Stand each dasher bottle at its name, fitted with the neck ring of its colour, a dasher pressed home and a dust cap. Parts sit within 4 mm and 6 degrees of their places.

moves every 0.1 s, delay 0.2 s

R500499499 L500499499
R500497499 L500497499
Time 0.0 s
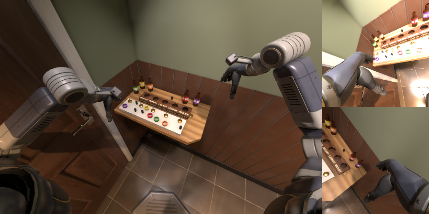C548 R571582351500600500506500600096t515488623i521606624m504606625r487607622l472604602e609577276 L445595331500600500494500400096t515512623i521394624m504394625r487393622l472396602e380580276 E503548

R500490498e500491501 L500490499e500491501
R500481498e500483501 L500482499e500483501
R500475498e499478502 L500476498e501478502
R499477499e499478502 L500476498e501478502
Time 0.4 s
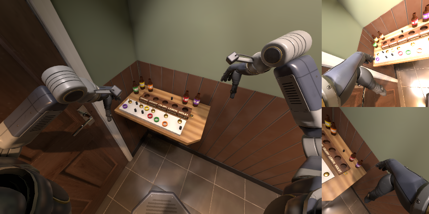C548 R571581351500600500506500600096t515488623i521606624m504606625r487607622l472604602e609578276 L445594331500600500494500400096t515512623i521394624m504394625r487393622l472396602e380581276 E503548

R500479499e500479501 L500478499e500479501
R500481499e500481500 L500481499e500482500
R500486499e500485498 L500487499e500485497
hold
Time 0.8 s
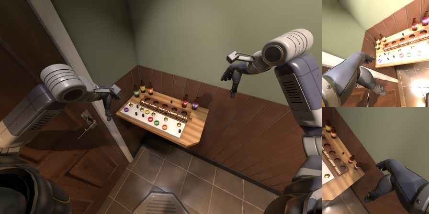C548 R571580351500600500506500600096t515488623i521606624m504606625r487607622l472604602e609577277 L445593331500600500494500400096t515512623i521394624m504394625r487393622l472396602e380580277 E503548

hold
hold
L500498499
hold
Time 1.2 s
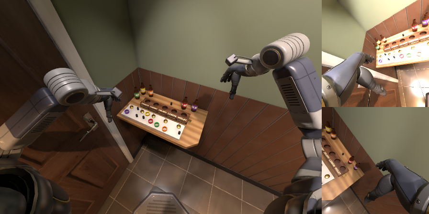C548 R571582351500600500506500600096t515488623i521606624m504606625r487607622l472604602e609577276 L445595331500600500494500400096t515512623i521394624m504394625r487393622l472396602e380580276 E503548

hold
Rr500497501
Ri501500500m501500500r500476499l501488505
Ri502500500m502500500r501442481l504457504
Rr502440455l507437481
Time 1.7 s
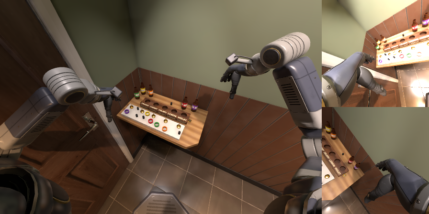C548 R570582351500600500506500600096t515488623i521606624m504606625r487606622l472604602e609577276 L445595331500600500494500400096t515512623i521394624m504394625r487393622l472396602e380580276 E503548

Ri502500500r503462450l506450456
Rl503477457
Rr501499489l500498476
Rr500500498l500501492
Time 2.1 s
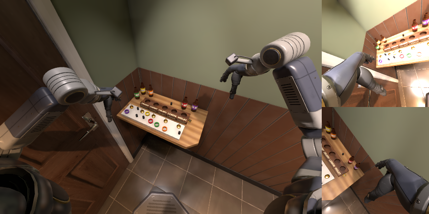C548 R570582351500600500506500600096t515488623i523605624m506606625r489541582l478541586e609577276 L445595331500600500494500400096t515512623i521394624m504394625r487393622l472396602e380580276 E503548

R500501496501498500500t500505501i500491501m500494500r500500496l500501496 L501503498
R499506488502492501500t500512501i500485501m500488500 L506512495499500501500
R498512479503486501500i500486500m500488500 L512524491498499501500
R498518470504484501500t500513500i500489500m500488500 L518536487498499501500
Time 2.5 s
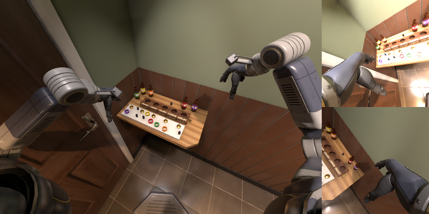C548 R571582351500600500505500600096t515489623i524603625m506605625r490540570l478539561e610578276 L445595331500600500494500400096t515512623i521394624m504394625r487393622l472396602e380581276 E503548

R497522464504484502500t500513500i500488500m500488500 L521544485498499501500e509521500
R495523461504484502500t500514500i500487500m500488500 L522546484498499501500e510520500
R495523461503483501500t500513500i500490500m501488500 L522547484498499501500e512521501
R495524462503483501500t500504500m501495500 L522547485499499501500e514522501
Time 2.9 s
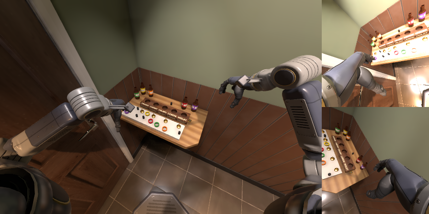C548 R569590339497600506482494598067t515505624i524585625m506589625r490540567l478539560e611591263 L452610326498600496496496400096t515512623i521394624m504394625r487393622l472396602e383588276 E503548

R496525462503484501500t500503500m500495500 L521547485499499501500e515521501
R496524462503484501500t500503500m500496500 L522547485498499501500e516520502
R496522465503484501500t500507499i500496499m500496499r500501499 L521547485498499501500e517519501
R497517472503484501500t499500500i499500500m500499500 L521547485498499501500
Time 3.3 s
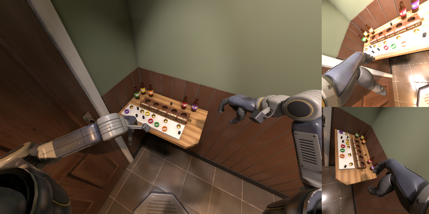C548 R567601323494599510458488590047t515515624i524575625m507579625r490540567l478539559e606606245 L462631320497600494497494400096t515512623i521394624m504394625r487393622l472396602e389597277 E503548

R498512480503485501500t500500501i500501500 L520547484498499501500
R498506490t500499500 L519548484498499501500
R499501497500498500500 L517548485498499501500e517516499
L515548484498499501500
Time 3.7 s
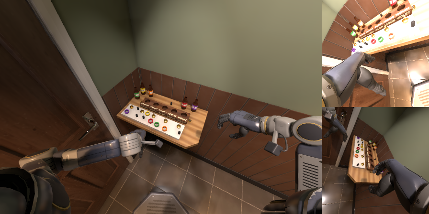C548 R565609311489598514439483577042t515518624i523574625m506576625r490541566l478539559e596617232 L472653314495599490499490400096t515512623i521394624m504394625r487393622l472396602e397606277 E503548

L514549483498499501500
L512550482498499501500
L510550482498500501500
L508549482498500501500
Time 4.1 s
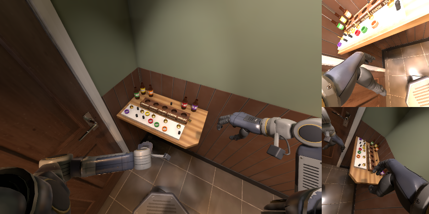C548 R565609310489598514437483576042t515519624i524575625m506576625r490541566l478539559e595617231 L479675306493599487501487401096t515512623i521394624m504394625r487393622l472396602e404614275 E503548

L506549483498499501500e518513493
L504550482499499501500e518513493
L503551482499499501500
L502550481498499501500
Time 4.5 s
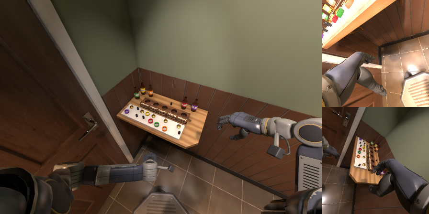C548 R565609310489598513437483576042t515519624i524575625m506576625r490541566l478539559e595617232 L482694300491598484502484401096t515512623i521394624m504394625r487393622l472396602e412621271 E503548

L500549482498498501500
L500550483
L500547483499499501500
L499536486498499501500
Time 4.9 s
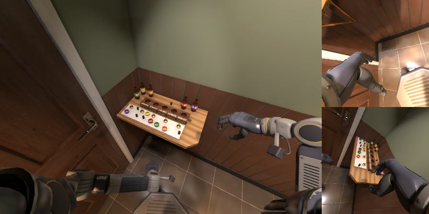C548 R565609310489599513437483576042t515519624i524575625m506576625r490541566l478539559e596617232 L483720291489597480504481402096t515512623i521394624m504394625r487393622l472396602e421627265 E503548

L499527490
L499523492e518505489
L499523491500500500500e519503494
L499521492499500501500e519502500
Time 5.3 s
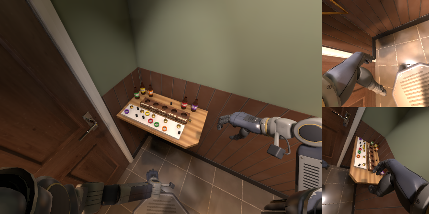C548 R565609310489598513437483576042t515519624i524575625m506576625r490541566l478539559e595617232 L484737285489597478506478403096t515512623i521394624m504394625r487393622l472396602e431632256 E503548

L499518492498499501500e518500508
L500516494
L501510497
hold
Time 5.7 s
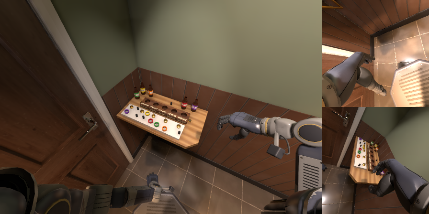C548 R565609310489598513437483576042t515519624i524575625m506576625r490541566l478539559e595617232 L483745282487596476506477403096t515512623i521394624m504394625r487393622l472396602e439633256 E503548

hold
hold
hold
hold
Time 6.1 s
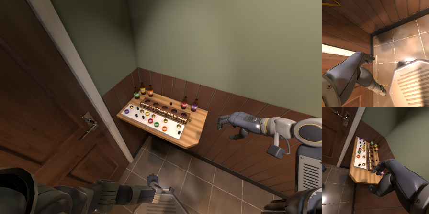C548 R565609310489598513437483576042t515519624i524575625m506576625r490541566l478539559e595617232 L483749281488596476507476403096t515512623i521394624m504394625r487393622l472396602e443632259 E503548

hold
R498499498 L499499499
hold
hold
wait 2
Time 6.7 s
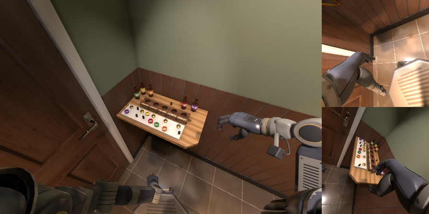C548 R565609310489598513437483576042t515519624i524575625m506576625r490541566l478539559e595617232 L483749280488596476507476403096t515512623i521394624m504394625r487393622l472396602e442632258 E503548

B504504496
B511511489
B521520479
B530528471
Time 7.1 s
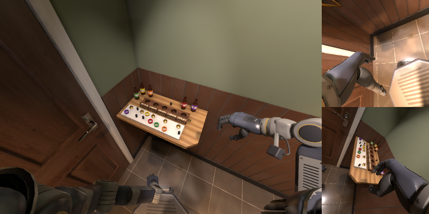C548 R565609310489598514437482576042t515519624i524575625m506576625r490541566l478539559e595617233 L483749281487596476507477403096t515512623i521394624m504394625r487393622l472396602e442632259 E503548

B537535464
B542539459
B545541456
B546541456
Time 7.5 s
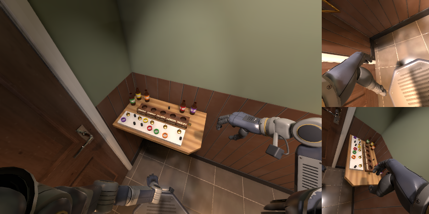C548 R564609310489598514437483576042t515519624i524575625m506576625r490541566l478539559e597617232 L483749281488596476507477403096t515512623i521394624m504394625r487393622l472396602e444632256 E503548

B544540458
B539536461
B533531467
B526524474
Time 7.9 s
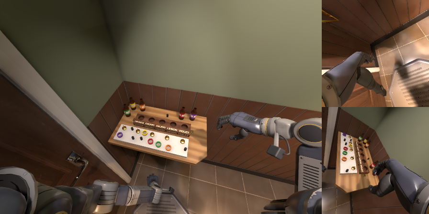C548 R565609310489599513437483576042t515519624i524575625m506576625r490541566l478539559e598617231 L484749280488596476507476403096t515512623i521394624m504394625r487393622l472396602e444632255 E503548

B517516483
B507507492
hold
hold
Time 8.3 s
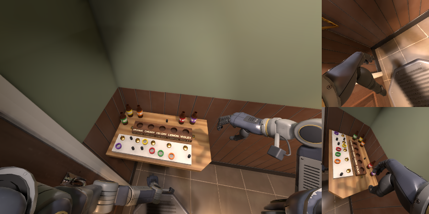C548 R565609309489599513437483576042t515519624i524575625m506576625r490541566l478539559e597617230 L484749279488596475507476403096t515512623i521394624m504394625r487393622l472396602e444632256 E503548

hold
hold
hold
hold
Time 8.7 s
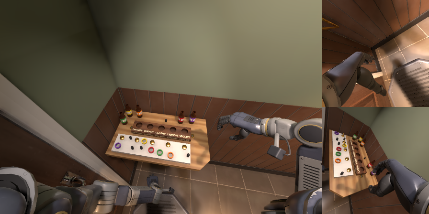C548 R565609310489598514437482576042t515519624i524575625m506576625r490541566l478539559e594617232 L483749281488596476507477403096t515512623i521394624m504394625r487393622l472396602e442632259 E503548

hold
hold
hold
hold
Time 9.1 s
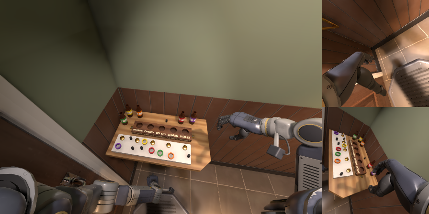C548 R565609310489599513437483576042t515519624i524575625m506576625r490541566l478539559e595617231 L483749280488596476507476403096t515512623i521394624m504394625r487393622l472396602e443632258 E503548

E495511
E486527
E480538
E483533
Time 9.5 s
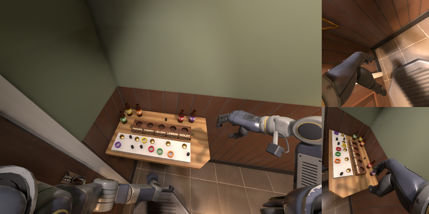C549 R564609311489598513436483575042t515519624i524575625m506576625r490541566l478539559e595617233 L483748281488596476508476403096t515512623i521394624m504394625r487393622l472396602e442632258 E503549

hold
hold
hold
hold
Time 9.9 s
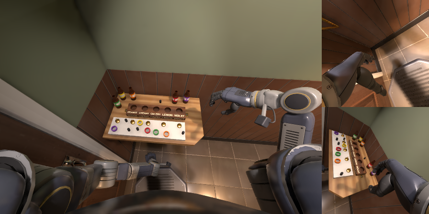C557 R558606318488598513432483571042t515519624i524575625m506576625r490541566l478539559e595614242 L479746282490596475514476404096t515512623i521394624m504394625r487393622l472396602e440629257 E499557

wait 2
R490500504
R479501510
R467504516
R458508521
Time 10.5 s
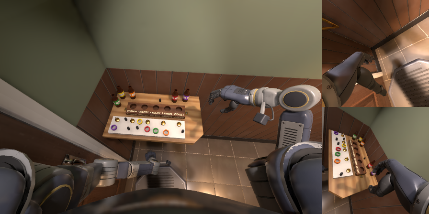C557 R557606319488598513432483571042t515519624i524575625m506576625r490541566l478539559e595614243 L479746282490596475514476404096t515512623i521394624m504394625r487393622l472396602e440629257 E499557

R455509523500501500500
R455509522e496497531
R455510522500501500500
R455510523
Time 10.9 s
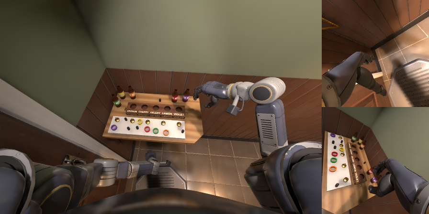C557 R540609328488599512432483571042t515519624i524575625m506576625r490541566l478539559e594614254 L479746282490596475514476404096t515512623i521394624m504394625r487393622l472396602e440629257 E499557

R455510523501501500500
R455510523501502499500
R455510523
R455510523500501500500e481491534
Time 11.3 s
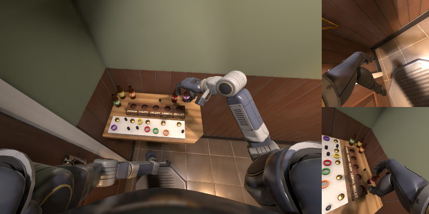C557 R521614338489599512432484572042t515519624i524575625m506576625r490541566l478539559e590612270 L479746282490596475514476404096t515512623i521394624m504394625r487393622l472396602e440629256 E499557

R456510523e479490533
R456510523500501500500e476490531
R456510523e472490530
R456510523501502500500e470489527
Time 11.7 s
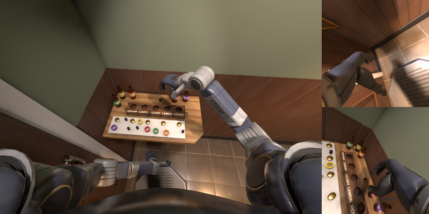C557 R502618349490599511433485573042t515519624i524575625m506576625r490541566l478539559e581608285 L479746282490596475514476404096t515512623i521394624m504394625r487393622l472396602e440629256 E499557

R456510524e468488525
R456510524e466487524
R456510523500501500500
R456509523500502500500
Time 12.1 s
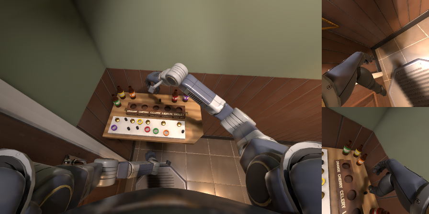C557 R482623359491599511434485574042t515519624i524575625m506576625r490541566l478539559e568603298 L479746281490596475514476404096t515512623i521394624m504394625r487393622l472396602e441629256 E499557

R457509524
R458510524
R460510522500501501500
R465510519500502501500
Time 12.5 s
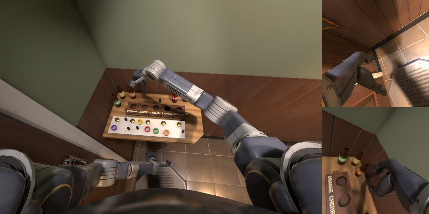C557 R463628370491599511435486575042t515519624i524575625m506576625r490541566l478539559e551596306 L479745281490596475514476404096t515512623i521394624m504394625r487393622l472396602e440629256 E499557

R475511514
R486511508501501500500
R495507504
R500502501
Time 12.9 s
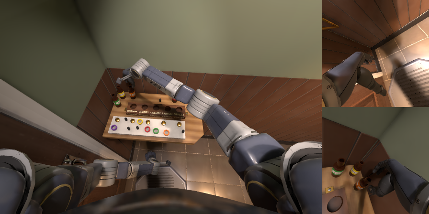C557 R447633378491599510436487576042t515519624i524575625m506576625r490541566l478539559e533589308 L480745281490596475514476404096t515512623i521394624m504394625r487393622l472396602e441629256 E499557

hold
hold
hold
hold
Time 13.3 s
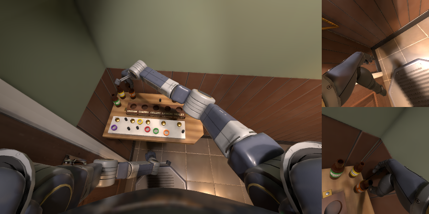C557 R446635380491599511437486576042t515519624i524575625m506576625r490541566l478539559e531589308 L479745281490596475514476404096t515512623i521394624m504394625r487393622l472396602e440629256 E499557

hold
hold
R502499499
hold
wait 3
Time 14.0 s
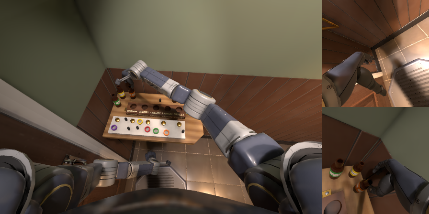C557 R446635380491599511437486576042t515519624i524575625m506576625r490541566l478539559e531589308 L479745281490596475514476404096t515512623i521394624m504394625r487393622l472396602e441629256 E499557

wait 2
R500503496
R500509495
R501517496
R501521497e497503498
R501514498
R500503499
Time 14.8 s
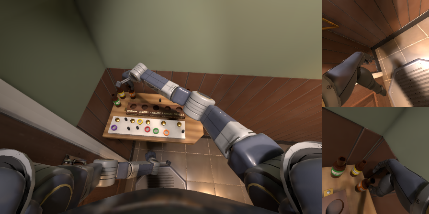C557 R446639379491599511437486576042t515519624i524575625m506576625r490541566l478539559e531591307 L479745281490596475514476404096t515512623i521394624m504394625r487393622l472396602e440629256 E499557

hold
hold
Rt500503500i500496500m500496500
Rt500504500i500495500m500495500
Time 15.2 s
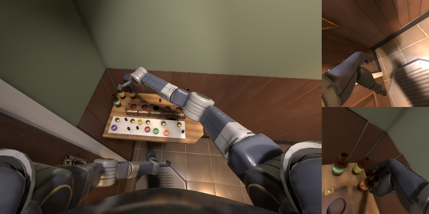C557 R446643378491599511437486576042t515519624i524575625m506576625r490541566l478539559e530591307 L479746281490596475514476404096t515512623i521394624m504394625r487393622l472396602e441629256 E499557

Ri500495500m500495500
Rt500504500i500495500m500495500
Ri500495500m500495500
Rt500503500i500495500m500495500
Rt500503500i500495500m500495500
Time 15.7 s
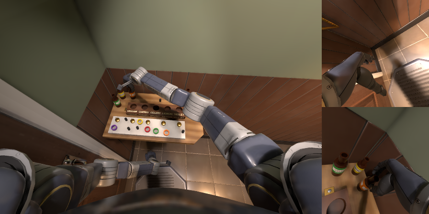C557 R446643379491599511437486576032t515523624i524570625m506570625r490541566l478539559e530591307 L479746281490596475514476404096t515512623i521394624m504394625r487393622l472396602e441629256 E499557

Rt500503500i500495500m500495500
Rt500504500i500495500m500495500
Rt500504500i500495500m500495500
Rt500504500i500495500m500495500
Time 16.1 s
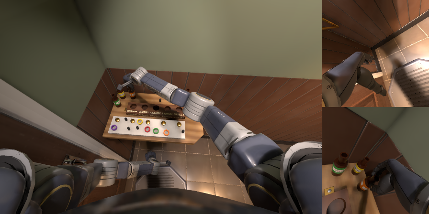C557 R446643379491599511437486576023t515525624i524563625m506564625r490541566l478539559e530591307 L479746281490596475514476404096t515512623i521394624m504394625r487393622l472396602e441629256 E499557

Rt500499500i500499500m500495500
Rm500494500
Rt500505499i499497499m500498499
Rt501515497i499493498m500497498r500500498l501500498
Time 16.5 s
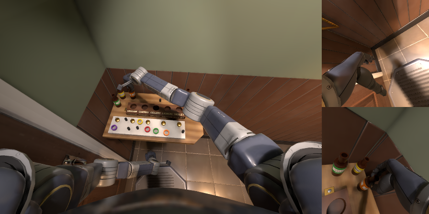C557 R446643379491599511437486576017t515527625i524559626m506558626r490541566l478539559e530591307 L479746281490596475514476404096t515512623i521394624m504394625r487393622l472396602e441629256 E499557

Rt501516496r500500497
R501498498t501512497l501501497
R501493498t502513497i498493498m499495497r500500497
R501487497t502514496i498491497m499494496r500500497l501500498
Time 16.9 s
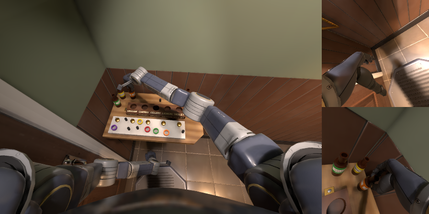C557 R446643379491599511437486576014t515528624i524559626m507557626r490541564l479539558e530591307 L479746281490596475514476404096t515512623i521394624m504394625r487393622l472396602e441629256 E499557

R502481490499500500500m499494497r500500497l500500498
R504478482m500495498r500500497l500500498
R506481471499499499500t502516496i498490497m500495498l500500498
R507485462t502518495i498489496m500494497r500501497l500501498
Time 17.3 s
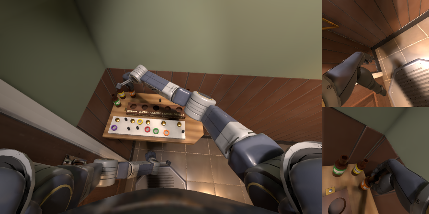C557 R446638377491599510437487576014t515529624i524559626m506556624r490540561l479540555e533591307 L480746281490596475514476404096t515512623i521394624m504394625r487393622l472396602e441629256 E499557

R508490460499500499500t503520494i497488496m500493497l500501498
R507494464l500501498e515510495
R505501473499500499500r499501498
R503505483i498488495l500501499
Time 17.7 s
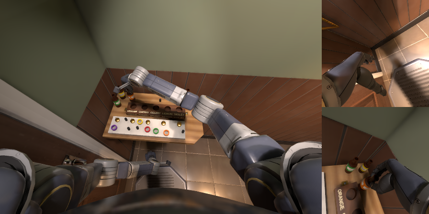C557 R449632362492599509436488576013t514529624i524559626m506556625r490541558l479541553e541596306 L479746281490596475514476404096t515512623i521394624m504394625r487393622l472396602e441629256 E499557

R502504491
R500500497499499500500
hold
R500499499
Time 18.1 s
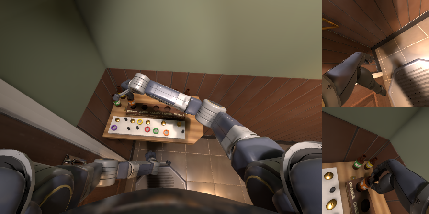C557 R451633354493599509436489576013t515529624i524558626m506556625r490542556l478542551e544599304 L479746281490596475514476404096t515512623i521394624m504394625r487393622l472396602e441629256 E499557

hold
hold
hold
hold
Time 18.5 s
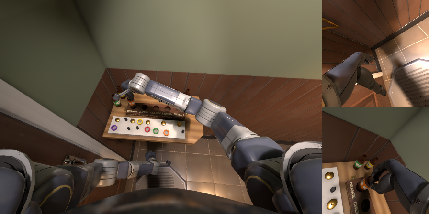C557 R450633354493599508436490576013t515529624i524558625m506556625r490542556l478542551e544599304 L479746281490596475514476404096t515512623i521394624m504394625r487393622l472396602e441629256 E499557

hold
R501500498
R502502497500500501500
R502503497499500501500
R502504498
R501504499
R501505499
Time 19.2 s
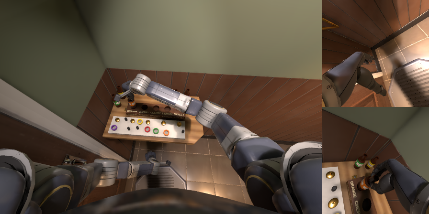C557 R451635354492599507436490576013t515529624i524558625m506556625r490542556l478542551e545600304 L479746281490596475514476404096t515512623i521394624m504394625r487393622l472396602e441629256 E499557

R500505499
R500504499
R500504499
R500504498
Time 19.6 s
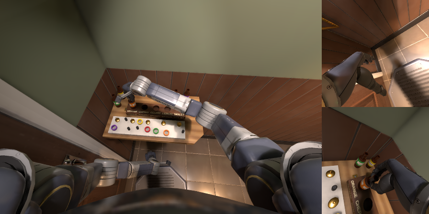C557 R451637354492599507436490576013t515529624i524558625m506556625r490542556l478542551e545601303 L479746281490596475514476404096t515512623i521394624m504394625r487393622l472396602e441629256 E499557

R501504498
R501505499
R501505499
R500504499t504520493i497488495m500494497r500501500
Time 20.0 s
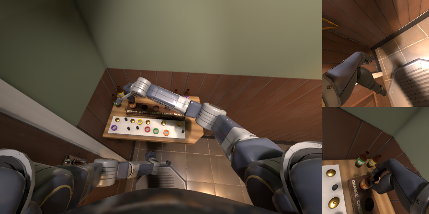C557 R451640354492599507436490576013t515529624i524558625m506556625r490542556l478542551e545602302 L479746281490596475514476404096t515512623i521394624m504394625r487393622l472396602e441629256 E499557

R500503499
hold
R501500499
hold
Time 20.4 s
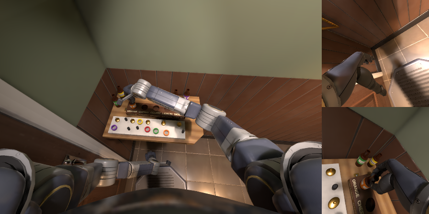C557 R451642354492599507436490576013t515529624i524559625m507556625r490543556l478542551e545602301 L479746281490596475514476404096t515512623i521394624m504394625r487393622l472396602e441629256 E499557

Rt503520494i497487495m499495498
R500500499t502513497i498492498m499497499
Rt500503500i500498500m500499500
R500499499t500499500i500501500m501501500
R500498499t500498500i500502500m501503500
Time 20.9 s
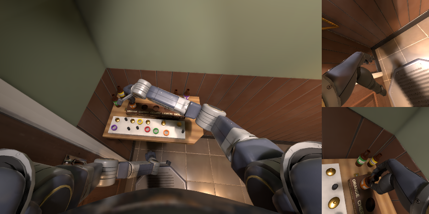C557 R451642354492599507436490576013t515529624i524559625m506556625r490543556l478542551e545602302 L479746281490596475514476404096t515512623i521394624m504394625r487393622l472396602e441629256 E499557

R500495499t500497499i500504499m500504499
R500485499t500496500i500507500m500507500r500500501l500500501
R502474499t500489500i500514500m500516501r500499502l501498503e503490508
R508465501500501500500t500492500r500498506l501498505e505486511
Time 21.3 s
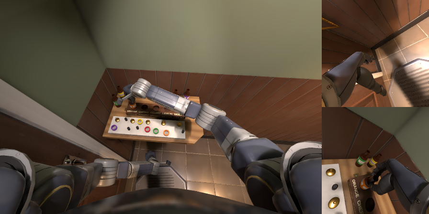C557 R451640354492599507436490576020t515525624i524562625m507560624r490543556l478542551e545602302 L479746281490596475514476404096t515512623i521394624m504394625r487393622l472396602e441629256 E499557

R518465503499502499500t500496500r500499504l500499503
R532481507l500499502
R544498511499501499500m499501500r500500502l500500502
R549505511498502498500
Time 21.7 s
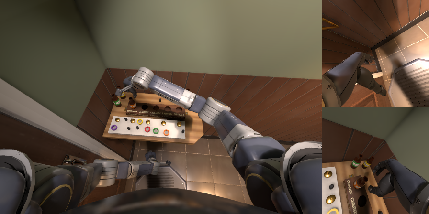C557 R457626355493600507437490577042t515517624i524575626m507574626r490541561l478540555e547597305 L480746281490596475514476404096t515512623i521394624m504394625r487393622l472396602e441629256 E499557

R550505511r500500502e531505491
R549505511498501499500r500500502l500500502
R548504511498501498500r500500502
R548505511499502498500r500500502
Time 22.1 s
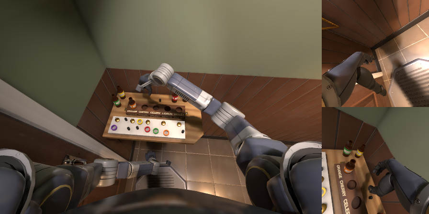C557 R478628360495600505438493579042t515518624i524575626m506575626r490541563l478540557e561601301 L479746281490596475514476404096t515512623i521394624m504394625r487393622l472396602e441629256 E499557

R548505512499502498500l501500501
R548505512r500499501e523500490
R547505511498502499500
R544504510498502498500
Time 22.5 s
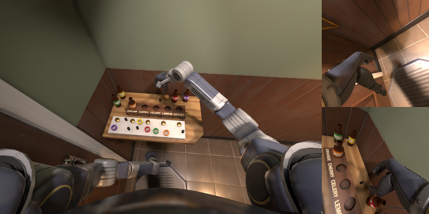C557 R499631366497600503440496580042t515518624i524575626m506575626r490541565l478540559e572603296 L479746281490596475514476404096t515512623i521394624m504394625r487393622l472396602e441629256 E499557

R537505509
R525509506499501499500
R513511502499501499500
R505506500500501499500
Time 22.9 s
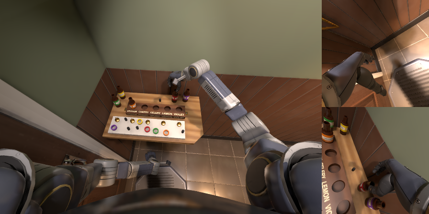C557 R517633370499600501442499581042t515518624i524575626m506575626r490540566l479540559e580603291 L479746281490596475514476404096t515512623i521394624m504394625r487393622l472396602e440629256 E499557

R501501500
hold
hold
hold
hold
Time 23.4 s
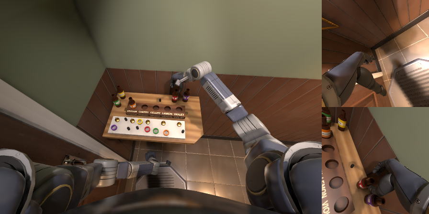C557 R520636371500600500443500582042t515518624i524575626m506575626r490540566l479540559e580604290 L479746281490596475514476404096t515512623i521394624m504394625r487393622l472396602e440629256 E499557

hold
R499499499
R498499499
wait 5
R500502497
R501507495
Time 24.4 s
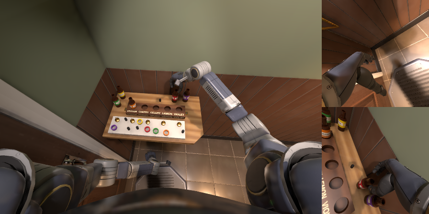C557 R519636371500600500443500582042t515518624i524575626m506575626r490540566l479540559e580604290 L479746281490596475514476404096t515512623i521394624m504394625r487393622l472396602e440629256 E499557

R501512496
R500515498
R499510499
hold
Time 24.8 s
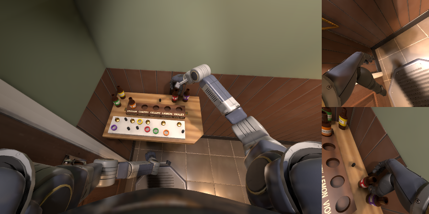C557 R520640370500600500443500582042t515518624i524575626m506575626r490540566l479540559e580606288 L479746281490596475514476404096t515512623i521394624m504394625r487393622l472396602e440629256 E499557

hold
hold
Rt500505500i500494500m500494500
hold
Rt500505500i500494500m500494500
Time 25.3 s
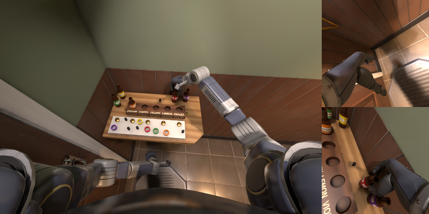C557 R520642370500600500443500582042t515518624i524575626m506575626r490540566l479540559e580607288 L479746281490596475514476404096t515512623i521394624m504394625r487393622l472396602e440629256 E499557

Rt500504500i500494500m500494500
Rt500504500i500494500m500494500
Rt500504500i500494500m500494500
Rt500504500i500494500m500494500
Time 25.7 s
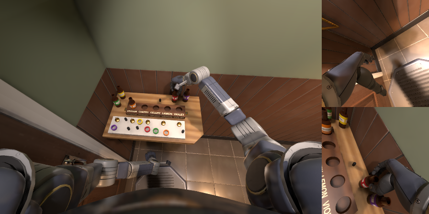C557 R520642370500600500443500582027t515524624i524567626m506567626r490540566l479540559e580607288 L479746281490596475514476404096t515512623i521394624m504394625r487393622l472396602e440629256 E499557

Rt500505500i500494500m500494500
Rt500505500i500493500m500494500
Rt499500500m500499499
Rt500508498i499496498m500496498
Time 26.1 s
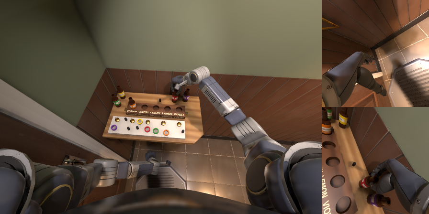C557 R520642370500600500443500582016t515528625i524560626m506560626r490540566l479540559e580607288 L479746281490596475514476404096t515512623i521394624m504394625r487393622l472396602e440629256 E499557

Rt501516495i498494497m500493496r500500497l500500498
Rt502519494i498493496m500492496
Rt502514496i498494498m500493497r500500497l501500497
R499495498i498493497r500500497e503496503
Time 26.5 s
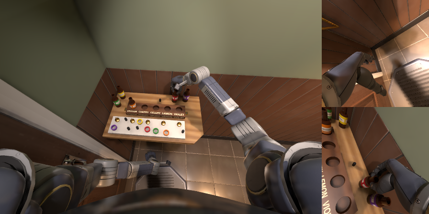C557 R520642370500600500443500582014t515530624i524559626m506559625r490540564l479540558e580607288 L479746281490596475514476404096t515512623i521394624m504394625r487393622l472396602e440629256 E499557

R498488498t502514496l501501498
R492482497i499492497r500500497l500500498
R482480493t502515496r500500497l500500498
R470482488t502516495m499492496l500500498
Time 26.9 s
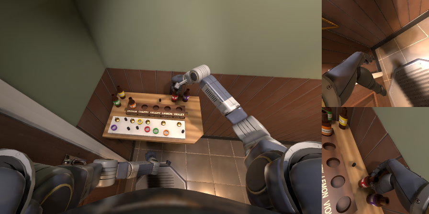C557 R519639370500600500443500582014t515530624i523559625m506559625r490540561l479540555e580605288 L479745281490596475514476404096t515512623i521394624m504394625r487393622l472396602e440629256 E499557

R459487484t502518494i498491497m499491496r500501497l500501498
R453491482t502519494i498490497l500501498
R451494481l500501498e479495515
R451494481r500501499
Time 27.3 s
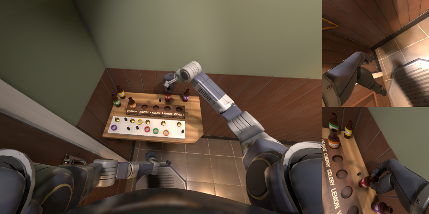C557 R505632365500600500443500582013t515530624i524559625m506559625r490540558l479541553e576604293 L479745281490596475514476404096t515512623i521394624m504394625r487393622l472396602e440629256 E499557

R452494481l500501499
R454495482
R457496484r499502499
R465500486
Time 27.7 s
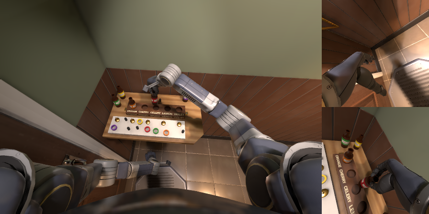C557 R483630357500600500443500582013t515530624i524558626m506558625r490541557l478542551e566602299 L479745281490596475514476404096t515512623i521394624m504394625r487393622l472396602e440629256 E499557

R476505490e485496505
R487506494
R496502497
hold
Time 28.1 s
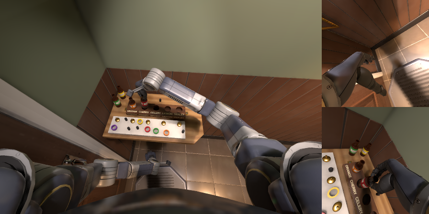C557 R470632352500600500443500582013t515530624i524558626m506558625r490543556l478542551e556601302 L480746281490596475514476404096t515512623i521394624m504394625r487393622l472396602e441629256 E499557

hold
R500499499
hold
hold
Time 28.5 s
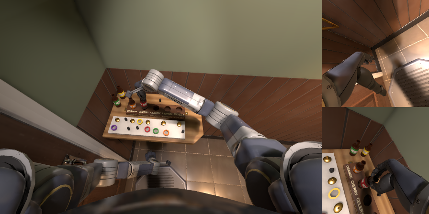C557 R469632352500600500443500582013t515530624i524558626m506558625r490543556l478542551e555601302 L479746281490596475514476404096t515512623i521394624m504394625r487393622l472396602e441629256 E499557

hold
hold
hold
R501499499
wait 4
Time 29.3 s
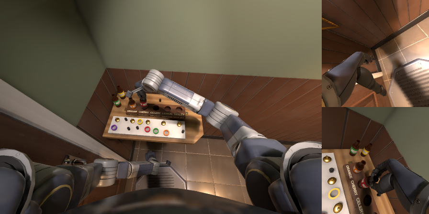C557 R469632352500600500443500582013t515530624i524558626m506558625r490543556l478542551e555601302 L479746281490596475514476404096t515512623i521394624m504394625r487393622l472396602e441629256 E499557

hold
hold
R500500498
R500502498501500499500
R500503498502500499500
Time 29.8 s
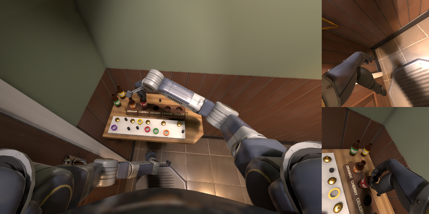C557 R469632352500600500443500582013t515530624i524558626m506558625r490543556l478542551e555601302 L479746281490596475514476404096t515512623i521394624m504394625r487393622l472396602e441629256 E499557

R500504499
R500505499
R500505499
R500504499
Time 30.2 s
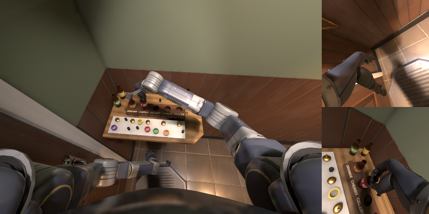C557 R469634352501600502443499582013t515530624i524559626m506558625r490543556l478542551e555602302 L479746281490596475514476404096t515512623i521394624m504394625r487393622l472396602e441629256 E499557

R500504499
R500505498
R500505498
R501504499t503519494i497489496m500492497
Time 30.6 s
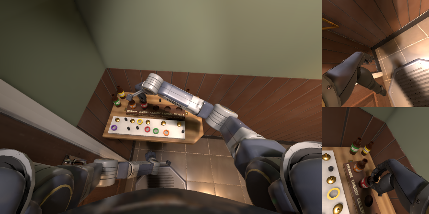C557 R469636352501600502443499582013t515530624i524559626m506558625r490543556l478542551e555603301 L479746281490596475514476404096t515512623i521394624m504394625r487393622l472396602e441629256 E499557

R501504499
R501505499
R500505499
R500503499
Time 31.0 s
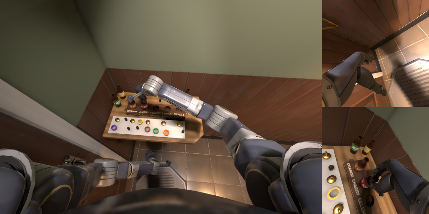C557 R469639352501600502443499582013t515530624i524559626m506558626r490543556l478542551e555604300 L479746281490596475514476404096t515512623i521394624m504394625r487393622l472396602e441629256 E499557

hold
hold
hold
Rt501510497i499495498m500496498
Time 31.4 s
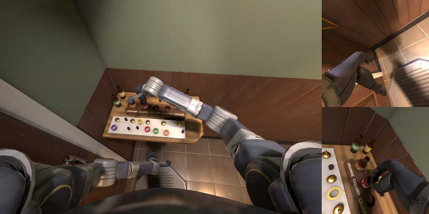C557 R469640352501600502443499582013t516530624i523559626m506558626r490543556l478542551e555604300 L479746281490596475514476404096t515512623i521394624m504394625r487393622l472396602e441629257 E499557

R500500499t500501500i500500501m500499500
R500499499t500499500i500502500m500502500
R500497499t500498500i500503500m500503500
R500488499t500497500i500504500m500504500
R499476499t500493500i500510500m500511500r500499502l500499501
R495465500501500501500t500488500i500514500m500514500r501497503l501498505
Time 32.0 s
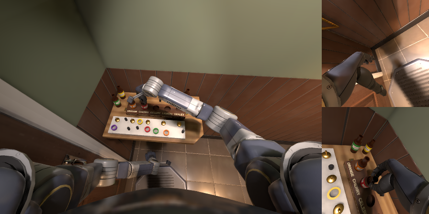C557 R469639352501600501443499582018t515527624i523561626m506561626r490543556l478542551e555604300 L479746281490596475514476404096t515512623i521394624m504394625r487393622l472396602e441629256 E499557

R488462500502500502500t500491500r500498506l500499503e492482514
R473477503502500502500t500497500r500499504l501499506
R459496507502500502500l501499504
R452506508503499502500r500500502
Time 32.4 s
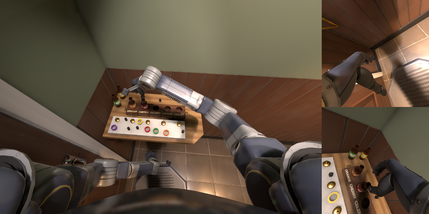C557 R465625353499600504443496582042t515517624i524575626m506574626r490540560l478540555e553599304 L479746281490596475514476404096t515512623i521394624m504394625r487393622l472396602e441629256 E499557

R451507508503500502500r500500502l500500502
R452507507503500502500r500500502l500500502
R453507507503500502500r500500502e458484499
R456507507503500502500r500500502e460483496
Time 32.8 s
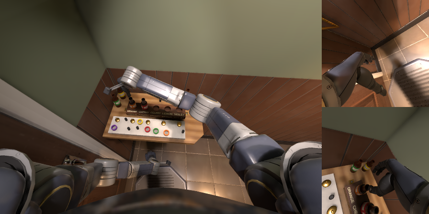C557 R444628357496600506443493582042t515518624i524576626m506575626r490540563l479539559e538594307 L480746281490596475514476404096t515512623i521394624m504394625r487393622l472396602e441629256 E499557

R461508506503500503500r500500502e462486493
R473511504
R485512502502500502500
R495508501
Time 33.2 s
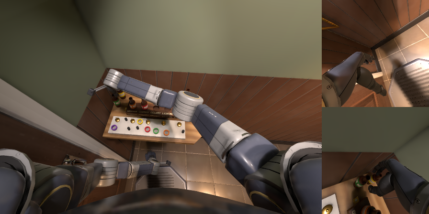C557 R426631360494599510443488581042t515518625i524576626m506575626r490540566l478539560e520587305 L480746281490596475514476404096t515512623i521394624m504394625r487393622l472396602e441629256 E499557

R500503500
hold
hold
hold
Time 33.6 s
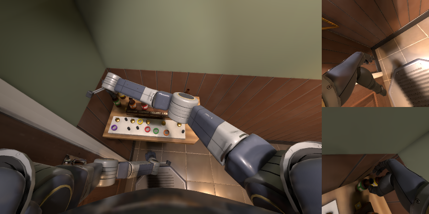C557 R423634360492599511443487581042t515518625i524576626m506575626r490540566l479539560e515586303 L480746281490596475514476404096t515512623i521394624m504394625r487393622l472396602e441629256 E499557

R501508499t500505500i500493500m500494500
R502517499
R502518499t500505500i500493500m500494500
R501513499t500504500i500493500m500494500
R501507499t499504500i500493500m500494500
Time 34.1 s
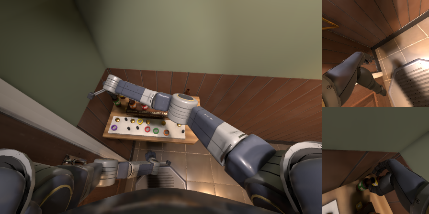C557 R423637361492599511443487581037t515520625i524573626m506572626r490540566l479539560e515587302 L480746281490596475514476404096t515512623i521394624m504394625r487393622l472396602e441629256 E499557

Rt499504500i500493500m500494500
Rt500505500i500492500m500494500
Rt500505500i500493500m500494500
Rt500503499i500494499m500494499
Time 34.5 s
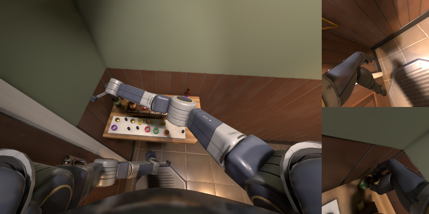C557 R423642361492599511443487581023t515526625i524564626m506565626r490540566l479539560e514589301 L480746281490596475514476404096t515512623i521394624m504394625r487393622l472396602e441629256 E499557

Rt500500499i500498499m500494500
Rt501507498i499494498m500498498l500500499
Rt502517496i498491497m500496497r500500498l500500498
R501498498t502519495m500495497r500500497l501500497
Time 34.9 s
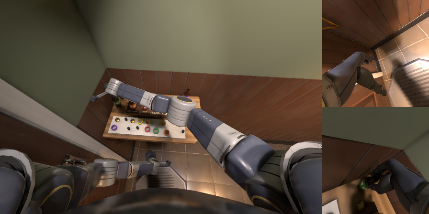C557 R423642361492599511443486581016t515527625i524558626m506558626r490540566l479539560e514589301 L480746281490596475514476404096t515512623i521394624m504394625r487393622l472396602e441629256 E499557

R501495498i498491497
R502489498i498490496r500500497l501501497
R503483496m499493497r500500497
R510480488l500500498
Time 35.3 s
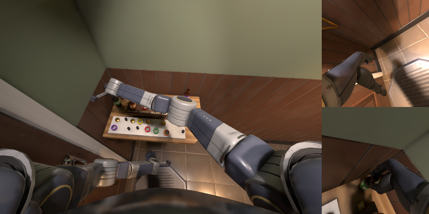C557 R423642361492599511443487581014t515529624i524558626m506559625r490540563l479539557e514589301 L480746281490596475514476404096t515512623i521394624m504394625r487393622l472396602e441629256 E499557

R517479480t502517495r500500497l500500498
R526482471t502519494i497489496m500492496l500500498
R532485464t503521494i497488496m500491496r500501497l500501498e536516504
R534487460499500499500t503522493l500501498
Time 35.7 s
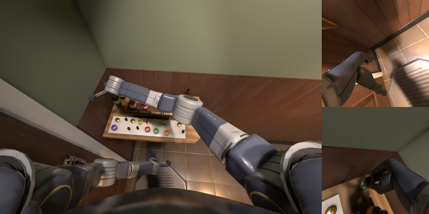C557 R426635357492599511443486581013t515529624i525558626m506558625r490540561l479540555e522591304 L480746281490596475514476404096t515512623i521394624m504394625r487393622l472396602e441629256 E499557

R534489459r500501498l500501498
R535489461t503521493r500501498
R538489465499500499500
R543492480e534511493
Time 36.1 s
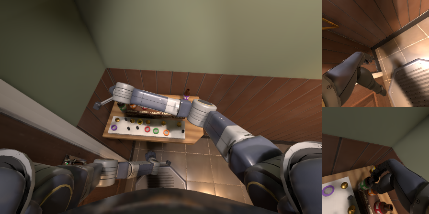C557 R441628340492599511443486581013t515530624i524558626m506558625r490541557l478541552e536598303 L479746281490596475514476404096t515512623i521394624m504394625r487393622l472396602e441629256 E499557

R547494497i497487495r499502499e539508493
R548497514499500499500e538506492
R545499524e535504492
R543500529499500499500e533501492
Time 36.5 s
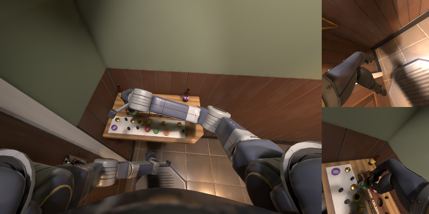C557 R459624332492599511443487581013t515530624i524558626m506558625r490542556l478541551e552605300 L480746282490596475514476404096t515512623i521394624m504394625r487393622l472396602e441629257 E499557

R542500529
R538505526499500499500
R532512521
R520517513
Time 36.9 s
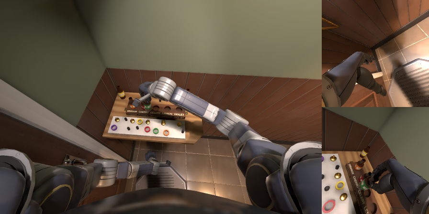C557 R478624343493599510443488581013t515530624i524558626m506558625r490543556l478541551e567606295 L479746281490596475514476404096t515512623i521394624m504394625r487393622l472396602e440629256 E499557

R509518505
R502511501
hold
hold
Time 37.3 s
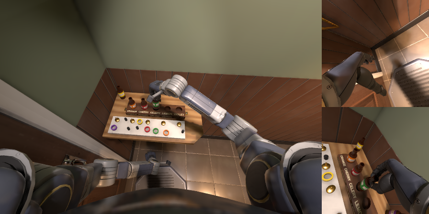C557 R488631350494599509443489581013t515530624i524558626m506558625r490543556l478541551e572609290 L479746281490596475514476404096t515512623i521394624m504394625r487393622l472396602e440629256 E499557

hold
hold
R500500499500500501500
R500502499500500504500
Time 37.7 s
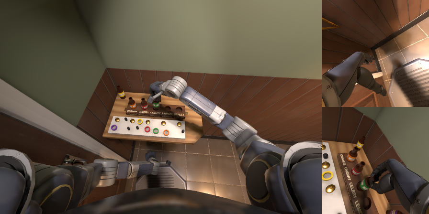C557 R488632350494599509443489581013t515530624i524558626m506558625r490543556l478541551e572609290 L479746281490596475514476404096t515512623i521394624m504394625r487393622l472396602e440629256 E499557

R500503499500500505500
R500504498
R499505498
R499505499
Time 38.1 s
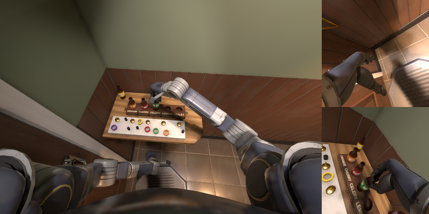C557 R488633350489599509443487581013t515530624i524558626m506558625r490543556l478541551e573611287 L479746281490596475514476404096t515512623i521394624m504394625r487393622l472396602e440629256 E499557

R500505499
R500505499e502499500
R500504499
R500504499
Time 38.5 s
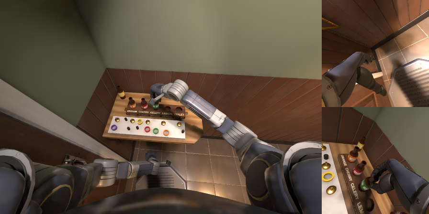C557 R488636350489599509443487581013t515530624i524558626m506558625r490543556l478541551e573612286 L479746281490596475514476404096t515512623i521394624m504394625r487393622l472396602e440629256 E499557

R500504499
R500504499
R500505498
R500505498
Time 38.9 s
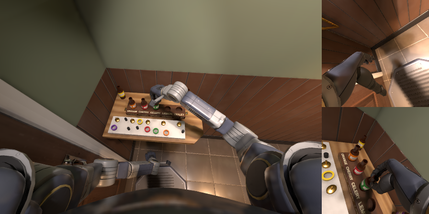C557 R488638350489599509443487581013t515530624i524558626m506558625r490543556l478541551e573612285 L479746281490596475514476404096t515512623i521394624m504394625r487393622l472396602e440629256 E499557

R500503499
R500501499
hold
hold
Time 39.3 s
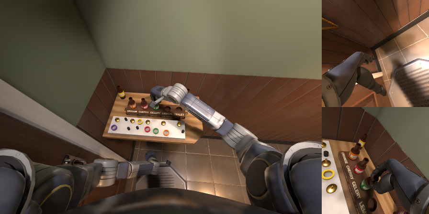C557 R488640350489599509443487581013t515530624i524558626m506558625r490543556l478541551e573613284 L479746281490596475514476404096t515512623i521394624m504394625r487393622l472396602e440629256 E499557

Rt502511497i499493498m500495498
R500499499t500499500i500499500m500499500
R500498499t500498500i500502500m500502500
R500496499t500498500i499503500m500503500
R499488499t500497500i499504500m500504500
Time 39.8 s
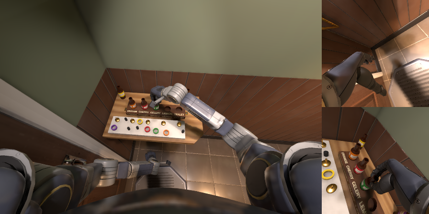C557 R488640350489599509443487581015t515528625i525558627m506559626r490543556l478541551e573613284 L479746281490596475514476404096t515512623i521394624m504394625r487393622l472396602e440629256 E499557

R499477499t500494500i500511499m500509500r500499502l500499502
R495467501502499501500t500488500i500515499m500514500r501496503l500499504
R488463504504499503500t500493500r500499505l500499503
R474475510505499503500t500497500i500506500r500499503l501499505e487486521
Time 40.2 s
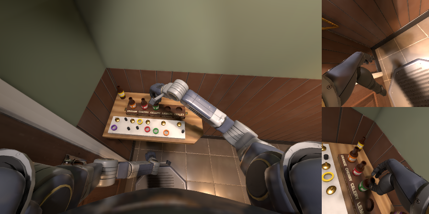C557 R488633351489599509443486581027t515523624i524566626m506566626r490542557l478541552e573611286 L479746281490596475514476404096t515512623i521394624m504394625r487393622l472396602e440629256 E499557

R461490516505499503500r500500506e478487523
R456499518505499503500r500499505l501499504e472490520
R455500518506499504500r500500504e470492516
R456500518506498504500r500500502e469491514
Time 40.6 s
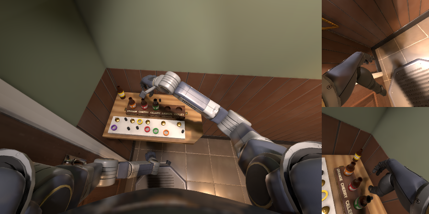C557 R474625356484598515443478579042t515518624i524575626m506575626r490540563l478540557e567606295 L479746282490596475514476404096t515512623i521394624m504394625r487393622l472396602e440629256 E499557

R456500518506498503500l500500501e468490513
R456500519506499504500r500500501e466489512
R456500519506499504500e465488509
R457500519506499504500e463487507
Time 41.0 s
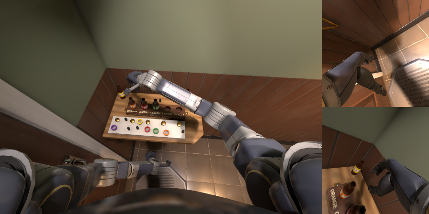C557 R455625365479595523442469575042t515518625i524575626m506575626r490540566l479539559e553601302 L479746281490596475514476404096t515512623i521394624m504394625r487393622l472396602e441629256 E499557

R458501518507499503500e462486505
R462505516507499503500
R468509514506499504500
R481515508505499503500
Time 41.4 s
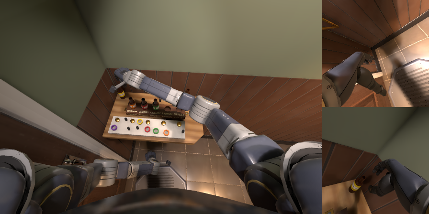C557 R435625374474592530442460571042t515518625i524575626m506575626r490540566l478539560e537595306 L479746281490596475514476404096t515512623i521394624m504394625r487393622l472396602e441629256 E499557

R494518502504499502500
R501512500
R502504499501500501500
hold
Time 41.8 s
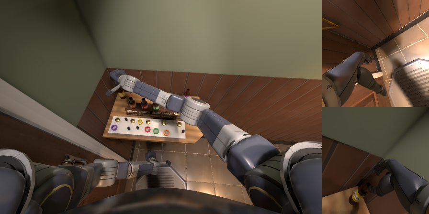C557 R428631378471589535443454568042t515518625i524575626m506575626r490540566l478539560e527594304 L480746281490596475514476404096t515512623i521394624m504394625r487393622l472396602e441629256 E499557

hold
hold
R501511499t500505500i500494500m500494500
R501523499
R501524499t500505500i500494500m500494500
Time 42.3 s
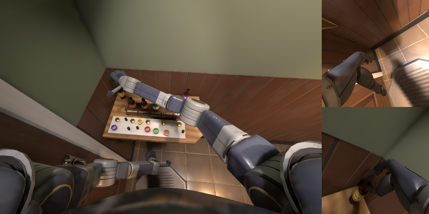C557 R428632378470588536443453567042t515518625i524575626m506575626r490540566l478539560e527595303 L480746281490596475514476404096t515512623i521394624m504394625r487393622l472396602e441629256 E499557

R501519499t500505500i500493500m500494500
R501510498t500505500i500494500m500494500
Rt500502500i500493500m500494500
R501500499t500498500i500493500m500494500
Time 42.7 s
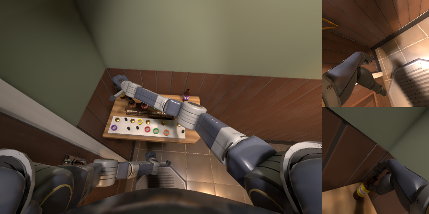C557 R428641378470588536443453567029t515524625i524568626m506568626r490540566l478539560e525597301 L480746281490596475514476404096t515512623i521394624m504394625r487393622l472396602e441629256 E499557

Ri500493500m500499500
Rt501506499i499497499m500497499
Rt501514497i498495497m500495497r500500497l501500498
Rt502521495i498492496m500491496
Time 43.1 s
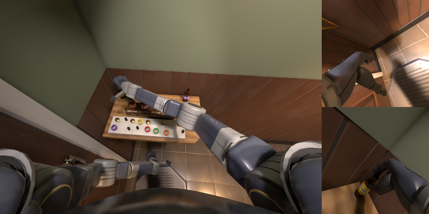C557 R428642378470588536443453567021t515525624i524560626m506562626r490540566l478539560e524598301 L479746281490596475514476404096t515512623i521394624m504394625r487393622l472396602e441629256 E499557

Rt502518495r500500497l501500497
R501498500t503519494m500490496r500500497l501500497
R500496500i498491497r500500497
R500490500t502518495i498490497m499490496r500500497l500500498
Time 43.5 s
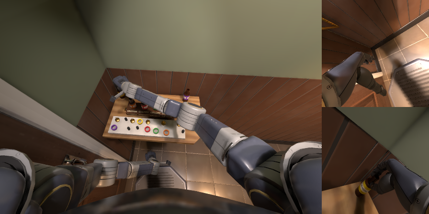C557 R428642378470589535443454568016t514529624i524560625m506562626r490540563l479539558e524597301 L479746282490596475514476404096t515512623i521394624m504394625r487393622l472396602e440629256 E499557

R500482499r500500497l500500498
R502473498
R504465497500500500500t501520494r500501497l500501498e510490510
R512461494499501500500e519491511
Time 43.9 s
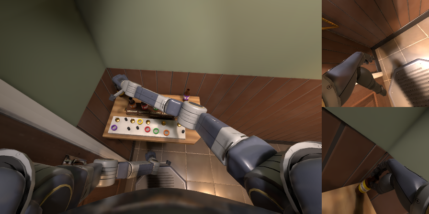C557 R428638378470588536443453568015t515529624i523559625m506560625r490540560l479539555e526597301 L480746281490596475514476404096t515512623i521394624m504394625r487393622l472396602e441629256 E499557

R523461491499501499500
R535470487499501499500r499501499l500501498
R544480483499501499500
R548486481499501499500
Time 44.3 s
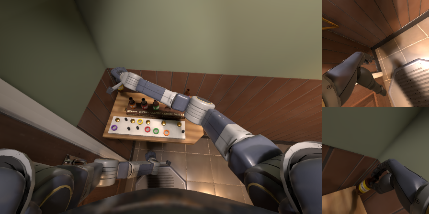C557 R433623376471589535443454569014t515529624i523559625m506560625r490541557l479540553e534595305 L480746281490596475514476404096t515512623i521394624m504394625r487393622l472396602e441629256 E499557

R548487481498501499500t500520494m500492497r500502499l500501499e542511492
R547487482e540509491
R547487482499501499500e538509488
R547488482498501499500
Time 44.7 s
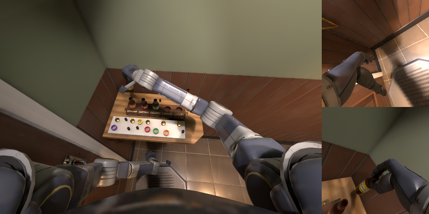C557 R453615368472590534444456570014t515530624i523559625m506560625r490542556l478541551e552601303 L479746281490596475514476404096t515512623i521394624m504394625r487393622l472396602e441629256 E499557

R547488482498501499500
R547488482
R547488482499501499500e533504480
R547488482498501498500
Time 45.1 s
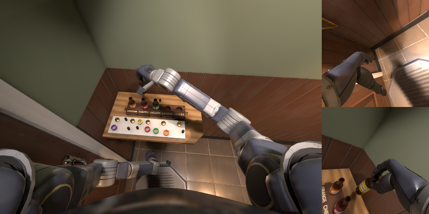C557 R474610361474591533445458572014t514530624i523559625m506560625r490543556l478542550e568605296 L479745281490596475514476404096t515512623i521394624m504394625r487393622l472396602e440629256 E499557

R547489482498501498500
R546497483498501499500
R542509484498501499500
R527527489e511515463
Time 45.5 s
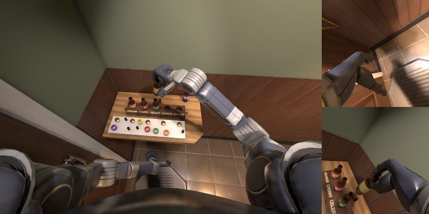C557 R494605353476592532445460573014t514530624i523559625m506560625r490543556l478542550e582607286 L479745281490596475514476404096t515512623i521394624m504394625r487393622l472396602e440629256 E499557

R511542495499501499500e500518465
R503546499499501499500
R500542499499501499500
R499533499499501499500
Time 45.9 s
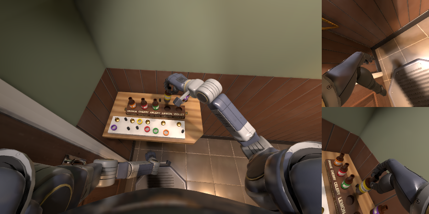C557 R506613349477592531446461574014t514530624i523559625m506560625r490543556l478542550e586614269 L479745282490596475514476404096t515512623i521394624m504394625r487393622l472396602e440629256 E499557

R499522498499501499500
R500511498
hold
hold
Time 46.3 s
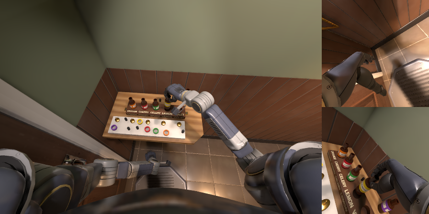C557 R507631348479593530446464576014t514530624i523559625m506560625r490543556l478542550e582620260 L479746281490596475514476404096t515512623i521394624m504394625r487393622l472396602e440629256 E499557

hold
hold
hold
hold
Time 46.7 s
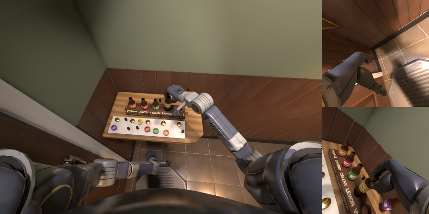C557 R507632348479593530446464576014t514530624i523558625m506560625r490543556l478542550e582620260 L479746281490596475514476404096t515512623i521394624m504394625r487393622l472396602e440629256 E499557

R499499499
hold
hold
hold
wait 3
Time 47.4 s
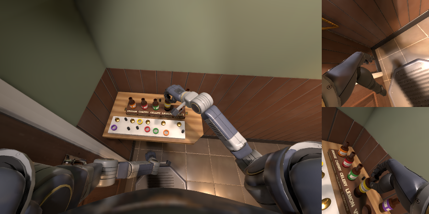C557 R507632349479593530446464576014t514530624i523558625m506560625r490543556l478542550e582620260 L479746281490596475514476404096t515512623i521394624m504394625r487393622l472396602e440629256 E499557

R499500499499500499500
R497502499496500496500
R497503498496500495500
R498503499
R500504499
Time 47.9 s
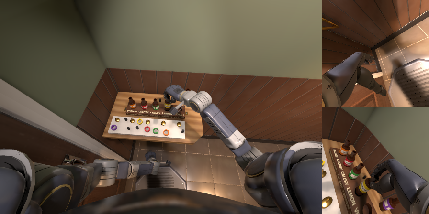C557 R506633348483595526445469577014t514530624i523558625m506560625r490543556l478542550e582619263 L479746282490596475514476404096t515512623i521394624m504394625r487393622l472396602e440629256 E499557

R500505498
R500505498
R500504498
R499504499
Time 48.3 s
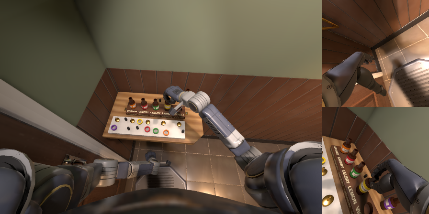C557 R506635348484595525445470578014t514530624i523558625m506560625r490543556l478542550e582619263 L479746281490596475514476404096t515512623i521394624m504394625r487393622l472396602e440629256 E499557

R499505499
R499505499
R500504499
R500504498
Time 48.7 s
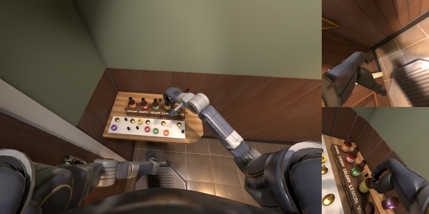C557 R506638348484595525445470578014t514530624i523558625m506560625r490543556l478542550e581620262 L479746281490596475514476404096t515512623i521394624m504394625r487393622l472396602e440629256 E499557

R500505498
R500504499
hold
hold
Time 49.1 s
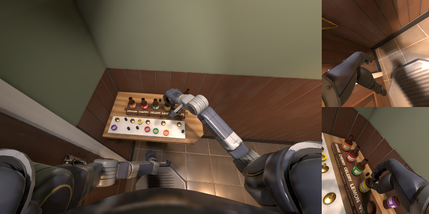C557 R506640348484595525445470578014t514530624i523559625m506560625r490543556l478542550e580621260 L479746281490596475514476404096t515512623i521394624m504394625r487393622l472396602e440629256 E499557

Rt500510497i499496499m500496498
R500499499t500499500i500499500m500499500
R500498499t500498500i500501500m500501500
R499496499t500497500i500503500m500503500
R499488499t500497500i500504500m500504500
R500478499t500494500i500510500m500508500r500499502l500499501e507492513
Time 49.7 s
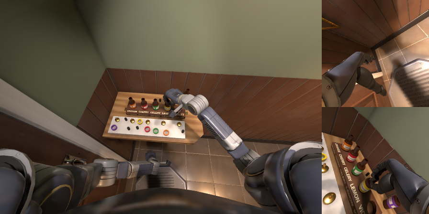C557 R506640348484595525445470578017t514528625i524559625m506561626r490543556l478542550e580621260 L479746282490596475514476404096t515512623i521394624m504394625r487393622l472396602e440629256 E499557

R501468500t501491500i500513500m500512500r500497504l501498505
R503462502499500500500t501493500i500511500r500499505l500499504
R515473510r500499503l501498504
R528489519r500500502l501499504
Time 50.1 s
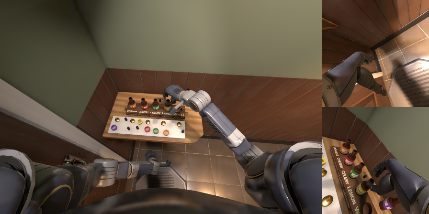C557 R506631349484595526445470578032t514522625i524569625m506570626r490542558l478541552e583618265 L479746282490596475514476404096t515512623i521394624m504394625r487393622l472396602e440629257 E499557

R535500524499500500500r500500502l501499504
R537506524r500500502l500500503
R537508524r500500502l500500502e515488501
R536508524r500500502
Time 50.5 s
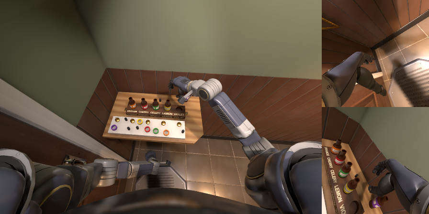C557 R517625356484596524445471578042t515518625i524575625m506576626r490541562l479539557e589612270 L479746282490596475514476404096t515512623i521394624m504394625r487393622l472396602e440629256 E499557

R533507523500500500500t500501500r500500502
R529507520499500500500
R520510513r500499501
R511512507r500499501
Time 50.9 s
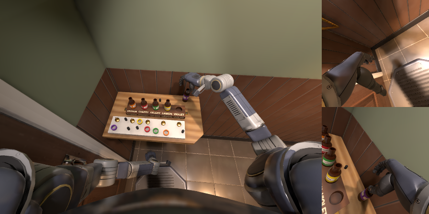C557 R533628367484596523444472578042t515518625i524575625m506576626r490541564l478539559e594607271 L479746281490596475514476404096t515512623i521394624m504394625r487393622l472396602e440629256 E499557

R504508502
hold
hold
hold
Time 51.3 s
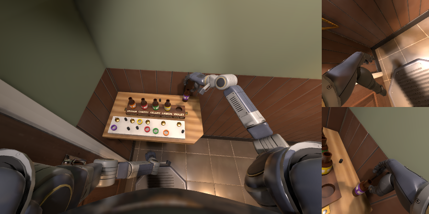C557 R539633371484596522444472578042t515518625i524575625m506576626r490540566l479539559e595607271 L479746281490596475514476404096t515512623i521394624m504394625r487393622l472396602e440629256 E499557

hold
R498510498t500505500i500495500m501495500
R498519498
R499520499t500505500i500495500m500494500
R500515499t500505500i500495500m500494500e498502498
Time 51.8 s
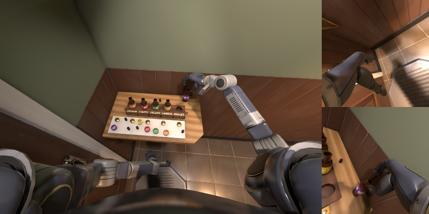C557 R539635371484596522444472578040t515519625i524574626m506575626r490540566l479539559e594607271 L479746281490596475514476404096t515512623i521394624m504394625r487393622l472396602e440629256 E499557

R499508499t500505500i500495500m500494500
R499502499t500505500i500495500m500494500
Rt500505500i500494500m500494500
Rt500505500i500494500m500494500
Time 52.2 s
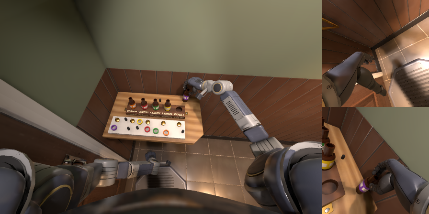C557 R539642371484596523444472578026t515526625i524567626m506567626r490540566l479539559e593609269 L479746281490596475514476404096t515512623i521394624m504394625r487393622l472396602e440629256 E499557

Rt500505500i500494500m500494500
Rt500502499i500499499m500498499
Rt501510497i499497499m500496498r500500499l500500499
Rt502518494i499493497m499493496r500500497l501500497
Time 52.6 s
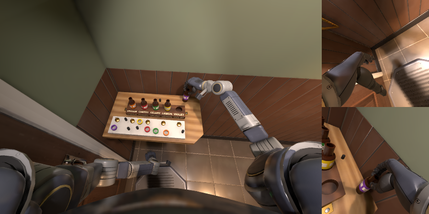C557 R539642371484596523444472578017t515529625i524561626m506561626r490540566l479539559e593609269 L479746281490596475514476404096t515512623i521394624m504394625r487393622l472396602e440629256 E499557

R499498499t502522493i498490497m499490496
R499495498m499490495r500500497l501501497
R499490498500501499500r500500497l501501497
R498485496
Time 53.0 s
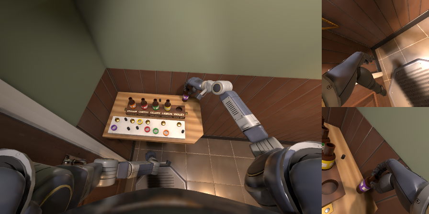C557 R539642371484596522444472578015t515531624i524561625m506560626r490540564l479539558e593609269 L479746281490596475514476404096t515512623i521394624m504394625r487393622l472396602e440629256 E499557

R493481489499502499500m500491496r500500497l500500498
R489480481498503499500
R483483471498503499500r500501497l500500498
R479487463498502499500
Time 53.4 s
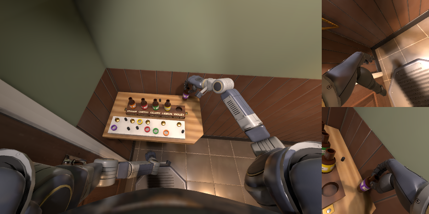C557 R538636369485596522446474580014t515531624i523560625m506560625r490540560l479540554e593609269 L479746281490596475514476404096t515512623i521394624m504394625r487393622l472396602e440629256 E499557

R478491462498502499500e494511485
R480495466498503499500t501521493r499501499l500501499e493510488
R484501475498502499500
R489505484499502499500
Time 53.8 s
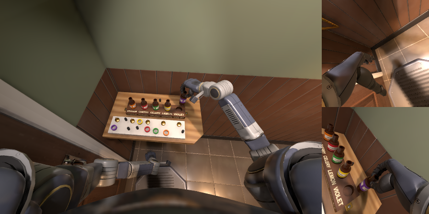C557 R530631355487597520449477583014t515531624i523560625m506560625r490541557l479540552e592613263 L479746281490596475514476404096t515512623i521394624m504394625r487393622l472396602e440629256 E499557

R495504492499501499500r500501499l500501499
hold
hold
hold
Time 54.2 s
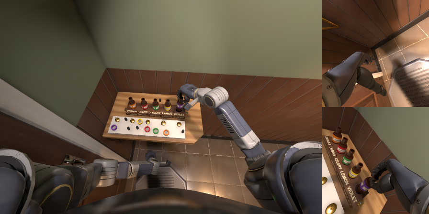C557 R525632347489598518451479585014t515531624i523560625m506560625r490542557l478541551e589616259 L479746281490596475514476404096t515512623i521394624m504394625r487393622l472396602e440629256 E499557

hold
R500500498
R500502497
R500503498
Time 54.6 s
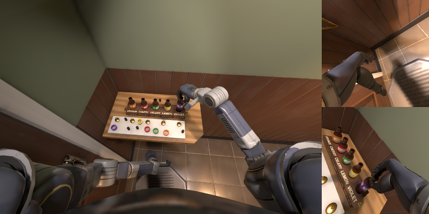C557 R525632347489598518451479585014t515531624i523560625m506560625r490542556l478542551e589616259 L479746281490596475514476404096t515512623i521394624m504394625r487393622l472396602e440629256 E499557

R500504498
R499504499
R499504499
R499505499
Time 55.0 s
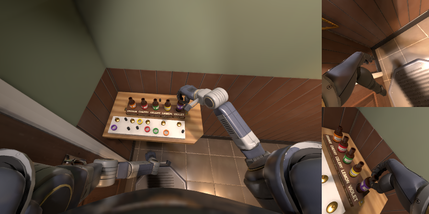C557 R525634347489598518451479584014t515531624i523560625m506560625r490542556l478542551e588617258 L479746281490596475514476404096t515512623i521394624m504394625r487393622l472396602e440629256 E499557

R500505499
R500504498
R499504498
R499505499
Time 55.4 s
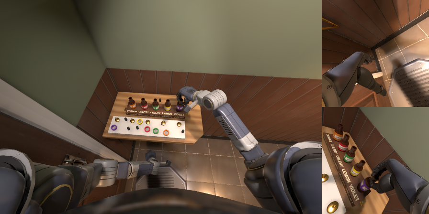C557 R525636347489598518451479584014t515531624i523560625m506560625r490542556l478542551e587618257 L479746281490596475514476404096t515512623i521394624m504394625r487393622l472396602e440629256 E499557

R500505499
R500504499
R499504499t500520493r500501500
R499504499
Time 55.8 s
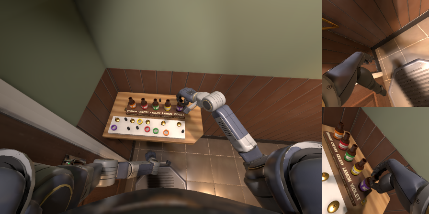C557 R525639347489598518451479585014t515531624i523560625m506560625r490542556l478542551e587618255 L479746281490596475514476404096t515512623i521394624m504394625r487393622l472396602e440629256 E499557

hold
hold
Rt501518494i499492497m500492497
Rt500508498i500496499m500496499
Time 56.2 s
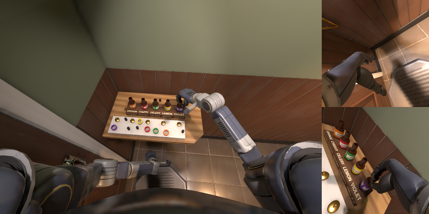C557 R525640347489598518451479584014t514531624i523560625m506560625r490543556l478542551e586619255 L479746282490596475514476404096t515512623i521394624m504394625r487393622l472396602e440629256 E499557

R499498499t500499500i500501500m500501500
R499496499t500498500i500502500m500502500
R499488499t500498500i499503500m500503500
R499478497t500497500i500504500m500504500
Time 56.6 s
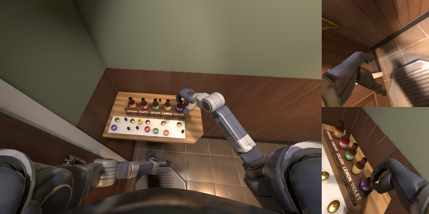C557 R525640347489598518451479585017t514529625i524561625m506561626r490543556l478542551e586619255 L479746282490596475514476404096t515512623i521394624m504394625r487393622l472396602e440629256 E499557

R496471492499498499500t500491500i500510500m500510500r500499502l500499501e510489517
R491471486497497498500t501487500i500515500m500515500r500500504l501498505e511487520
R485487475496497497500t501490500i500512500r500499504l500499504
R480506466497497497500r500498507l500499503
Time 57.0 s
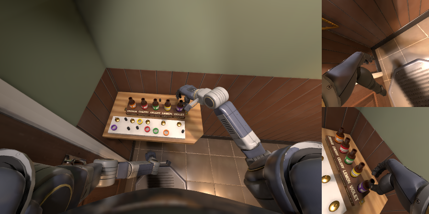C557 R524630345490598517449481584030t514523625i523568625m506569626r490542557l478541551e589616259 L479745282490596475514476404096t515512623i521394624m504394625r487393622l472396602e440629256 E499557

R478515461497497497500l500500502
R477516460496496497500r500499504e490510483
R477516461496496498500r500500502l501500502e493507485
R478516462497497498500e494506486
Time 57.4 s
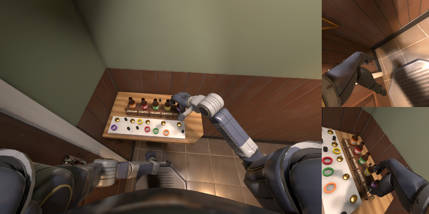C557 R516633330494599511444487582047t515515625i523578625m506579626r490540564l478540556e587618257 L479746282490596475514476404096t515512623i521394624m504394625r487393622l472396602e440629256 E499557

R478517463497497498500l500500502e497504489
R480519465496496497500e500500494
R486526475496496497500l500500502e504498497
R492532486496497498500
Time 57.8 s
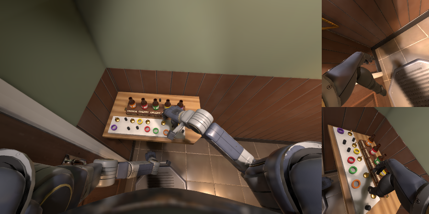C557 R506640314496600506440493580048t515515625i523578625m506579626r490540566l478540558e584621251 L479745282490596475514476404096t515512623i521394624m504394625r487393622l472396602e440629256 E499557

R497529494497497498500
R499520498498498498500l500499500
R500511499
hold
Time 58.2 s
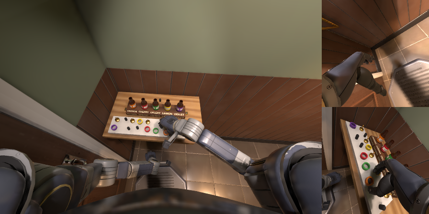C557 R503653308500600501436499577048t515515625i523578625m506579626r490540566l478540559e586619250 L479745282490596475514476404096t515512623i521394624m504394625r487393622l472396602e440629257 E499557

R500499499500499500500
hold
R500499500500500500500
hold
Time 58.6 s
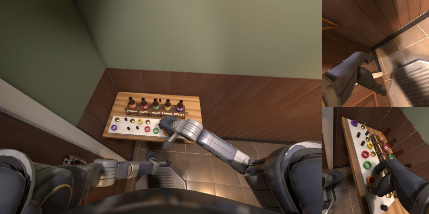C557 R503654308500600500435500576048t515515625i523578625m506579626r490540566l478539559e587619250 L479745282490596475514476404096t515512623i521394624m504394625r487393622l472396602e440629257 E499557

R499500499
hold
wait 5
R500504499t500505500i500495500m500494500
R500508498
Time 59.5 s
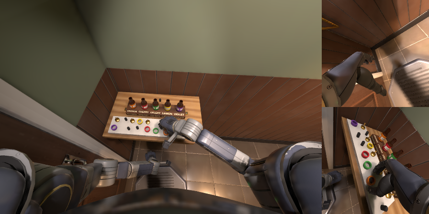C557 R503655308500600500435500576048t515515625i523578625m506579626r490540566l478539559e586619250 L479746282490596475514476404096t515512623i521394624m504394625r487393622l472396602e440629256 E499557

R500508499t500505500i500495500m500494500
R500506499t500505500i500495500m500494500
R500503499t500504500i500495500m500494500
Rt500505500i500495500m500494500
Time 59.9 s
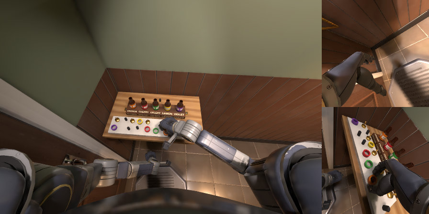C557 R503657308500600500435500576038t515520625i523573625m506573626r490540566l478539559e587619250 L479745282490596475514476404096t515512623i521394624m504394625r487393622l472396602e440629257 E499557

Rt500505500i500495500m500494500
Rt499500500i500495500m500499500
Rt500504499i500499500m500498499
R499500499t501511498i500497499m500496498r500500498l501501499
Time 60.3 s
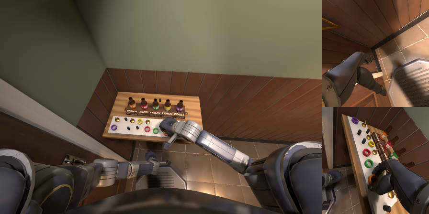C557 R503658308500600500435500576029t515523625i523568625m506567626r490540566l478539559e588619250 L479746282490596475514476404096t515512623i521394624m504394625r487393622l472396602e440629256 E499557

Rt502517496i499496498m500493497r500500497l501501497
R499498499t501516496i499494498
R500492499t501516496i499492498m500491497r500500497l501500497
R498485500r500500497
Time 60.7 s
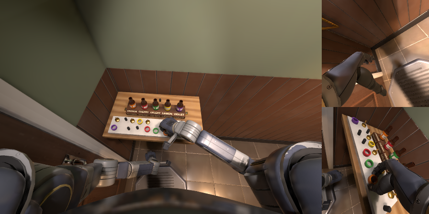C557 R503658308500600500435500576027t515524625i524567625m506567626r490540564l479539558e587619250 L479746282490596475514476404096t515512623i521394624m504394625r487393622l472396602e440629256 E499557

R493479505l500500498
R487477510r500500497l500500498e470515504
R482482514
R479488517r500501497l500501498
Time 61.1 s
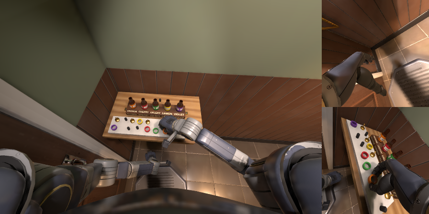C557 R502652310500600500436500576026t516525624i524567625m506566626r490540561l479540555e584620251 L479745282490596475514476404096t515512623i521394624m504394625r487393622l472396602e440629257 E499557

R478492517e472507519
R477492518e489496538
R475489522r499501499l500501498e495488550
R471487525
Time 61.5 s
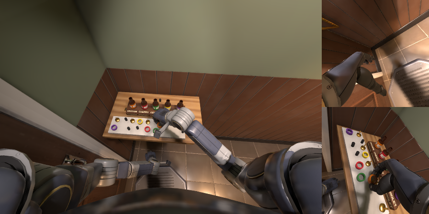C557 R494647317501600499435501576026t516525624i524567625m506566626r490541558l479540553e569626256 L479746282490596475514476404096t515512623i521394624m504394625r487393622l472396602e441629257 E499557

R467486527
R463485529r500501499
R462485530
R462485530
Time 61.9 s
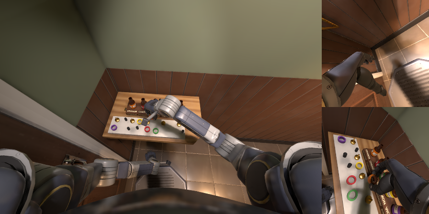C557 R481642328501600499436501576026t516525624i524567625m506566626r490542557l478541551e564619279 L479746281490596475514476404096t515512623i521394624m504394625r487393622l472396602e440629256 E499557

R463485530
R464485530e470472529
R467486528e471473524
R471489525e473477517
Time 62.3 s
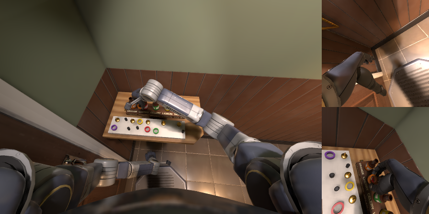C557 R467636340501600499436501576026t516525624i524567625m506566626r490542556l478541551e552608297 L479746281490596475514476404096t515512623i521394624m504394625r487393622l472396602e441629256 E499557

R479497519
R487504512
R495505505
hold
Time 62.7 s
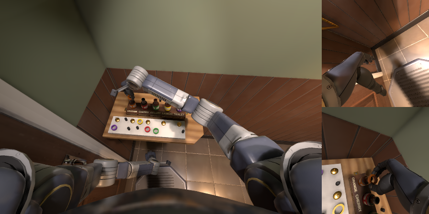C557 R452631353501600499435501576026t516525624i524567625m506566626r490542556l478541551e540598305 L480746281490596475514476404096t515512623i521394624m504394625r487393622l472396602e441629256 E499557

R502500499501500501500
hold
hold
hold
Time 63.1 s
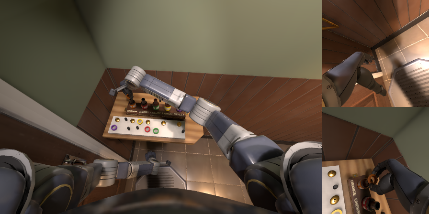C557 R450632354500600500435500576026t516525624i524567625m506566626r490542556l478541551e538597305 L479746281490596475514476404096t515512623i521394624m504394625r487393622l472396602e440629256 E499557

hold
hold
hold
R502500499
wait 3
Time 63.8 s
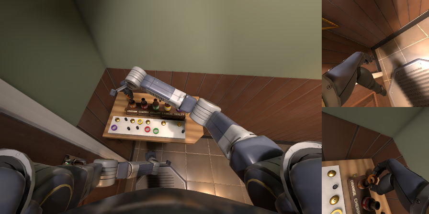C557 R451632354500600500435500576026t516525624i524567625m506566626r490542556l478541551e539598304 L479746281490596475514476404096t515512623i521394624m504394625r487393622l472396602e441629256 E499557

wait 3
R500499498
R501501496
R502503495
R501504496
R500504498
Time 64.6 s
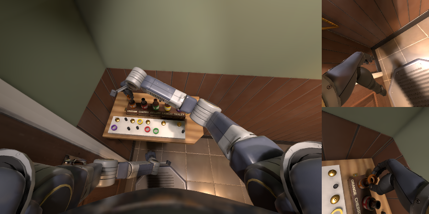C557 R451633354500600500435500576026t516525624i524567625m506566626r490542556l478541551e539598304 L479746281490596475514476404096t515512623i521394624m504394625r487393622l472396602e441629256 E499557

R500505499
R501505499
R501505498
R501505499
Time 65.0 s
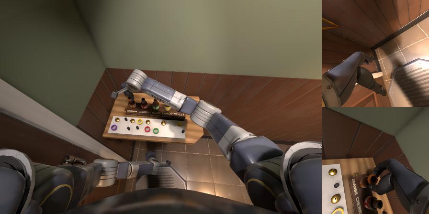C557 R451635353500600500435500576026t516525624i524567625m506566626r490542556l478541551e539599303 L479746281490596475514476404096t515512623i521394624m504394625r487393622l472396602e441629256 E499557

R500505499
R500505499
R500505499
R501505499
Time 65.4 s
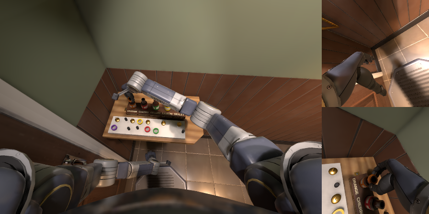C557 R451638353500600500435500576026t516525624i524567625m506566626r490542556l478541551e539600303 L479746281490596475514476404096t515512623i521394624m504394625r487393622l472396602e440629256 E499557

R501505499
R501504499
R500504499
R500505499
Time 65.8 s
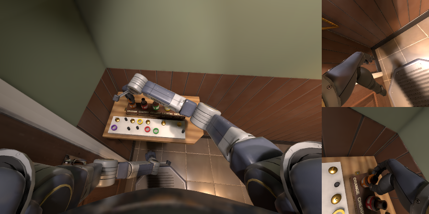C557 R451640353500600500435500576026t516525624i524567625m506566626r490542556l478541551e539601302 L479746281490596475514476404096t515512623i521394624m504394625r487393622l472396602e441629256 E499557

R500504498
hold
R501501499
R501501499
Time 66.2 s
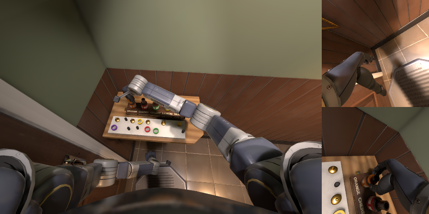C557 R451642353500600500435500576026t516525624i524567625m506566626r490542556l478541551e539602302 L479746281490596475514476404096t515512623i521394624m504394625r487393622l472396602e441629256 E499557

hold
Rt501509498i499496499m500496499
R501500499t500501500i500499500m500499500
R501499499t500499500i500501500m500501500
Rt500498500i500503500m500503500
R500494499t500497500i500504500m500504500
R500484499t500494500i500507500m500509500r500499502l500499501
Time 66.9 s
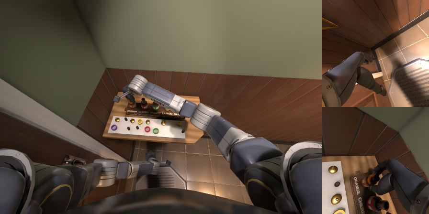C557 R451642353500600500435500576030t516523625i524568625m506567626r490542556l478541551e539602302 L479746281490596475514476404096t515512623i521394624m504394625r487393622l472396602e441629256 E499557

R501473497t499493500i500508500m500510500r500499504l500499503
R504465494500499500500l501498506e503488509
R508472487500498500500r500499506e509493506
R515495475r500499505
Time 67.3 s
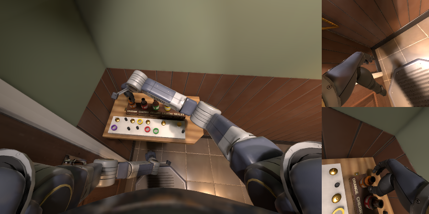C557 R451633353500600500435500576045t515517625i524576625m507577626r490541559l478540553e539600303 L479746281490596475514476404096t515512623i521394624m504394625r487393622l472396602e441629256 E499557

R521515467500498499500r500499505l500500502
R523521465m500499500r500500502l500500502
R523522465499498500500r500500502
R522522465499498500500l500500502
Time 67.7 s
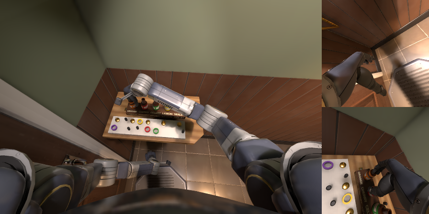C557 R458633342500600501433500574048t515515625i524578625m507579626r490540565l479539557e546603301 L479746281490596475514476404096t515512623i521394624m504394625r487393622l472396602e441629256 E499557

R522522465e522523470
R522522465500498499500
R521522466
R519521469500498500500
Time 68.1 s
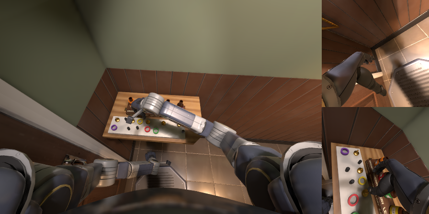C557 R468643327500600500432500573048t515515625i524578625m507578626r490540566l478539559e556615288 L479746281490596475514476404096t515512623i521394624m504394625r487393622l472396602e441629256 E499557

R515519475
R509517484
R504513491499499499500e504504487
hold
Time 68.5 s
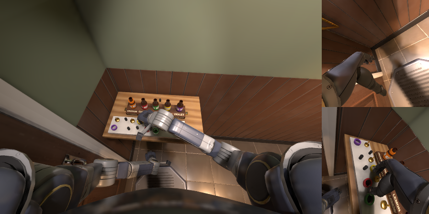C557 R475652315500600500430499571048t515515625i524578625m507578626r490540566l478539560e563624269 L479746282490596475514476404096t515512623i521394624m504394625r487393622l472396602e440629257 E499557

hold
R500500499500500500500
hold
hold
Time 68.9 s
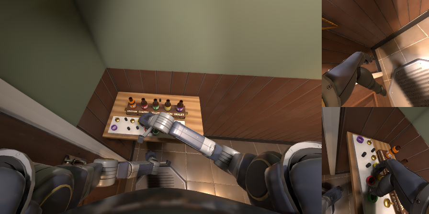C557 R476654314500600500429500571048t515515625i524578625m507578626r490540566l478539560e564625266 L479746282490596475514476404096t515512623i521394624m504394625r487393622l472396602e441629256 E499557

hold
hold
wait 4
R500504499t500506500i500495500m500494500
R500508500
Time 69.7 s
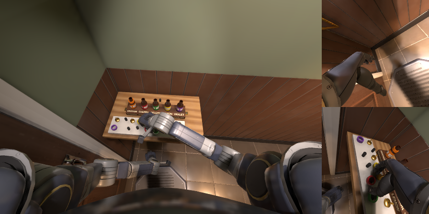C557 R476654314500600500429500571048t515515625i524578625m507578626r490540566l478539560e564625266 L479746282490596475514476404096t515512623i521394624m504394625r487393622l472396602e440629256 E499557

R500509500i500495500m500494500
R501507499t500505500i500495500m500494500
Rt500505500i500495500m500494500
Rt500505500i500495500m500494500
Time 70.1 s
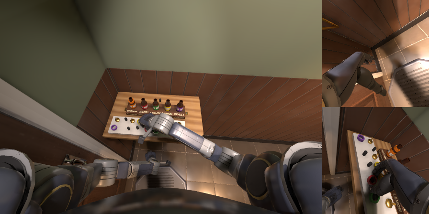C557 R476657314500600500429500571037t515520625i524573625m506572626r490540566l478539560e563626264 L479746282490596475514476404096t515512623i521394624m504394625r487393622l472396602e440629256 E499557

Rt500505500i500495500m500494500
Rt500501500i500494500m500499499
Rt500507498i500498499m500497498r500500499
Rt501513497i499497499m500495498r500500497l501500498
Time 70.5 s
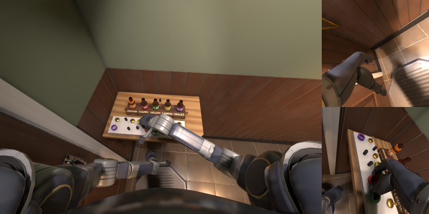C557 R476658314500600500429500571028t515523625i524568626m507567626r490540566l478539560e563626263 L479746282490596475514476404096t515512623i521394624m504394625r487393622l472396602e440629256 E499557

Rt502518495i499495498m499493497
R500499499t501516496i499493498m499492497r500500497l501500497
R500493499i499492498r500500497
R500485500r500500497l501500497
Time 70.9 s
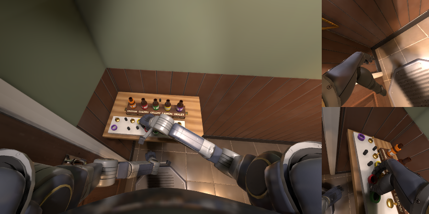C557 R476658314500600500429500571027t515525624i524568626m506566626r490540564l479539558e563626263 L479746282490596475514476404096t515512623i521394624m504394625r487393622l472396602e440629256 E499557

R499478506500501500500r500500497
R498474513
R495472524500502500500r500501497l500500498
R493473535
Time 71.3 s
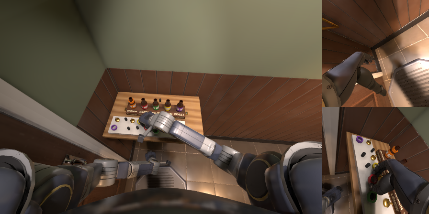C557 R476652315500600500430500571026t515525624i524568625m506566625r490540561l479539555e563625268 L479746282490596475514476404096t515512623i521394624m504394625r487393622l472396602e440629257 E499557

R492473539500502500500e493476543
R492473540501502500500r499501498l500501498e492474539
R493473539501502501500e490475534
R493474538500502501500
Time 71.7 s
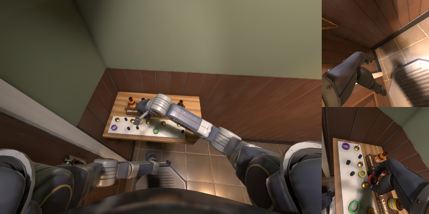C557 R473641329501600499432501573026t515525624i524568625m506566625r491541558l479539553e560616285 L479746281490596475514476404096t515512623i521394624m504394625r487393622l472396602e441629256 E499557

R494478537500502500500r500502499l500501499
R494485533501502500500
R497500520
R499512507501501500500
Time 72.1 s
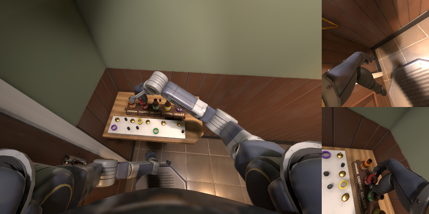C557 R470630346500600499434501575026t515525624i524568625m506566625r490542556l479541551e555605299 L479745281490596475514476404096t515512623i521394624m504394625r487393622l472396602e440629256 E499557

R501511500
R500504498500501501500
hold
hold
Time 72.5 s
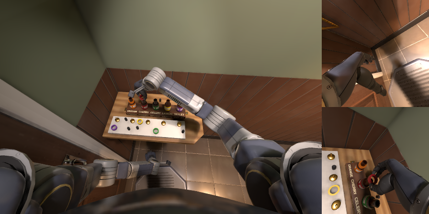C557 R469632352501600500435500576026t515525624i524568625m506566625r490543556l478541551e554604300 L479745281490596475514476404096t515512623i521394624m504394625r487393622l472396602e440629256 E499557

hold
R501500498
R502501497
R502503497
R501505498
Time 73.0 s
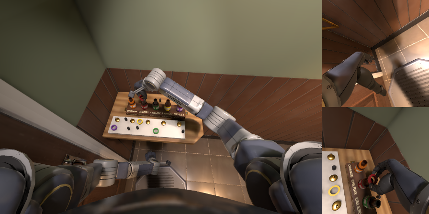C557 R469632352500600500436500576026t515525624i524568625m506566625r490543556l478541551e554605299 L479745281490596475514476404096t515512623i521394624m504394625r487393622l472396602e440629256 E499557

R500505499
R500505499
R500505499
R500505499
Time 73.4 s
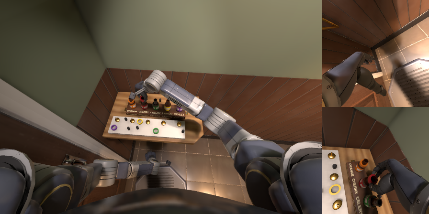C557 R470634351500600500436500577026t515525624i524568625m506566625r490543556l478541551e554606298 L479745281490596475514476404096t515512623i521394624m504394625r487393622l472396602e440629256 E499557

R500505498
R500505498
R500505499
R500505499
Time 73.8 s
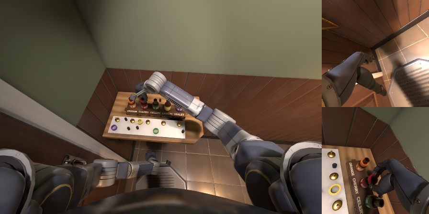C557 R470637351500600500436500576026t515525624i524568625m506566625r490543556l478541551e554607297 L479745281490596475514476404096t515512623i521394624m504394625r487393622l472396602e440629256 E499557

R500505499
R501505499
R501505499
R500505499
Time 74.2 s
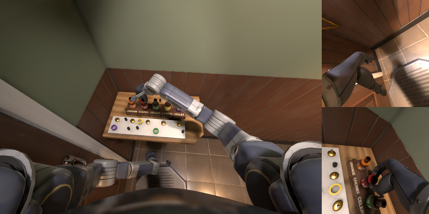C557 R470639351500600500436500576026t515525624i524568625m506566625r490543556l478541551e554608296 L479745281490596475514476404096t515512623i521394624m504394625r487393622l472396602e440629256 E499557

R500505499
R500503498
hold
R500501499
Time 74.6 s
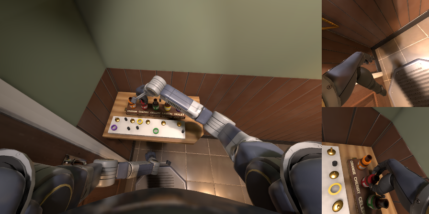C557 R470642351500600500436500576026t515525624i524568625m506566625r490543556l478541551e554609296 L479745281490596475514476404096t515512623i521394624m504394625r487393622l472396602e440629256 E499557

hold
Rt500513497m501494499
R500500499t500505499i499497499m500497499
Rt500499500i500501500m500501500
R500499499t500498500i500502500m499502500
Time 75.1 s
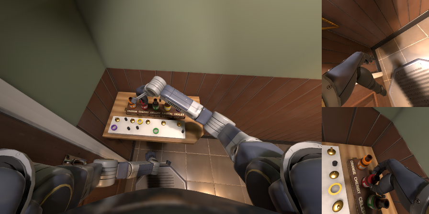C557 R470642352500600500436500576026t515525624i524567625m506566625r490543556l478541551e554609296 L479745281490596475514476404096t515512623i521394624m504394625r487393622l472396602e440629256 E499557

R500497499t500498500i500503500m500503500
R500490499t500497500i500504500m500504500e501494506
R500480498t500492500i500509500m500510500r500499504l500500502
R502470496m500509500l500499503
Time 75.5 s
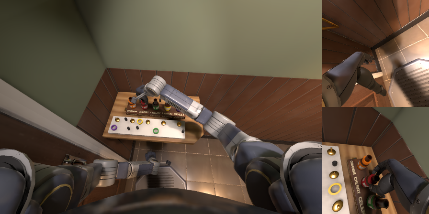C557 R470641351500600500436500576031t515523624i524570625m506569625r490543556l478541551e554609296 L479745281490596475514476404096t515512623i521394624m504394625r487393622l472396602e440629256 E499557

R504464492500501500500t500495500r500498507l501498506
R509478481500502500500l500499504
R514502468500502499500r500501503l500500503
R518517461500502499500r500500502l500500502e517522473
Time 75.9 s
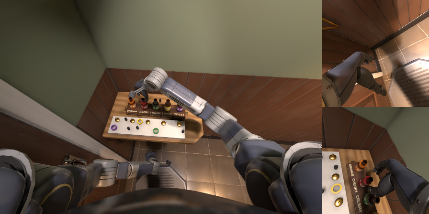C557 R471628349499600500436499577047t515516624i524578625m506578625r490541562l479540555e555605299 L479745281490596475514476404096t515512623i521394624m504394625r487393622l472396602e440629256 E499557

R519520460r500500502e518523468
R518520461500501500500e515524464
R518520461500502500500r500499501l501500501
R518520461r500499501
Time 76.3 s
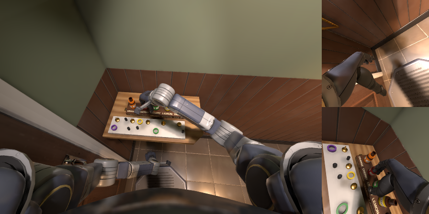C557 R479635333500600501438499579048t515515624i524578625m506578625r490541565l478539558e561614288 L479746281490596475514476404096t515512623i521394624m504394625r487393622l472396602e441629256 E499557

R517520461499501499500l500500501
R514521468499502499500e502516448
R510523476e509507463
R507523485500501500500e514500482
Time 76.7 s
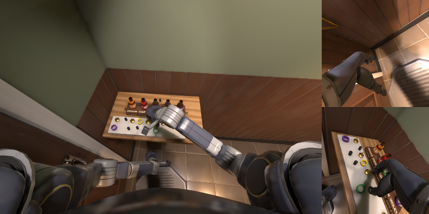C557 R486644316500600500441500580048t515515624i524578625m506578625r490540566l479539559e565625266 L479746281490596475514476404096t515512623i521394624m504394625r487393622l472396602e440629256 E499557

R504522493e513498493
R501515498500501499500e506498498
R500506498
hold
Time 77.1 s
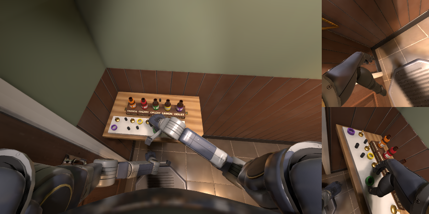C557 R489654311500600500442500581048t515515624i524578625m506578625r490540566l478539559e570626255 L479746282490596475514476404096t515512623i521394624m504394625r487393622l472396602e440629256 E499557

hold
hold
hold
hold
hold
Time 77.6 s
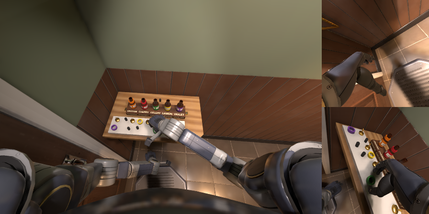C557 R489655311500600501442500582048t515515624i524578625m506578625r490540566l478539559e570626255 L479746282490596475514476404096t515512623i521394624m504394625r487393622l472396602e441629257 E499557

R499500500
hold
R499499499
hold
hold
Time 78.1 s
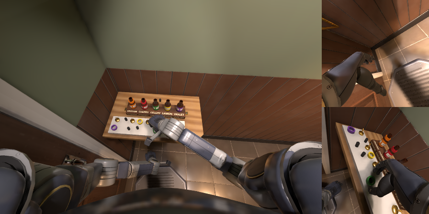C557 R488655311500600500442500582048t515515624i524578625m506578625r490540566l478539559e570626255 L479746282490596475514476404096t515512623i521394624m504394625r487393622l472396602e441629257 E499557

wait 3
R500504499t500505500i500495500m500495500
R501508498
R501508499t500505500i500495500m500495500
R500507499t500505500i500495500m500495500
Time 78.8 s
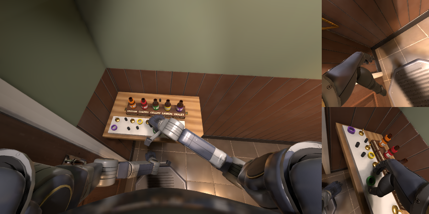C557 R488655311500600500442500582046t515516624i524578625m506577625r490540566l478539559e570626255 L479746282490596475514476404096t515512623i521394624m504394625r487393622l472396602e441629257 E499557

Rt500504500i500495500m500495500
Rt500504500i500495500m500495500
Rt500504500i500495500m500495500
Rt500505500i500495500m500495500
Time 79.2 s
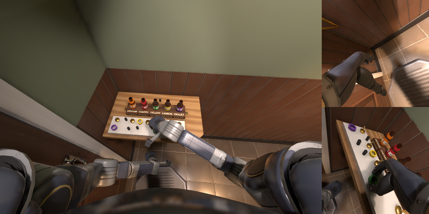C557 R488658311500600500442500582033t515522625i524571625m506570625r490540566l478539559e571626255 L479746282490596475514476404096t515512623i521394624m504394625r487393622l472396602e441629257 E499557

Rt500502500i500499500m500499500
Rt501507498i499498499m500498498r500500499
Rt501513496i499495498m500495497r500500497l501500497
R500499499t501515496i499493498m500493497
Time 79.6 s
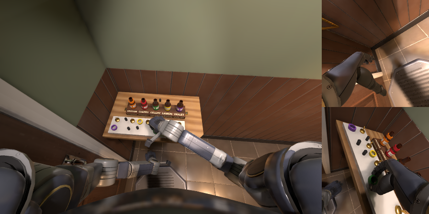C557 R488658311500600500442500582029t515523625i524567626m506567626r490540566l478539559e571626255 L479746282490596475514476404096t515512623i521394624m504394625r487393622l472396602e441629257 E499557

R500493499r500500497
R500485499r500500497l501501498
R500476499i499493498l501501498
R500470501r500500497l500500498
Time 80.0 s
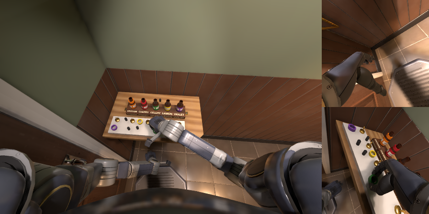C557 R488657311500600500442500582027t515525624i524567625m506567625r490540563l479539557e571626255 L479746282490596475514476404096t515512623i521394624m504394625r487393622l472396602e441629257 E499557

R500470510r500500497l500500498e491499521
R500472520e499491540
R499475531r500501498l500501498e502485547
R499480540e502481547
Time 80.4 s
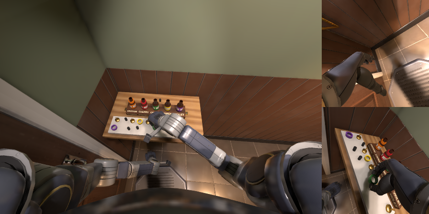C557 R489645313500600500442500582026t515525624i524567625m506567625r490540560l479540554e567627259 L479746282490596475514476404096t515512623i521394624m504394625r487393622l472396602e441629257 E499557

R499483545
R499484546500500501500r499501499l500501499
R499485544
R499486540
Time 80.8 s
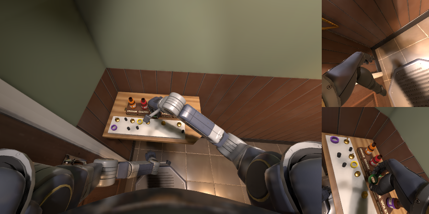C557 R488636330501600500442500582026t515525624i524567625m506567625r491541558l479541552e567619279 L479746281490596475514476404096t515512623i521394624m504394625r487393622l472396602e440629256 E499557

R499492532r500501499l500500499
R500501521
R500504510
R500502502
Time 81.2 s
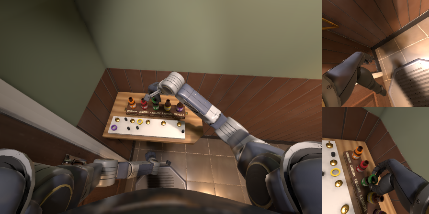C557 R488631347500600499442501582026t515525624i524567625m506567625r490542557l478542551e565611291 L479746281490596475514476404096t515512623i521394624m504394625r487393622l472396602e440629256 E499557

hold
R501500499
hold
hold
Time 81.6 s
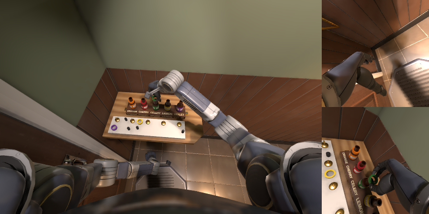C557 R488632350500600500442500582026t515525624i524567625m506567625r490542556l478542551e565610292 L479746281490596475514476404096t515512623i521394624m504394625r487393622l472396602e440629256 E499557

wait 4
R499500498
R499502497
R499504497
R500505498e502499500
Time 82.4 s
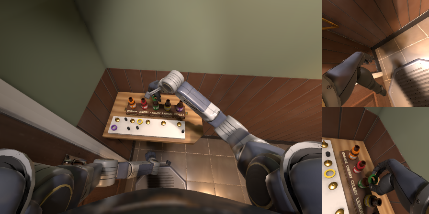C557 R488632350500600500442500582026t515525624i524567625m506567625r490542556l478542551e565610291 L479746281490596475514476404096t515512623i521394624m504394625r487393622l472396602e440629256 E499557

R500505499
R500505500
R500505499
R500505498
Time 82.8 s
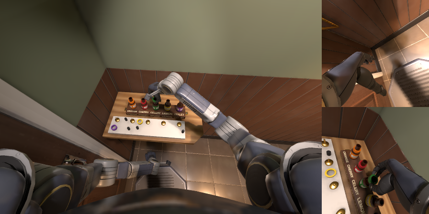C557 R488634350500600500442500582026t515525624i524567625m506567625r490542556l478542551e566611291 L479746281490596475514476404096t515512623i521394624m504394625r487393622l472396602e440629256 E499557

R500505499
R500505499
R500505499
R500505499
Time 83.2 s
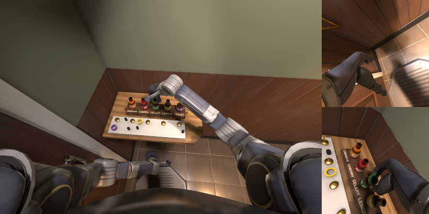C557 R488637350500600500442500582026t515525624i524567625m506567625r490542556l478542551e566612290 L479746281490596475514476404096t515512623i521394624m504394625r487393622l472396602e440629256 E499557

R500505499t499514497r500501499
R500505499
R500505499
R500505499
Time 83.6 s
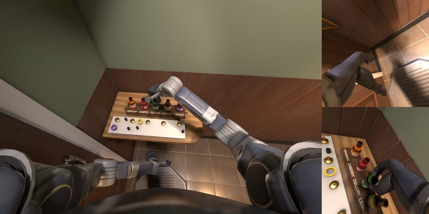C557 R488640350500600500442500582026t515525624i524567625m506567625r490542556l478542551e565613288 L479746281490596475514476404096t515512623i521394624m504394625r487393622l472396602e440629256 E499557

R500505499
hold
Rt502514497
R500501499
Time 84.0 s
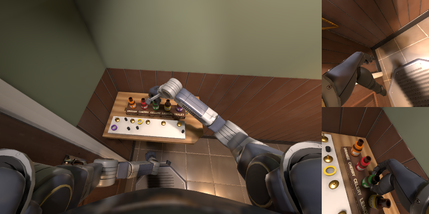C557 R488642350500600500442500582026t514525624i524567625m506567625r490543556l478542551e565613287 L479746281490596475514476404096t515512623i521394624m504394625r487393622l472396602e440629256 E499557

hold
hold
Rt501509498i499496499m500496499
R500500499t500502500i500499500m500499500
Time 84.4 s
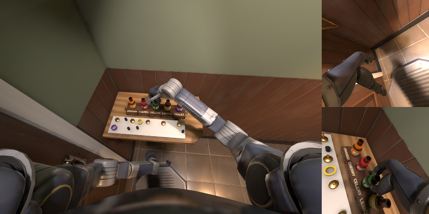C557 R488642350500600500442500582026t514525624i524567625m506567625r490543555l478542551e565613287 L479746281490596475514476404096t515512623i521394624m504394625r487393622l472396602e440629256 E499557

R500499499t500499500i500501500m500501500
R500496498t500498500i500502500m500502500
R500487498t500497500i500503500m500504500
R499476498t500495500i500505500m500506500r500500501l500500501
R497464496500501500500t500493500i500508500m500509500r500498504l500499504
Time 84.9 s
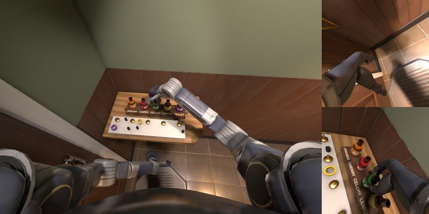C557 R488641350500600500442500582031t514523624i524569625m506569625r490543555l478542551e565613287 L479746281490596475514476404096t515512623i521394624m504394625r487393622l472396602e440629256 E499557

R493460492500502500500i500507500r500497505l501497504e495483520
R482478482500502500500t501496500r500498506l500499504
R473503472500502500500l500500502
R469519467500502500500l500500502
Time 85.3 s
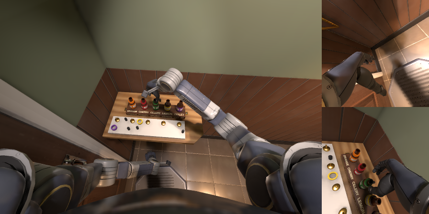C557 R485626348500600500444500583046t514516624i524577625m506578625r490540560l478540554e564609293 L479746281490596475514476404096t515512623i521394624m504394625r487393622l472396602e440629256 E499557

R469525468500502499500r500500502
R471529469500502500500r500500502l501500502
R474531472500502500500r500500502
R480534478500502500500r500500502l501500502e490509490
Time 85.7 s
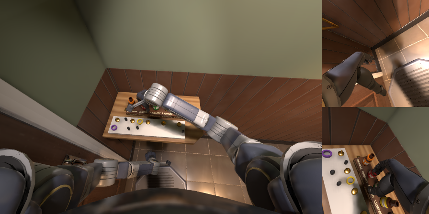C557 R472635334500600500447500584048t515515624i524578625m506578625r490540563l478539557e557612292 L479746281490596475514476404096t515512623i521394624m504394625r487393622l472396602e441629256 E499557

R487536485
R493531492500501500500
R498522496500501500500l500500501
R500511498
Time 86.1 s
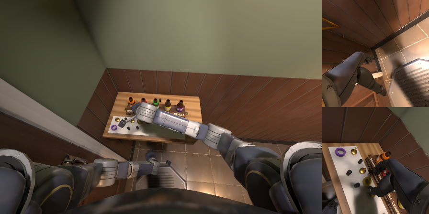C557 R464650326500600500449501586048t515515624i524578625m506578625r490540566l479539559e553616287 L479746282490596475514476404096t515512623i521394624m504394625r487393622l472396602e441629256 E499557

hold
hold
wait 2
R501504500t500505500i500495500m500495500
R501508500
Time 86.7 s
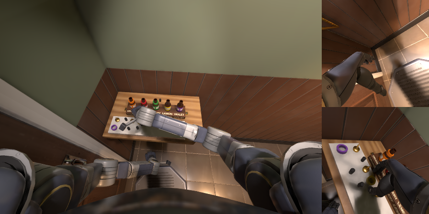C557 R464655326500600500449500586048t515515624i524578625m506578625r490540566l479540559e552618284 L479746281490596475514476404096t515512623i521394624m504394625r487393622l472396602e441629256 E499557

R500508499t500505500m500495500
R500506499t500504500i500496500m500495500
R500503499t500504500i500496500m500495500
Rt500504500i500496500m500495500
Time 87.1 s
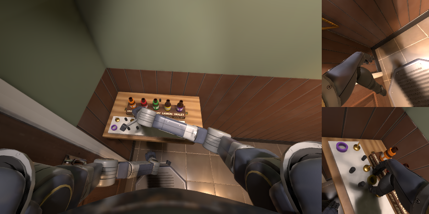C557 R464657326500600500449501586039t515519624i524573625m506574625r490540566l479540559e552619283 L479746281490596475514476404096t515512623i521394624m504394625r487393622l472396602e441629256 E499557

Rt500504500i500496500m500495500
Rt500505500i500496500m500495500
Rt499500500i500496500m501500500
Ri500498500
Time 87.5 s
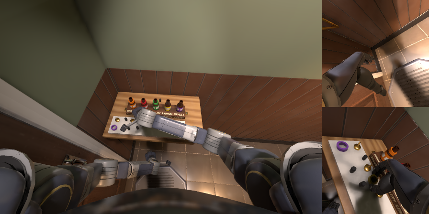C557 R464658326500600500449501586030t515523625i524568625m506568625r490540566l479540559e552619283 L479746281490596475514476404096t515512623i521394624m504394625r487393622l472396602e441629256 E499557

Rt500507499i499499500m500497499
R500499499t502514497i499497499m499494498r500500497l500500498
R500493499t502511498i499498499m499495499
R501485499t501510498i499496499m500494499r500500497l501500497
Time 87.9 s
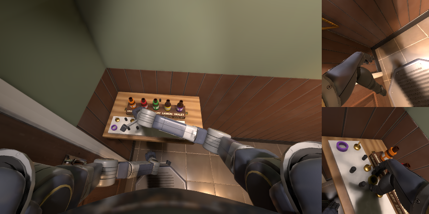C557 R464658326500600500449500586029t515523625i524566625m507568625r490540566l479540559e552619283 L479746281490596475514476404096t515512623i521394624m504394625r487393622l472396602e441629256 E499557

R502477500i499495499m500494498r500500497
R505470501r500500497l501501498e501492512
R513466506r500500497l500500498e507491512
R524466512t500510498r500500497l500500498e513493508
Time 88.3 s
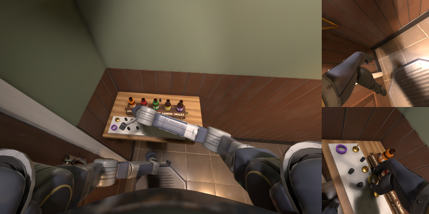C557 R464652326500600500449500586027t516525625i523567625m506567626r490540562l479540557e552618284 L479746281490596475514476404096t515512623i521394624m504394625r487393622l472396602e441629256 E499557

R533472517e519496502
R538480519r500501497l500501498e523498498
R540483521e524497497
R540483521500501500500e523497497
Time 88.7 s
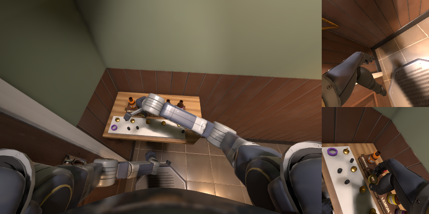C557 R474638331500600500449500586027t515525625i523567625m506567625r490540559l479540554e558615288 L479746281490596475514476404096t515512623i521394624m504394625r487393622l472396602e441629256 E499557

R540484520t500511497r499501499l500501498e521496497
R540485520e520495497
R538489520e519495496
R533495517r500502499
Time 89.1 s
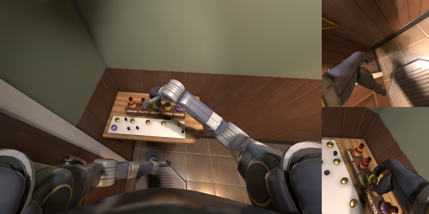C557 R492631341500600500450500587027t515525625i523567625m506567625r490541557l478541552e568614286 L479746281490596475514476404096t515512623i521394624m504394625r487393622l472396602e440629256 E499557

R522505511
R510512505
R503510501
hold
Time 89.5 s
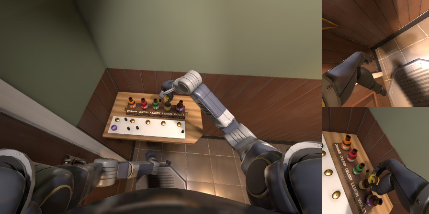C557 R506630348500600500450500587026t515525624i523567625m506567625r490543556l478542551e574613283 L479746281490596475514476404096t515512623i521394624m504394625r487393622l472396602e440629256 E499557

hold
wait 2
R499500499
R499502499
R499504498
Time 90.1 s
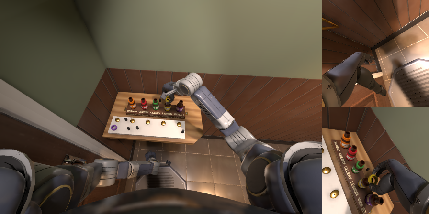C557 R507632349500600500450500587026t515525624i523567625m506567625r490543556l478542551e574614282 L479746281490596475514476404096t515512623i521394624m504394625r487393622l472396602e441629256 E499557

R499505498
R500505499
R500505499
R500505499
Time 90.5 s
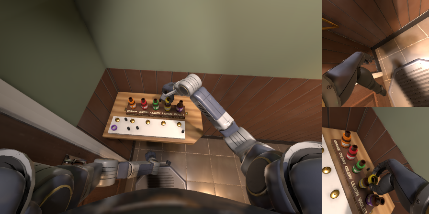C557 R506634349500600500450500587026t515525624i523567625m506567625r490543556l478542551e574615281 L479746281490596475514476404096t515512623i521394624m504394625r487393622l472396602e441629256 E499557

R500505499
R500505499
R499505499
R499505499
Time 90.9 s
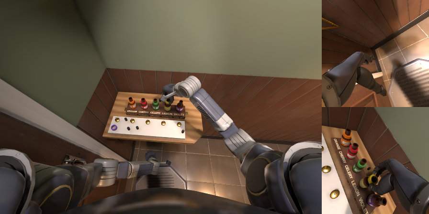C557 R506636349500600500450500587026t515525624i523567625m506567625r490543556l478542551e574616279 L479746281490596475514476404096t515512623i521394624m504394625r487393622l472396602e441629256 E499557

R500505498
R500505499
R500505499
R500505499
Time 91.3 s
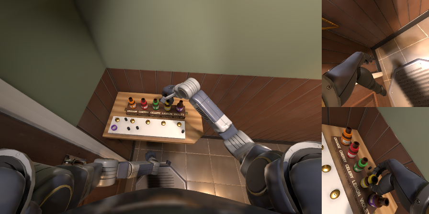C557 R506639349500600500450500587026t515525624i523567625m506567625r490543556l478542551e573617278 L479746281490596475514476404096t515512623i521394624m504394625r487393622l472396602e441629256 E499557

R500505499
R500505499
R500503499
Rt500511498i500494499m500494498
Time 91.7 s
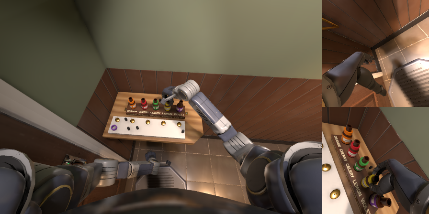C557 R506641349500600500450500587026t515525624i523567625m506567625r490543556l478542551e573618277 L479746281490596475514476404096t515512623i521394624m504394625r487393622l472396602e441629256 E499557

Rt500513497i499494498m500493497
Rt500514497i499493498
Rt500512497i499495498m500494498
Rt500505499i500498500m500498500
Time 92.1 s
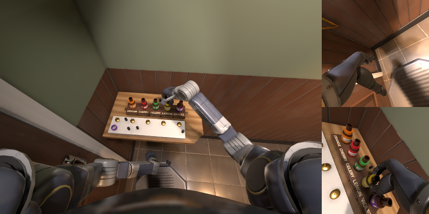C557 R506642349500600500450500587026t515525624i524566625m506567625r490543556l478542551e573618276 L479746282490596475514476404096t515512623i521394624m504394625r487393622l472396602e441629257 E499557

R500500499t501500500i500501500m500501500
R500499499t501498500i500502500m500502500
R499497499t500497500i500503500m500503500
R499489499t500496500i500504500m500504500
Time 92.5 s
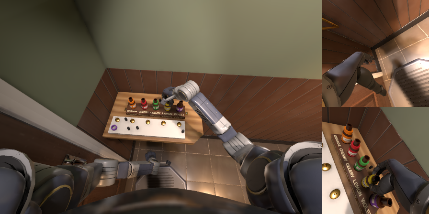C557 R506642349500600500450500587028t515524624i524567625m506568625r490543556l478542551e573618276 L479746282490596475514476404096t515512623i521394624m504394625r487393622l472396602e441629257 E499557

R499478499t500491500i500510500m500509500r500498504l500499503
R497466498500499500500t500494500r500499504e505486520
R492457495500498500500r500498507l501498506e503481527
R479467490500498500500l500499504e494485525
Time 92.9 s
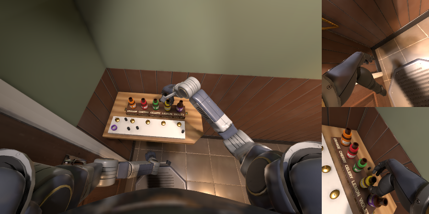C557 R506635349500600500450500587042t515517624i524575625m506575625r490542558l478541552e573616279 L479746281490596475514476404096t515512623i521394624m504394625r487393622l472396602e441629256 E499557

R464486484500498500500r500500503l500500503e484492520
R456502481500498500500r500500502l500500502e479497514
R453510480500497500500r500500502
R453514480500497500500
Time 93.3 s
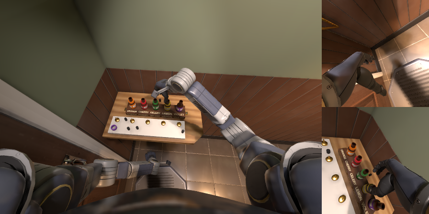C557 R495624344500600500447500585047t515515624i524578625m506578625r490541563l478540557e571610289 L479745281490596475514476404096t515512623i521394624m504394625r487393622l472396602e440629256 E499557

R455515480500498500500r500500502l501500501
R455515480500498500500
R455515480500497501500
R455514481500497501500e472496507
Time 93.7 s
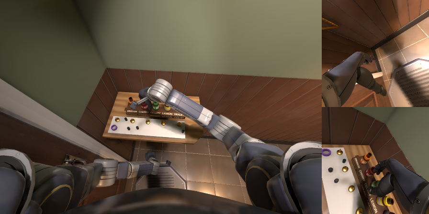C557 R475631336501600500444501583047t515515624i524578625m506578625r490541566l479540559e560611293 L479746281490596475514476404096t515512623i521394624m504394625r487393622l472396602e441629256 E499557

R455514481501498500500e471494508
R455514480501498500500l500499501e468494505
R455514480500497501500e467494502
R455514480500497501500e466493501
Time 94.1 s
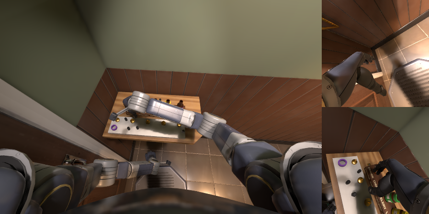C557 R454638328501600500441500581047t515515624i524578625m506578625r490541566l479540559e546609296 L479745281490596475514476404096t515512623i521394624m504394625r487393622l472396602e440629256 E499557

R456514481
R461518483500498500500
R468522485500497501500
R480523490
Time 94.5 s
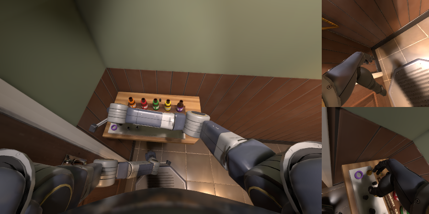C557 R434644320501600500438501579047t515515624i524578625m506578625r490541566l479539560e531606296 L479745281490596475514476404096t515512623i521394624m504394625r487393622l472396602e441629256 E499557

R492521495501499501500
R499513498
R501504499500499500500
hold
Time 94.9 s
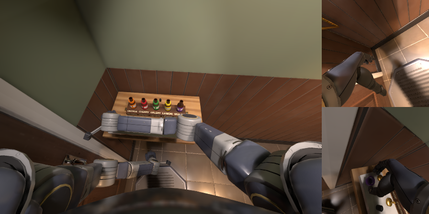C557 R427654316500600500436500577047t515515624i524578625m506578625r490541566l479539560e523606293 L480745281490596475514476404096t515512623i521394624m504394625r487393622l472396602e441629256 E499557

hold
hold
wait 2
R502499499
hold
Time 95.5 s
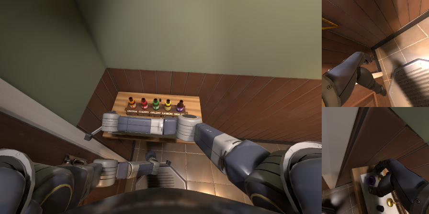C557 R427654316500600500435500576047t515515624i524578625m506578625r490541566l479539560e523606293 L480745281490596475514476404096t515512623i521394624m504394625r487393622l472396602e441629256 E499557

hold
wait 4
R501504499t500505500i500495500m500495500
R501508499
R501508499t500505500m500495500
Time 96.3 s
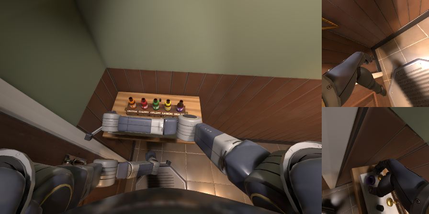C557 R427654316500600500435500576047t515515624i524578625m506578625r490541566l479539560e523606293 L480745281490596475514476404096t515512623i521394624m504394625r487393622l472396602e441629256 E499557

R500506499t500504500i500496500m500495500
R500503499t500504500i500496500m500495500
R501501499t500504500i500496500m500495500
Rt500504500i500496500m500495500
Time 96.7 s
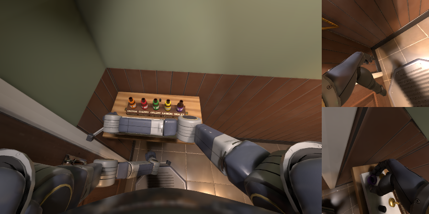C557 R427658316500600500435500576036t515521624i524573625m506572625r490541566l479539560e523607292 L480745281490596475514476404096t515512623i521394624m504394625r487393622l472396602e441629256 E499557

Rt500504500i500496500m500495500
Rt500499500i500496500m501500500
Rt500501500i500501500m500499500
Rt501507499i500499500m500497499r500500499l500501499
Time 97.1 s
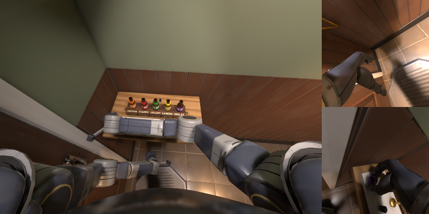C557 R427658316500600500435500576028t515524625i524568625m506567626r490541566l479539560e523607292 L480745281490596475514476404096t515512623i521394624m504394625r487393622l472396602e441629256 E499557

R501498499t501513497i499497499m500494498r500500497l501500497
R501492499i499495499
R504485500i499494499m500493498r500500497l501500497e503495506
R512480503500501500500r500500497l501500497
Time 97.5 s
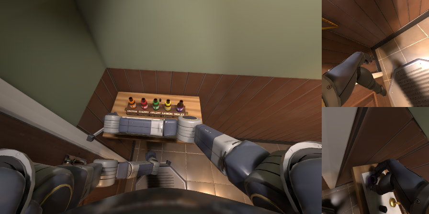C557 R427658316500600500435500576027t515525624i524568625m506567626r490541565l479539559e523607292 L480745281490596475514476404096t515512623i521394624m504394625r487393622l472396602e441629256 E499557

R521478506r500500497
R533480509500501500500t501511498r500500497l500500498
R543484512500502500500t501512498r500500497l500500498
R547487513500503500500t501514497i499494498m500493497l500500498e538510499
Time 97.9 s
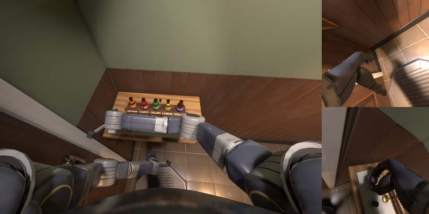C557 R432650318500600500436500577026t515525624i524567625m506566626r490540561l480539555e528606294 L480746281490596475514476404096t515512623i521394624m504394625r487393622l472396602e441629256 E499557

R547488514t501515496m500492497r500501497l500501498e538508497
R547488514500502500500e536508494
R547488514500503500500e534508491
R547488514r499501499l500501499e532506490
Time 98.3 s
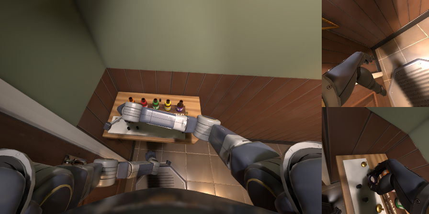C557 R451644324500600500439500579026t515525624i524567625m506566625r490541558l479539553e544611294 L479746281490596475514476404096t515512623i521394624m504394625r487393622l472396602e441629256 E499557

R547488514500502499500
R547488514500502499500
R546488513499502499500r500501499l500501500
R546488514500503500500e526501488
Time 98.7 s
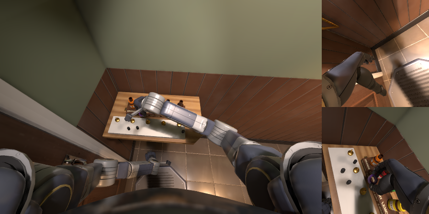C557 R472639331499600500441499581026t515525624i524567625m507566625r490542557l478541551e559614288 L479746281490596475514476404096t515512623i521394624m504394625r487393622l472396602e441629256 E499557

R546488514500503500500
R547488514500502499500
R547487514500502499500
R546487514500502500500
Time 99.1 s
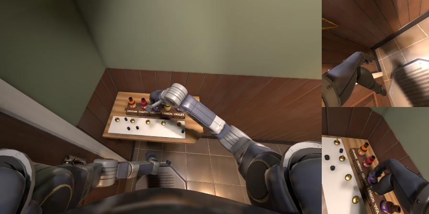C557 R493633337499600500445500583026t515525624i524567625m507566625r490543556l478542551e570615282 L479746282490596475514476404096t515512623i521394624m504394625r487393622l472396602e440629256 E499557

R545489514500502500500e520495491
R543493513500503500500e518495491
R538499511500503499500
R525508507
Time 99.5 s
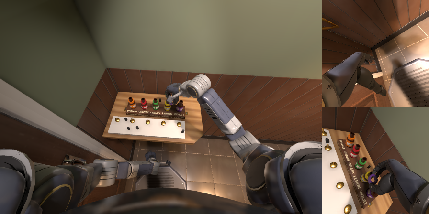C557 R513628343499600500447500585026t515525624i524567625m507566625r490543556l478542551e579615277 L479746281490596475514476404096t515512623i521394624m504394625r487393622l472396602e440629256 E499557

R512513503
R503509500500501500500
R500503499
hold
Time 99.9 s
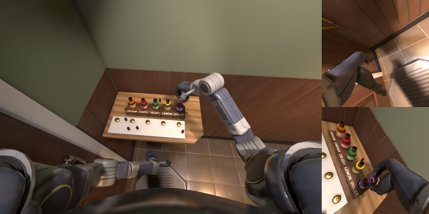C557 R525631347500600500449500586026t515525624i524567625m507566625r490543556l478542551e582616272 L479746281490596475514476404096t515512623i521394624m504394625r487393622l472396602e440629256 E499557

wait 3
R499499499
R498499499
hold
hold
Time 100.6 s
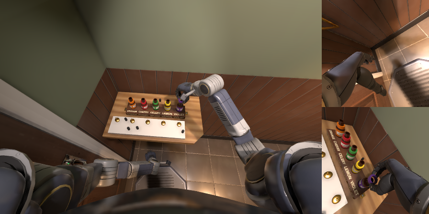C557 R525632347500600500450500587026t515525624i524567625m507566625r490543556l478542551e582616271 L479746281490596475514476404096t515512623i521394624m504394625r487393622l472396602e440629256 E499557

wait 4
R500501499
R501502500
R502504500
R501504499
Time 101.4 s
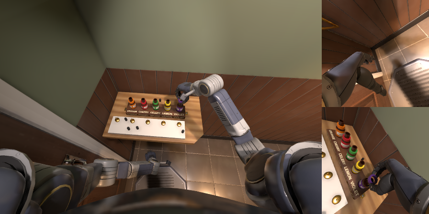C557 R525632347500600500450500587026t515525624i524567625m507566625r490543556l478542551e582616271 L479746281490596475514476404096t515512623i521394624m504394625r487393622l472396602e440629256 E499557

R500505499
R499505499
R499505499
R499505498
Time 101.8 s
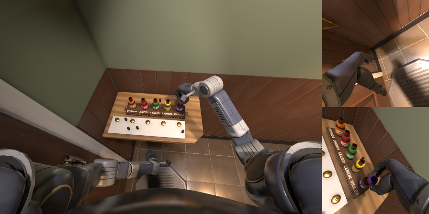C557 R526634348500600500450500587026t515525624i524567625m507566625r490543556l478542551e581617270 L479746281490596475514476404096t515512623i521394624m504394625r487393622l472396602e440629256 E499557

R499505498
R499505499
R500505499
R500505499
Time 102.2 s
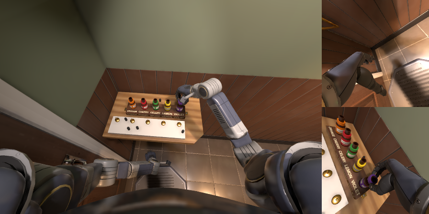C557 R526637347500600500450500587026t515525624i524567625m507566625r490543556l478542551e581618268 L479746281490596475514476404096t515512623i521394624m504394625r487393622l472396602e440629256 E499557

R500505499t500515497i500494499m499492497
R500505499
R499505499
R499504499
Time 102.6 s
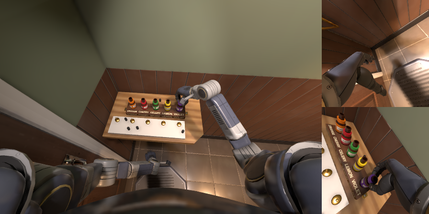C557 R526639347500600500450500587026t515525624i524567625m506566625r490543556l478542551e580619267 L479746281490596475514476404096t515512623i521394624m504394625r487393622l472396602e440629256 E499557

R499504499
R500504499
hold
hold
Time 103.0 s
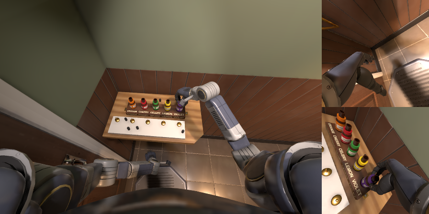C557 R526642348500600500450500587026t515525625i525567625m506566625r490543556l478542551e579620266 L479746281490596475514476404096t515512623i521394624m504394625r487393622l472396602e440629256 E499557

R500500499t500509498i499496499m500495498
Rt500502500i500499500m500499500
R499499499t500499500i500501500m500501500
R499497499t500498500i500503500m500502500
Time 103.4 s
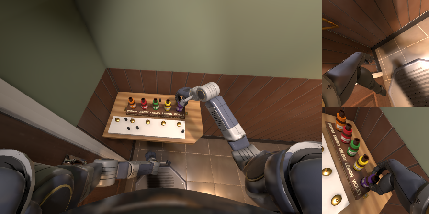C557 R526642348500600500450500587026t515525625i525567625m506566625r490543556l478542551e579620266 L479746282490596475514476404096t515512623i521394624m504394625r487393622l472396602e440629257 E499557

R499490499t500497500i500504500m500503500
R499482498t500495500i500505500m500506500r500500501l500500501e507492510
R497474498t500493500i500508500m500509500r500500503l501498503
R494471498i499506500r500499503l501497504
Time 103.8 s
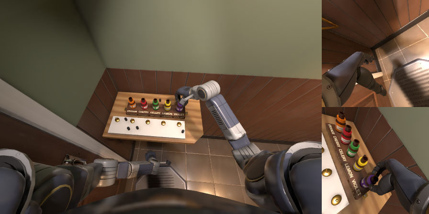C557 R526639348500600500450500587032t515522625i525571625m506569626r490543556l478542551e579619267 L479746281490596475514476404096t515512623i521394624m504394625r487393622l472396602e440629256 E499557

R484482496r500498507l500499504
R475496495l500500502
R476503495r500500504l500500502
R483504495r500500502
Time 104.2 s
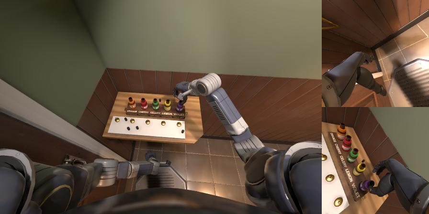C557 R522630347500600500450500587045t514516625i524577625m506577626r490541560l478539555e581615273 L479746281490596475514476404096t515512623i521394624m504394625r487393622l472396602e440629257 E499557

R491503497r500500502l500500502
hold
Rl501500502
hold
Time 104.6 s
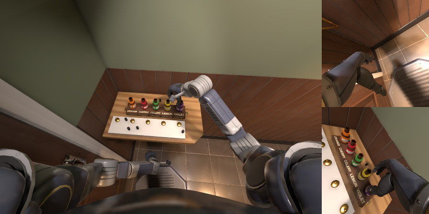C557 R515632346500600500450500587046t514516625i524577625m506577626r490541565l478539557e578616275 L479746282490596475514476404096t515512623i521394624m504394625r487393622l472396602e441629257 E499557

hold
Rt500497500i499504501m500496498
Rt501489501i497514502m499480487
Rt500479500i494522500m499472471
Rt501476498i494522497m501473458
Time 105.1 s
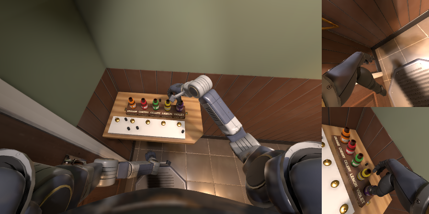C557 R515632346500600500450500587047t514515625i524578626m506577625r490541566l479539559e578616275 L479746281490596475514476404096t515512623i521394624m504394625r487393622l472396602e441629256 E499557

Rt500483497i494514496m501486464
Ri498507498l500500501
Ri498503499m501499492
Rm500500497
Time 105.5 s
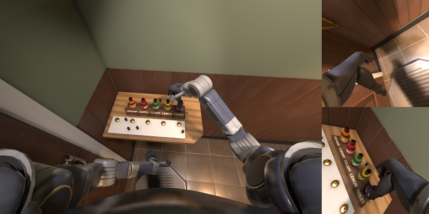C557 R515632346500600500450500587067t515491624i517603625m506544583r490541566l479539559e578616275 L479746281490596475514476404096t515512623i521394624m504394625r487393622l472396602e440629256 E499557

hold
R497497498t500512502i500493502
R492490497t500517502i500488502
R482488496500499500500t500516501
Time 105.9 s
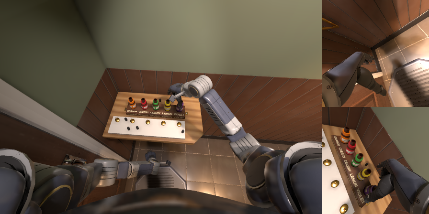C557 R515632345500600500450500587071t515488623i515606624m506544574r490541566l479539560e578616275 L479746281490596475514476404096t515512623i521394624m504394625r487393622l472396602e441629256 E499557

R466494493t500511500i500488500e490493521
R455500491500498500500t500511500i500489500e484494522
R452503490500497500500t500514500i500489500e479495520
R453505490500497500500t500513500i500489500e477495518
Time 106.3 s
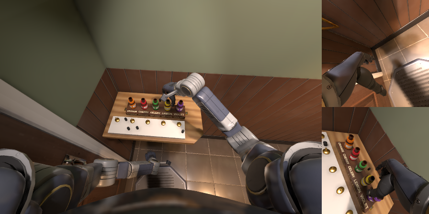C557 R504629344500600500449500586045t515507625i515590626m506544574r490541566l479539560e576614281 L479746281490596475514476404096t515512623i521394624m504394625r487393622l472396602e440629256 E499557

R453506490501497500500t500510500i500489500e475495518
R453505490501497500500t500508500i500488500e473494517
R453505490500497500500t500508500i500487500e471493516
R454505490500498501500t500501499i500496499e470492515
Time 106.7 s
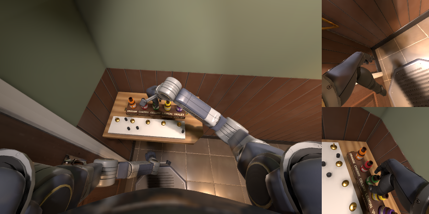C557 R483631340500600500445500583023t515522625i515576626m506544574r490541566l479539560e566611290 L479746281490596475514476404096t515512623i521394624m504394625r487393622l472396602e440629256 E499557

R454506490500498501500t501507498i501492498m500500498r500500499l500500498
R454505490501497500500t500501500i500499500m500499500r500499500l501500500
R453505490501497500500t500505499i500494499m500500499r500500499l500500499
R454505490500497501500t501508498i501491498m500500497r500500497l500500498
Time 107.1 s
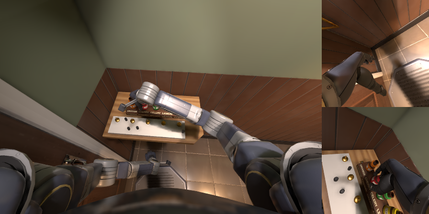C557 R462634336500600499442501581011t515528624i516566624m506544573r490540565l479539559e552608297 L479746281490596475514476404096t515512623i521394624m504394625r487393622l472396602e441629256 E499557

R454505490500497501500t500499500i499500500m500500501r500500501l500500501e465487506
R456507490500497500500t500499501i500501501m500500501r500500501l500500501e465486504
R459508491501497500500t499496502i499505502m500500503r500500502e467489500
R467511492501498501500t500501500i500499500m500500501e473493497
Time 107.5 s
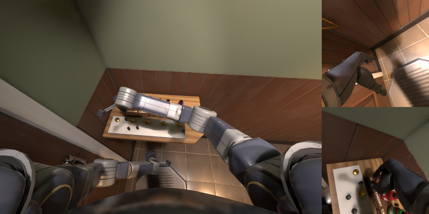C557 R441636332500600500438501578005t515532623i516562624m506543573r490540565l479539559e536603300 L479746281490596475514476404096t515512623i521394624m504394625r487393622l472396602e441629256 E499557

R480513495500498501500t500499500i499500500
R491514498
R498512499
R501510499
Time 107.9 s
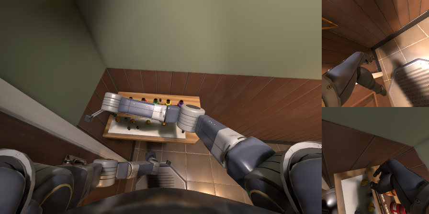C557 R429642330501600500435501576008t515530624i515563625m506543574r490540566l478539559e525599300 L480745281490596475514476404096t515512623i521394624m504394625r487393622l472396602e441629256 E499557

R501509499
R501509499
R501508498
R501507499
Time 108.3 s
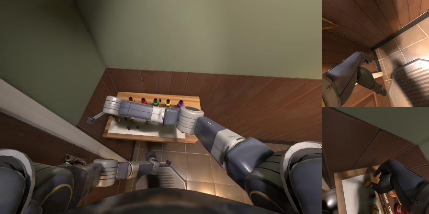C557 R428647330500600499435501576009t515529624i515564625m506543574r490540566l478539559e524600298 L479745281490596475514476404096t515512623i521394624m504394625r487393622l472396602e440629256 E499557

hold
hold
hold
hold
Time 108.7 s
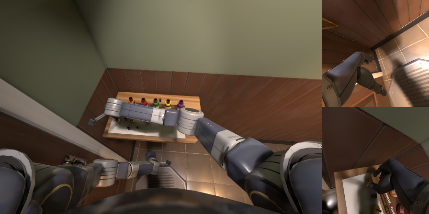C557 R429649330500600500435500576009t515529624i515564625m506543574r490540566l478539559e524601297 L480745281490596475514476404096t515512623i521394624m504394625r487393622l472396602e441629256 E499557

hold
hold
hold
R502499499
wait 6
R501507498t500504500i500496500
R500515498
R500516498t500504500i501495500
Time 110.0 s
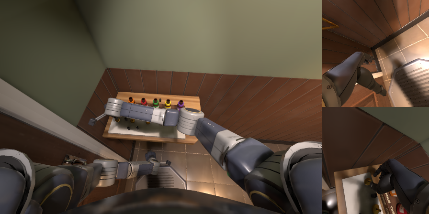C557 R429649330500600500435500576009t515529624i515564625m506543574r490540566l478539559e524601297 L480745281490596475514476404096t515512623i521394624m504394625r487393622l472396602e441629256 E499557

R501512499t500503500i501495500
Rt500503500i501496500
R501501499t500503500i500495500
Rt500503500i500495500
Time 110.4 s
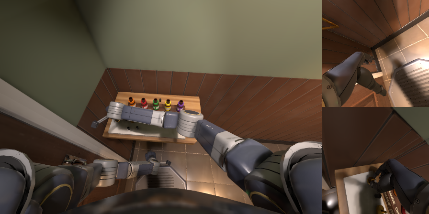C557 R429655329500600500435500576002t515533624i516559625m506543574r490540566l478539559e524603296 L480745281490596475514476404096t515512623i521394624m504394625r487393622l472396602e441629256 E499557

Rt500503500i500495500
Rt500501500i500498499
Rt500505498i501494497m500500498r500500499l501500499
Rt500507498i501493497m500500497r500500497l501500497
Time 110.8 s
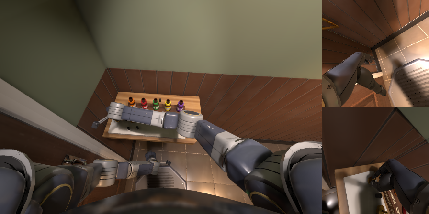C557 R429656329500600500435500576000t515536624i516554626m506543574r490540566l478539559e524603296 L479745281490596475514476404096t515512623i521394624m504394625r487393622l472396602e441629256 E499557

Rm500500497
Rt501507498i501493498m500500497r500500497
R501499499m500500497r500500497l500500498
R501494499m500500497l500500498
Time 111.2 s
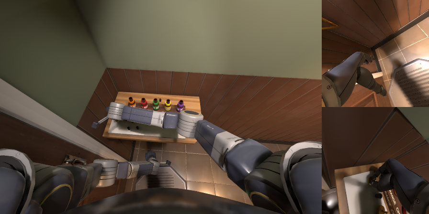C557 R429656329500600500435500576000t515537624i516554625m506543572r490540563l479539557e524603296 L480745281490596475514476404096t515512623i521394624m504394625r487393622l472396602e441629256 E499557

R501486499m500500497r500500497l500501498
R501477499
R502471500m500500497r500501498l500501498e501490509
R505464505e503487512
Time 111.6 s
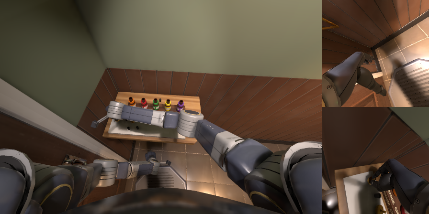C557 R429653329500600500435500576000t515537624i516554626m506543568r490540560l479540555e524603296 L480745281490596475514476404096t515512623i521394624m504394625r487393622l472396602e441629256 E499557

R510461510e506488512
R518466518m500501499r499501499l500501499e512490511
R524473525e517492511
R527478528
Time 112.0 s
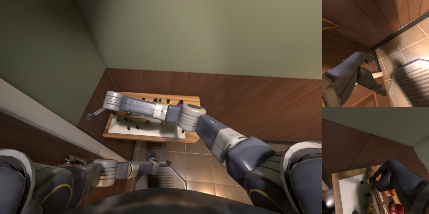C557 R431638332500600500435500576000t515537624i516554626m506544565r490541559l478541553e526598301 L480745282490596475514476404096t515512623i521394624m504394625r487393622l472396602e441629256 E499557

R528481529
R526484527
R524488524
R519494519
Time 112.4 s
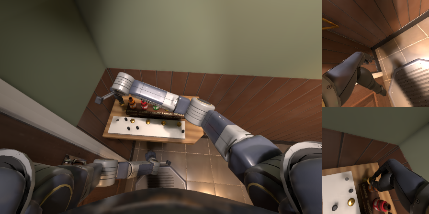C557 R442628344500600500435500576000t515537624i516554626m506545565r490542558l478541552e533596305 L479746281490596475514476404096t515512623i521394624m504394625r487393622l472396602e441629256 E499557

R513501512
R506502505
R501500501501500500500
hold
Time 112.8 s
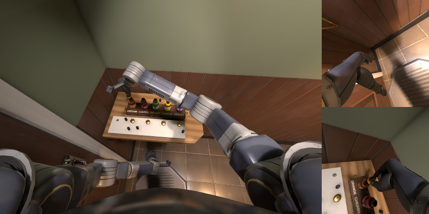C557 R450626353500600500435500576000t515537624i516554626m506545565r490542558l478541552e538595306 L479746281490596475514476404096t515512623i521394624m504394625r487393622l472396602e440629256 E499557

R500500498
hold
hold
hold
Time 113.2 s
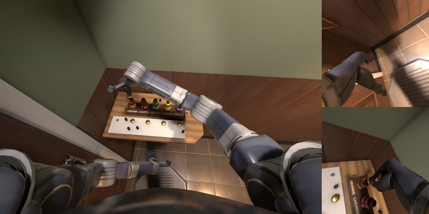C557 R451626353500600500435500576000t515537624i516554626m506545565r490542558l478541552e539595306 L479746281490596475514476404096t515512623i521394624m504394625r487393622l472396602e441629256 E499557

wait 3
R500500499501500501500
R500502498503500502500
R501504498503500502500
R501505498
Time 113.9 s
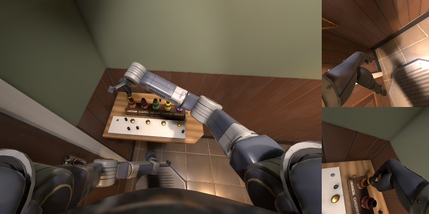C557 R451626353499600502435498576000t515537624i516554626m506545565r490542558l478541552e539595306 L479746281490596475514476404096t515512623i521394624m504394625r487393622l472396602e441629256 E499557

R501504499
R500505499
R500505499
R500505499
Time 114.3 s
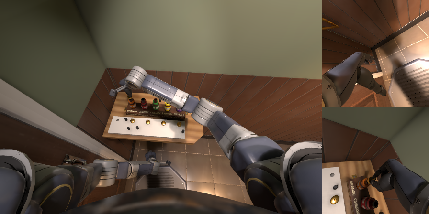C557 R451629353498600503435496576000t515537624i516554626m506545565r490542558l478541552e540598305 L479746281490596475514476404096t515512623i521394624m504394625r487393622l472396602e440629256 E499557

R501505499
R501505499
R501503499
hold
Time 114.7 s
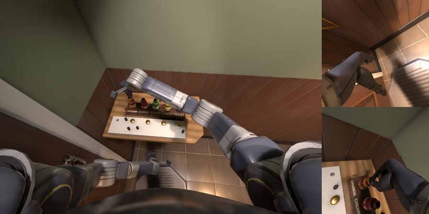C557 R450631353498600503435496576000t515537624i516554626m506545565r490542558l478541552e540599304 L479746281490596475514476404096t515512623i521394624m504394625r487393622l472396602e441629256 E499557

hold
R501508499
R501512499e502501499
R501515499
R502518499
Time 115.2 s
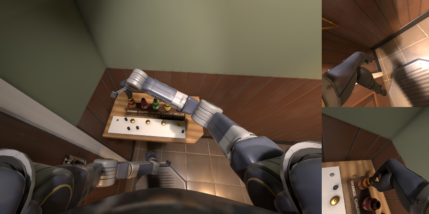C557 R450631354497600504435495576000t515537624i516553626m506545565r490542558l478541552e540599304 L479746282490596475514476404096t515512623i521394624m504394625r487393622l472396602e440629257 E499557

R502520499
R501521500
R501522499
hold
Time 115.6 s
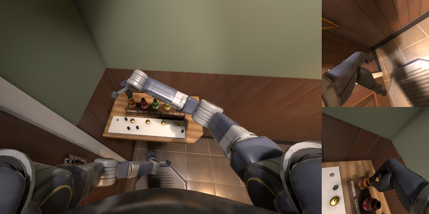C557 R450632355496600505435494576000t515537624i516554626m506545565r490542558l478541552e540599305 L479746283490596475514477404096t515512623i521394624m504394625r487393622l472396602e440629258 E499557

hold
R501516500r500501499
R501510499t501503499i501497498m500500502r500500501l501499501
R501504499t500497500i499505499m500498504r500500504l501497503
R501498499t500493501i499510500m500499508r501497505l501497505
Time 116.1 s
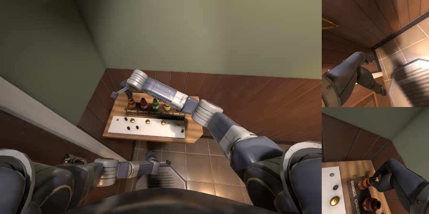C557 R450632355496600505435494576000t515537624i516554626m506545565r490542558l478541552e540599305 L479746282490596475514477404096t515512623i521394624m504394625r487393622l472396602e440629258 E499557

R501487499t500493501i498511501r500499507l500499506
R501477497t500494501i499508501m500500505l500501503
R502476490500500500500t500498500i499503500l500501503
R502482482
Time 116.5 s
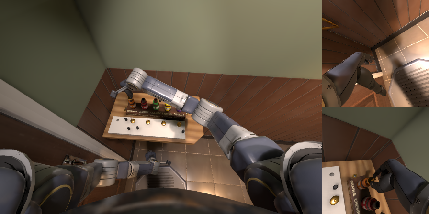C557 R451630353498600503435496576006t515531624i515562625m507543572r490540563l479538557e541598304 L480746281490596475514476404096t515512623i521394624m504394625r487393622l472396602e441629256 E499557

R502504475499500499500
R502527469e507517489
R502536467499500499500e509521485
R503536467e508522482
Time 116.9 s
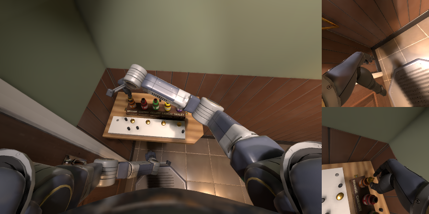C557 R451624347498600503435497576009t515530624i515564625m507543574r490540566l478539560e541598305 L479746281490596475514476404096t515512623i521394624m504394625r487393622l472396602e441629256 E499557

R503535469499500500500e507521482
R502532473
R501526481499500499500
R501520489
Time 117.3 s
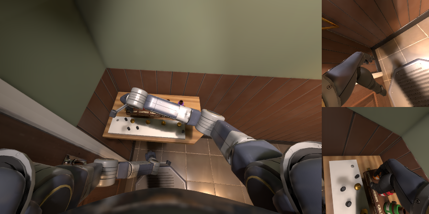C557 R452640333499600501435498576009t515530624i515564625m507543574r490540566l478539560e545608297 L479746281490596475514476404096t515512623i521394624m504394625r487393622l472396602e441629256 E499557

R501511496
hold
hold
hold
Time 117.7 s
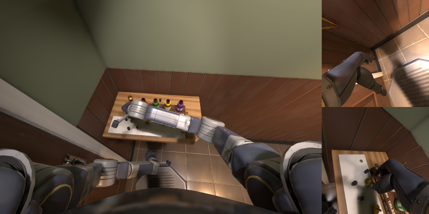C557 R452649328500600500436500576009t515530624i515564625m507543574r490540566l478539560e546612293 L479746281490596475514476404096t515512623i521394624m504394625r487393622l472396602e441629256 E499557

hold
R500507499t500505500i500495500
R500515499
R500516498t500505500
R501512498t500504500i500495500
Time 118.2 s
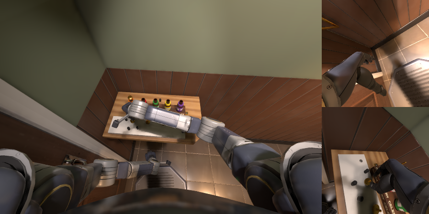C557 R453650328500600500436500576008t515530624i515564625m507543574r490540566l478539560e546612292 L479746281490596475514476404096t515512623i521394624m504394625r487393622l472396602e440629256 E499557

R501507499t500504500i500495500
Rt500504500i501495500
Rt500504500i501494500
Rt500501499i500498499
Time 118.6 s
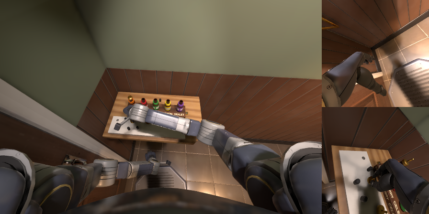C557 R453656328500600500435500576000t515536624i516557626m507543574r490540566l478539560e546614290 L479746281490596475514476404096t515512623i521394624m504394625r487393622l472396602e441629256 E499557

Rt501505498i501494497m500500498r500500499l500500498
Rt501507497i501493497m500500497r500500497l501500497
Rt501508498m500500497
R500498499m500500497r500500497l501501497
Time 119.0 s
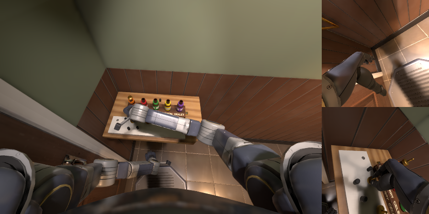C557 R453656328500600500435500576000t515537624i516555626m507543574r490540566l478539560e546614290 L479746281490596475514476404096t515512623i521394624m504394625r487393622l472396602e441629256 E499557

R500492499m500500497r500500497
R500484499t500506498i501494498m500500497l500500498
R500474500t500504499i501496499m500500497r500501497l500500498e499491510
R502466501m500501498r500501498e499488513
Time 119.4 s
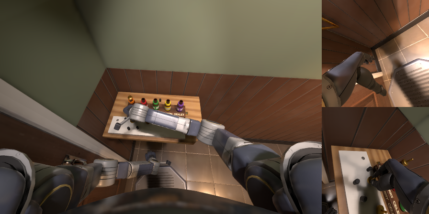C557 R453654328500600500436500576000t515538624i516555626m507543570r490540562l479540556e546614291 L479746281490596475514476404096t515512623i521394624m504394625r487393622l472396602e441629256 E499557

R508460509r500501499e502486515
R514459518
R520464527499500500500
R525472534
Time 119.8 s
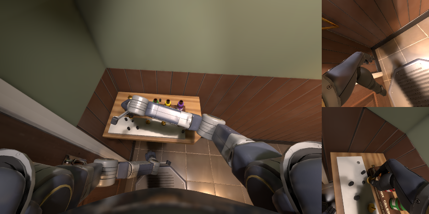C557 R454641330500600501435499576000t515538624i517555626m507544567r490541560l479540554e547609296 L479746282490596475514476404096t515512623i521394624m504394625r487393622l472396602e441629256 E499557

R527479535
R525483531t501504499m500500501r500500501l500500501
R518491524
R512499516
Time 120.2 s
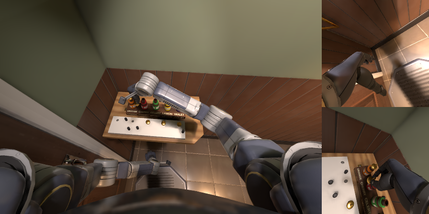C557 R464628344500600500436500576000t515538624i517555626m507544567r490541560l479540554e551603301 L479746281490596475514476404096t515512623i521394624m504394625r487393622l472396602e441629256 E499557

R506501507
hold
R500500499
hold
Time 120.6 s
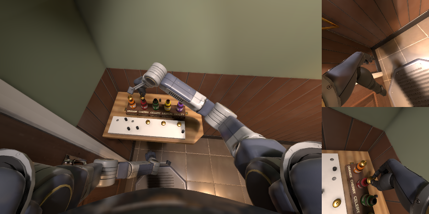C557 R470626351500600500435500576000t515538624i517555626m507544568r490541561l478540555e554602302 L479746281490596475514476404096t515512623i521394624m504394625r487393622l472396602e440629256 E499557

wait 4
R499499498
hold
hold
hold
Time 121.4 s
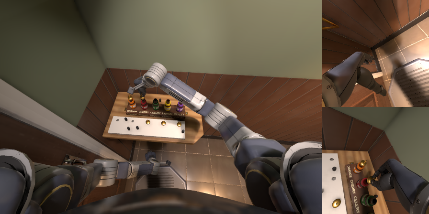C557 R470626351500600500435500576000t515538624i517555626m507544568r490541561l478540555e554602302 L479746281490596475514476404096t515512623i521394624m504394625r487393622l472396602e440629256 E499557

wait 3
R501501499501500501500e504499500
R501503500503500502500
R502504499503500502500
R501505499502500501500
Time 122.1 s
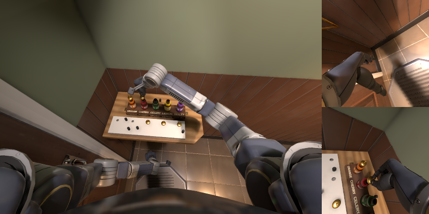C557 R470627352499600501436498576000t515538624i517555626m507544568r490541561l478540555e555602302 L479746281490596475514476404096t515512623i521394624m504394625r487393622l472396602e441629256 E499557

R500505499
R500505499
R500505499
R500505499
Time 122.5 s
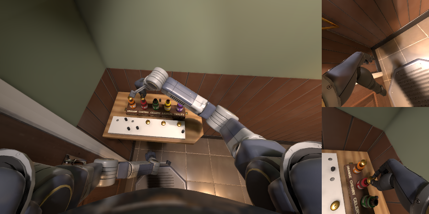C557 R470629352498600503436496576000t515538624i517555626m507544568r490541561l478540555e556604300 L479746281490596475514476404096t515512623i521394624m504394625r487393622l472396602e441629256 E499557

R500505499
R500505499
R500504498
hold
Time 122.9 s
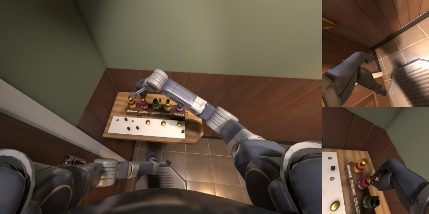C557 R470631352497600504436496576000t515538624i517555626m507544568r490541561l478540555e556605299 L479746281490596475514476404096t515512623i521394624m504394625r487393622l472396602e441629256 E499557

hold
R500500499t500505498i500494498
Rr500500499l501500499
Rm500500499
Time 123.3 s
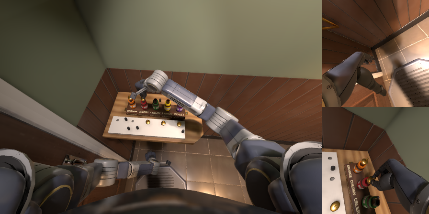C557 R470631352497600504436495576000t515538624i517555626m507544568r490541561l478540555e556605299 L479746282490596475514476404096t515512623i521394624m504394625r487393622l472396602e441629257 E499557

Ri501495498
hold
R500500499
R500502499t501504499i501496499
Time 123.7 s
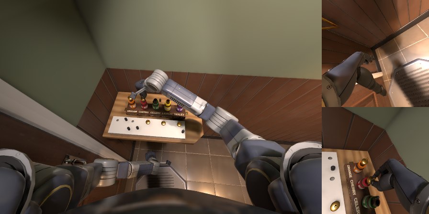C557 R470631352498600503436496576000t515537624i516555625m507544567r490541560l479540554e556605299 L479746281490596475514476404096t515512623i521394624m504394625r487393622l472396602e441629256 E499557

R500506499m500500501
R500510499l500500501
R500513499t501505499
R500516499t501506498i501495498
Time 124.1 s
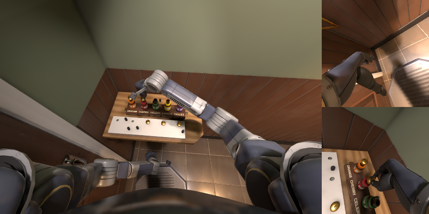C557 R470631352497600504436495576000t515537624i517554626m507544567r490541560l479540554e556605299 L479746282490596475514476404096t515512623i521394624m504394625r487393622l472396602e440629257 E499557

R500518499t501507498i501494498m500500499r500501499l500500499
R501518499i501493498m500500498
R501518499r500501498l500501498
Rm500500498
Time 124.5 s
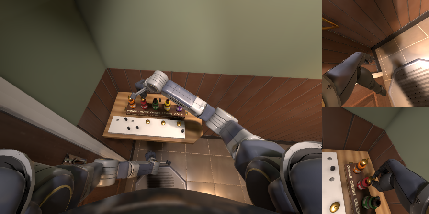C557 R469632353496600505436494576000t515537624i517555625m507544567r490542559l478540554e556606300 L479746282490596475514477404096t515512623i521394624m504394625r487393622l472396602e440629258 E499557

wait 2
R500513499i501494498
R500509499t501501500i500500499m500500502r500499502l501499502
R500504499t501495500i499507499m500497505r500498507l500499503
R501498499t500492500i498510500m500499507r499500505l501498506
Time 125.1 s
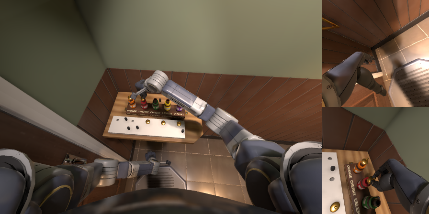C557 R469632353496600505436494576000t515537624i517554626m507544565r490542558l478541553e556606300 L479746282490596475514477404096t515512623i521394624m504394625r487393622l472396602e440629258 E499557

R500488499t500492500i498511500r500500504l500499505
R500477497t500494501i499506501m499501504r500500502
R502476490500500500500t500498500i500501500
R504482482r500500502
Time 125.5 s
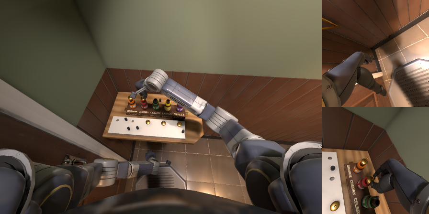C557 R470630352498600503436496576007t515531624i515563625m507543572r490541564l479539558e556605299 L479746281490596475514476404096t515512623i521394624m504394625r487393622l472396602e441629256 E499557

R506504474499500499500t500501500r500500501e508508491
R507527469e512519480
R508536466499500499500
R508537466
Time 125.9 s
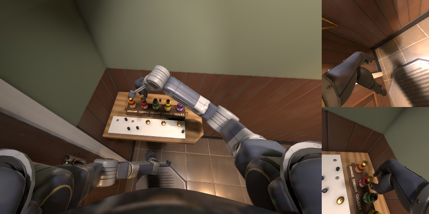C557 R472625345498600503436497576010t515529624i515564625m506543574r490541566l478539559e557605299 L479746281490596475514476404096t515512623i521394624m504394625r487393622l472396602e441629256 E499557

R507535469499500499500
R505531472
R503526481499499499500
R502520489
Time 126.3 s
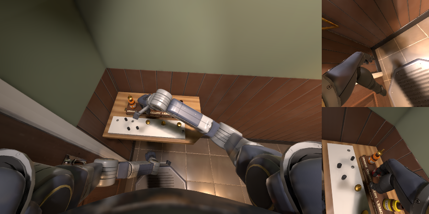C557 R475641331499600501436498577009t515529624i515564625m506543574r490541566l478539559e562616285 L479746281490596475514476404096t515512623i521394624m504394625r487393622l472396602e441629256 E499557

R501511495
hold
hold
hold
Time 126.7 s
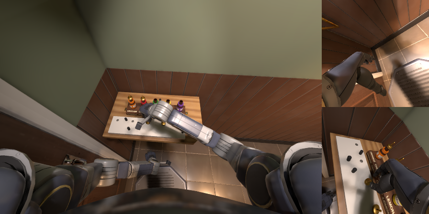C557 R476649326500600500435500576009t515529624i515564625m506543574r490541566l478539559e563621277 L479746282490596475514476404096t515512623i521394624m504394625r487393622l472396602e441629257 E499557

hold
R501508500t500505500i500496500e502500499
R501515500e503502495
R500515499t500505500i500496500e501503494
R500512498t500505500i500495500
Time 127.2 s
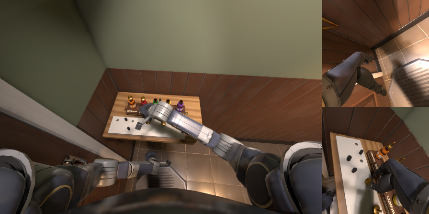C557 R476651326500600500435500576008t515530625i515564625m506543574r490541566l478539559e563621277 L479746282490596475514476404096t515512623i521394624m504394625r487393622l472396602e441629257 E499557

R500507499t500505500
Rt500505500i501495500
Ri501495500
Rt500500499i501495500
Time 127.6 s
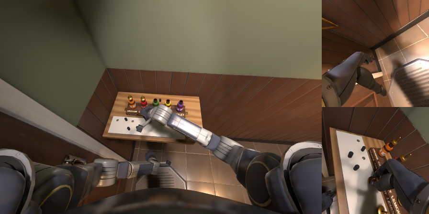C557 R476656326500600500435500576000t515537625i516558626m506543574r490541566l478539559e563622274 L479746282490596475514476404096t515512623i521394624m504394625r487393622l472396602e441629257 E499557

Rt500505498i500496498
Rt501509497i501493497m501500497r500500497l501500498
Rt501510497i501495497
R500499499i501493498m500500497r500500497l501500497
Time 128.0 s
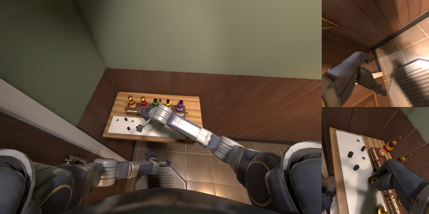C557 R476656326500600500435500576000t515537625i516555626m506543574r490541566l478539559e563622275 L479746282490596475514476404096t515512623i521394624m504394625r487393622l472396602e441629257 E499557

R500493499500501500500m500500497r500500497
R500485499t501508498m500500497l500500498
R500475500500501500500m500500497r500500497l500500498
R501467501500502500500
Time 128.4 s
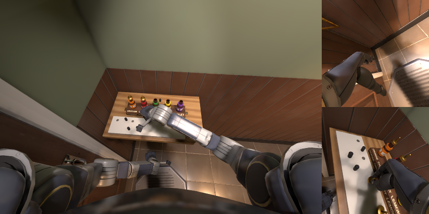C557 R476655326500600500436500576000t515539624i516556626m506543570r490541562l479539556e563622275 L479746282490596475514476404096t515512623i521394624m504394625r487393622l472396602e441629257 E499557

R505461508500502500500i501493497m500500497r500501498l500501498
R509459517500502500500e501482528
R513464528500503500500e504479528
R516471535m500501498r499501498l500501499
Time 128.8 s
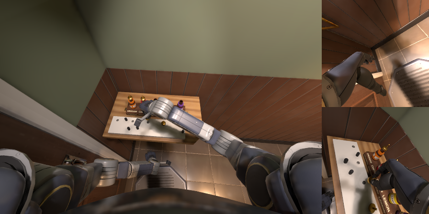C557 R477641328500600500437500578000t515539625i516555626m506544567r490541559l479540554e562618281 L479746282490596475514476404096t515512623i521394624m504394625r487393622l472396602e441629257 E499557

R518477536500502500500
R517482534500503500500
R513491526
R508499517500501500500
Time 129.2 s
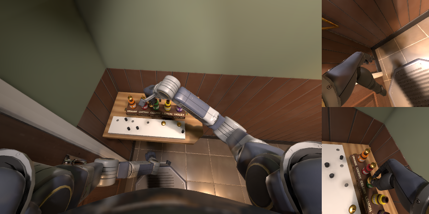C557 R484628342500600500440500580000t515539625i516555625m506545564r490542557l478541553e564610292 L479746281490596475514476404096t515512623i521394624m504394625r487393622l472396602e441629257 E499557

R504501508
R502500501501501500500
hold
hold
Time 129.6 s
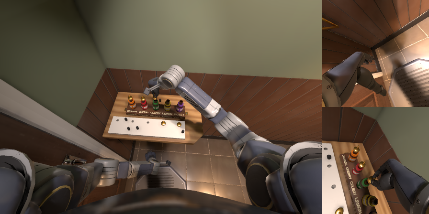C557 R488626350500600500442500581000t515539625i516555625m506545564r490542557l478541552e565608294 L479746281490596475514476404096t515512623i521394624m504394625r487393622l472396602e441629256 E499557

hold
R500501499500500501500
R501503500500500503500
R501504500500500503500
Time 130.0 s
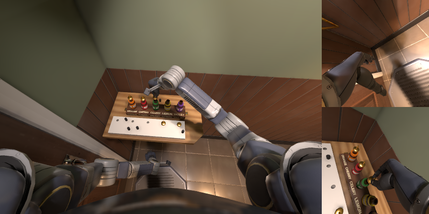C557 R488627350500600500443499582000t515539625i516555625m506545564r490542557l478541552e565608294 L479746281490596475514476404096t515512623i521394624m504394625r487393622l472396602e441629257 E499557

R501504498
R500505498
R500505499
R500505499
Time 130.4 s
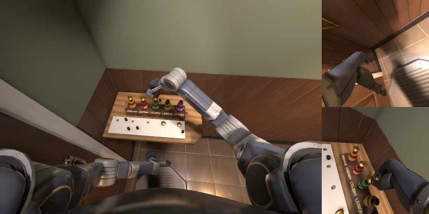C557 R488629350496600500443498582000t515539625i516555625m506545564r490542557l478541552e566610292 L479746281490596475514476404096t515512623i521394624m504394625r487393622l472396602e441629257 E499557

R500505499
R500505499
R500505499
R500504499
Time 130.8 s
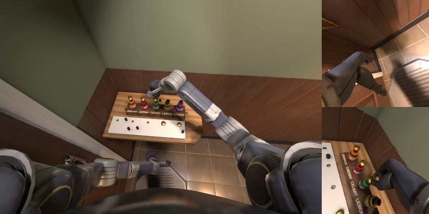C557 R488631350497600500442498582000t515539625i516555625m506545564r490542557l478541552e566611290 L479746281490596475514476404096t515512623i521394624m504394625r487393622l472396602e441629257 E499557

hold
R500500500500500500500
R500500499
R500500499
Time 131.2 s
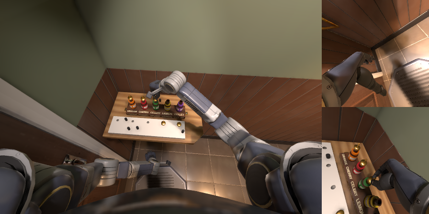C557 R488632351496600501442497582000t515539625i516555625m506545564r490542557l478541552e566611290 L479746282490596475514476404096t515512623i521394624m504394625r487393622l472396602e441629257 E499557

hold
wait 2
R500504499
R500508499
R500512499
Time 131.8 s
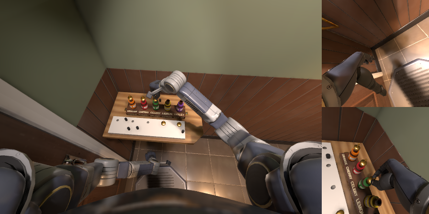C557 R488631351496600501442497582000t515539625i516555625m506545564r490542557l478541552e566611290 L479746282490596475514476404096t515512623i521394624m504394625r487393622l472396602e441629257 E499557

R500515499
R500517499498500499500
R500519499
hold
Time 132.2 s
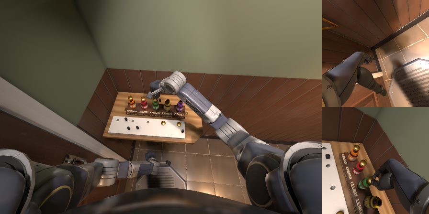C557 R488632352495600502442496582000t515538625i516555625m506545564r490542557l478541552e566612290 L479746282490596475514477404096t515512623i521394624m504394625r487393622l472396602e441629258 E499557

hold
R500513499t501506498i501495498m500500501r500500501
R500509499t501500499i500500499m500501503r500499504l500500502
R500504499t500493500i499506500m500500505l501498506
R500498499t500491500i499509501m500499508r500499507l500499504
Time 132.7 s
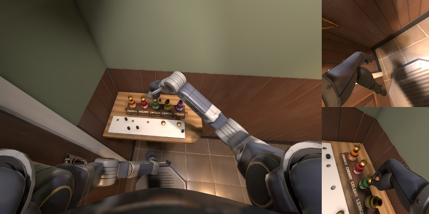C557 R488632352495600501442496582000t515539624i516556625m506545564r490542557l478541552e566612291 L479746282490596475514477404096t515512623i521394624m504394625r487393622l472396602e441629258 E499557

R500489498t500491500i499510501
R501478497t500495500m500499504r500499503l500500502
R503471492i499502500r500500502
R505473485500500499500m500500501
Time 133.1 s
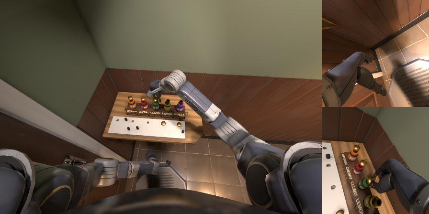C557 R488630351496600500443498582007t515531624i515563625m507544572r490540564l478540557e566611290 L479746281490596475514476404096t515512623i521394624m504394625r487393622l472396602e441629256 E499557

R509492475i500499500e508503492
R514514467500500499500t500501500l501499501e512517474
R516524463500500499500e511525463
R515525463500500499500e507526457
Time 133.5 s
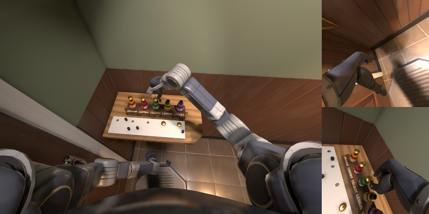C557 R491622345497600500443498582011t515529624i515565625m507544574r490540566l478540559e567610291 L479746281490596475514476404096t515512623i521394624m504394625r487393622l472396602e441629257 E499557

R514527465
R513529469499500498500
R508532480
R502534491
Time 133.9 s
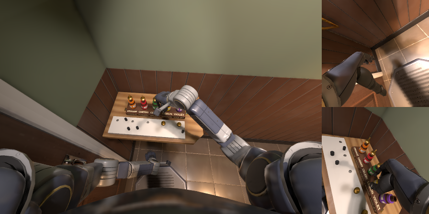C557 R497633329498600500443498582009t515529624i515564625m507544574r490540566l479539560e570621271 L479746281490596475514476404096t515512623i521394624m504394625r487393622l472396602e441629257 E499557

R500530497500499499500e492507474
R500522499
R500511499500500499500
hold
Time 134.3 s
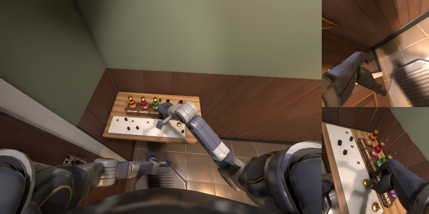C557 R499647324499600500442500582009t515529624i515564625m507544574r490540566l479539560e566627254 L479746282490596475514476404096t515512623i521394624m504394625r487393622l472396602e441629257 E499557

hold
hold
hold
R500508499t500504500i500496500
R501515499
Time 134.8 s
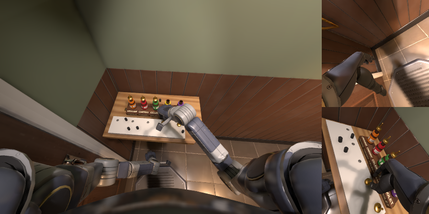C557 R499650324500600499442501582009t515529624i515564625m507544574r490540566l479539560e565628252 L479746282490596475514476404096t515512623i521394624m504394625r487393622l472396602e441629257 E499557

R501515498t500504500i500496500
R500512498t500504500i501495500
hold
R500502499t500504500i501495500
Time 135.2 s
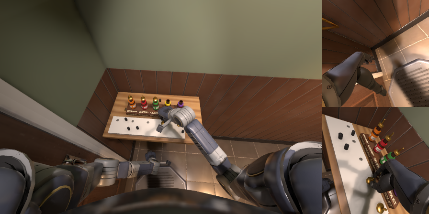C557 R500655324500600499442501582004t515533624i515561625m507544574r490540566l479539560e563629248 L479746282490596475514476404096t515512623i521394624m504394625r487393622l472396602e441629257 E499557

R500500499t500504500i500495500
Rt500504500i500497500
Rt500502499i500497499r500500499
Rt501506498i501493497m500500497r500500497l500500498
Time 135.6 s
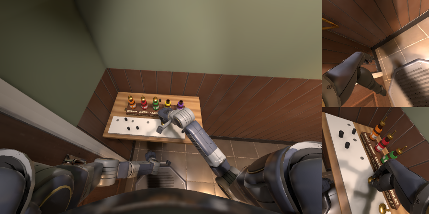C557 R500656324500600499442501582000t515537624i516556626m507544574r490540566l479539560e562629246 L479746282490596475514476404096t515512623i521394624m504394625r487393622l472396602e441629257 E499557

Rl501500497
Rt500508498i501492498m500500497r500500497
R500500499t501508498m500500497r500500497l501501497
R500499499m500500497r500500497
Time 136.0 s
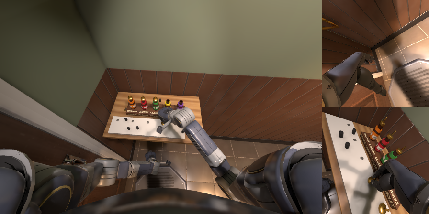C557 R500656324500600500442500582000t515537624i516555625m507544572r490540564l479539558e563629246 L479746282490596475514476404096t515512623i521394624m504394625r487393622l472396602e441629257 E499557

R500493499m500500497r500500497l500500498
R500485499m500500497r500500497l500500498
R500476499
R501469501i501493497m500500497r500501498l500501498
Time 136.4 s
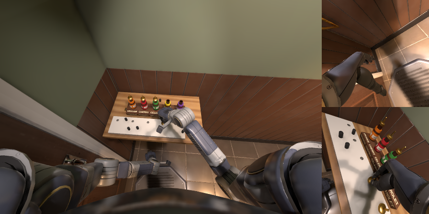C557 R500655324500600499442501582000t515538624i516554626m507544568r490540561l479540555e563629247 L479746282490596475514476404096t515512623i521394624m504394625r487393622l472396602e441629257 E499557

R503462509t501506498i501494498
R505459518t501504499i501496499m500500499r500502500l500501500
R507463528m500500502r500501501l500500501
R509471536e514475546
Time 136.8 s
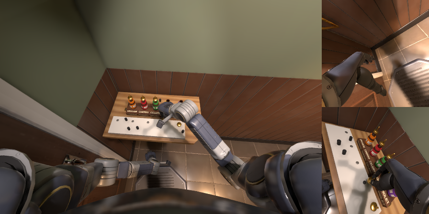C557 R500642326500600500442501582000t515538624i516554626m507544565r490541558l479540553e568626259 L479746282490596475514476404096t515512623i521394624m504394625r487393622l472396602e441629257 E499557

R509477538r500500501l500500501e511476538
R509482535e506480529
R507491526e503488518
R505499517e502494508
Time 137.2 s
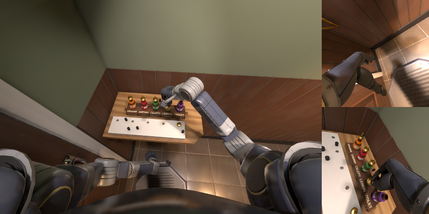C557 R504629340500600499442501582000t515537625i517555626m507544567r490542559l478540554e573616279 L479746281490596475514476404096t515512623i521394624m504394625r487393622l472396602e441629257 E499557

R503501508
hold
hold
hold
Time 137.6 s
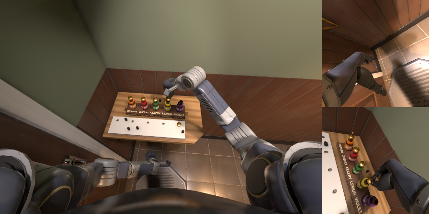C557 R506627349500600499442501582000t515537625i517555626m507544567r490542560l478541554e574612285 L479746281490596475514476404096t515512623i521394624m504394625r487393622l472396602e441629257 E499557

hold
R500501498502500502500
R500502498504500504500
R501503498504500504500
R501505498
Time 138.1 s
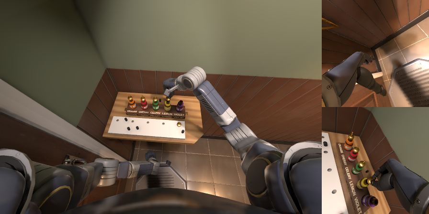C557 R506627349500600500442500582000t515537625i517555626m507544567r490542560l478541554e574613283 L479746281490596475514476404096t515512623i521394624m504394625r487393622l472396602e441629257 E499557

R500505499501500500500
R499505499
R499505499
R500505499
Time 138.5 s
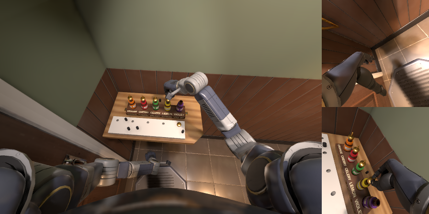C557 R507629349496600504442494581000t515537625i517555626m507544567r490542560l478541554e574616279 L479746282490596475514476404096t515512623i521394624m504394625r487393622l472396602e441629257 E499557

R500505499
R500506498
R500504499
R500500499500500500500
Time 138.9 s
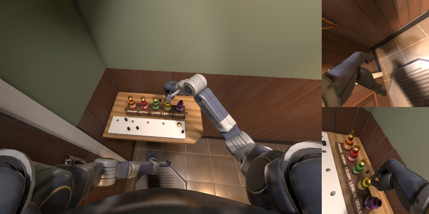C557 R507631349496600504442494581000t515537625i517555626m507544567r490542560l478541554e574617277 L479746281490596475514476404096t515512623i521394624m504394625r487393622l472396602e441629257 E499557

Ri500495498m500500501
hold
R500500499t500505498
hold
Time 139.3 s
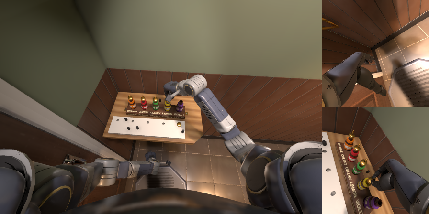C557 R507632349495600505442494581000t515537625i516555626m507544567r490542560l478541554e574617277 L479746282490596475514476404096t515512623i521394624m504394625r487393622l472396602e441629257 E499557

hold
hold
R500504499
R500508499
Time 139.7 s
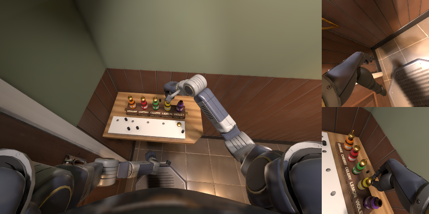C557 R507632349495600505442494581000t515537624i516555626m507544568r490542560l478541554e574617277 L479746282490596475514476404096t515512623i521394624m504394625r487393622l472396602e441629257 E499557

R500512499t501506499i501494498m500500499
R500515499r500500499
R500517500t501507498i501493497m500500498l501500499
R500518500m500500498r500501498
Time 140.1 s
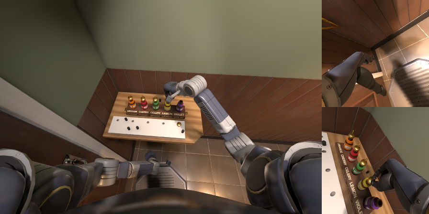C557 R507632350495600506442492581000t515537624i516555626m507544568r490542560l478541554e574618277 L479746282490596475514477404096t515512623i521394624m504394625r487393622l472396602e441629258 E499557

hold
Rl500501499
hold
hold
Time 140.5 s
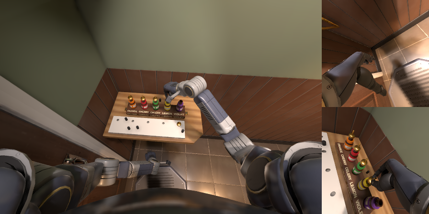C557 R506632350495600507442492581000t515538624i516556626m507544566r490542558l479541553e574618277 L479746283490596475514477404096t515512623i521394624m504394625r487393622l472396602e441629259 E499557

R500513501t501505499i501493498
R500508501t501500500i500499499m500500502r499499502l501498502
R500504501t500493501i499506500m500497505r500498506l500499503
R500498500t500491501i499508500m499499507r500499504l500498506
R499489499t500491500i499508500
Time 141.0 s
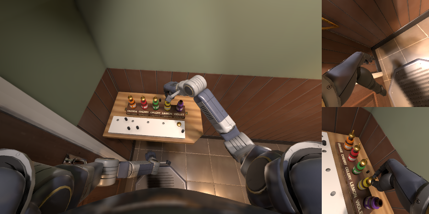C557 R507632350495600505442493581000t515538624i516556625m507544567r490542559l479540553e574617277 L479746282490596475514476404096t515512623i521394624m504394625r487393622l472396602e441629258 E499557

R500479497500500500500t500493500m500501504r500500502l500499504
R502472493500501500500t501498500i500502500
R505473488499502499500r500500502
R511495481499502499500t500501500r500500502
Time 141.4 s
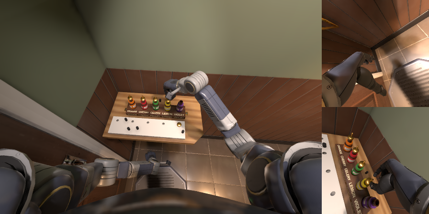C557 R507626348496600504443494582010t515528624i515564625m506543574r490541563l478539559e574616279 L479746281490596475514476404096t515512623i521394624m504394625r487393622l472396602e441629257 E499557

R516519475499502499500e504517467
R517530471499502499500r500499501
R517530470499502499500
R517530470498502498500
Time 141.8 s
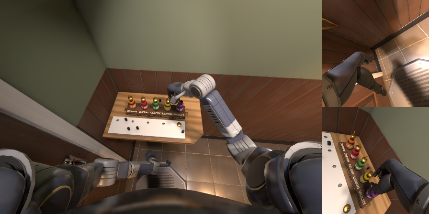C557 R512627340497600503445496584010t515529624i515564625m507543574r490541566l478539560e576618274 L479746281490596475514476404096t515512623i521394624m504394625r487393622l472396602e441629256 E499557

R516529472
R511523478499501499500
R507516485
R506513488499501499500e427500469
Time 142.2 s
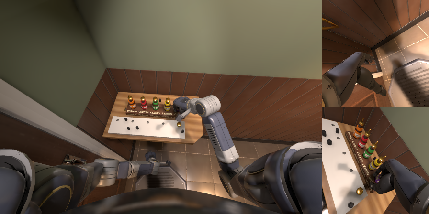C557 R520640328498600501447498585010t515529624i515564625m507543574r490540566l478539560e565628249 L479746282490596475514476404096t515512623i521394624m504394625r487393622l472396602e441629257 E499557

R506514489499501499500e430493475
R504516490499501499500
R503515492499501499500
R503509495
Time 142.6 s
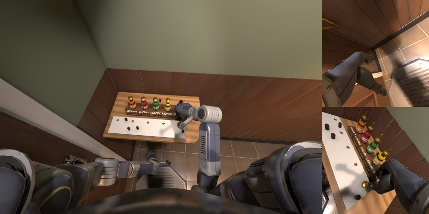C557 R523647323499600500449499586010t515529624i515564625m507543574r490540566l478539560e536629234 L479746282490596475514476404096t515512623i521394624m504394625r487393622l472396602e441629257 E499557

R501503498
hold
hold
hold
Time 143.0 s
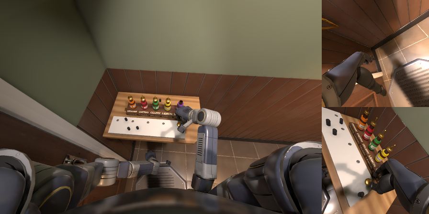C557 R523650322499600500450500586010t515529624i515565625m507543574r490540566l478539560e528627231 L479746282490596475514476404096t515512623i521394624m504394625r487393622l472396602e441629257 E499557

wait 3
R501507499t500505500i500496500
R501515499
R500515498i500496500
R500512498t500504500i501495500
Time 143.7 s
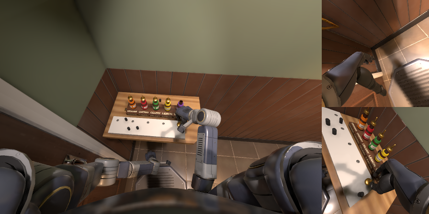C557 R523650322500600500450500586010t515529624i515564625m507543574r490540566l478539560e528627230 L479746282490596475514476404096t515512623i521394624m504394625r487393622l472396602e441629257 E499557

Rt500504500
R499502499t500504500i501495500
Rt500504500i500495500
Rt500504500i500495500
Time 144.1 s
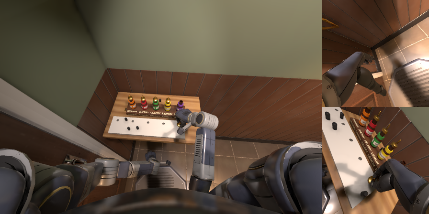C557 R524656322500600500450500586000t515535624i516558625m507543574r490540566l478539560e525626228 L479746282490596475514476404096t515512623i521394624m504394625r487393622l472396602e441629257 E499557

Rt500502499i500497499
Rt501506497i501494497m500500497r500501498l501501498
Rt501507497r500500497
Rt501509498i502492498m500500497l501501497
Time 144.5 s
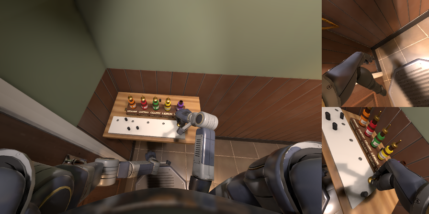C557 R523656322500600500450500586000t515537625i516555626m507543574r490540566l478539560e525626228 L479746282490596475514476404096t515512623i521394624m504394625r487393622l472396602e441629257 E499557

Ri501492498m500500497r500500497
R500498499m500500497r500500497l500500498
R500493499m500500497r500500497l500500498
R500485500
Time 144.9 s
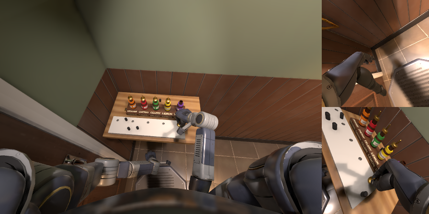C557 R523656322500600500450500586000t515538624i517555626m507543571r490540563l479540557e525626228 L479746282490596475514476404096t515512623i521394624m504394625r487393622l472396602e441629257 E499557

R500476500m500500497r500501498l500501498e512506509
R501470501
R501473503t500505498i501494498m500501498l500501498
R501479506501500500500t500504498i501495498m500501500r499501500l500500499
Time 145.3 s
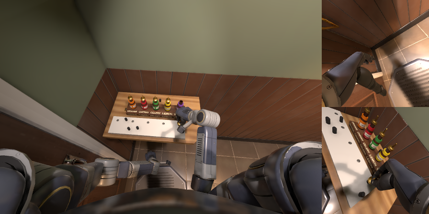C557 R523650322500600500450500586000t515539624i516555626m507543567r490540560l479540554e529627231 L479746282490596475514476404096t515512623i521394624m504394625r487393622l472396602e441629257 E499557

R501484506500500500500m500500501l500499501e573503525
R501485505t501505499m500500502r500500501e572496529
R501483507
R502480518
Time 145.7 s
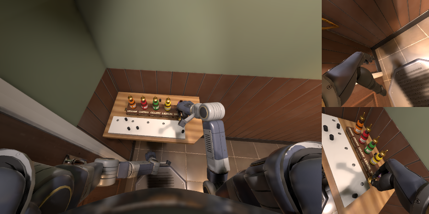C557 R524641324500600500450500586000t515538624i516555626m507544566r490541559l478541553e553630240 L479746282490596475514476404096t515512623i521394624m504394625r487393622l472396602e441629257 E499557

R502476532
R502476539
R502480538
R502487530
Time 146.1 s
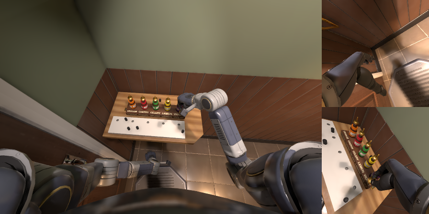C557 R525632333500600500450500586000t515538625i516555626m507544568r490541560l478540554e575624259 L479746282490596475514476404096t515512623i521394624m504394625r487393622l472396602e441629257 E499557

R502496521
R501500511
hold
hold
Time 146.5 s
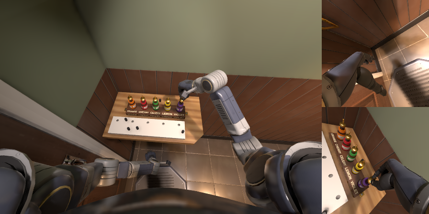C557 R525626347500600499450501586000t515538625i516555626m507544568r490541560l478540554e580616273 L479746281490596475514476404096t515512623i521394624m504394625r487393622l472396602e441629256 E499557

hold
hold
hold
hold
hold
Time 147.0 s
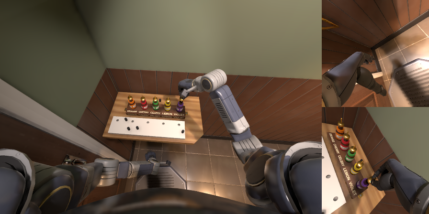C557 R526627348500600500450500586000t515538625i516555626m507544568r490541560l478540554e580616274 L479746281490596475514476404096t515512623i521394624m504394625r487393622l472396602e441629257 E499557

R500501498501500500500
R500502498502500501500
R499503498502500502500
R499505498
R499506498
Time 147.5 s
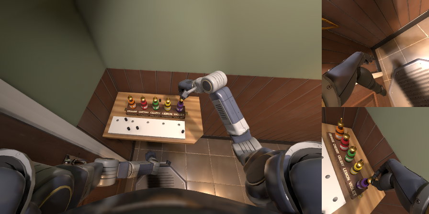C557 R526627348499600502450498586000t515538625i516555626m507544568r490541560l478540554e580617272 L479746281490596475514476404096t515512623i521394624m504394625r487393622l472396602e441629257 E499557

R500505499e502500497
R500505499
R500505499
R499505499
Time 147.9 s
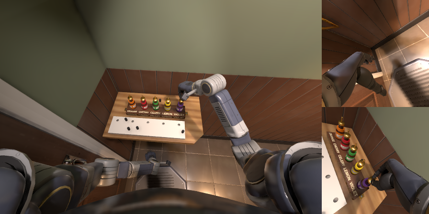C557 R526630347498600502450497586000t515538625i516555626m507544568r490541560l478540554e579618270 L479746281490596475514476404096t515512623i521394624m504394625r487393622l472396602e441629257 E499557

R499505499
R500504498
R500499499500500500500
hold
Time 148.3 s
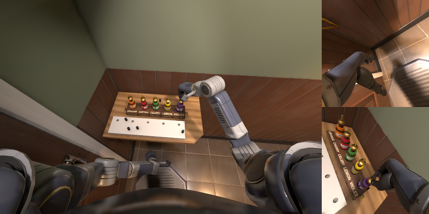C557 R526632348498600503450497586000t515538625i516555625m507544568r490541560l478540554e579619269 L479746282490596475514476404096t515512623i521394624m504394625r487393622l472396602e441629257 E499557

hold
hold
R499500498
hold
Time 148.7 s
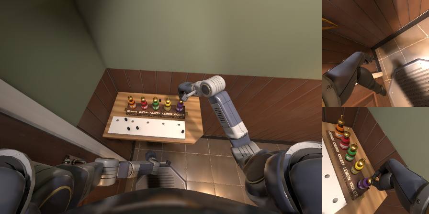C557 R526632348498600502450497586000t515538625i516555626m507544568r490541560l478540554e579619268 L479746281490596475514476404096t515512623i521394624m504394625r487393622l472396602e441629257 E499557

hold
R500504499
R500508499
R500512498t501507498
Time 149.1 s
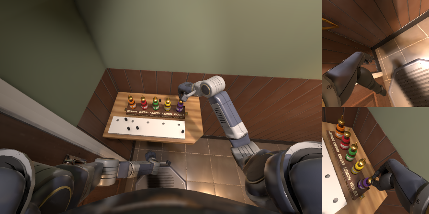C557 R525632348498600503450497586000t515538625i516555625m507544568r490541560l478540554e579619269 L479746282490596475514476404096t515512623i521394624m504394625r487393622l472396602e441629257 E499557

R500515499i501493498m500500499
R500517500r500501499l501501499
R500518500i501492498m500500498r500501498
R500518500l500501498
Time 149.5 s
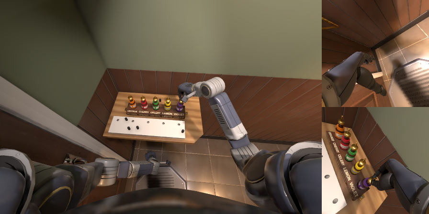C557 R526632349497600504450495586000t514538624i516555626m507544567r490541560l478540554e578620269 L479746283490596475514477404096t515512623i521394624m504394625r487393622l472396602e441629258 E499557

R500518500497500499500m500500498
hold
hold
R500513500t501506498i501494498m500500501
R500508499t501501499i500500499m500500502r500499502l500500502
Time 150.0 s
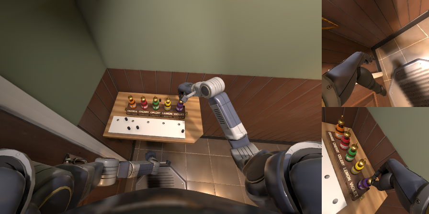C557 R526632349497600504450495586000t514538625i516555626m507544565r490542558l478541552e578620269 L479746283490596475514477404096t515512623i521394624m504394625r487393622l472396602e441629259 E499557

R500504499t500495500i499507500m499499507r499500504l501498505
R500498499t501493500i499509500m499499505r500499504l500499504
R500491499t501493500i499510500m500500503
R499483498t500495500i499505500m500500502r500500502l500500502
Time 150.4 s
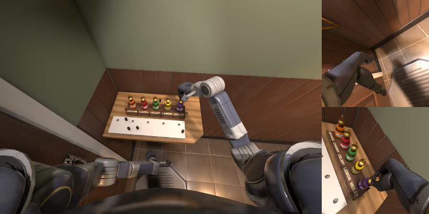C557 R525632348498600503450497586000t515536624i516555625m507544568r490541560l478541554e578619268 L479746282490596475514476404096t515512623i521394624m504394625r487393622l472396602e441629257 E499557

R496476497t500498500m500500502r500500502
R492474497m500500502
R482486495t500501500m500500502r500500502l500500501
R476499494t500501500e495497509
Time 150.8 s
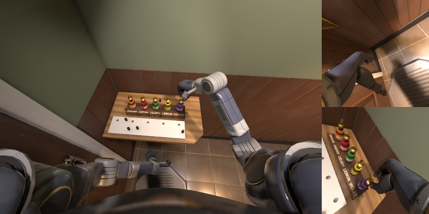C557 R525626347498600502450497587009t515530624i515564625m506543572r490541563l478540558e579617272 L479746282490596475514476404096t515512623i521394624m504394625r487393622l472396602e441629257 E499557

R478504494r500499501l501500501
R485504496i500499500r500499501
R491503497
Rl500499501
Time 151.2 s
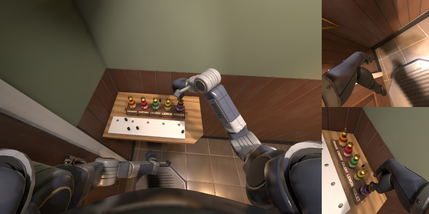C557 R517623345498600502450497587008t515530624i515564625m506543574r490541565l478540559e578615277 L479746281490596475514476404096t515512623i521394624m504394625r487393622l472396602e441629257 E499557

hold
hold
Rt500499500i500502500m500500501
Rt499490502i500513502m499501512
Rt499475502i502526502m498510532
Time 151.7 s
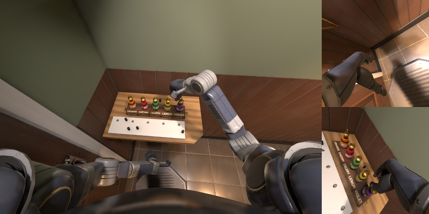C557 R514624345498600502450497586008t515530624i515563625m506543574r490540566l479539560e577615277 L479746281490596475514476404096t515512623i521394624m504394625r487393622l472396602e441629257 E499557

Rt500464500i505534500m498538547
Rt501467497i505528497m500559537
Ri507517496m502548517
Rm502530503
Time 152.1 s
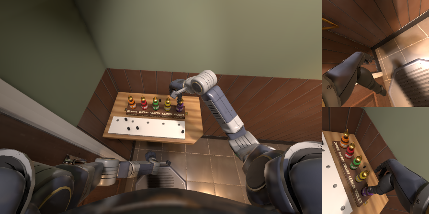C557 R515624345498600502450497586048t514508627i517589628m505553607r490540566l479539560e577615277 L479746281490596475514476404096t515512623i521394624m504394625r487393622l472396602e441629257 E499557

Rm501511500
hold
R499499498t500508502i500500499m500497500
R492498494t500516502i500491500m500488500
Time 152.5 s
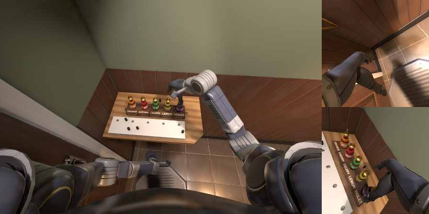C557 R515624345498600502450497586096t515488623i523601626m506605626r490540566l479539560e577615277 L479746281490596475514476404096t515512623i521394624m504394625r487393622l472396602e441629257 E499557

R483496489t500515501
R471497482500499500500t500511500m500489500
R461498477501498500500t500509500i500493499m500489500
R457499474501497500500t500512500i500491500m500488500e484499512
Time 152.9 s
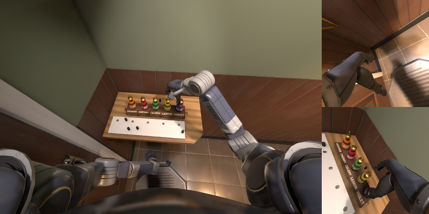C557 R511623343498600502450497586078t515501625i523593627m506596626r490540566l479539560e576615278 L479746281490596475514476404096t515512623i521394624m504394625r487393622l472396602e441629257 E499557

R457500474501497500500t500512500i500490500m500488500e483498514
R458501475501497500500t500509500i500489500m500488500e480498514
R457502477500497501500t500509500i500489500m500488500e477497514
R456507482500497501500t500502500i500490500m500494500e476496513
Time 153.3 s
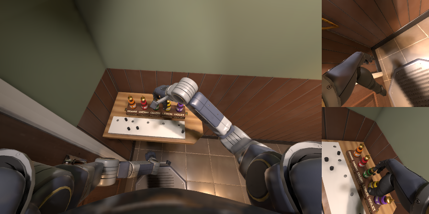C557 R493623333498600503447496584054t515514625i523584626m506583626r490540566l479539560e569615283 L479746282490596475514476404096t515512623i521394624m504394625r487393622l472396602e441629257 E499557

R456513488501497500500t500503500m500495500
R457519495501497500500t500502499i500497499m500498499
R458523502501497501500t500508499i500497499m500495499r500500498l500501498
R459525505501497501500t500502500i500499500m500499500r500500501l500501500
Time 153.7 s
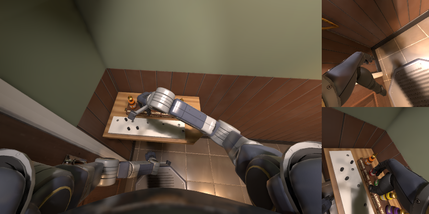C557 R474626325497600503443496582036t515520625i523571626m506572626r490540566l479539560e558614289 L479746281490596475514476404096t515512623i521394624m504394625r487393622l472396602e441629257 E499557

R461525506501497501500m500501500r500500501
R463524506501497501500i500501500r500500501e479493507
R467522505501497501500e480493507
R474517504501497501500e484495504
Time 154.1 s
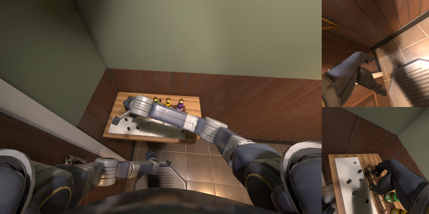C557 R456637327497600504439495579030t515524625i523570625m506569625r490540566l478540559e547612292 L479746281490596475514476404096t515512623i521394624m504394625r487393622l472396602e441629257 E499557

R481512503e488497502
R490510501501499501500
R498509500
R501509499
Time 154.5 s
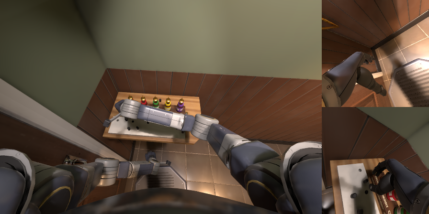C557 R443645329497600505436494577032t515523625i523570625m506571625r490540566l478540560e539609295 L480746281490596475514476404096t515512623i521394624m504394625r487393622l472396602e441629257 E499557

R501509499
R501509499
R501508500
R501505500
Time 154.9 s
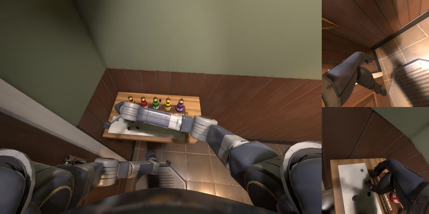C557 R442649329496600505436493576032t515523625i523570625m506571625r490540566l478540560e539610294 L479746281490596475514476404096t515512623i521394624m504394625r487393622l472396602e441629257 E499557

hold
hold
hold
hold
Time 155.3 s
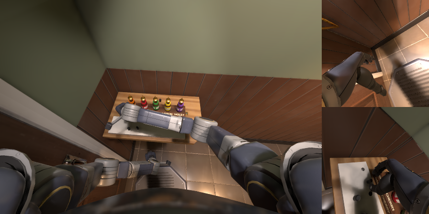C557 R443652329496600505436493576032t515523625i523570625m506571625r490540566l478540560e539611293 L479746281490596475514476404096t515512623i521394624m504394625r487393622l472396602e441629257 E499557

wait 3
R500506499t500506499i500496500m500496500
R500512498
R500512498t500506500i500496500m500496500
R501509499i500496500m500496500
R501505499t500503500i500496500m500496500
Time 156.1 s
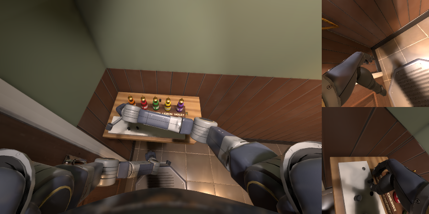C557 R442654329496600505436493576025t515527624i523567625m506568625r490540566l478540560e539612292 L479746281490596475514476404096t515512623i521394624m504394625r487393622l472396602e441629257 E499557

Rt500504500i500496500m500496500
Rt500504500i500496500m500496500
Rt499504500i500496500m500496500
Rt499504500i500496500m500496500
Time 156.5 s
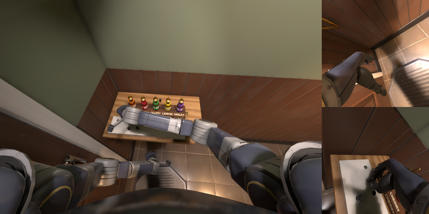C557 R443657329496600505436493576016t516531624i523563625m506563625r490540566l478540560e539613291 L479746281490596475514476404096t515512623i521394624m504394625r487393622l472396602e441629257 E499557

Rt500504500i500495500m500496500
Rt501500500i500495500m500495500
Rt501504498i500499499m500499499
Rt501513496i499496498m500496498r500500498l501500498
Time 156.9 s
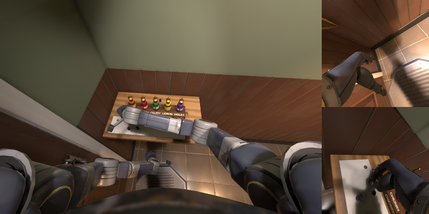C557 R443657329496600505436493576009t515535625i524559626m506559625r490540566l478540560e539613291 L479746281490596475514476404096t515512623i521394624m504394625r487393622l472396602e441629257 E499557

R500498499t502522492i498493497m500494496r500500497
R500492499t502521492i498491497m500491496r500500497l501500497
R500484500i498489496m500490495r500500497
R502475505t501518493r500500497l500500498e501491510
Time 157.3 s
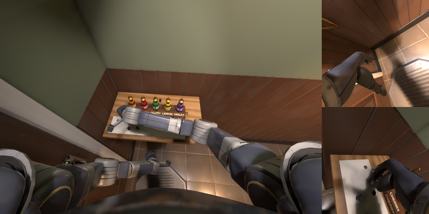C557 R443657329496600505436493576005t515538624i524558625m506558625r490540565l479540558e539612291 L479746281490596475514476404096t515512623i521394624m504394625r487393622l472396602e441629257 E499557

R504468510m499490495r500500497l500500498e502488513
R507463518r500500497l500500498e502485515
R510460526e503483517
R511458529r500501497l500501498e503480518
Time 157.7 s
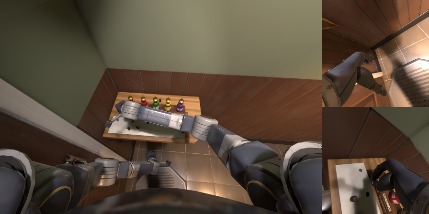C557 R443647332496600506436493576004t515538624i524557625m507558625r490540561l479540556e539609295 L479746281490596475514476404096t515512623i521394624m504394625r487393622l472396602e441629257 E499557

R511458529e502479518
R511461528e501479516
R509467525r499501498l500501498e501482513
R507485518e501490507
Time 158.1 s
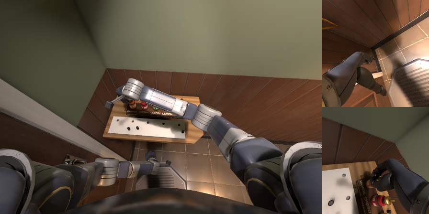C557 R448629344496600506436493576004t515538624i524557625m506558625r491541558l479541553e540601302 L479746281490596475514476404096t515512623i521394624m504394625r487393622l472396602e441629257 E499557

R504502510e502499501
R502506504500500501500r500502499
hold
hold
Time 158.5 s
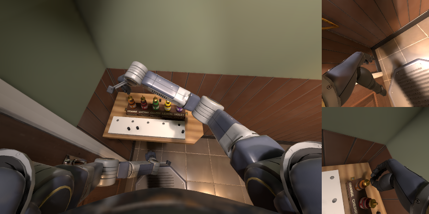C557 R451621352496600505436493576004t515538624i524557625m506558625r490541556l478542551e541596306 L479746281490596475514476404096t515512623i521394624m504394625r487393622l472396602e441629257 E499557

hold
hold
R501500498
R501502496
R501504496
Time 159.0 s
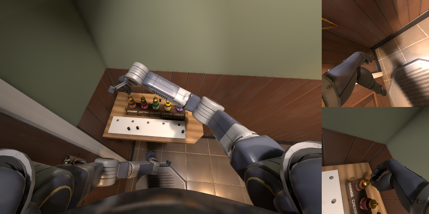C557 R451622353495600505436493576004t515538624i524557625m506558625r490543556l478542551e541597305 L479746281490596475514476404096t515512623i521394624m504394625r487393622l472396602e441629257 E499557

R501504498
R501505499
R501506499
R500505499
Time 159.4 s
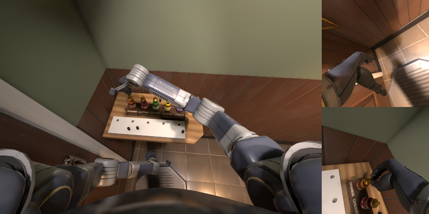C557 R451624352495600505436493576004t515538624i524557625m506558625r490543556l478542551e542598305 L479746281490596475514476404096t515512623i521394624m504394625r487393622l472396602e441629257 E499557

R500505499
R500507499
R501508499
R501508499
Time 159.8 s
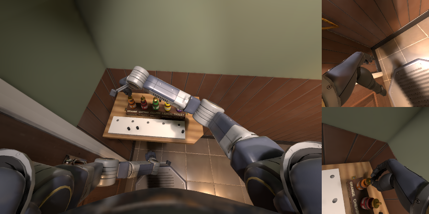C557 R451626353495600506436492576004t515538624i524557625m506558625r490543556l478542551e542599304 L479746281490596475514476404096t515512623i521394624m504394625r487393622l472396602e441629257 E499557

R500509499
R500509499
R501509498
R501510498
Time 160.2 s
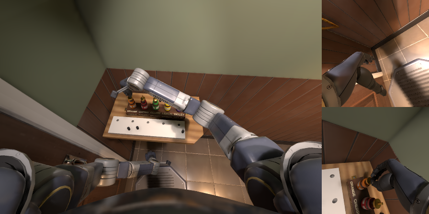C557 R451628353495600506436492576004t515538624i524557625m506558624r490543556l478542551e542600304 L479746282490596475514476404096t515512623i521394624m504394625r487393622l472396602e441629257 E499557

R500510499
R500511499
R500512499
hold
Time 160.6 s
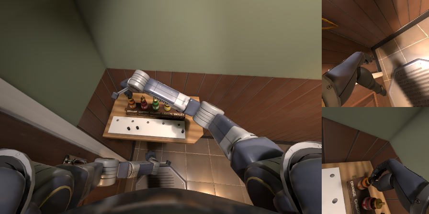C557 R451630353494600506436492576004t515538624i524557625m506557624r490543556l478542551e542601303 L479746282490596475514476404096t515512623i521394624m504394625r487393622l472396602e441629257 E499557

hold
R501508498
hold
Rm500492497
Rt501516494m500493498
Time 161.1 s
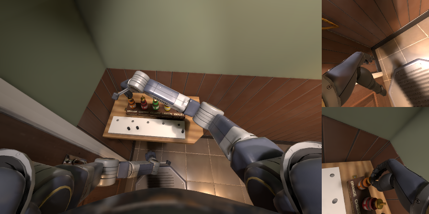C557 R451631353494600506436492576004t515538624i524557625m506557624r490543556l478542551e542601303 L479746282490596475514476404096t515512623i521394624m504394625r487393622l472396602e441629257 E499557

R500506499t500507498i499496499m500497499
R500503499t500499500i500501500m500500499
R500501499t500498500i500502500m500502500
R500498498t500497500i500503500m500503500
R500489498t500497500i500504500m500504501
R500477498500500500500t500490500i500510500m500511501r500499502l500499502
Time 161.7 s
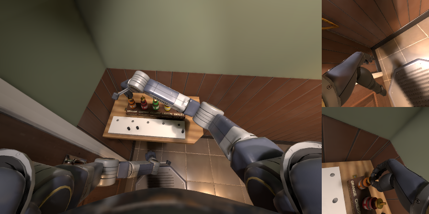C557 R451631353495600505436493576007t515536624i524558625m506558624r490543556l478542551e542601303 L479746282490596475514476404096t515512623i521394624m504394625r487393622l472396602e441629257 E499557

R500468493t500489500i500510500m500511501r500498506l500499503e498485510
R499463486m500507500r500499505l501497504
R499482476r500499503l501499505
R499513465m501500500r500500502
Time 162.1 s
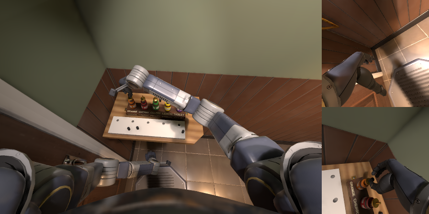C557 R451623351495600505436493576025t515528624i524567625m506568625r490542558l478541553e542597305 L479746281490596475514476404096t515512623i521394624m504394625r487393622l472396602e441629257 E499557

R499533460r500500502l500500503
R498537460r500500502
R498537461r500500502l500500502e506522480
R498537461r500500502e506521480
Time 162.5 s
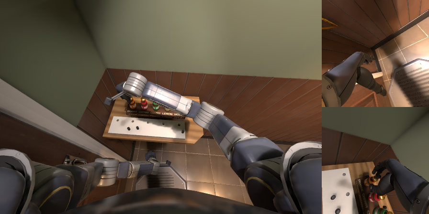C557 R450625338495600505436493576031t515524624i524570625m506570625r490541562l479539558e543602301 L479746281490596475514476404096t515512623i521394624m504394625r487393622l472396602e441629257 E499557

R499536464r500500502e504520479
R499534467e503518480
R499528475r500499501
R500523484r500499501
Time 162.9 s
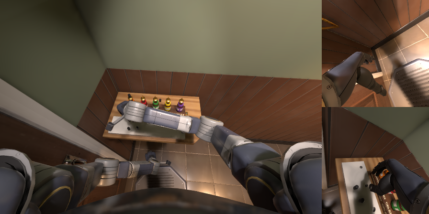C557 R449641322495600505436493576032t515523624i524570625m507570625r490541565l478539560e545612292 L479746281490596475514476404096t515512623i521394624m504394625r487393622l472396602e441629257 E499557

R500514492
hold
hold
hold
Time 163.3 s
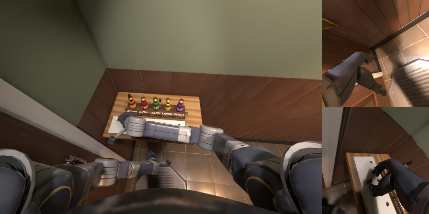C557 R449651314495600505436493576032t515523624i524570625m507570625r490540566l478539560e546617286 L479746282490596475514476404096t515512623i521394624m504394625r487393622l472396602e441629257 E499557

hold
hold
hold
R501500500
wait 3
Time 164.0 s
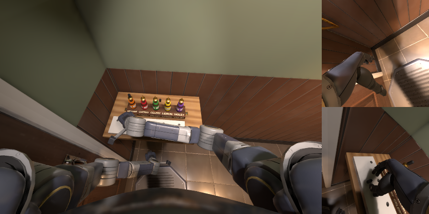C557 R449652314495600505436493576032t515523624i524570625m507570625r490540566l478539560e546617286 L479746282490596475514476404096t515512623i521394624m504394625r487393622l472396602e441629257 E499557

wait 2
R500506499t500504500i500495500m500496500
R500512498
R501513498m500496500
R501509499t500503500i500495500m500496500
R501505500t500503500m500496500
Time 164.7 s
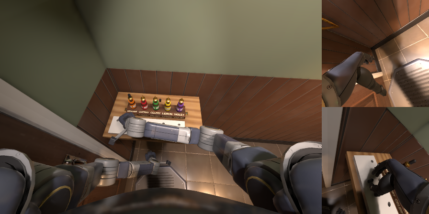C557 R449654314495600505436493576026t515526624i524567625m507568625r490540566l478539560e546618285 L479746281490596475514476404096t515512623i521394624m504394625r487393622l472396602e441629257 E499557

Rt500503500i500495500m500496500
Rt500503500i499495500m500495500
Rt500503500i499495500m500496500
Rt500503500i500495500m500495500
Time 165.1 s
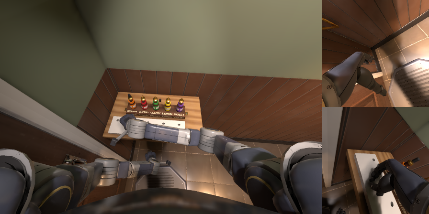C557 R449657314495600505436493576018t515529624i524562625m507563625r490540566l478539560e547618284 L479746282490596475514476404096t515512623i521394624m504394625r487393622l472396602e441629257 E499557

Rt500504500i500495500m500495500
Rt500504500i500495500m500495500
Rt500499500i500499500m500495500
Rt501504499i499497499m499498499
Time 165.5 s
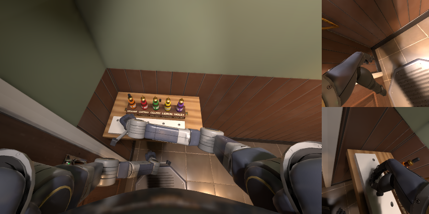C557 R449657314495600505436493576009t515532624i524556626m507557625r490540566l478539560e547618284 L479746282490596475514476404096t515512623i521394624m504394625r487393622l472396602e441629257 E499557

Rt502513496i498494497m499496497r500501498l501500498
Rt502521493i498491496m499494496r500500497
R500498499t502519494l501500497
R500492499i498490496m500493497r500500497
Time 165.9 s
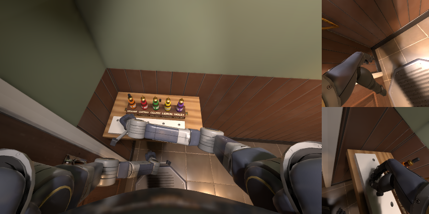C557 R449657314495600505436493576007t515533624i524555626m506555625r490540566l479539559e547618284 L479746282490596475514476404096t515512623i521394624m504394625r487393622l472396602e441629257 E499557

R501485501r500500497l500500498
R505477507t502517494r500500497l500500498
R509471514m499492496r500500497l500500498e504490514
R514468523t502518493i497489496l500501498
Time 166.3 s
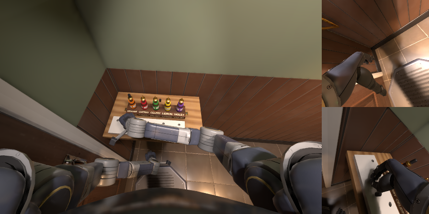C557 R449654315495600505436493576004t515535624i524555625m506555625r490540562l479540556e546618285 L479746282490596475514476404096t515512623i521394624m504394625r487393622l472396602e441629257 E499557

R518467531r500501497l500501498
R520467534t502519493l500501498
R521468535i498488495l500501498
R520468535r499501499l500501498
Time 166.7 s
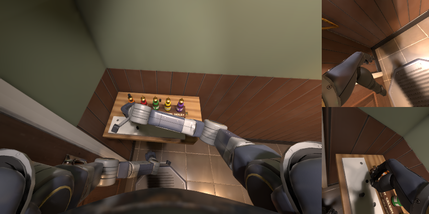C557 R455640325495600505436493576004t515535624i524555626m506555625r491540559l479540554e549613291 L479746282490596475514476404096t515512623i521394624m504394625r487393622l472396602e441629257 E499557

R520469535e510480518
R520472534
R518477530m500491496r500501499
R513490522
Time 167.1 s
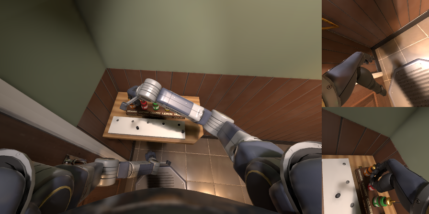C557 R464627340495600505436493576003t514536624i525554625m506555625r490541557l478542551e554606298 L479746281490596475514476404096t515512623i521394624m504394625r487393622l472396602e441629257 E499557

R508502513
R504505505
hold
R500500499
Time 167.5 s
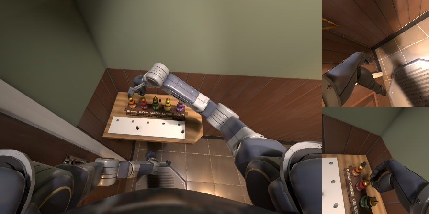C557 R470622351495600505435493576003t514535624i525554625m506555625r490542556l478542551e556602301 L479746281490596475514476404096t515512623i521394624m504394625r487393622l472396602e441629257 E499557

hold
hold
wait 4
R500501499
R499502498
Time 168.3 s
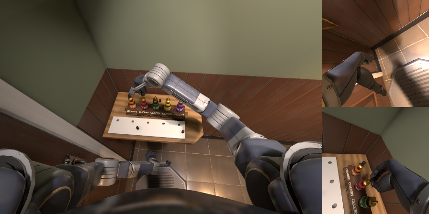C557 R470623351495600505436493576003t514535624i525554625m506555625r490542556l478542551e557603301 L479746281490596475514476404096t515512623i521394624m504394625r487393622l472396602e441629257 E499557

R499504498
R500505499
R500505499
R500505499
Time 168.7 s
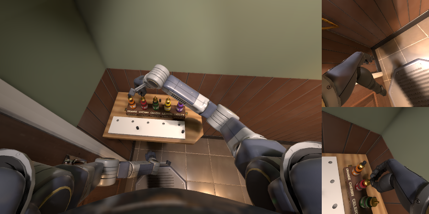C557 R470624351495600505436493576003t514535624i525554625m506555625r490542556l478542551e556603300 L479746281490596475514476404096t515512623i521394624m504394625r487393622l472396602e441629257 E499557

R500505499
R501506498
R501507498
R500508499
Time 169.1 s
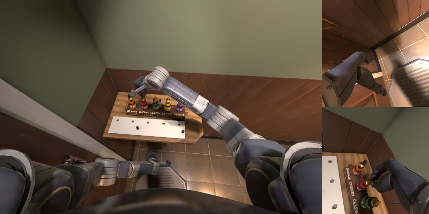C557 R470626351495600505436493576003t514535624i525554625m506555625r490542556l478542551e556604300 L479746281490596475514476404096t515512623i521394624m504394625r487393622l472396602e441629257 E499557

R500509499i496488495r500501499
R500510498
R500511498
R500511499
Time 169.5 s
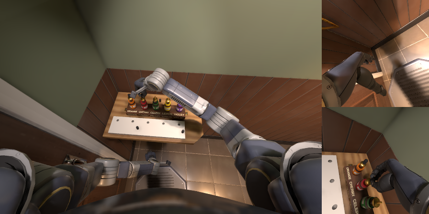C557 R470628352495600506436492576003t514535624i525553625m506554625r490543556l478542551e557605299 L479746282490596475514476404096t515512623i521394624m504394625r487393622l472396602e441629257 E499557

R500510499
R501510498
R501512498
R500512499
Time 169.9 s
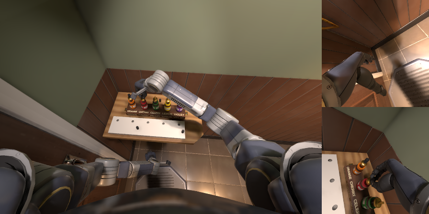C557 R469630352495600506436492576003t514535624i524553625m506554625r490543556l478542551e557606298 L479746282490596475514476404096t515512623i521394624m504394625r487393622l472396602e441629257 E499557

hold
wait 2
R501505498t502510497i498494498m500496498
R501503498t500499500i500499500m500499500
R500501499t500498500i500501500m500501500
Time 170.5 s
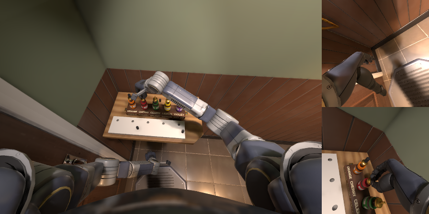C557 R469631352495600506436492576003t514535624i524553625m506554625r490543556l478542551e557607298 L479746282490596475514476404096t515512623i521394624m504394625r487393622l472396602e441629258 E499557

R500497499t500497500i500502500m500503500
R501488498t500497500i500504500m500504500e501492507
R500478497t500493500i501511500m500510500r500499502l500499501
R499474491t501490500i499514499m500513500r500498506l501497503
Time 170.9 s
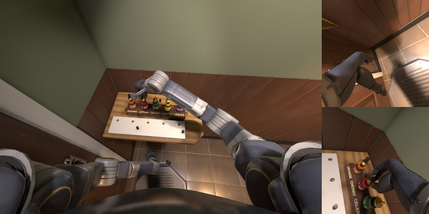C557 R470630351495600505436493576009t514532624i525556625m506557625r490543556l478542551e557606297 L479746281490596475514476404096t515512623i521394624m504394625r487393622l472396602e441629257 E499557

R496477483t501493500i499511500r500499504l501498505
R494499473r500497504
R492521466r500499505l500500502
R492532463l500500502
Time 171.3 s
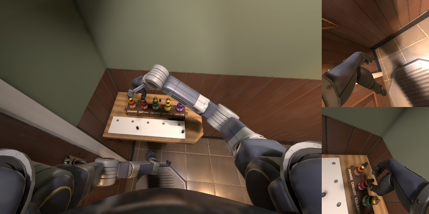C557 R469621347495600506436493576031t515523624i524569625m506570625r490541560l479539555e556603301 L479746281490596475514476404096t515512623i521394624m504394625r487393622l472396602e441629257 E499557

R492533463e501520479
R492533463r500500502l500500502
R492532463l500500502
R493530465
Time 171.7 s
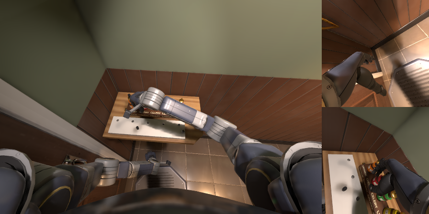C557 R465635331495600505436493576032t515523624i524570625m506570625r490540565l479539557e556611292 L479746281490596475514476404096t515512623i521394624m504394625r487393622l472396602e441629257 E499557

R494528470l501500502
R496524480
R498519489
R499511495e501501497
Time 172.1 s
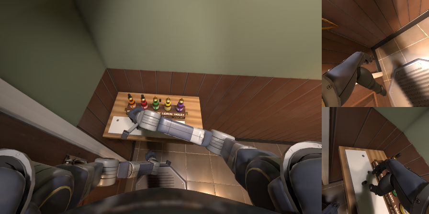C557 R462648317495600505436493576032t515523624i524570625m506570625r490540566l479539559e556620281 L479746282490596475514476404096t515512623i521394624m504394625r487393622l472396602e441629257 E499557

R500503498
hold
hold
hold
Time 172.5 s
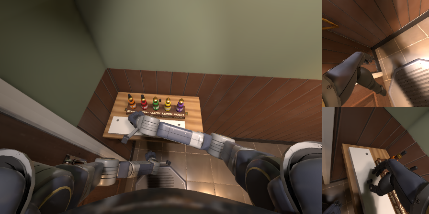C557 R462652315495600505436493576032t515523624i524570625m506570625r490540566l479539560e556621278 L479746282490596475514476404096t515512623i521394624m504394625r487393622l472396602e441629257 E499557

R500506499t500504500i500495500m500496500
R501512500
R501512499i500494500m500496501
R500510499t500503501i500494500m500496501
Rt500503500i500494500m500495500
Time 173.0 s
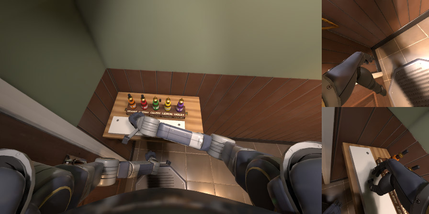C557 R462654316495600505436493576026t515525624i524566626m506568625r490540566l479539560e557622277 L479746282490596475514476404096t515512623i521394624m504394625r487393622l472396602e441629257 E499557

R500501499t500504501i500494500m500494500
Rt500505500i500494500m500494500
Rt500505500i500494500m500495500
Rt500506500i499494500m500494500
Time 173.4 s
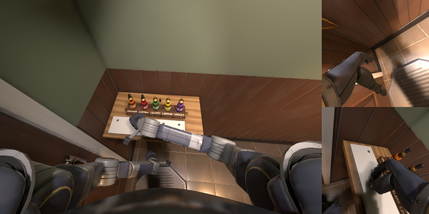C557 R462657315495600505436493576017t515529624i524560626m506562625r490540566l479539560e557622276 L479746282490596475514476404096t515512623i521394624m504394625r487393622l472396602e441629257 E499557

Rt500506500i499494500m500494500
Rt500502499i499498499m500499499
Rt501510496i499495497m500496497r500501499l500500499
Rt502518493i498491495m500493495r500500497l500500497
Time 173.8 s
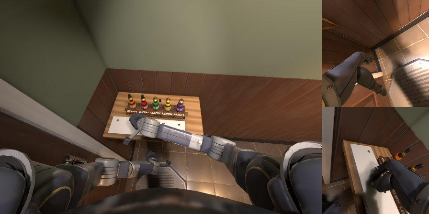C557 R462657315495600505436493576007t515533625i524554627m506556626r490540566l479539560e557622276 L479746282490596475514476404096t515512623i521394624m504394625r487393622l472396602e441629257 E499557

Rt503523491i498490495m499490495
Rr500500497l501500497
R501498499i497490496r500500497l501501497
R501492500t501518493m500489494r500500497
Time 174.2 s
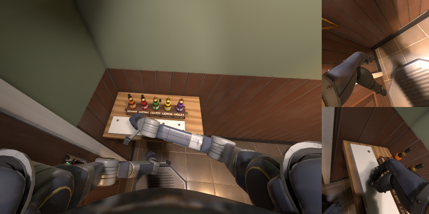C557 R462657315495600505436493576004t515535624i524553625m506556625r490540564l479539557e557622276 L479746282490596475514476404096t515512623i521394624m504394625r487393622l472396602e441629257 E499557

R502485501t501517494m501488494r500500497l500500498
R505477506500501500500r500500497l500500498
R510471513500502499500
R516468521500502499500m499489494r499501498l500501498e506489518
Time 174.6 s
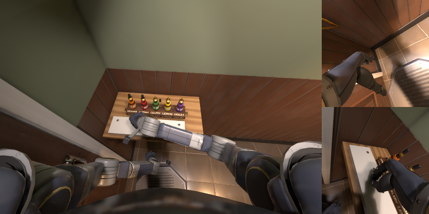C557 R462655316495600505436493576001t516537623i524551625m505557625r491540561l479540555e557622277 L479746282490596475514476404096t515512623i521394624m504394625r487393622l472396602e441629257 E499557

R522467529500502500500e511487519
R525468533500502500500e513486518
R526468533500502500500m500487494r500501499l500501499e512485517
R526468533500502500500e512484517
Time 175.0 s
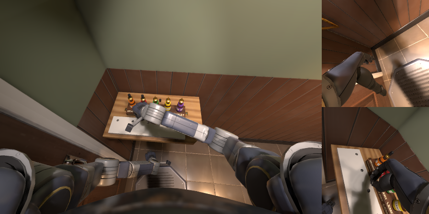C557 R469640325496600505438493578002t516537623i524551625m506558626r490541558l479541552e559617284 L479746282490596475514476404096t515512623i521394624m504394625r487393622l472396602e441629257 E499557

R525469533500502500500e511483517
R524472531500502500500t501517494i497492497m499488494r500501499e510484515
R522477528500502500500e509486512
R516490521501502500500e507492506
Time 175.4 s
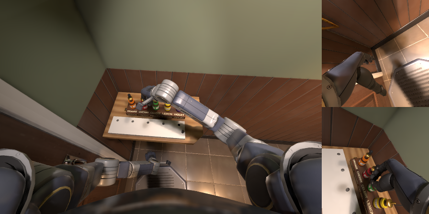C557 R480627340496600505440493580002t515537624i524551625m507558626r490541557l478542551e564611291 L479746281490596475514476404096t515512623i521394624m504394625r487393622l472396602e441629257 E499557

R510503513
R505505505m500487493r500501500
R501502500
hold
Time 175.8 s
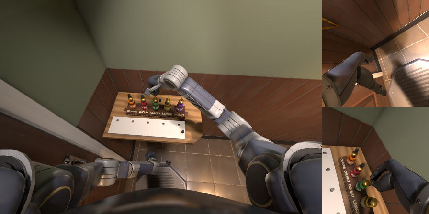C557 R488622350496600506442493581002t515537624i524551625m506558626r490542556l478542551e568607294 L479746281490596475514476404096t515512623i521394624m504394625r487393622l472396602e441629257 E499557

hold
hold
hold
hold
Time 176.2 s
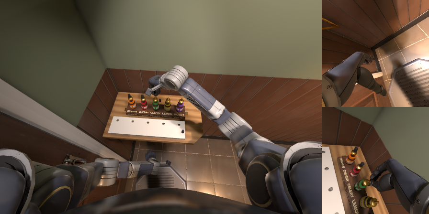C557 R488622351496600506442493581002t515537624i524551625m507558626r490543556l478542551e568607294 L479746281490596475514476404096t515512623i521394624m504394625r487393622l472396602e441629257 E499557

R499499498
hold
hold
R500500499
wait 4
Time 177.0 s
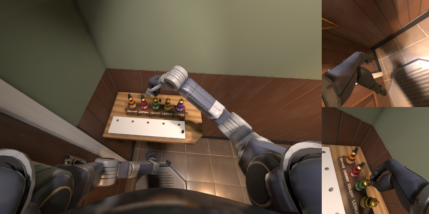C557 R488623350496600506442493581002t515537624i524551625m507558626r490543556l478542551e568607294 L479746281490596475514476404096t515512623i521394624m504394625r487393622l472396602e441629257 E499557

hold
R500500498
R500502497
R499504498
R499505499
R500505498i498493497
R500505498
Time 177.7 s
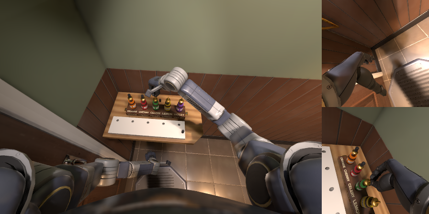C557 R488624350496600506442493581002t515537624i524551625m507558626r490543556l478542551e568608293 L479746281490596475514476404096t515512623i521394624m504394625r487393622l472396602e441629257 E499557

R500505499
R500506499
R500507499
R500508499
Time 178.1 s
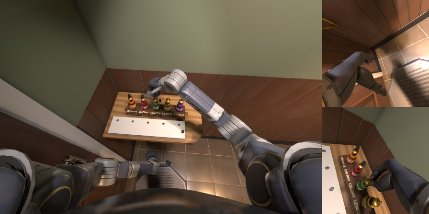C557 R488626350496600506442492581002t515537624i524551625m507558625r490543556l478542551e568609292 L479746282490596475514476404096t515512623i521394624m504394625r487393622l472396602e441629257 E499557

R500509499
R500511499
R500511499
R500511499t502517493i498495497m498486493
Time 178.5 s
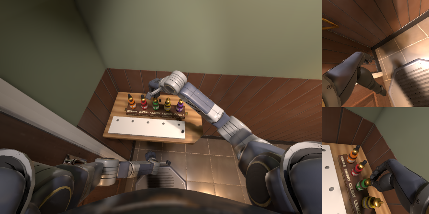C557 R488627350496600507442492581002t515537624i524550625m507558625r490543556l478542551e568610291 L479746282490596475514476404096t515512623i521394624m504394625r487393622l472396602e441629257 E499557

R500511499
R501511499
R501511499
R500511499
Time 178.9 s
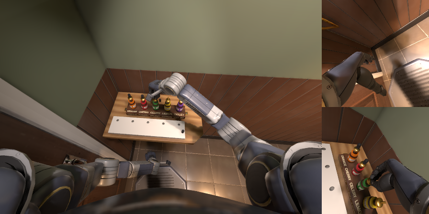C557 R487630350496600507442492581001t515538623i524551624m505557624r490543556l478542551e568611290 L479746282490596475514476404096t515512623i521394624m504394625r487393622l472396602e441629257 E499557

R500510500
hold
hold
R500505499t501514495i498496499m501488495
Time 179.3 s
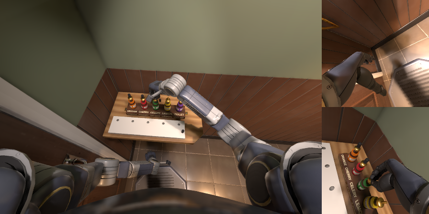C557 R488631351496600507442492581000t516538623i524550624m504557624r490543556l478542551e568612289 L479746282490596475514476404096t515512623i521394624m504394625r487393622l472396602e441629258 E499557

R500503499t500506498i499498499m501495498
R500501499t500499500i500500499m500500499
R500498499t500498500i500501500m499501500
R500488499t500497500i500503500m499503500
R500476499t500496500i500504500m500503500
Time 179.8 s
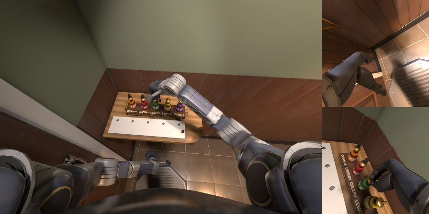C557 R488631350496600506442493581002t515537623i525551624m504558625r490543556l478542551e568611289 L479746282490596475514476404096t515512623i521394624m504394625r487393622l472396602e441629257 E499557

R500462499500498500500t500490500i501514500m501510499r500498502l500499502e501480520
R501458501500496500500t500489501i500517501m502510500r500499504l500499503
R504488509500496500500i499513501l501497504
R506524517499496500500r500499506l501499505
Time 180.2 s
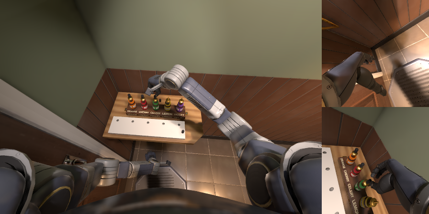C557 R488619350496600506441493580018t515530623i525560624m504565624r490542557l478541552e568607294 L479746281490596475514476404096t515512623i521394624m504394625r487393622l472396602e441629257 E499557

R508542521500496500500
R508546521500496500500r500499505l500500503
R508547520500497500500r500500502e502508491
R508546519501497500500r500500502l500500502
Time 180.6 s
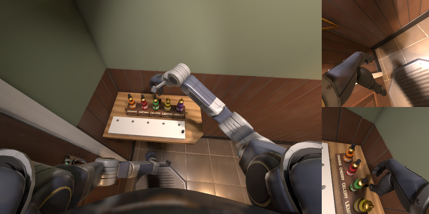C557 R491629358496600505436493576031t515523624i524570625m506570625r490540564l479540558e569607294 L479746281490596475514476404096t515512623i521394624m504394625r487393622l472396602e441629257 E499557

R507543517501496500500l500500501
R506538515500496500500
R504530510500497500500
R502522505501498500500
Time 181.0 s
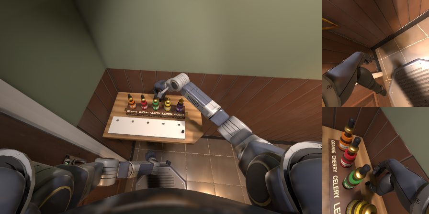C557 R494649367496600505431494572031t515523624i524570625m506570625r490540566l479539559e568610291 L479746281490596475514476404096t515512623i521394624m504394625r487393622l472396602e441629257 E499557

R501511501
R500503499
hold
hold
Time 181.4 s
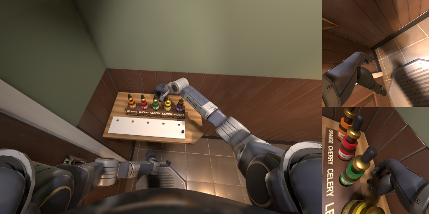C557 R495657369496600505429494571031t515523624i524570625m506570625r490540566l478539559e567611290 L479746281490596475514476404096t515512623i521394624m504394625r487393622l472396602e441629257 E499557

hold
R500505499t500505500i500496500m501496500
R500511499
R499512499
R500510499t500504500i500496500m500496500
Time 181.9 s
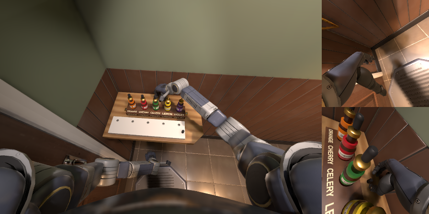C557 R495658369496600505430494571030t515524624i524569625m506570625r490540566l478539559e567611290 L479746281490596475514476404096t515512623i521394624m504394625r487393622l472396602e441629257 E499557

R500505498t500504500m500496500
Ri500496500m500496500
Rt500504500i500496500m500496500
Rt500504500i500496500m500496500
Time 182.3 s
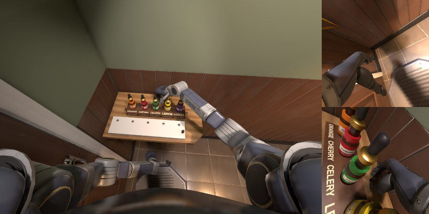C557 R495662369496600505430493571020t515529624i524564625m506565625r490540566l478539559e566612289 L479746281490596475514476404096t515512623i521394624m504394625r487393622l472396602e441629257 E499557

Ri500496500m500496500
Rt500504500i500496500m500496500
Rt499499500i500496500m500496500
Rm500501500
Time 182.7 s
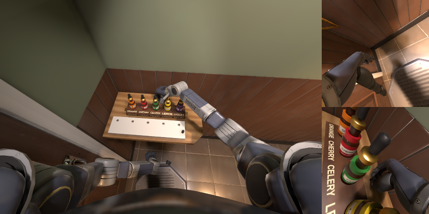C557 R495662369496600505430493571010t516534624i524559625m506560625r490540566l478539559e566612289 L479746281490596475514476404096t515512623i521394624m504394625r487393622l472396602e441629257 E499557

Rt500508498i499498499m500497499r500500499
R500499499t502518494i498496498m499494497r500500497l501500497
R500493499t503520493i498494497m499492496
R500485499i498492497r500500497
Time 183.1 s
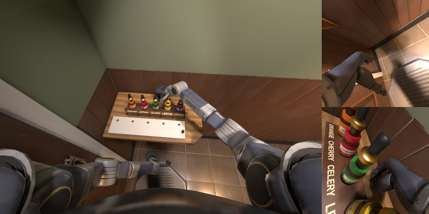C557 R495662369496600505430493571009t515533624i524556625m507558625r490540566l478539559e566612289 L479746281490596475514476404096t515512623i521394624m504394625r487393622l472396602e441629257 E499557

R500477500500502501500t502516494i499490496m500491496r500500497l501500498e505494506
R500470499500503500500l500500498
R501462496500504500500t502517494r500500497l500500498
R503457493500504500500r499500497l500500498
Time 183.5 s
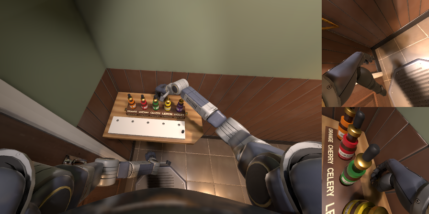C557 R495656369495600505431493572005t515537624i523557625m506558625r491540562l479539556e567611290 L479746281490596475514476404096t515512623i521394624m504394625r487393622l472396602e441629257 E499557

R507456487500504500500t502519493i497490497m499491496l500501498
R510459480500504500500r500501497l500501498
R514464475500504500500t502518493i497490496r500501498l500501498e514498495
R516467472499503500500
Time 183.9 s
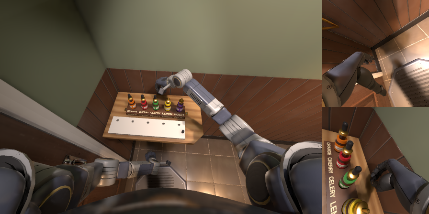C557 R497639366495600506435493576004t515538624i524557625m506557625r490540559l479540554e570609291 L479746281490596475514476404096t515512623i521394624m504394625r487393622l472396602e441629257 E499557

R516471471499503500500r500501499l500501499
R514477473499504500500
R510490479500503499500
R506502487500502499500i498489496r499501499
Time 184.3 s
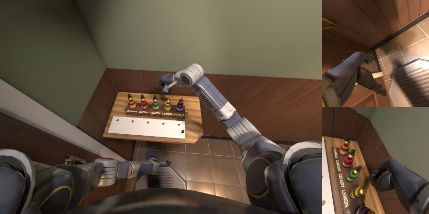C557 R503624355495600506439492579004t515538624i524557625m506557625r490541557l478541552e576609287 L479746281490596475514476404096t515512623i521394624m504394625r487393622l472396602e441629257 E499557

R502505493
hold
hold
hold
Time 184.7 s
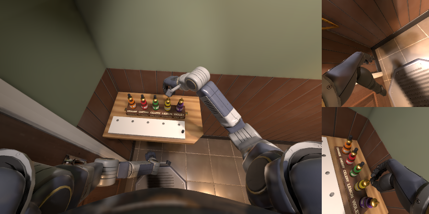C557 R506622349496600506443493581004t515538624i524557625m506557625r490542556l478541551e578611283 L479746281490596475514476404096t515512623i521394624m504394625r487393622l472396602e441629257 E499557

hold
R500501498499500502500
R501503497499500504500
R502504497500500504500
R501504498500500503500
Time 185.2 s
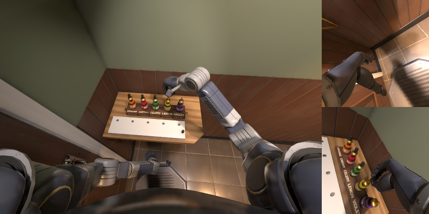C557 R506623348495600505442493581004t515538624i524557625m506557625r490542556l478541551e578612283 L479746281490596475514476404096t515512623i521394624m504394625r487393622l472396602e441629257 E499557

R500505499500500501500
R500505499
R500505499
R499506499
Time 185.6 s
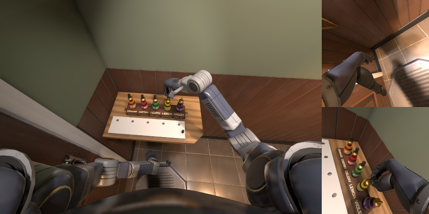C557 R507625348491599505443491581004t515538624i524557625m506557625r490542556l478541551e577614279 L479746281490596475514476404096t515512623i521394624m504394625r487393622l472396602e441629257 E499557

R499507499
R499508498
R500509498
R499510499
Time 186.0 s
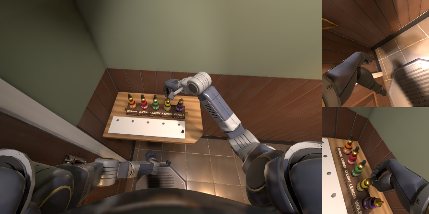C557 R507626349491599506443490582004t515538624i524557625m506557625r490542556l478541551e577615278 L479746282490596475514476404096t515512623i521394624m504394625r487393622l472396602e441629257 E499557

R499510499
R499510499
R499511498
R500511498
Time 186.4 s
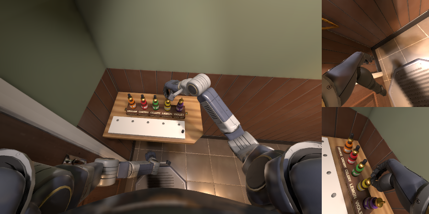C557 R507628349491599506443490581004t515538623i524557625m506557625r490542556l478541551e577616277 L479746282490596475514476404096t515512623i521394624m504394625r487393622l472396602e441629257 E499557

R500511499
R499512499
Rt501517494i497488495r500501500
hold
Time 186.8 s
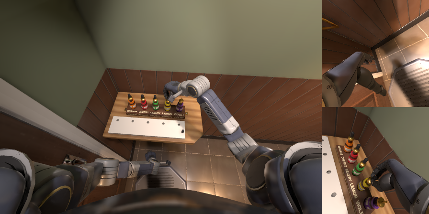C557 R507631349490599506443490581003t516538623i524557625m505557624r490542556l478541551e576617276 L479746282490596475514476404096t515512623i521394624m504394625r487393622l472396602e441629257 E499557

hold
R500504498t501515494i498490496m500494497
R500502498t500507498i499496499m500497499
R500501499t500499500i500501500m500501500e503497502
R499497498t500498500i500502500m500502500
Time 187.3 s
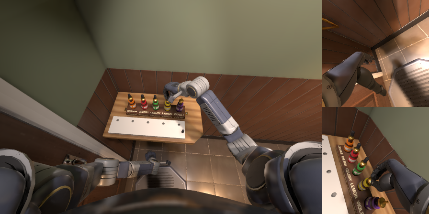C557 R507631349491599506443490581003t516537624i524557625m505556624r490543556l478541551e576617275 L479746282490596475514476404096t515512623i521394624m504394625r487393622l472396602e441629257 E499557

R500489498t500497500i500503500m500503500
R500478498t500497500i500504500m500504500
R501465495500501500500t500490500i500510500m500511501r500498503l500499502
R503461490500502499500t500490500i500510500r500497504l501498505
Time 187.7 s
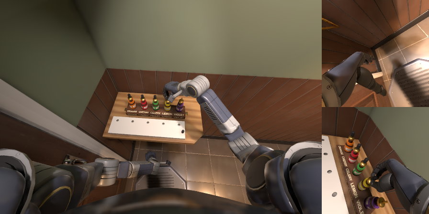C557 R507631348491599505443491581008t516535624i524559625m505558624r490543556l478541551e577616277 L479746281490596475514476404096t515512623i521394624m504394625r487393622l472396602e441629257 E499557

R510483479m501508501r500498506l500499504
R516510469500501499500e505516467
R519525465500502499500l500500502e500525450
R518529466500502499500r500500502e491527443
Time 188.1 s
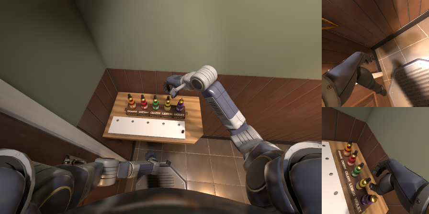C557 R509618343492600505444491583029t515525624i524570625m506569625r490540560l478540555e579613280 L479746281490596475514476404096t515512623i521394624m504394625r487393622l472396602e441629257 E499557

R513525472500501499500r500500502e484523449
R509519479r500500502l501500502e480516458
R509518482499501498500r500500502e472514459
R509516484r500500502e463512460
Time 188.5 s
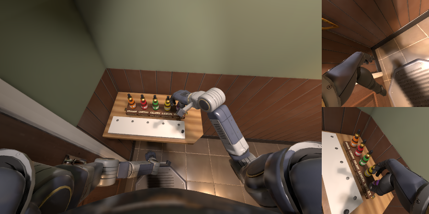C557 R517629330493600506446491584031t515524624i524570625m506570625r490540564l478540557e575624257 L479746282490596475514476404096t515512623i521394624m504394625r487393622l472396602e441629257 E499557

R507512486l500500501e480505470
R506510488500501499500e512497482
R507511488e531491487
R507511487e532489487
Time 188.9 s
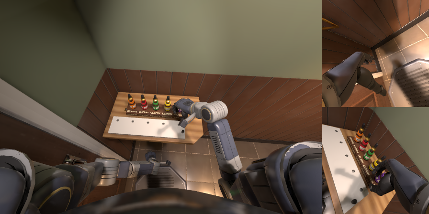C557 R520636323494600506447492585031t515524624i524570625m506570625r490540566l479540559e564629240 L479746282490596475514476404096t515512623i521394624m504394625r487393622l472396602e442629257 E499557

R506511487e528489487
R506513486500501500500e532484485
R509520480500502499500e544474482
R511524478e547468483
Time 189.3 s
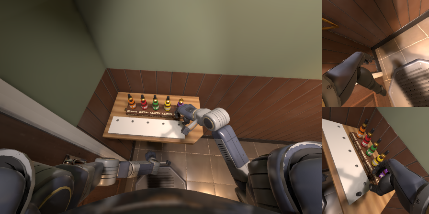C557 R523640319495600506448493585031t515524624i524570625m506570625r490540566l478540559e576624234 L479746282490596475514476404096t515512623i521394624m504394625r487393622l472396602e441629257 E499557

R509522483500501500500e535473490
R505516490e520483497
R501508495e508493500
Re502498501
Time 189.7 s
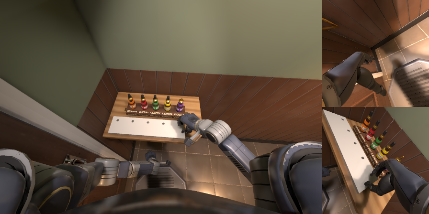C557 R527650311496600506450493586031t515524624i524571625m506570625r490540566l478540559e594612228 L479746282490596475514476404096t515512623i521394624m504394625r487393622l472396602e441629258 E499557

hold
hold
hold
hold
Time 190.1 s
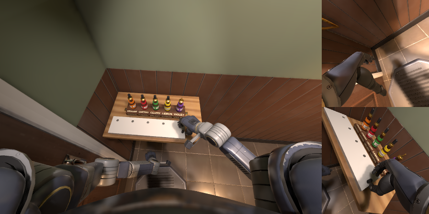C557 R528652310496600506450493586031t515524624i524571625m506570625r490540566l478540559e597610228 L479746282490596475514476404096t515512623i521394624m504394625r487393622l472396602e441629257 E499557

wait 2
R499506499t500504500i500496500m500495500e505497504
R499512499e509493507
R500512499i500496500m500495500e509493507
R500509499t500503500i500495500m500495500e506495505
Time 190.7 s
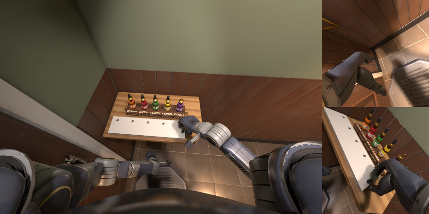C557 R528653310496600506450493586030t515524624i524570625m506569625r490540566l478540559e597610228 L479746282490596475514476404096t515512623i521394624m504394625r487393622l472396602e441629257 E499557

R499505498t500503500m500495500e503498503
Ri500495500m500495500e501499501
R499499499t499503500i500495500m500495500
Rt499503500i500495500m500495500
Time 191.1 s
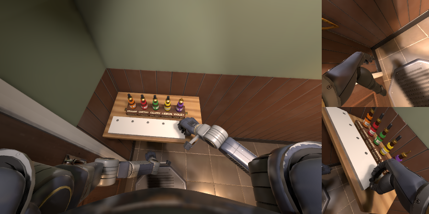C557 R528657310496600506450493586019t516529624i524564625m506562625r490540566l478540559e600607231 L479746282490596475514476404096t515512623i521394624m504394625r487393622l472396602e441629257 E499557

Rt500503500i500495500m500495500
Rt500504500i500495500m500495500
Rt500502500i500495500m500495500
Rt500503499i499498499m500498499
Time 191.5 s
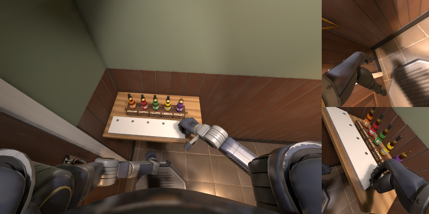C557 R528657310496600506450493586010t515532624i524558625m506556625r490540566l478540559e600607231 L479746282490596475514476404096t515512623i521394624m504394625r487393622l472396602e441629257 E499557

Rt501512497i498495498m500496497r500500498l501500499
R500499499t502520493i498493496m499493495r500500497l501500497
R500493500t503521492i498491496m499491495e505496507
R499485501t502521492i498489496m499490495r500500497e511491515
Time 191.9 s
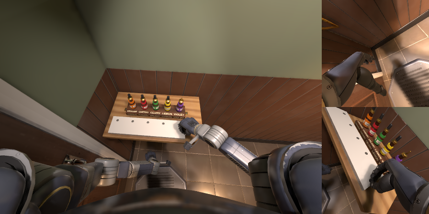C557 R528657310496600506450493586008t515532624i524556625m506554626r490540566l478540559e600607231 L479746282490596475514476404096t515512623i521394624m504394625r487393622l472396602e441629257 E499557

R499478506t502519493r500500497l501500498e514488525
R499473513l501500498e511491529
R498468522r500500497l500500498e503497533
R497467530500501499500e498501538
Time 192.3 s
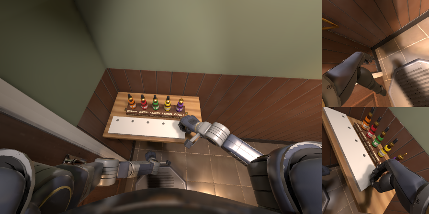C557 R528651311496600506450493586004t515536623i525556625m506554625r490540562l479540556e604604237 L479746282490596475514476404096t515512623i521394624m504394625r487393622l472396602e441629257 E499557

R496467534r500501497l500500498
R497468536
R497468537
R497468536r500501498l500501498e499482543
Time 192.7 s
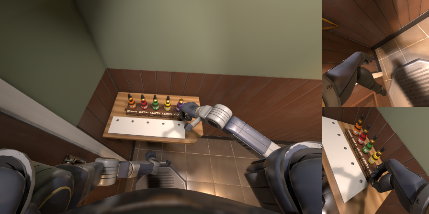C557 R527638324497600505450494586004t515536624i525556625m506553625r490540559l479540554e604603254 L479746282490596475514476404096t515512623i521394624m504394625r487393622l472396602e441629257 E499557

R497470534
R498476532
R498490523i497488495r499502499l500501499
R499502514501500500500
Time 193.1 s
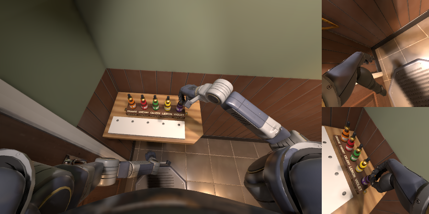C557 R526624340497600505450494586004t515536624i525556625m506553625r490541557l478541551e603596272 L479746282490596475514476404096t515512623i521394624m504394625r487393622l472396602e441629257 E499557

R499504505
R499501500
hold
hold
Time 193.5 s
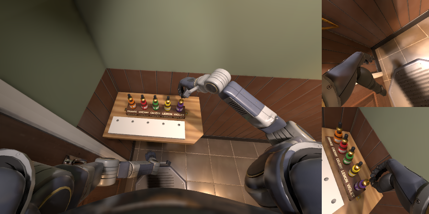C557 R526623347497600506450494586003t515536624i525555625m506553625r490543556l478542551e602594277 L479746281490596475514476404096t515512623i521394624m504394625r487393622l472396602e441629257 E499557

hold
R499501499
R500503499
R500504498
R500504498
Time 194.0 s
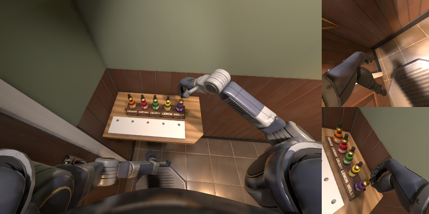C557 R525623347497600506450493586003t515536624i525555625m506553625r490543556l478542551e601595277 L479746281490596475514476404096t515512623i521394624m504394625r487393622l472396602e441629257 E499557

R499504499
R499505499
R499505499
R499506499
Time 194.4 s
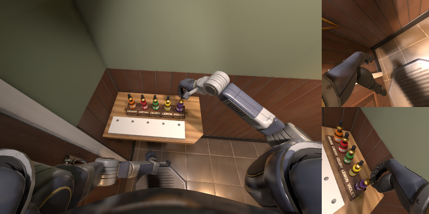C557 R526625347497600506450493586003t515536624i525555625m506553625r490543556l478542551e601596276 L479746281490596475514476404096t515512623i521394624m504394625r487393622l472396602e441629257 E499557

R499507499
R500508499
R500510499t504519493i496488495m500492496
R499511498
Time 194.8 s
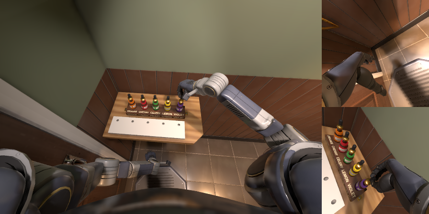C557 R525626348497600507450493586003t514536624i525555625m506553625r490543556l478542551e601597276 L479746282490596475514476404096t515512623i521394624m504394625r487393622l472396602e441629257 E499557

R499511498
R499511498e501502498
R499511498
R499512498
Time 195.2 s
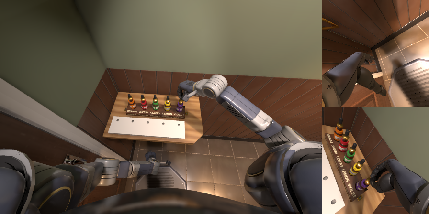C557 R526628348497600507450492586003t515535624i525555625m507553624r490543556l478542551e601598275 L479746282490596475514476404096t515512623i521394624m504394625r487393622l472396602e441629258 E499557

R499512498
R499510498
R499508498
Rm499493497
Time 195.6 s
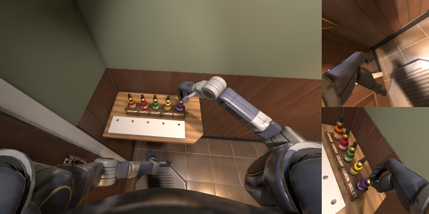C557 R526630348496600507450492586003t516535624i525555625m507553624r490543556l478542551e601598275 L479746282490596475514476404096t515512623i521394624m504394625r487393622l472396602e441629257 E499557

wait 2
R499505498t501510497i498494498m500497499
R499502498t500499500i500499500m501500500
R499500499t500498500i500501500m500501500
R499497499t500497500i500503500m500503500
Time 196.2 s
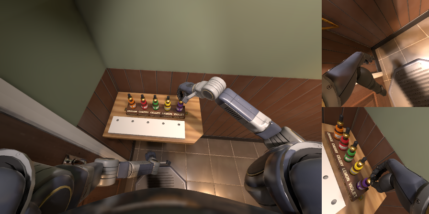C557 R526631348496600507450492586003t516535624i525555625m506553624r490543556l478542551e601599275 L479746282490596475514476404096t515512623i521394624m504394625r487393622l472396602e441629257 E499557

R500489498t500497500i500504500m500504500
R500479497500499500500t500493500i500510500m500512500r500499502l500499501
R503470490500497500500t500491500i499512500m500515500r501497503l501498505
R507467482501497500500t499494500m500511501r500498506l501499504e513484496
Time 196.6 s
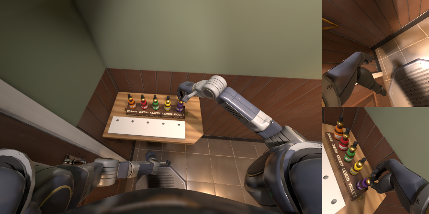C557 R526629347497600506450493586010t516531624i525558625m507556624r490543556l478542551e601597275 L479746281490596475514476404096t515512623i521394624m504394625r487393622l472396602e441629256 E499557

R513476472501496501500r500499504l501498504
R518487463500496501500l500499504
R520492458500496500500r500500502l500499504
R520493458500496500500r500500502l500501503e513500455
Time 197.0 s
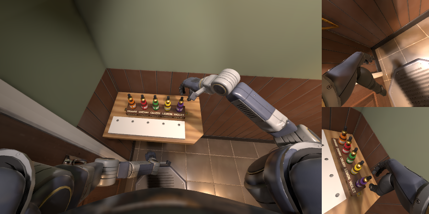C557 R529617340496600507446492584031t515524624i524570625m507570625r490540561l478540555e606593271 L479746281490596475514476404096t515512623i521394624m504394625r487393622l472396602e441629257 E499557

R519493459500496500500r500500502l501500502e511498452
R519493460500496500500r500500502l501500501e507498450
R518494462499496500500r500500502e503498450
R516494465499496500500r500500502e499497453
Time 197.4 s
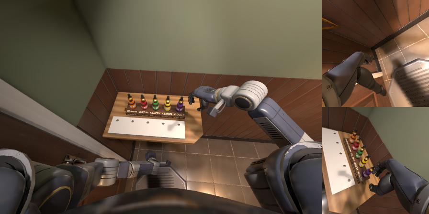C557 R538614322495600507441491581031t515524624i524570625m507570625r490540563l478539559e612594251 L479746282490596475514476404096t515512623i521394624m504394625r487393622l472396602e441629257 E499557

R513495472500496500500e496497461
R509497481500497500500e496497472
R504498490
hold
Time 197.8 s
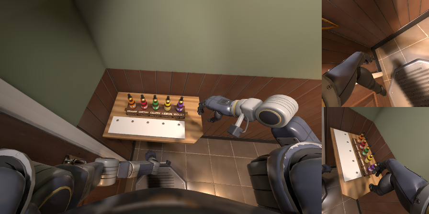C557 R545611308494600507437491577031t515524624i524570625m507570625r490540566l479539560e611593230 L479746282490596475514476404096t515512623i521394624m504394625r487393622l472396602e441629257 E499557

hold
hold
hold
hold
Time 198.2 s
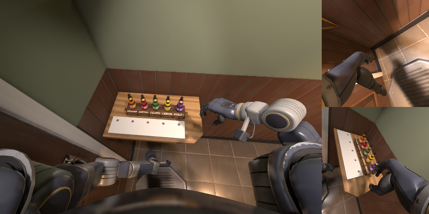C557 R547611305494600507436491576031t515524624i524570625m507570625r490540566l479539560e611592227 L479746282490596475514476404096t515512623i521394624m504394625r487393622l472396602e441629257 E499557

hold
hold
hold
hold
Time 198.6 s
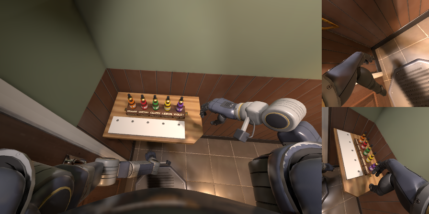C557 R547611305494600507436491576031t515524624i524570625m507570625r490540566l479539560e611592227 L479746282490596475514476404096t515512623i521394624m504394625r487393622l472396602e441629257 E499557

hold
hold
hold
hold
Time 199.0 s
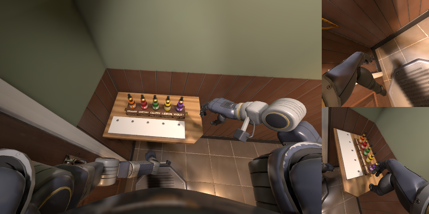C557 R547611306494600507436491576031t515524624i524570625m507570625r490540566l479539560e611592227 L479746282490596475514476404096t515512623i521394624m504394625r487393622l472396602e441629257 E499557

done
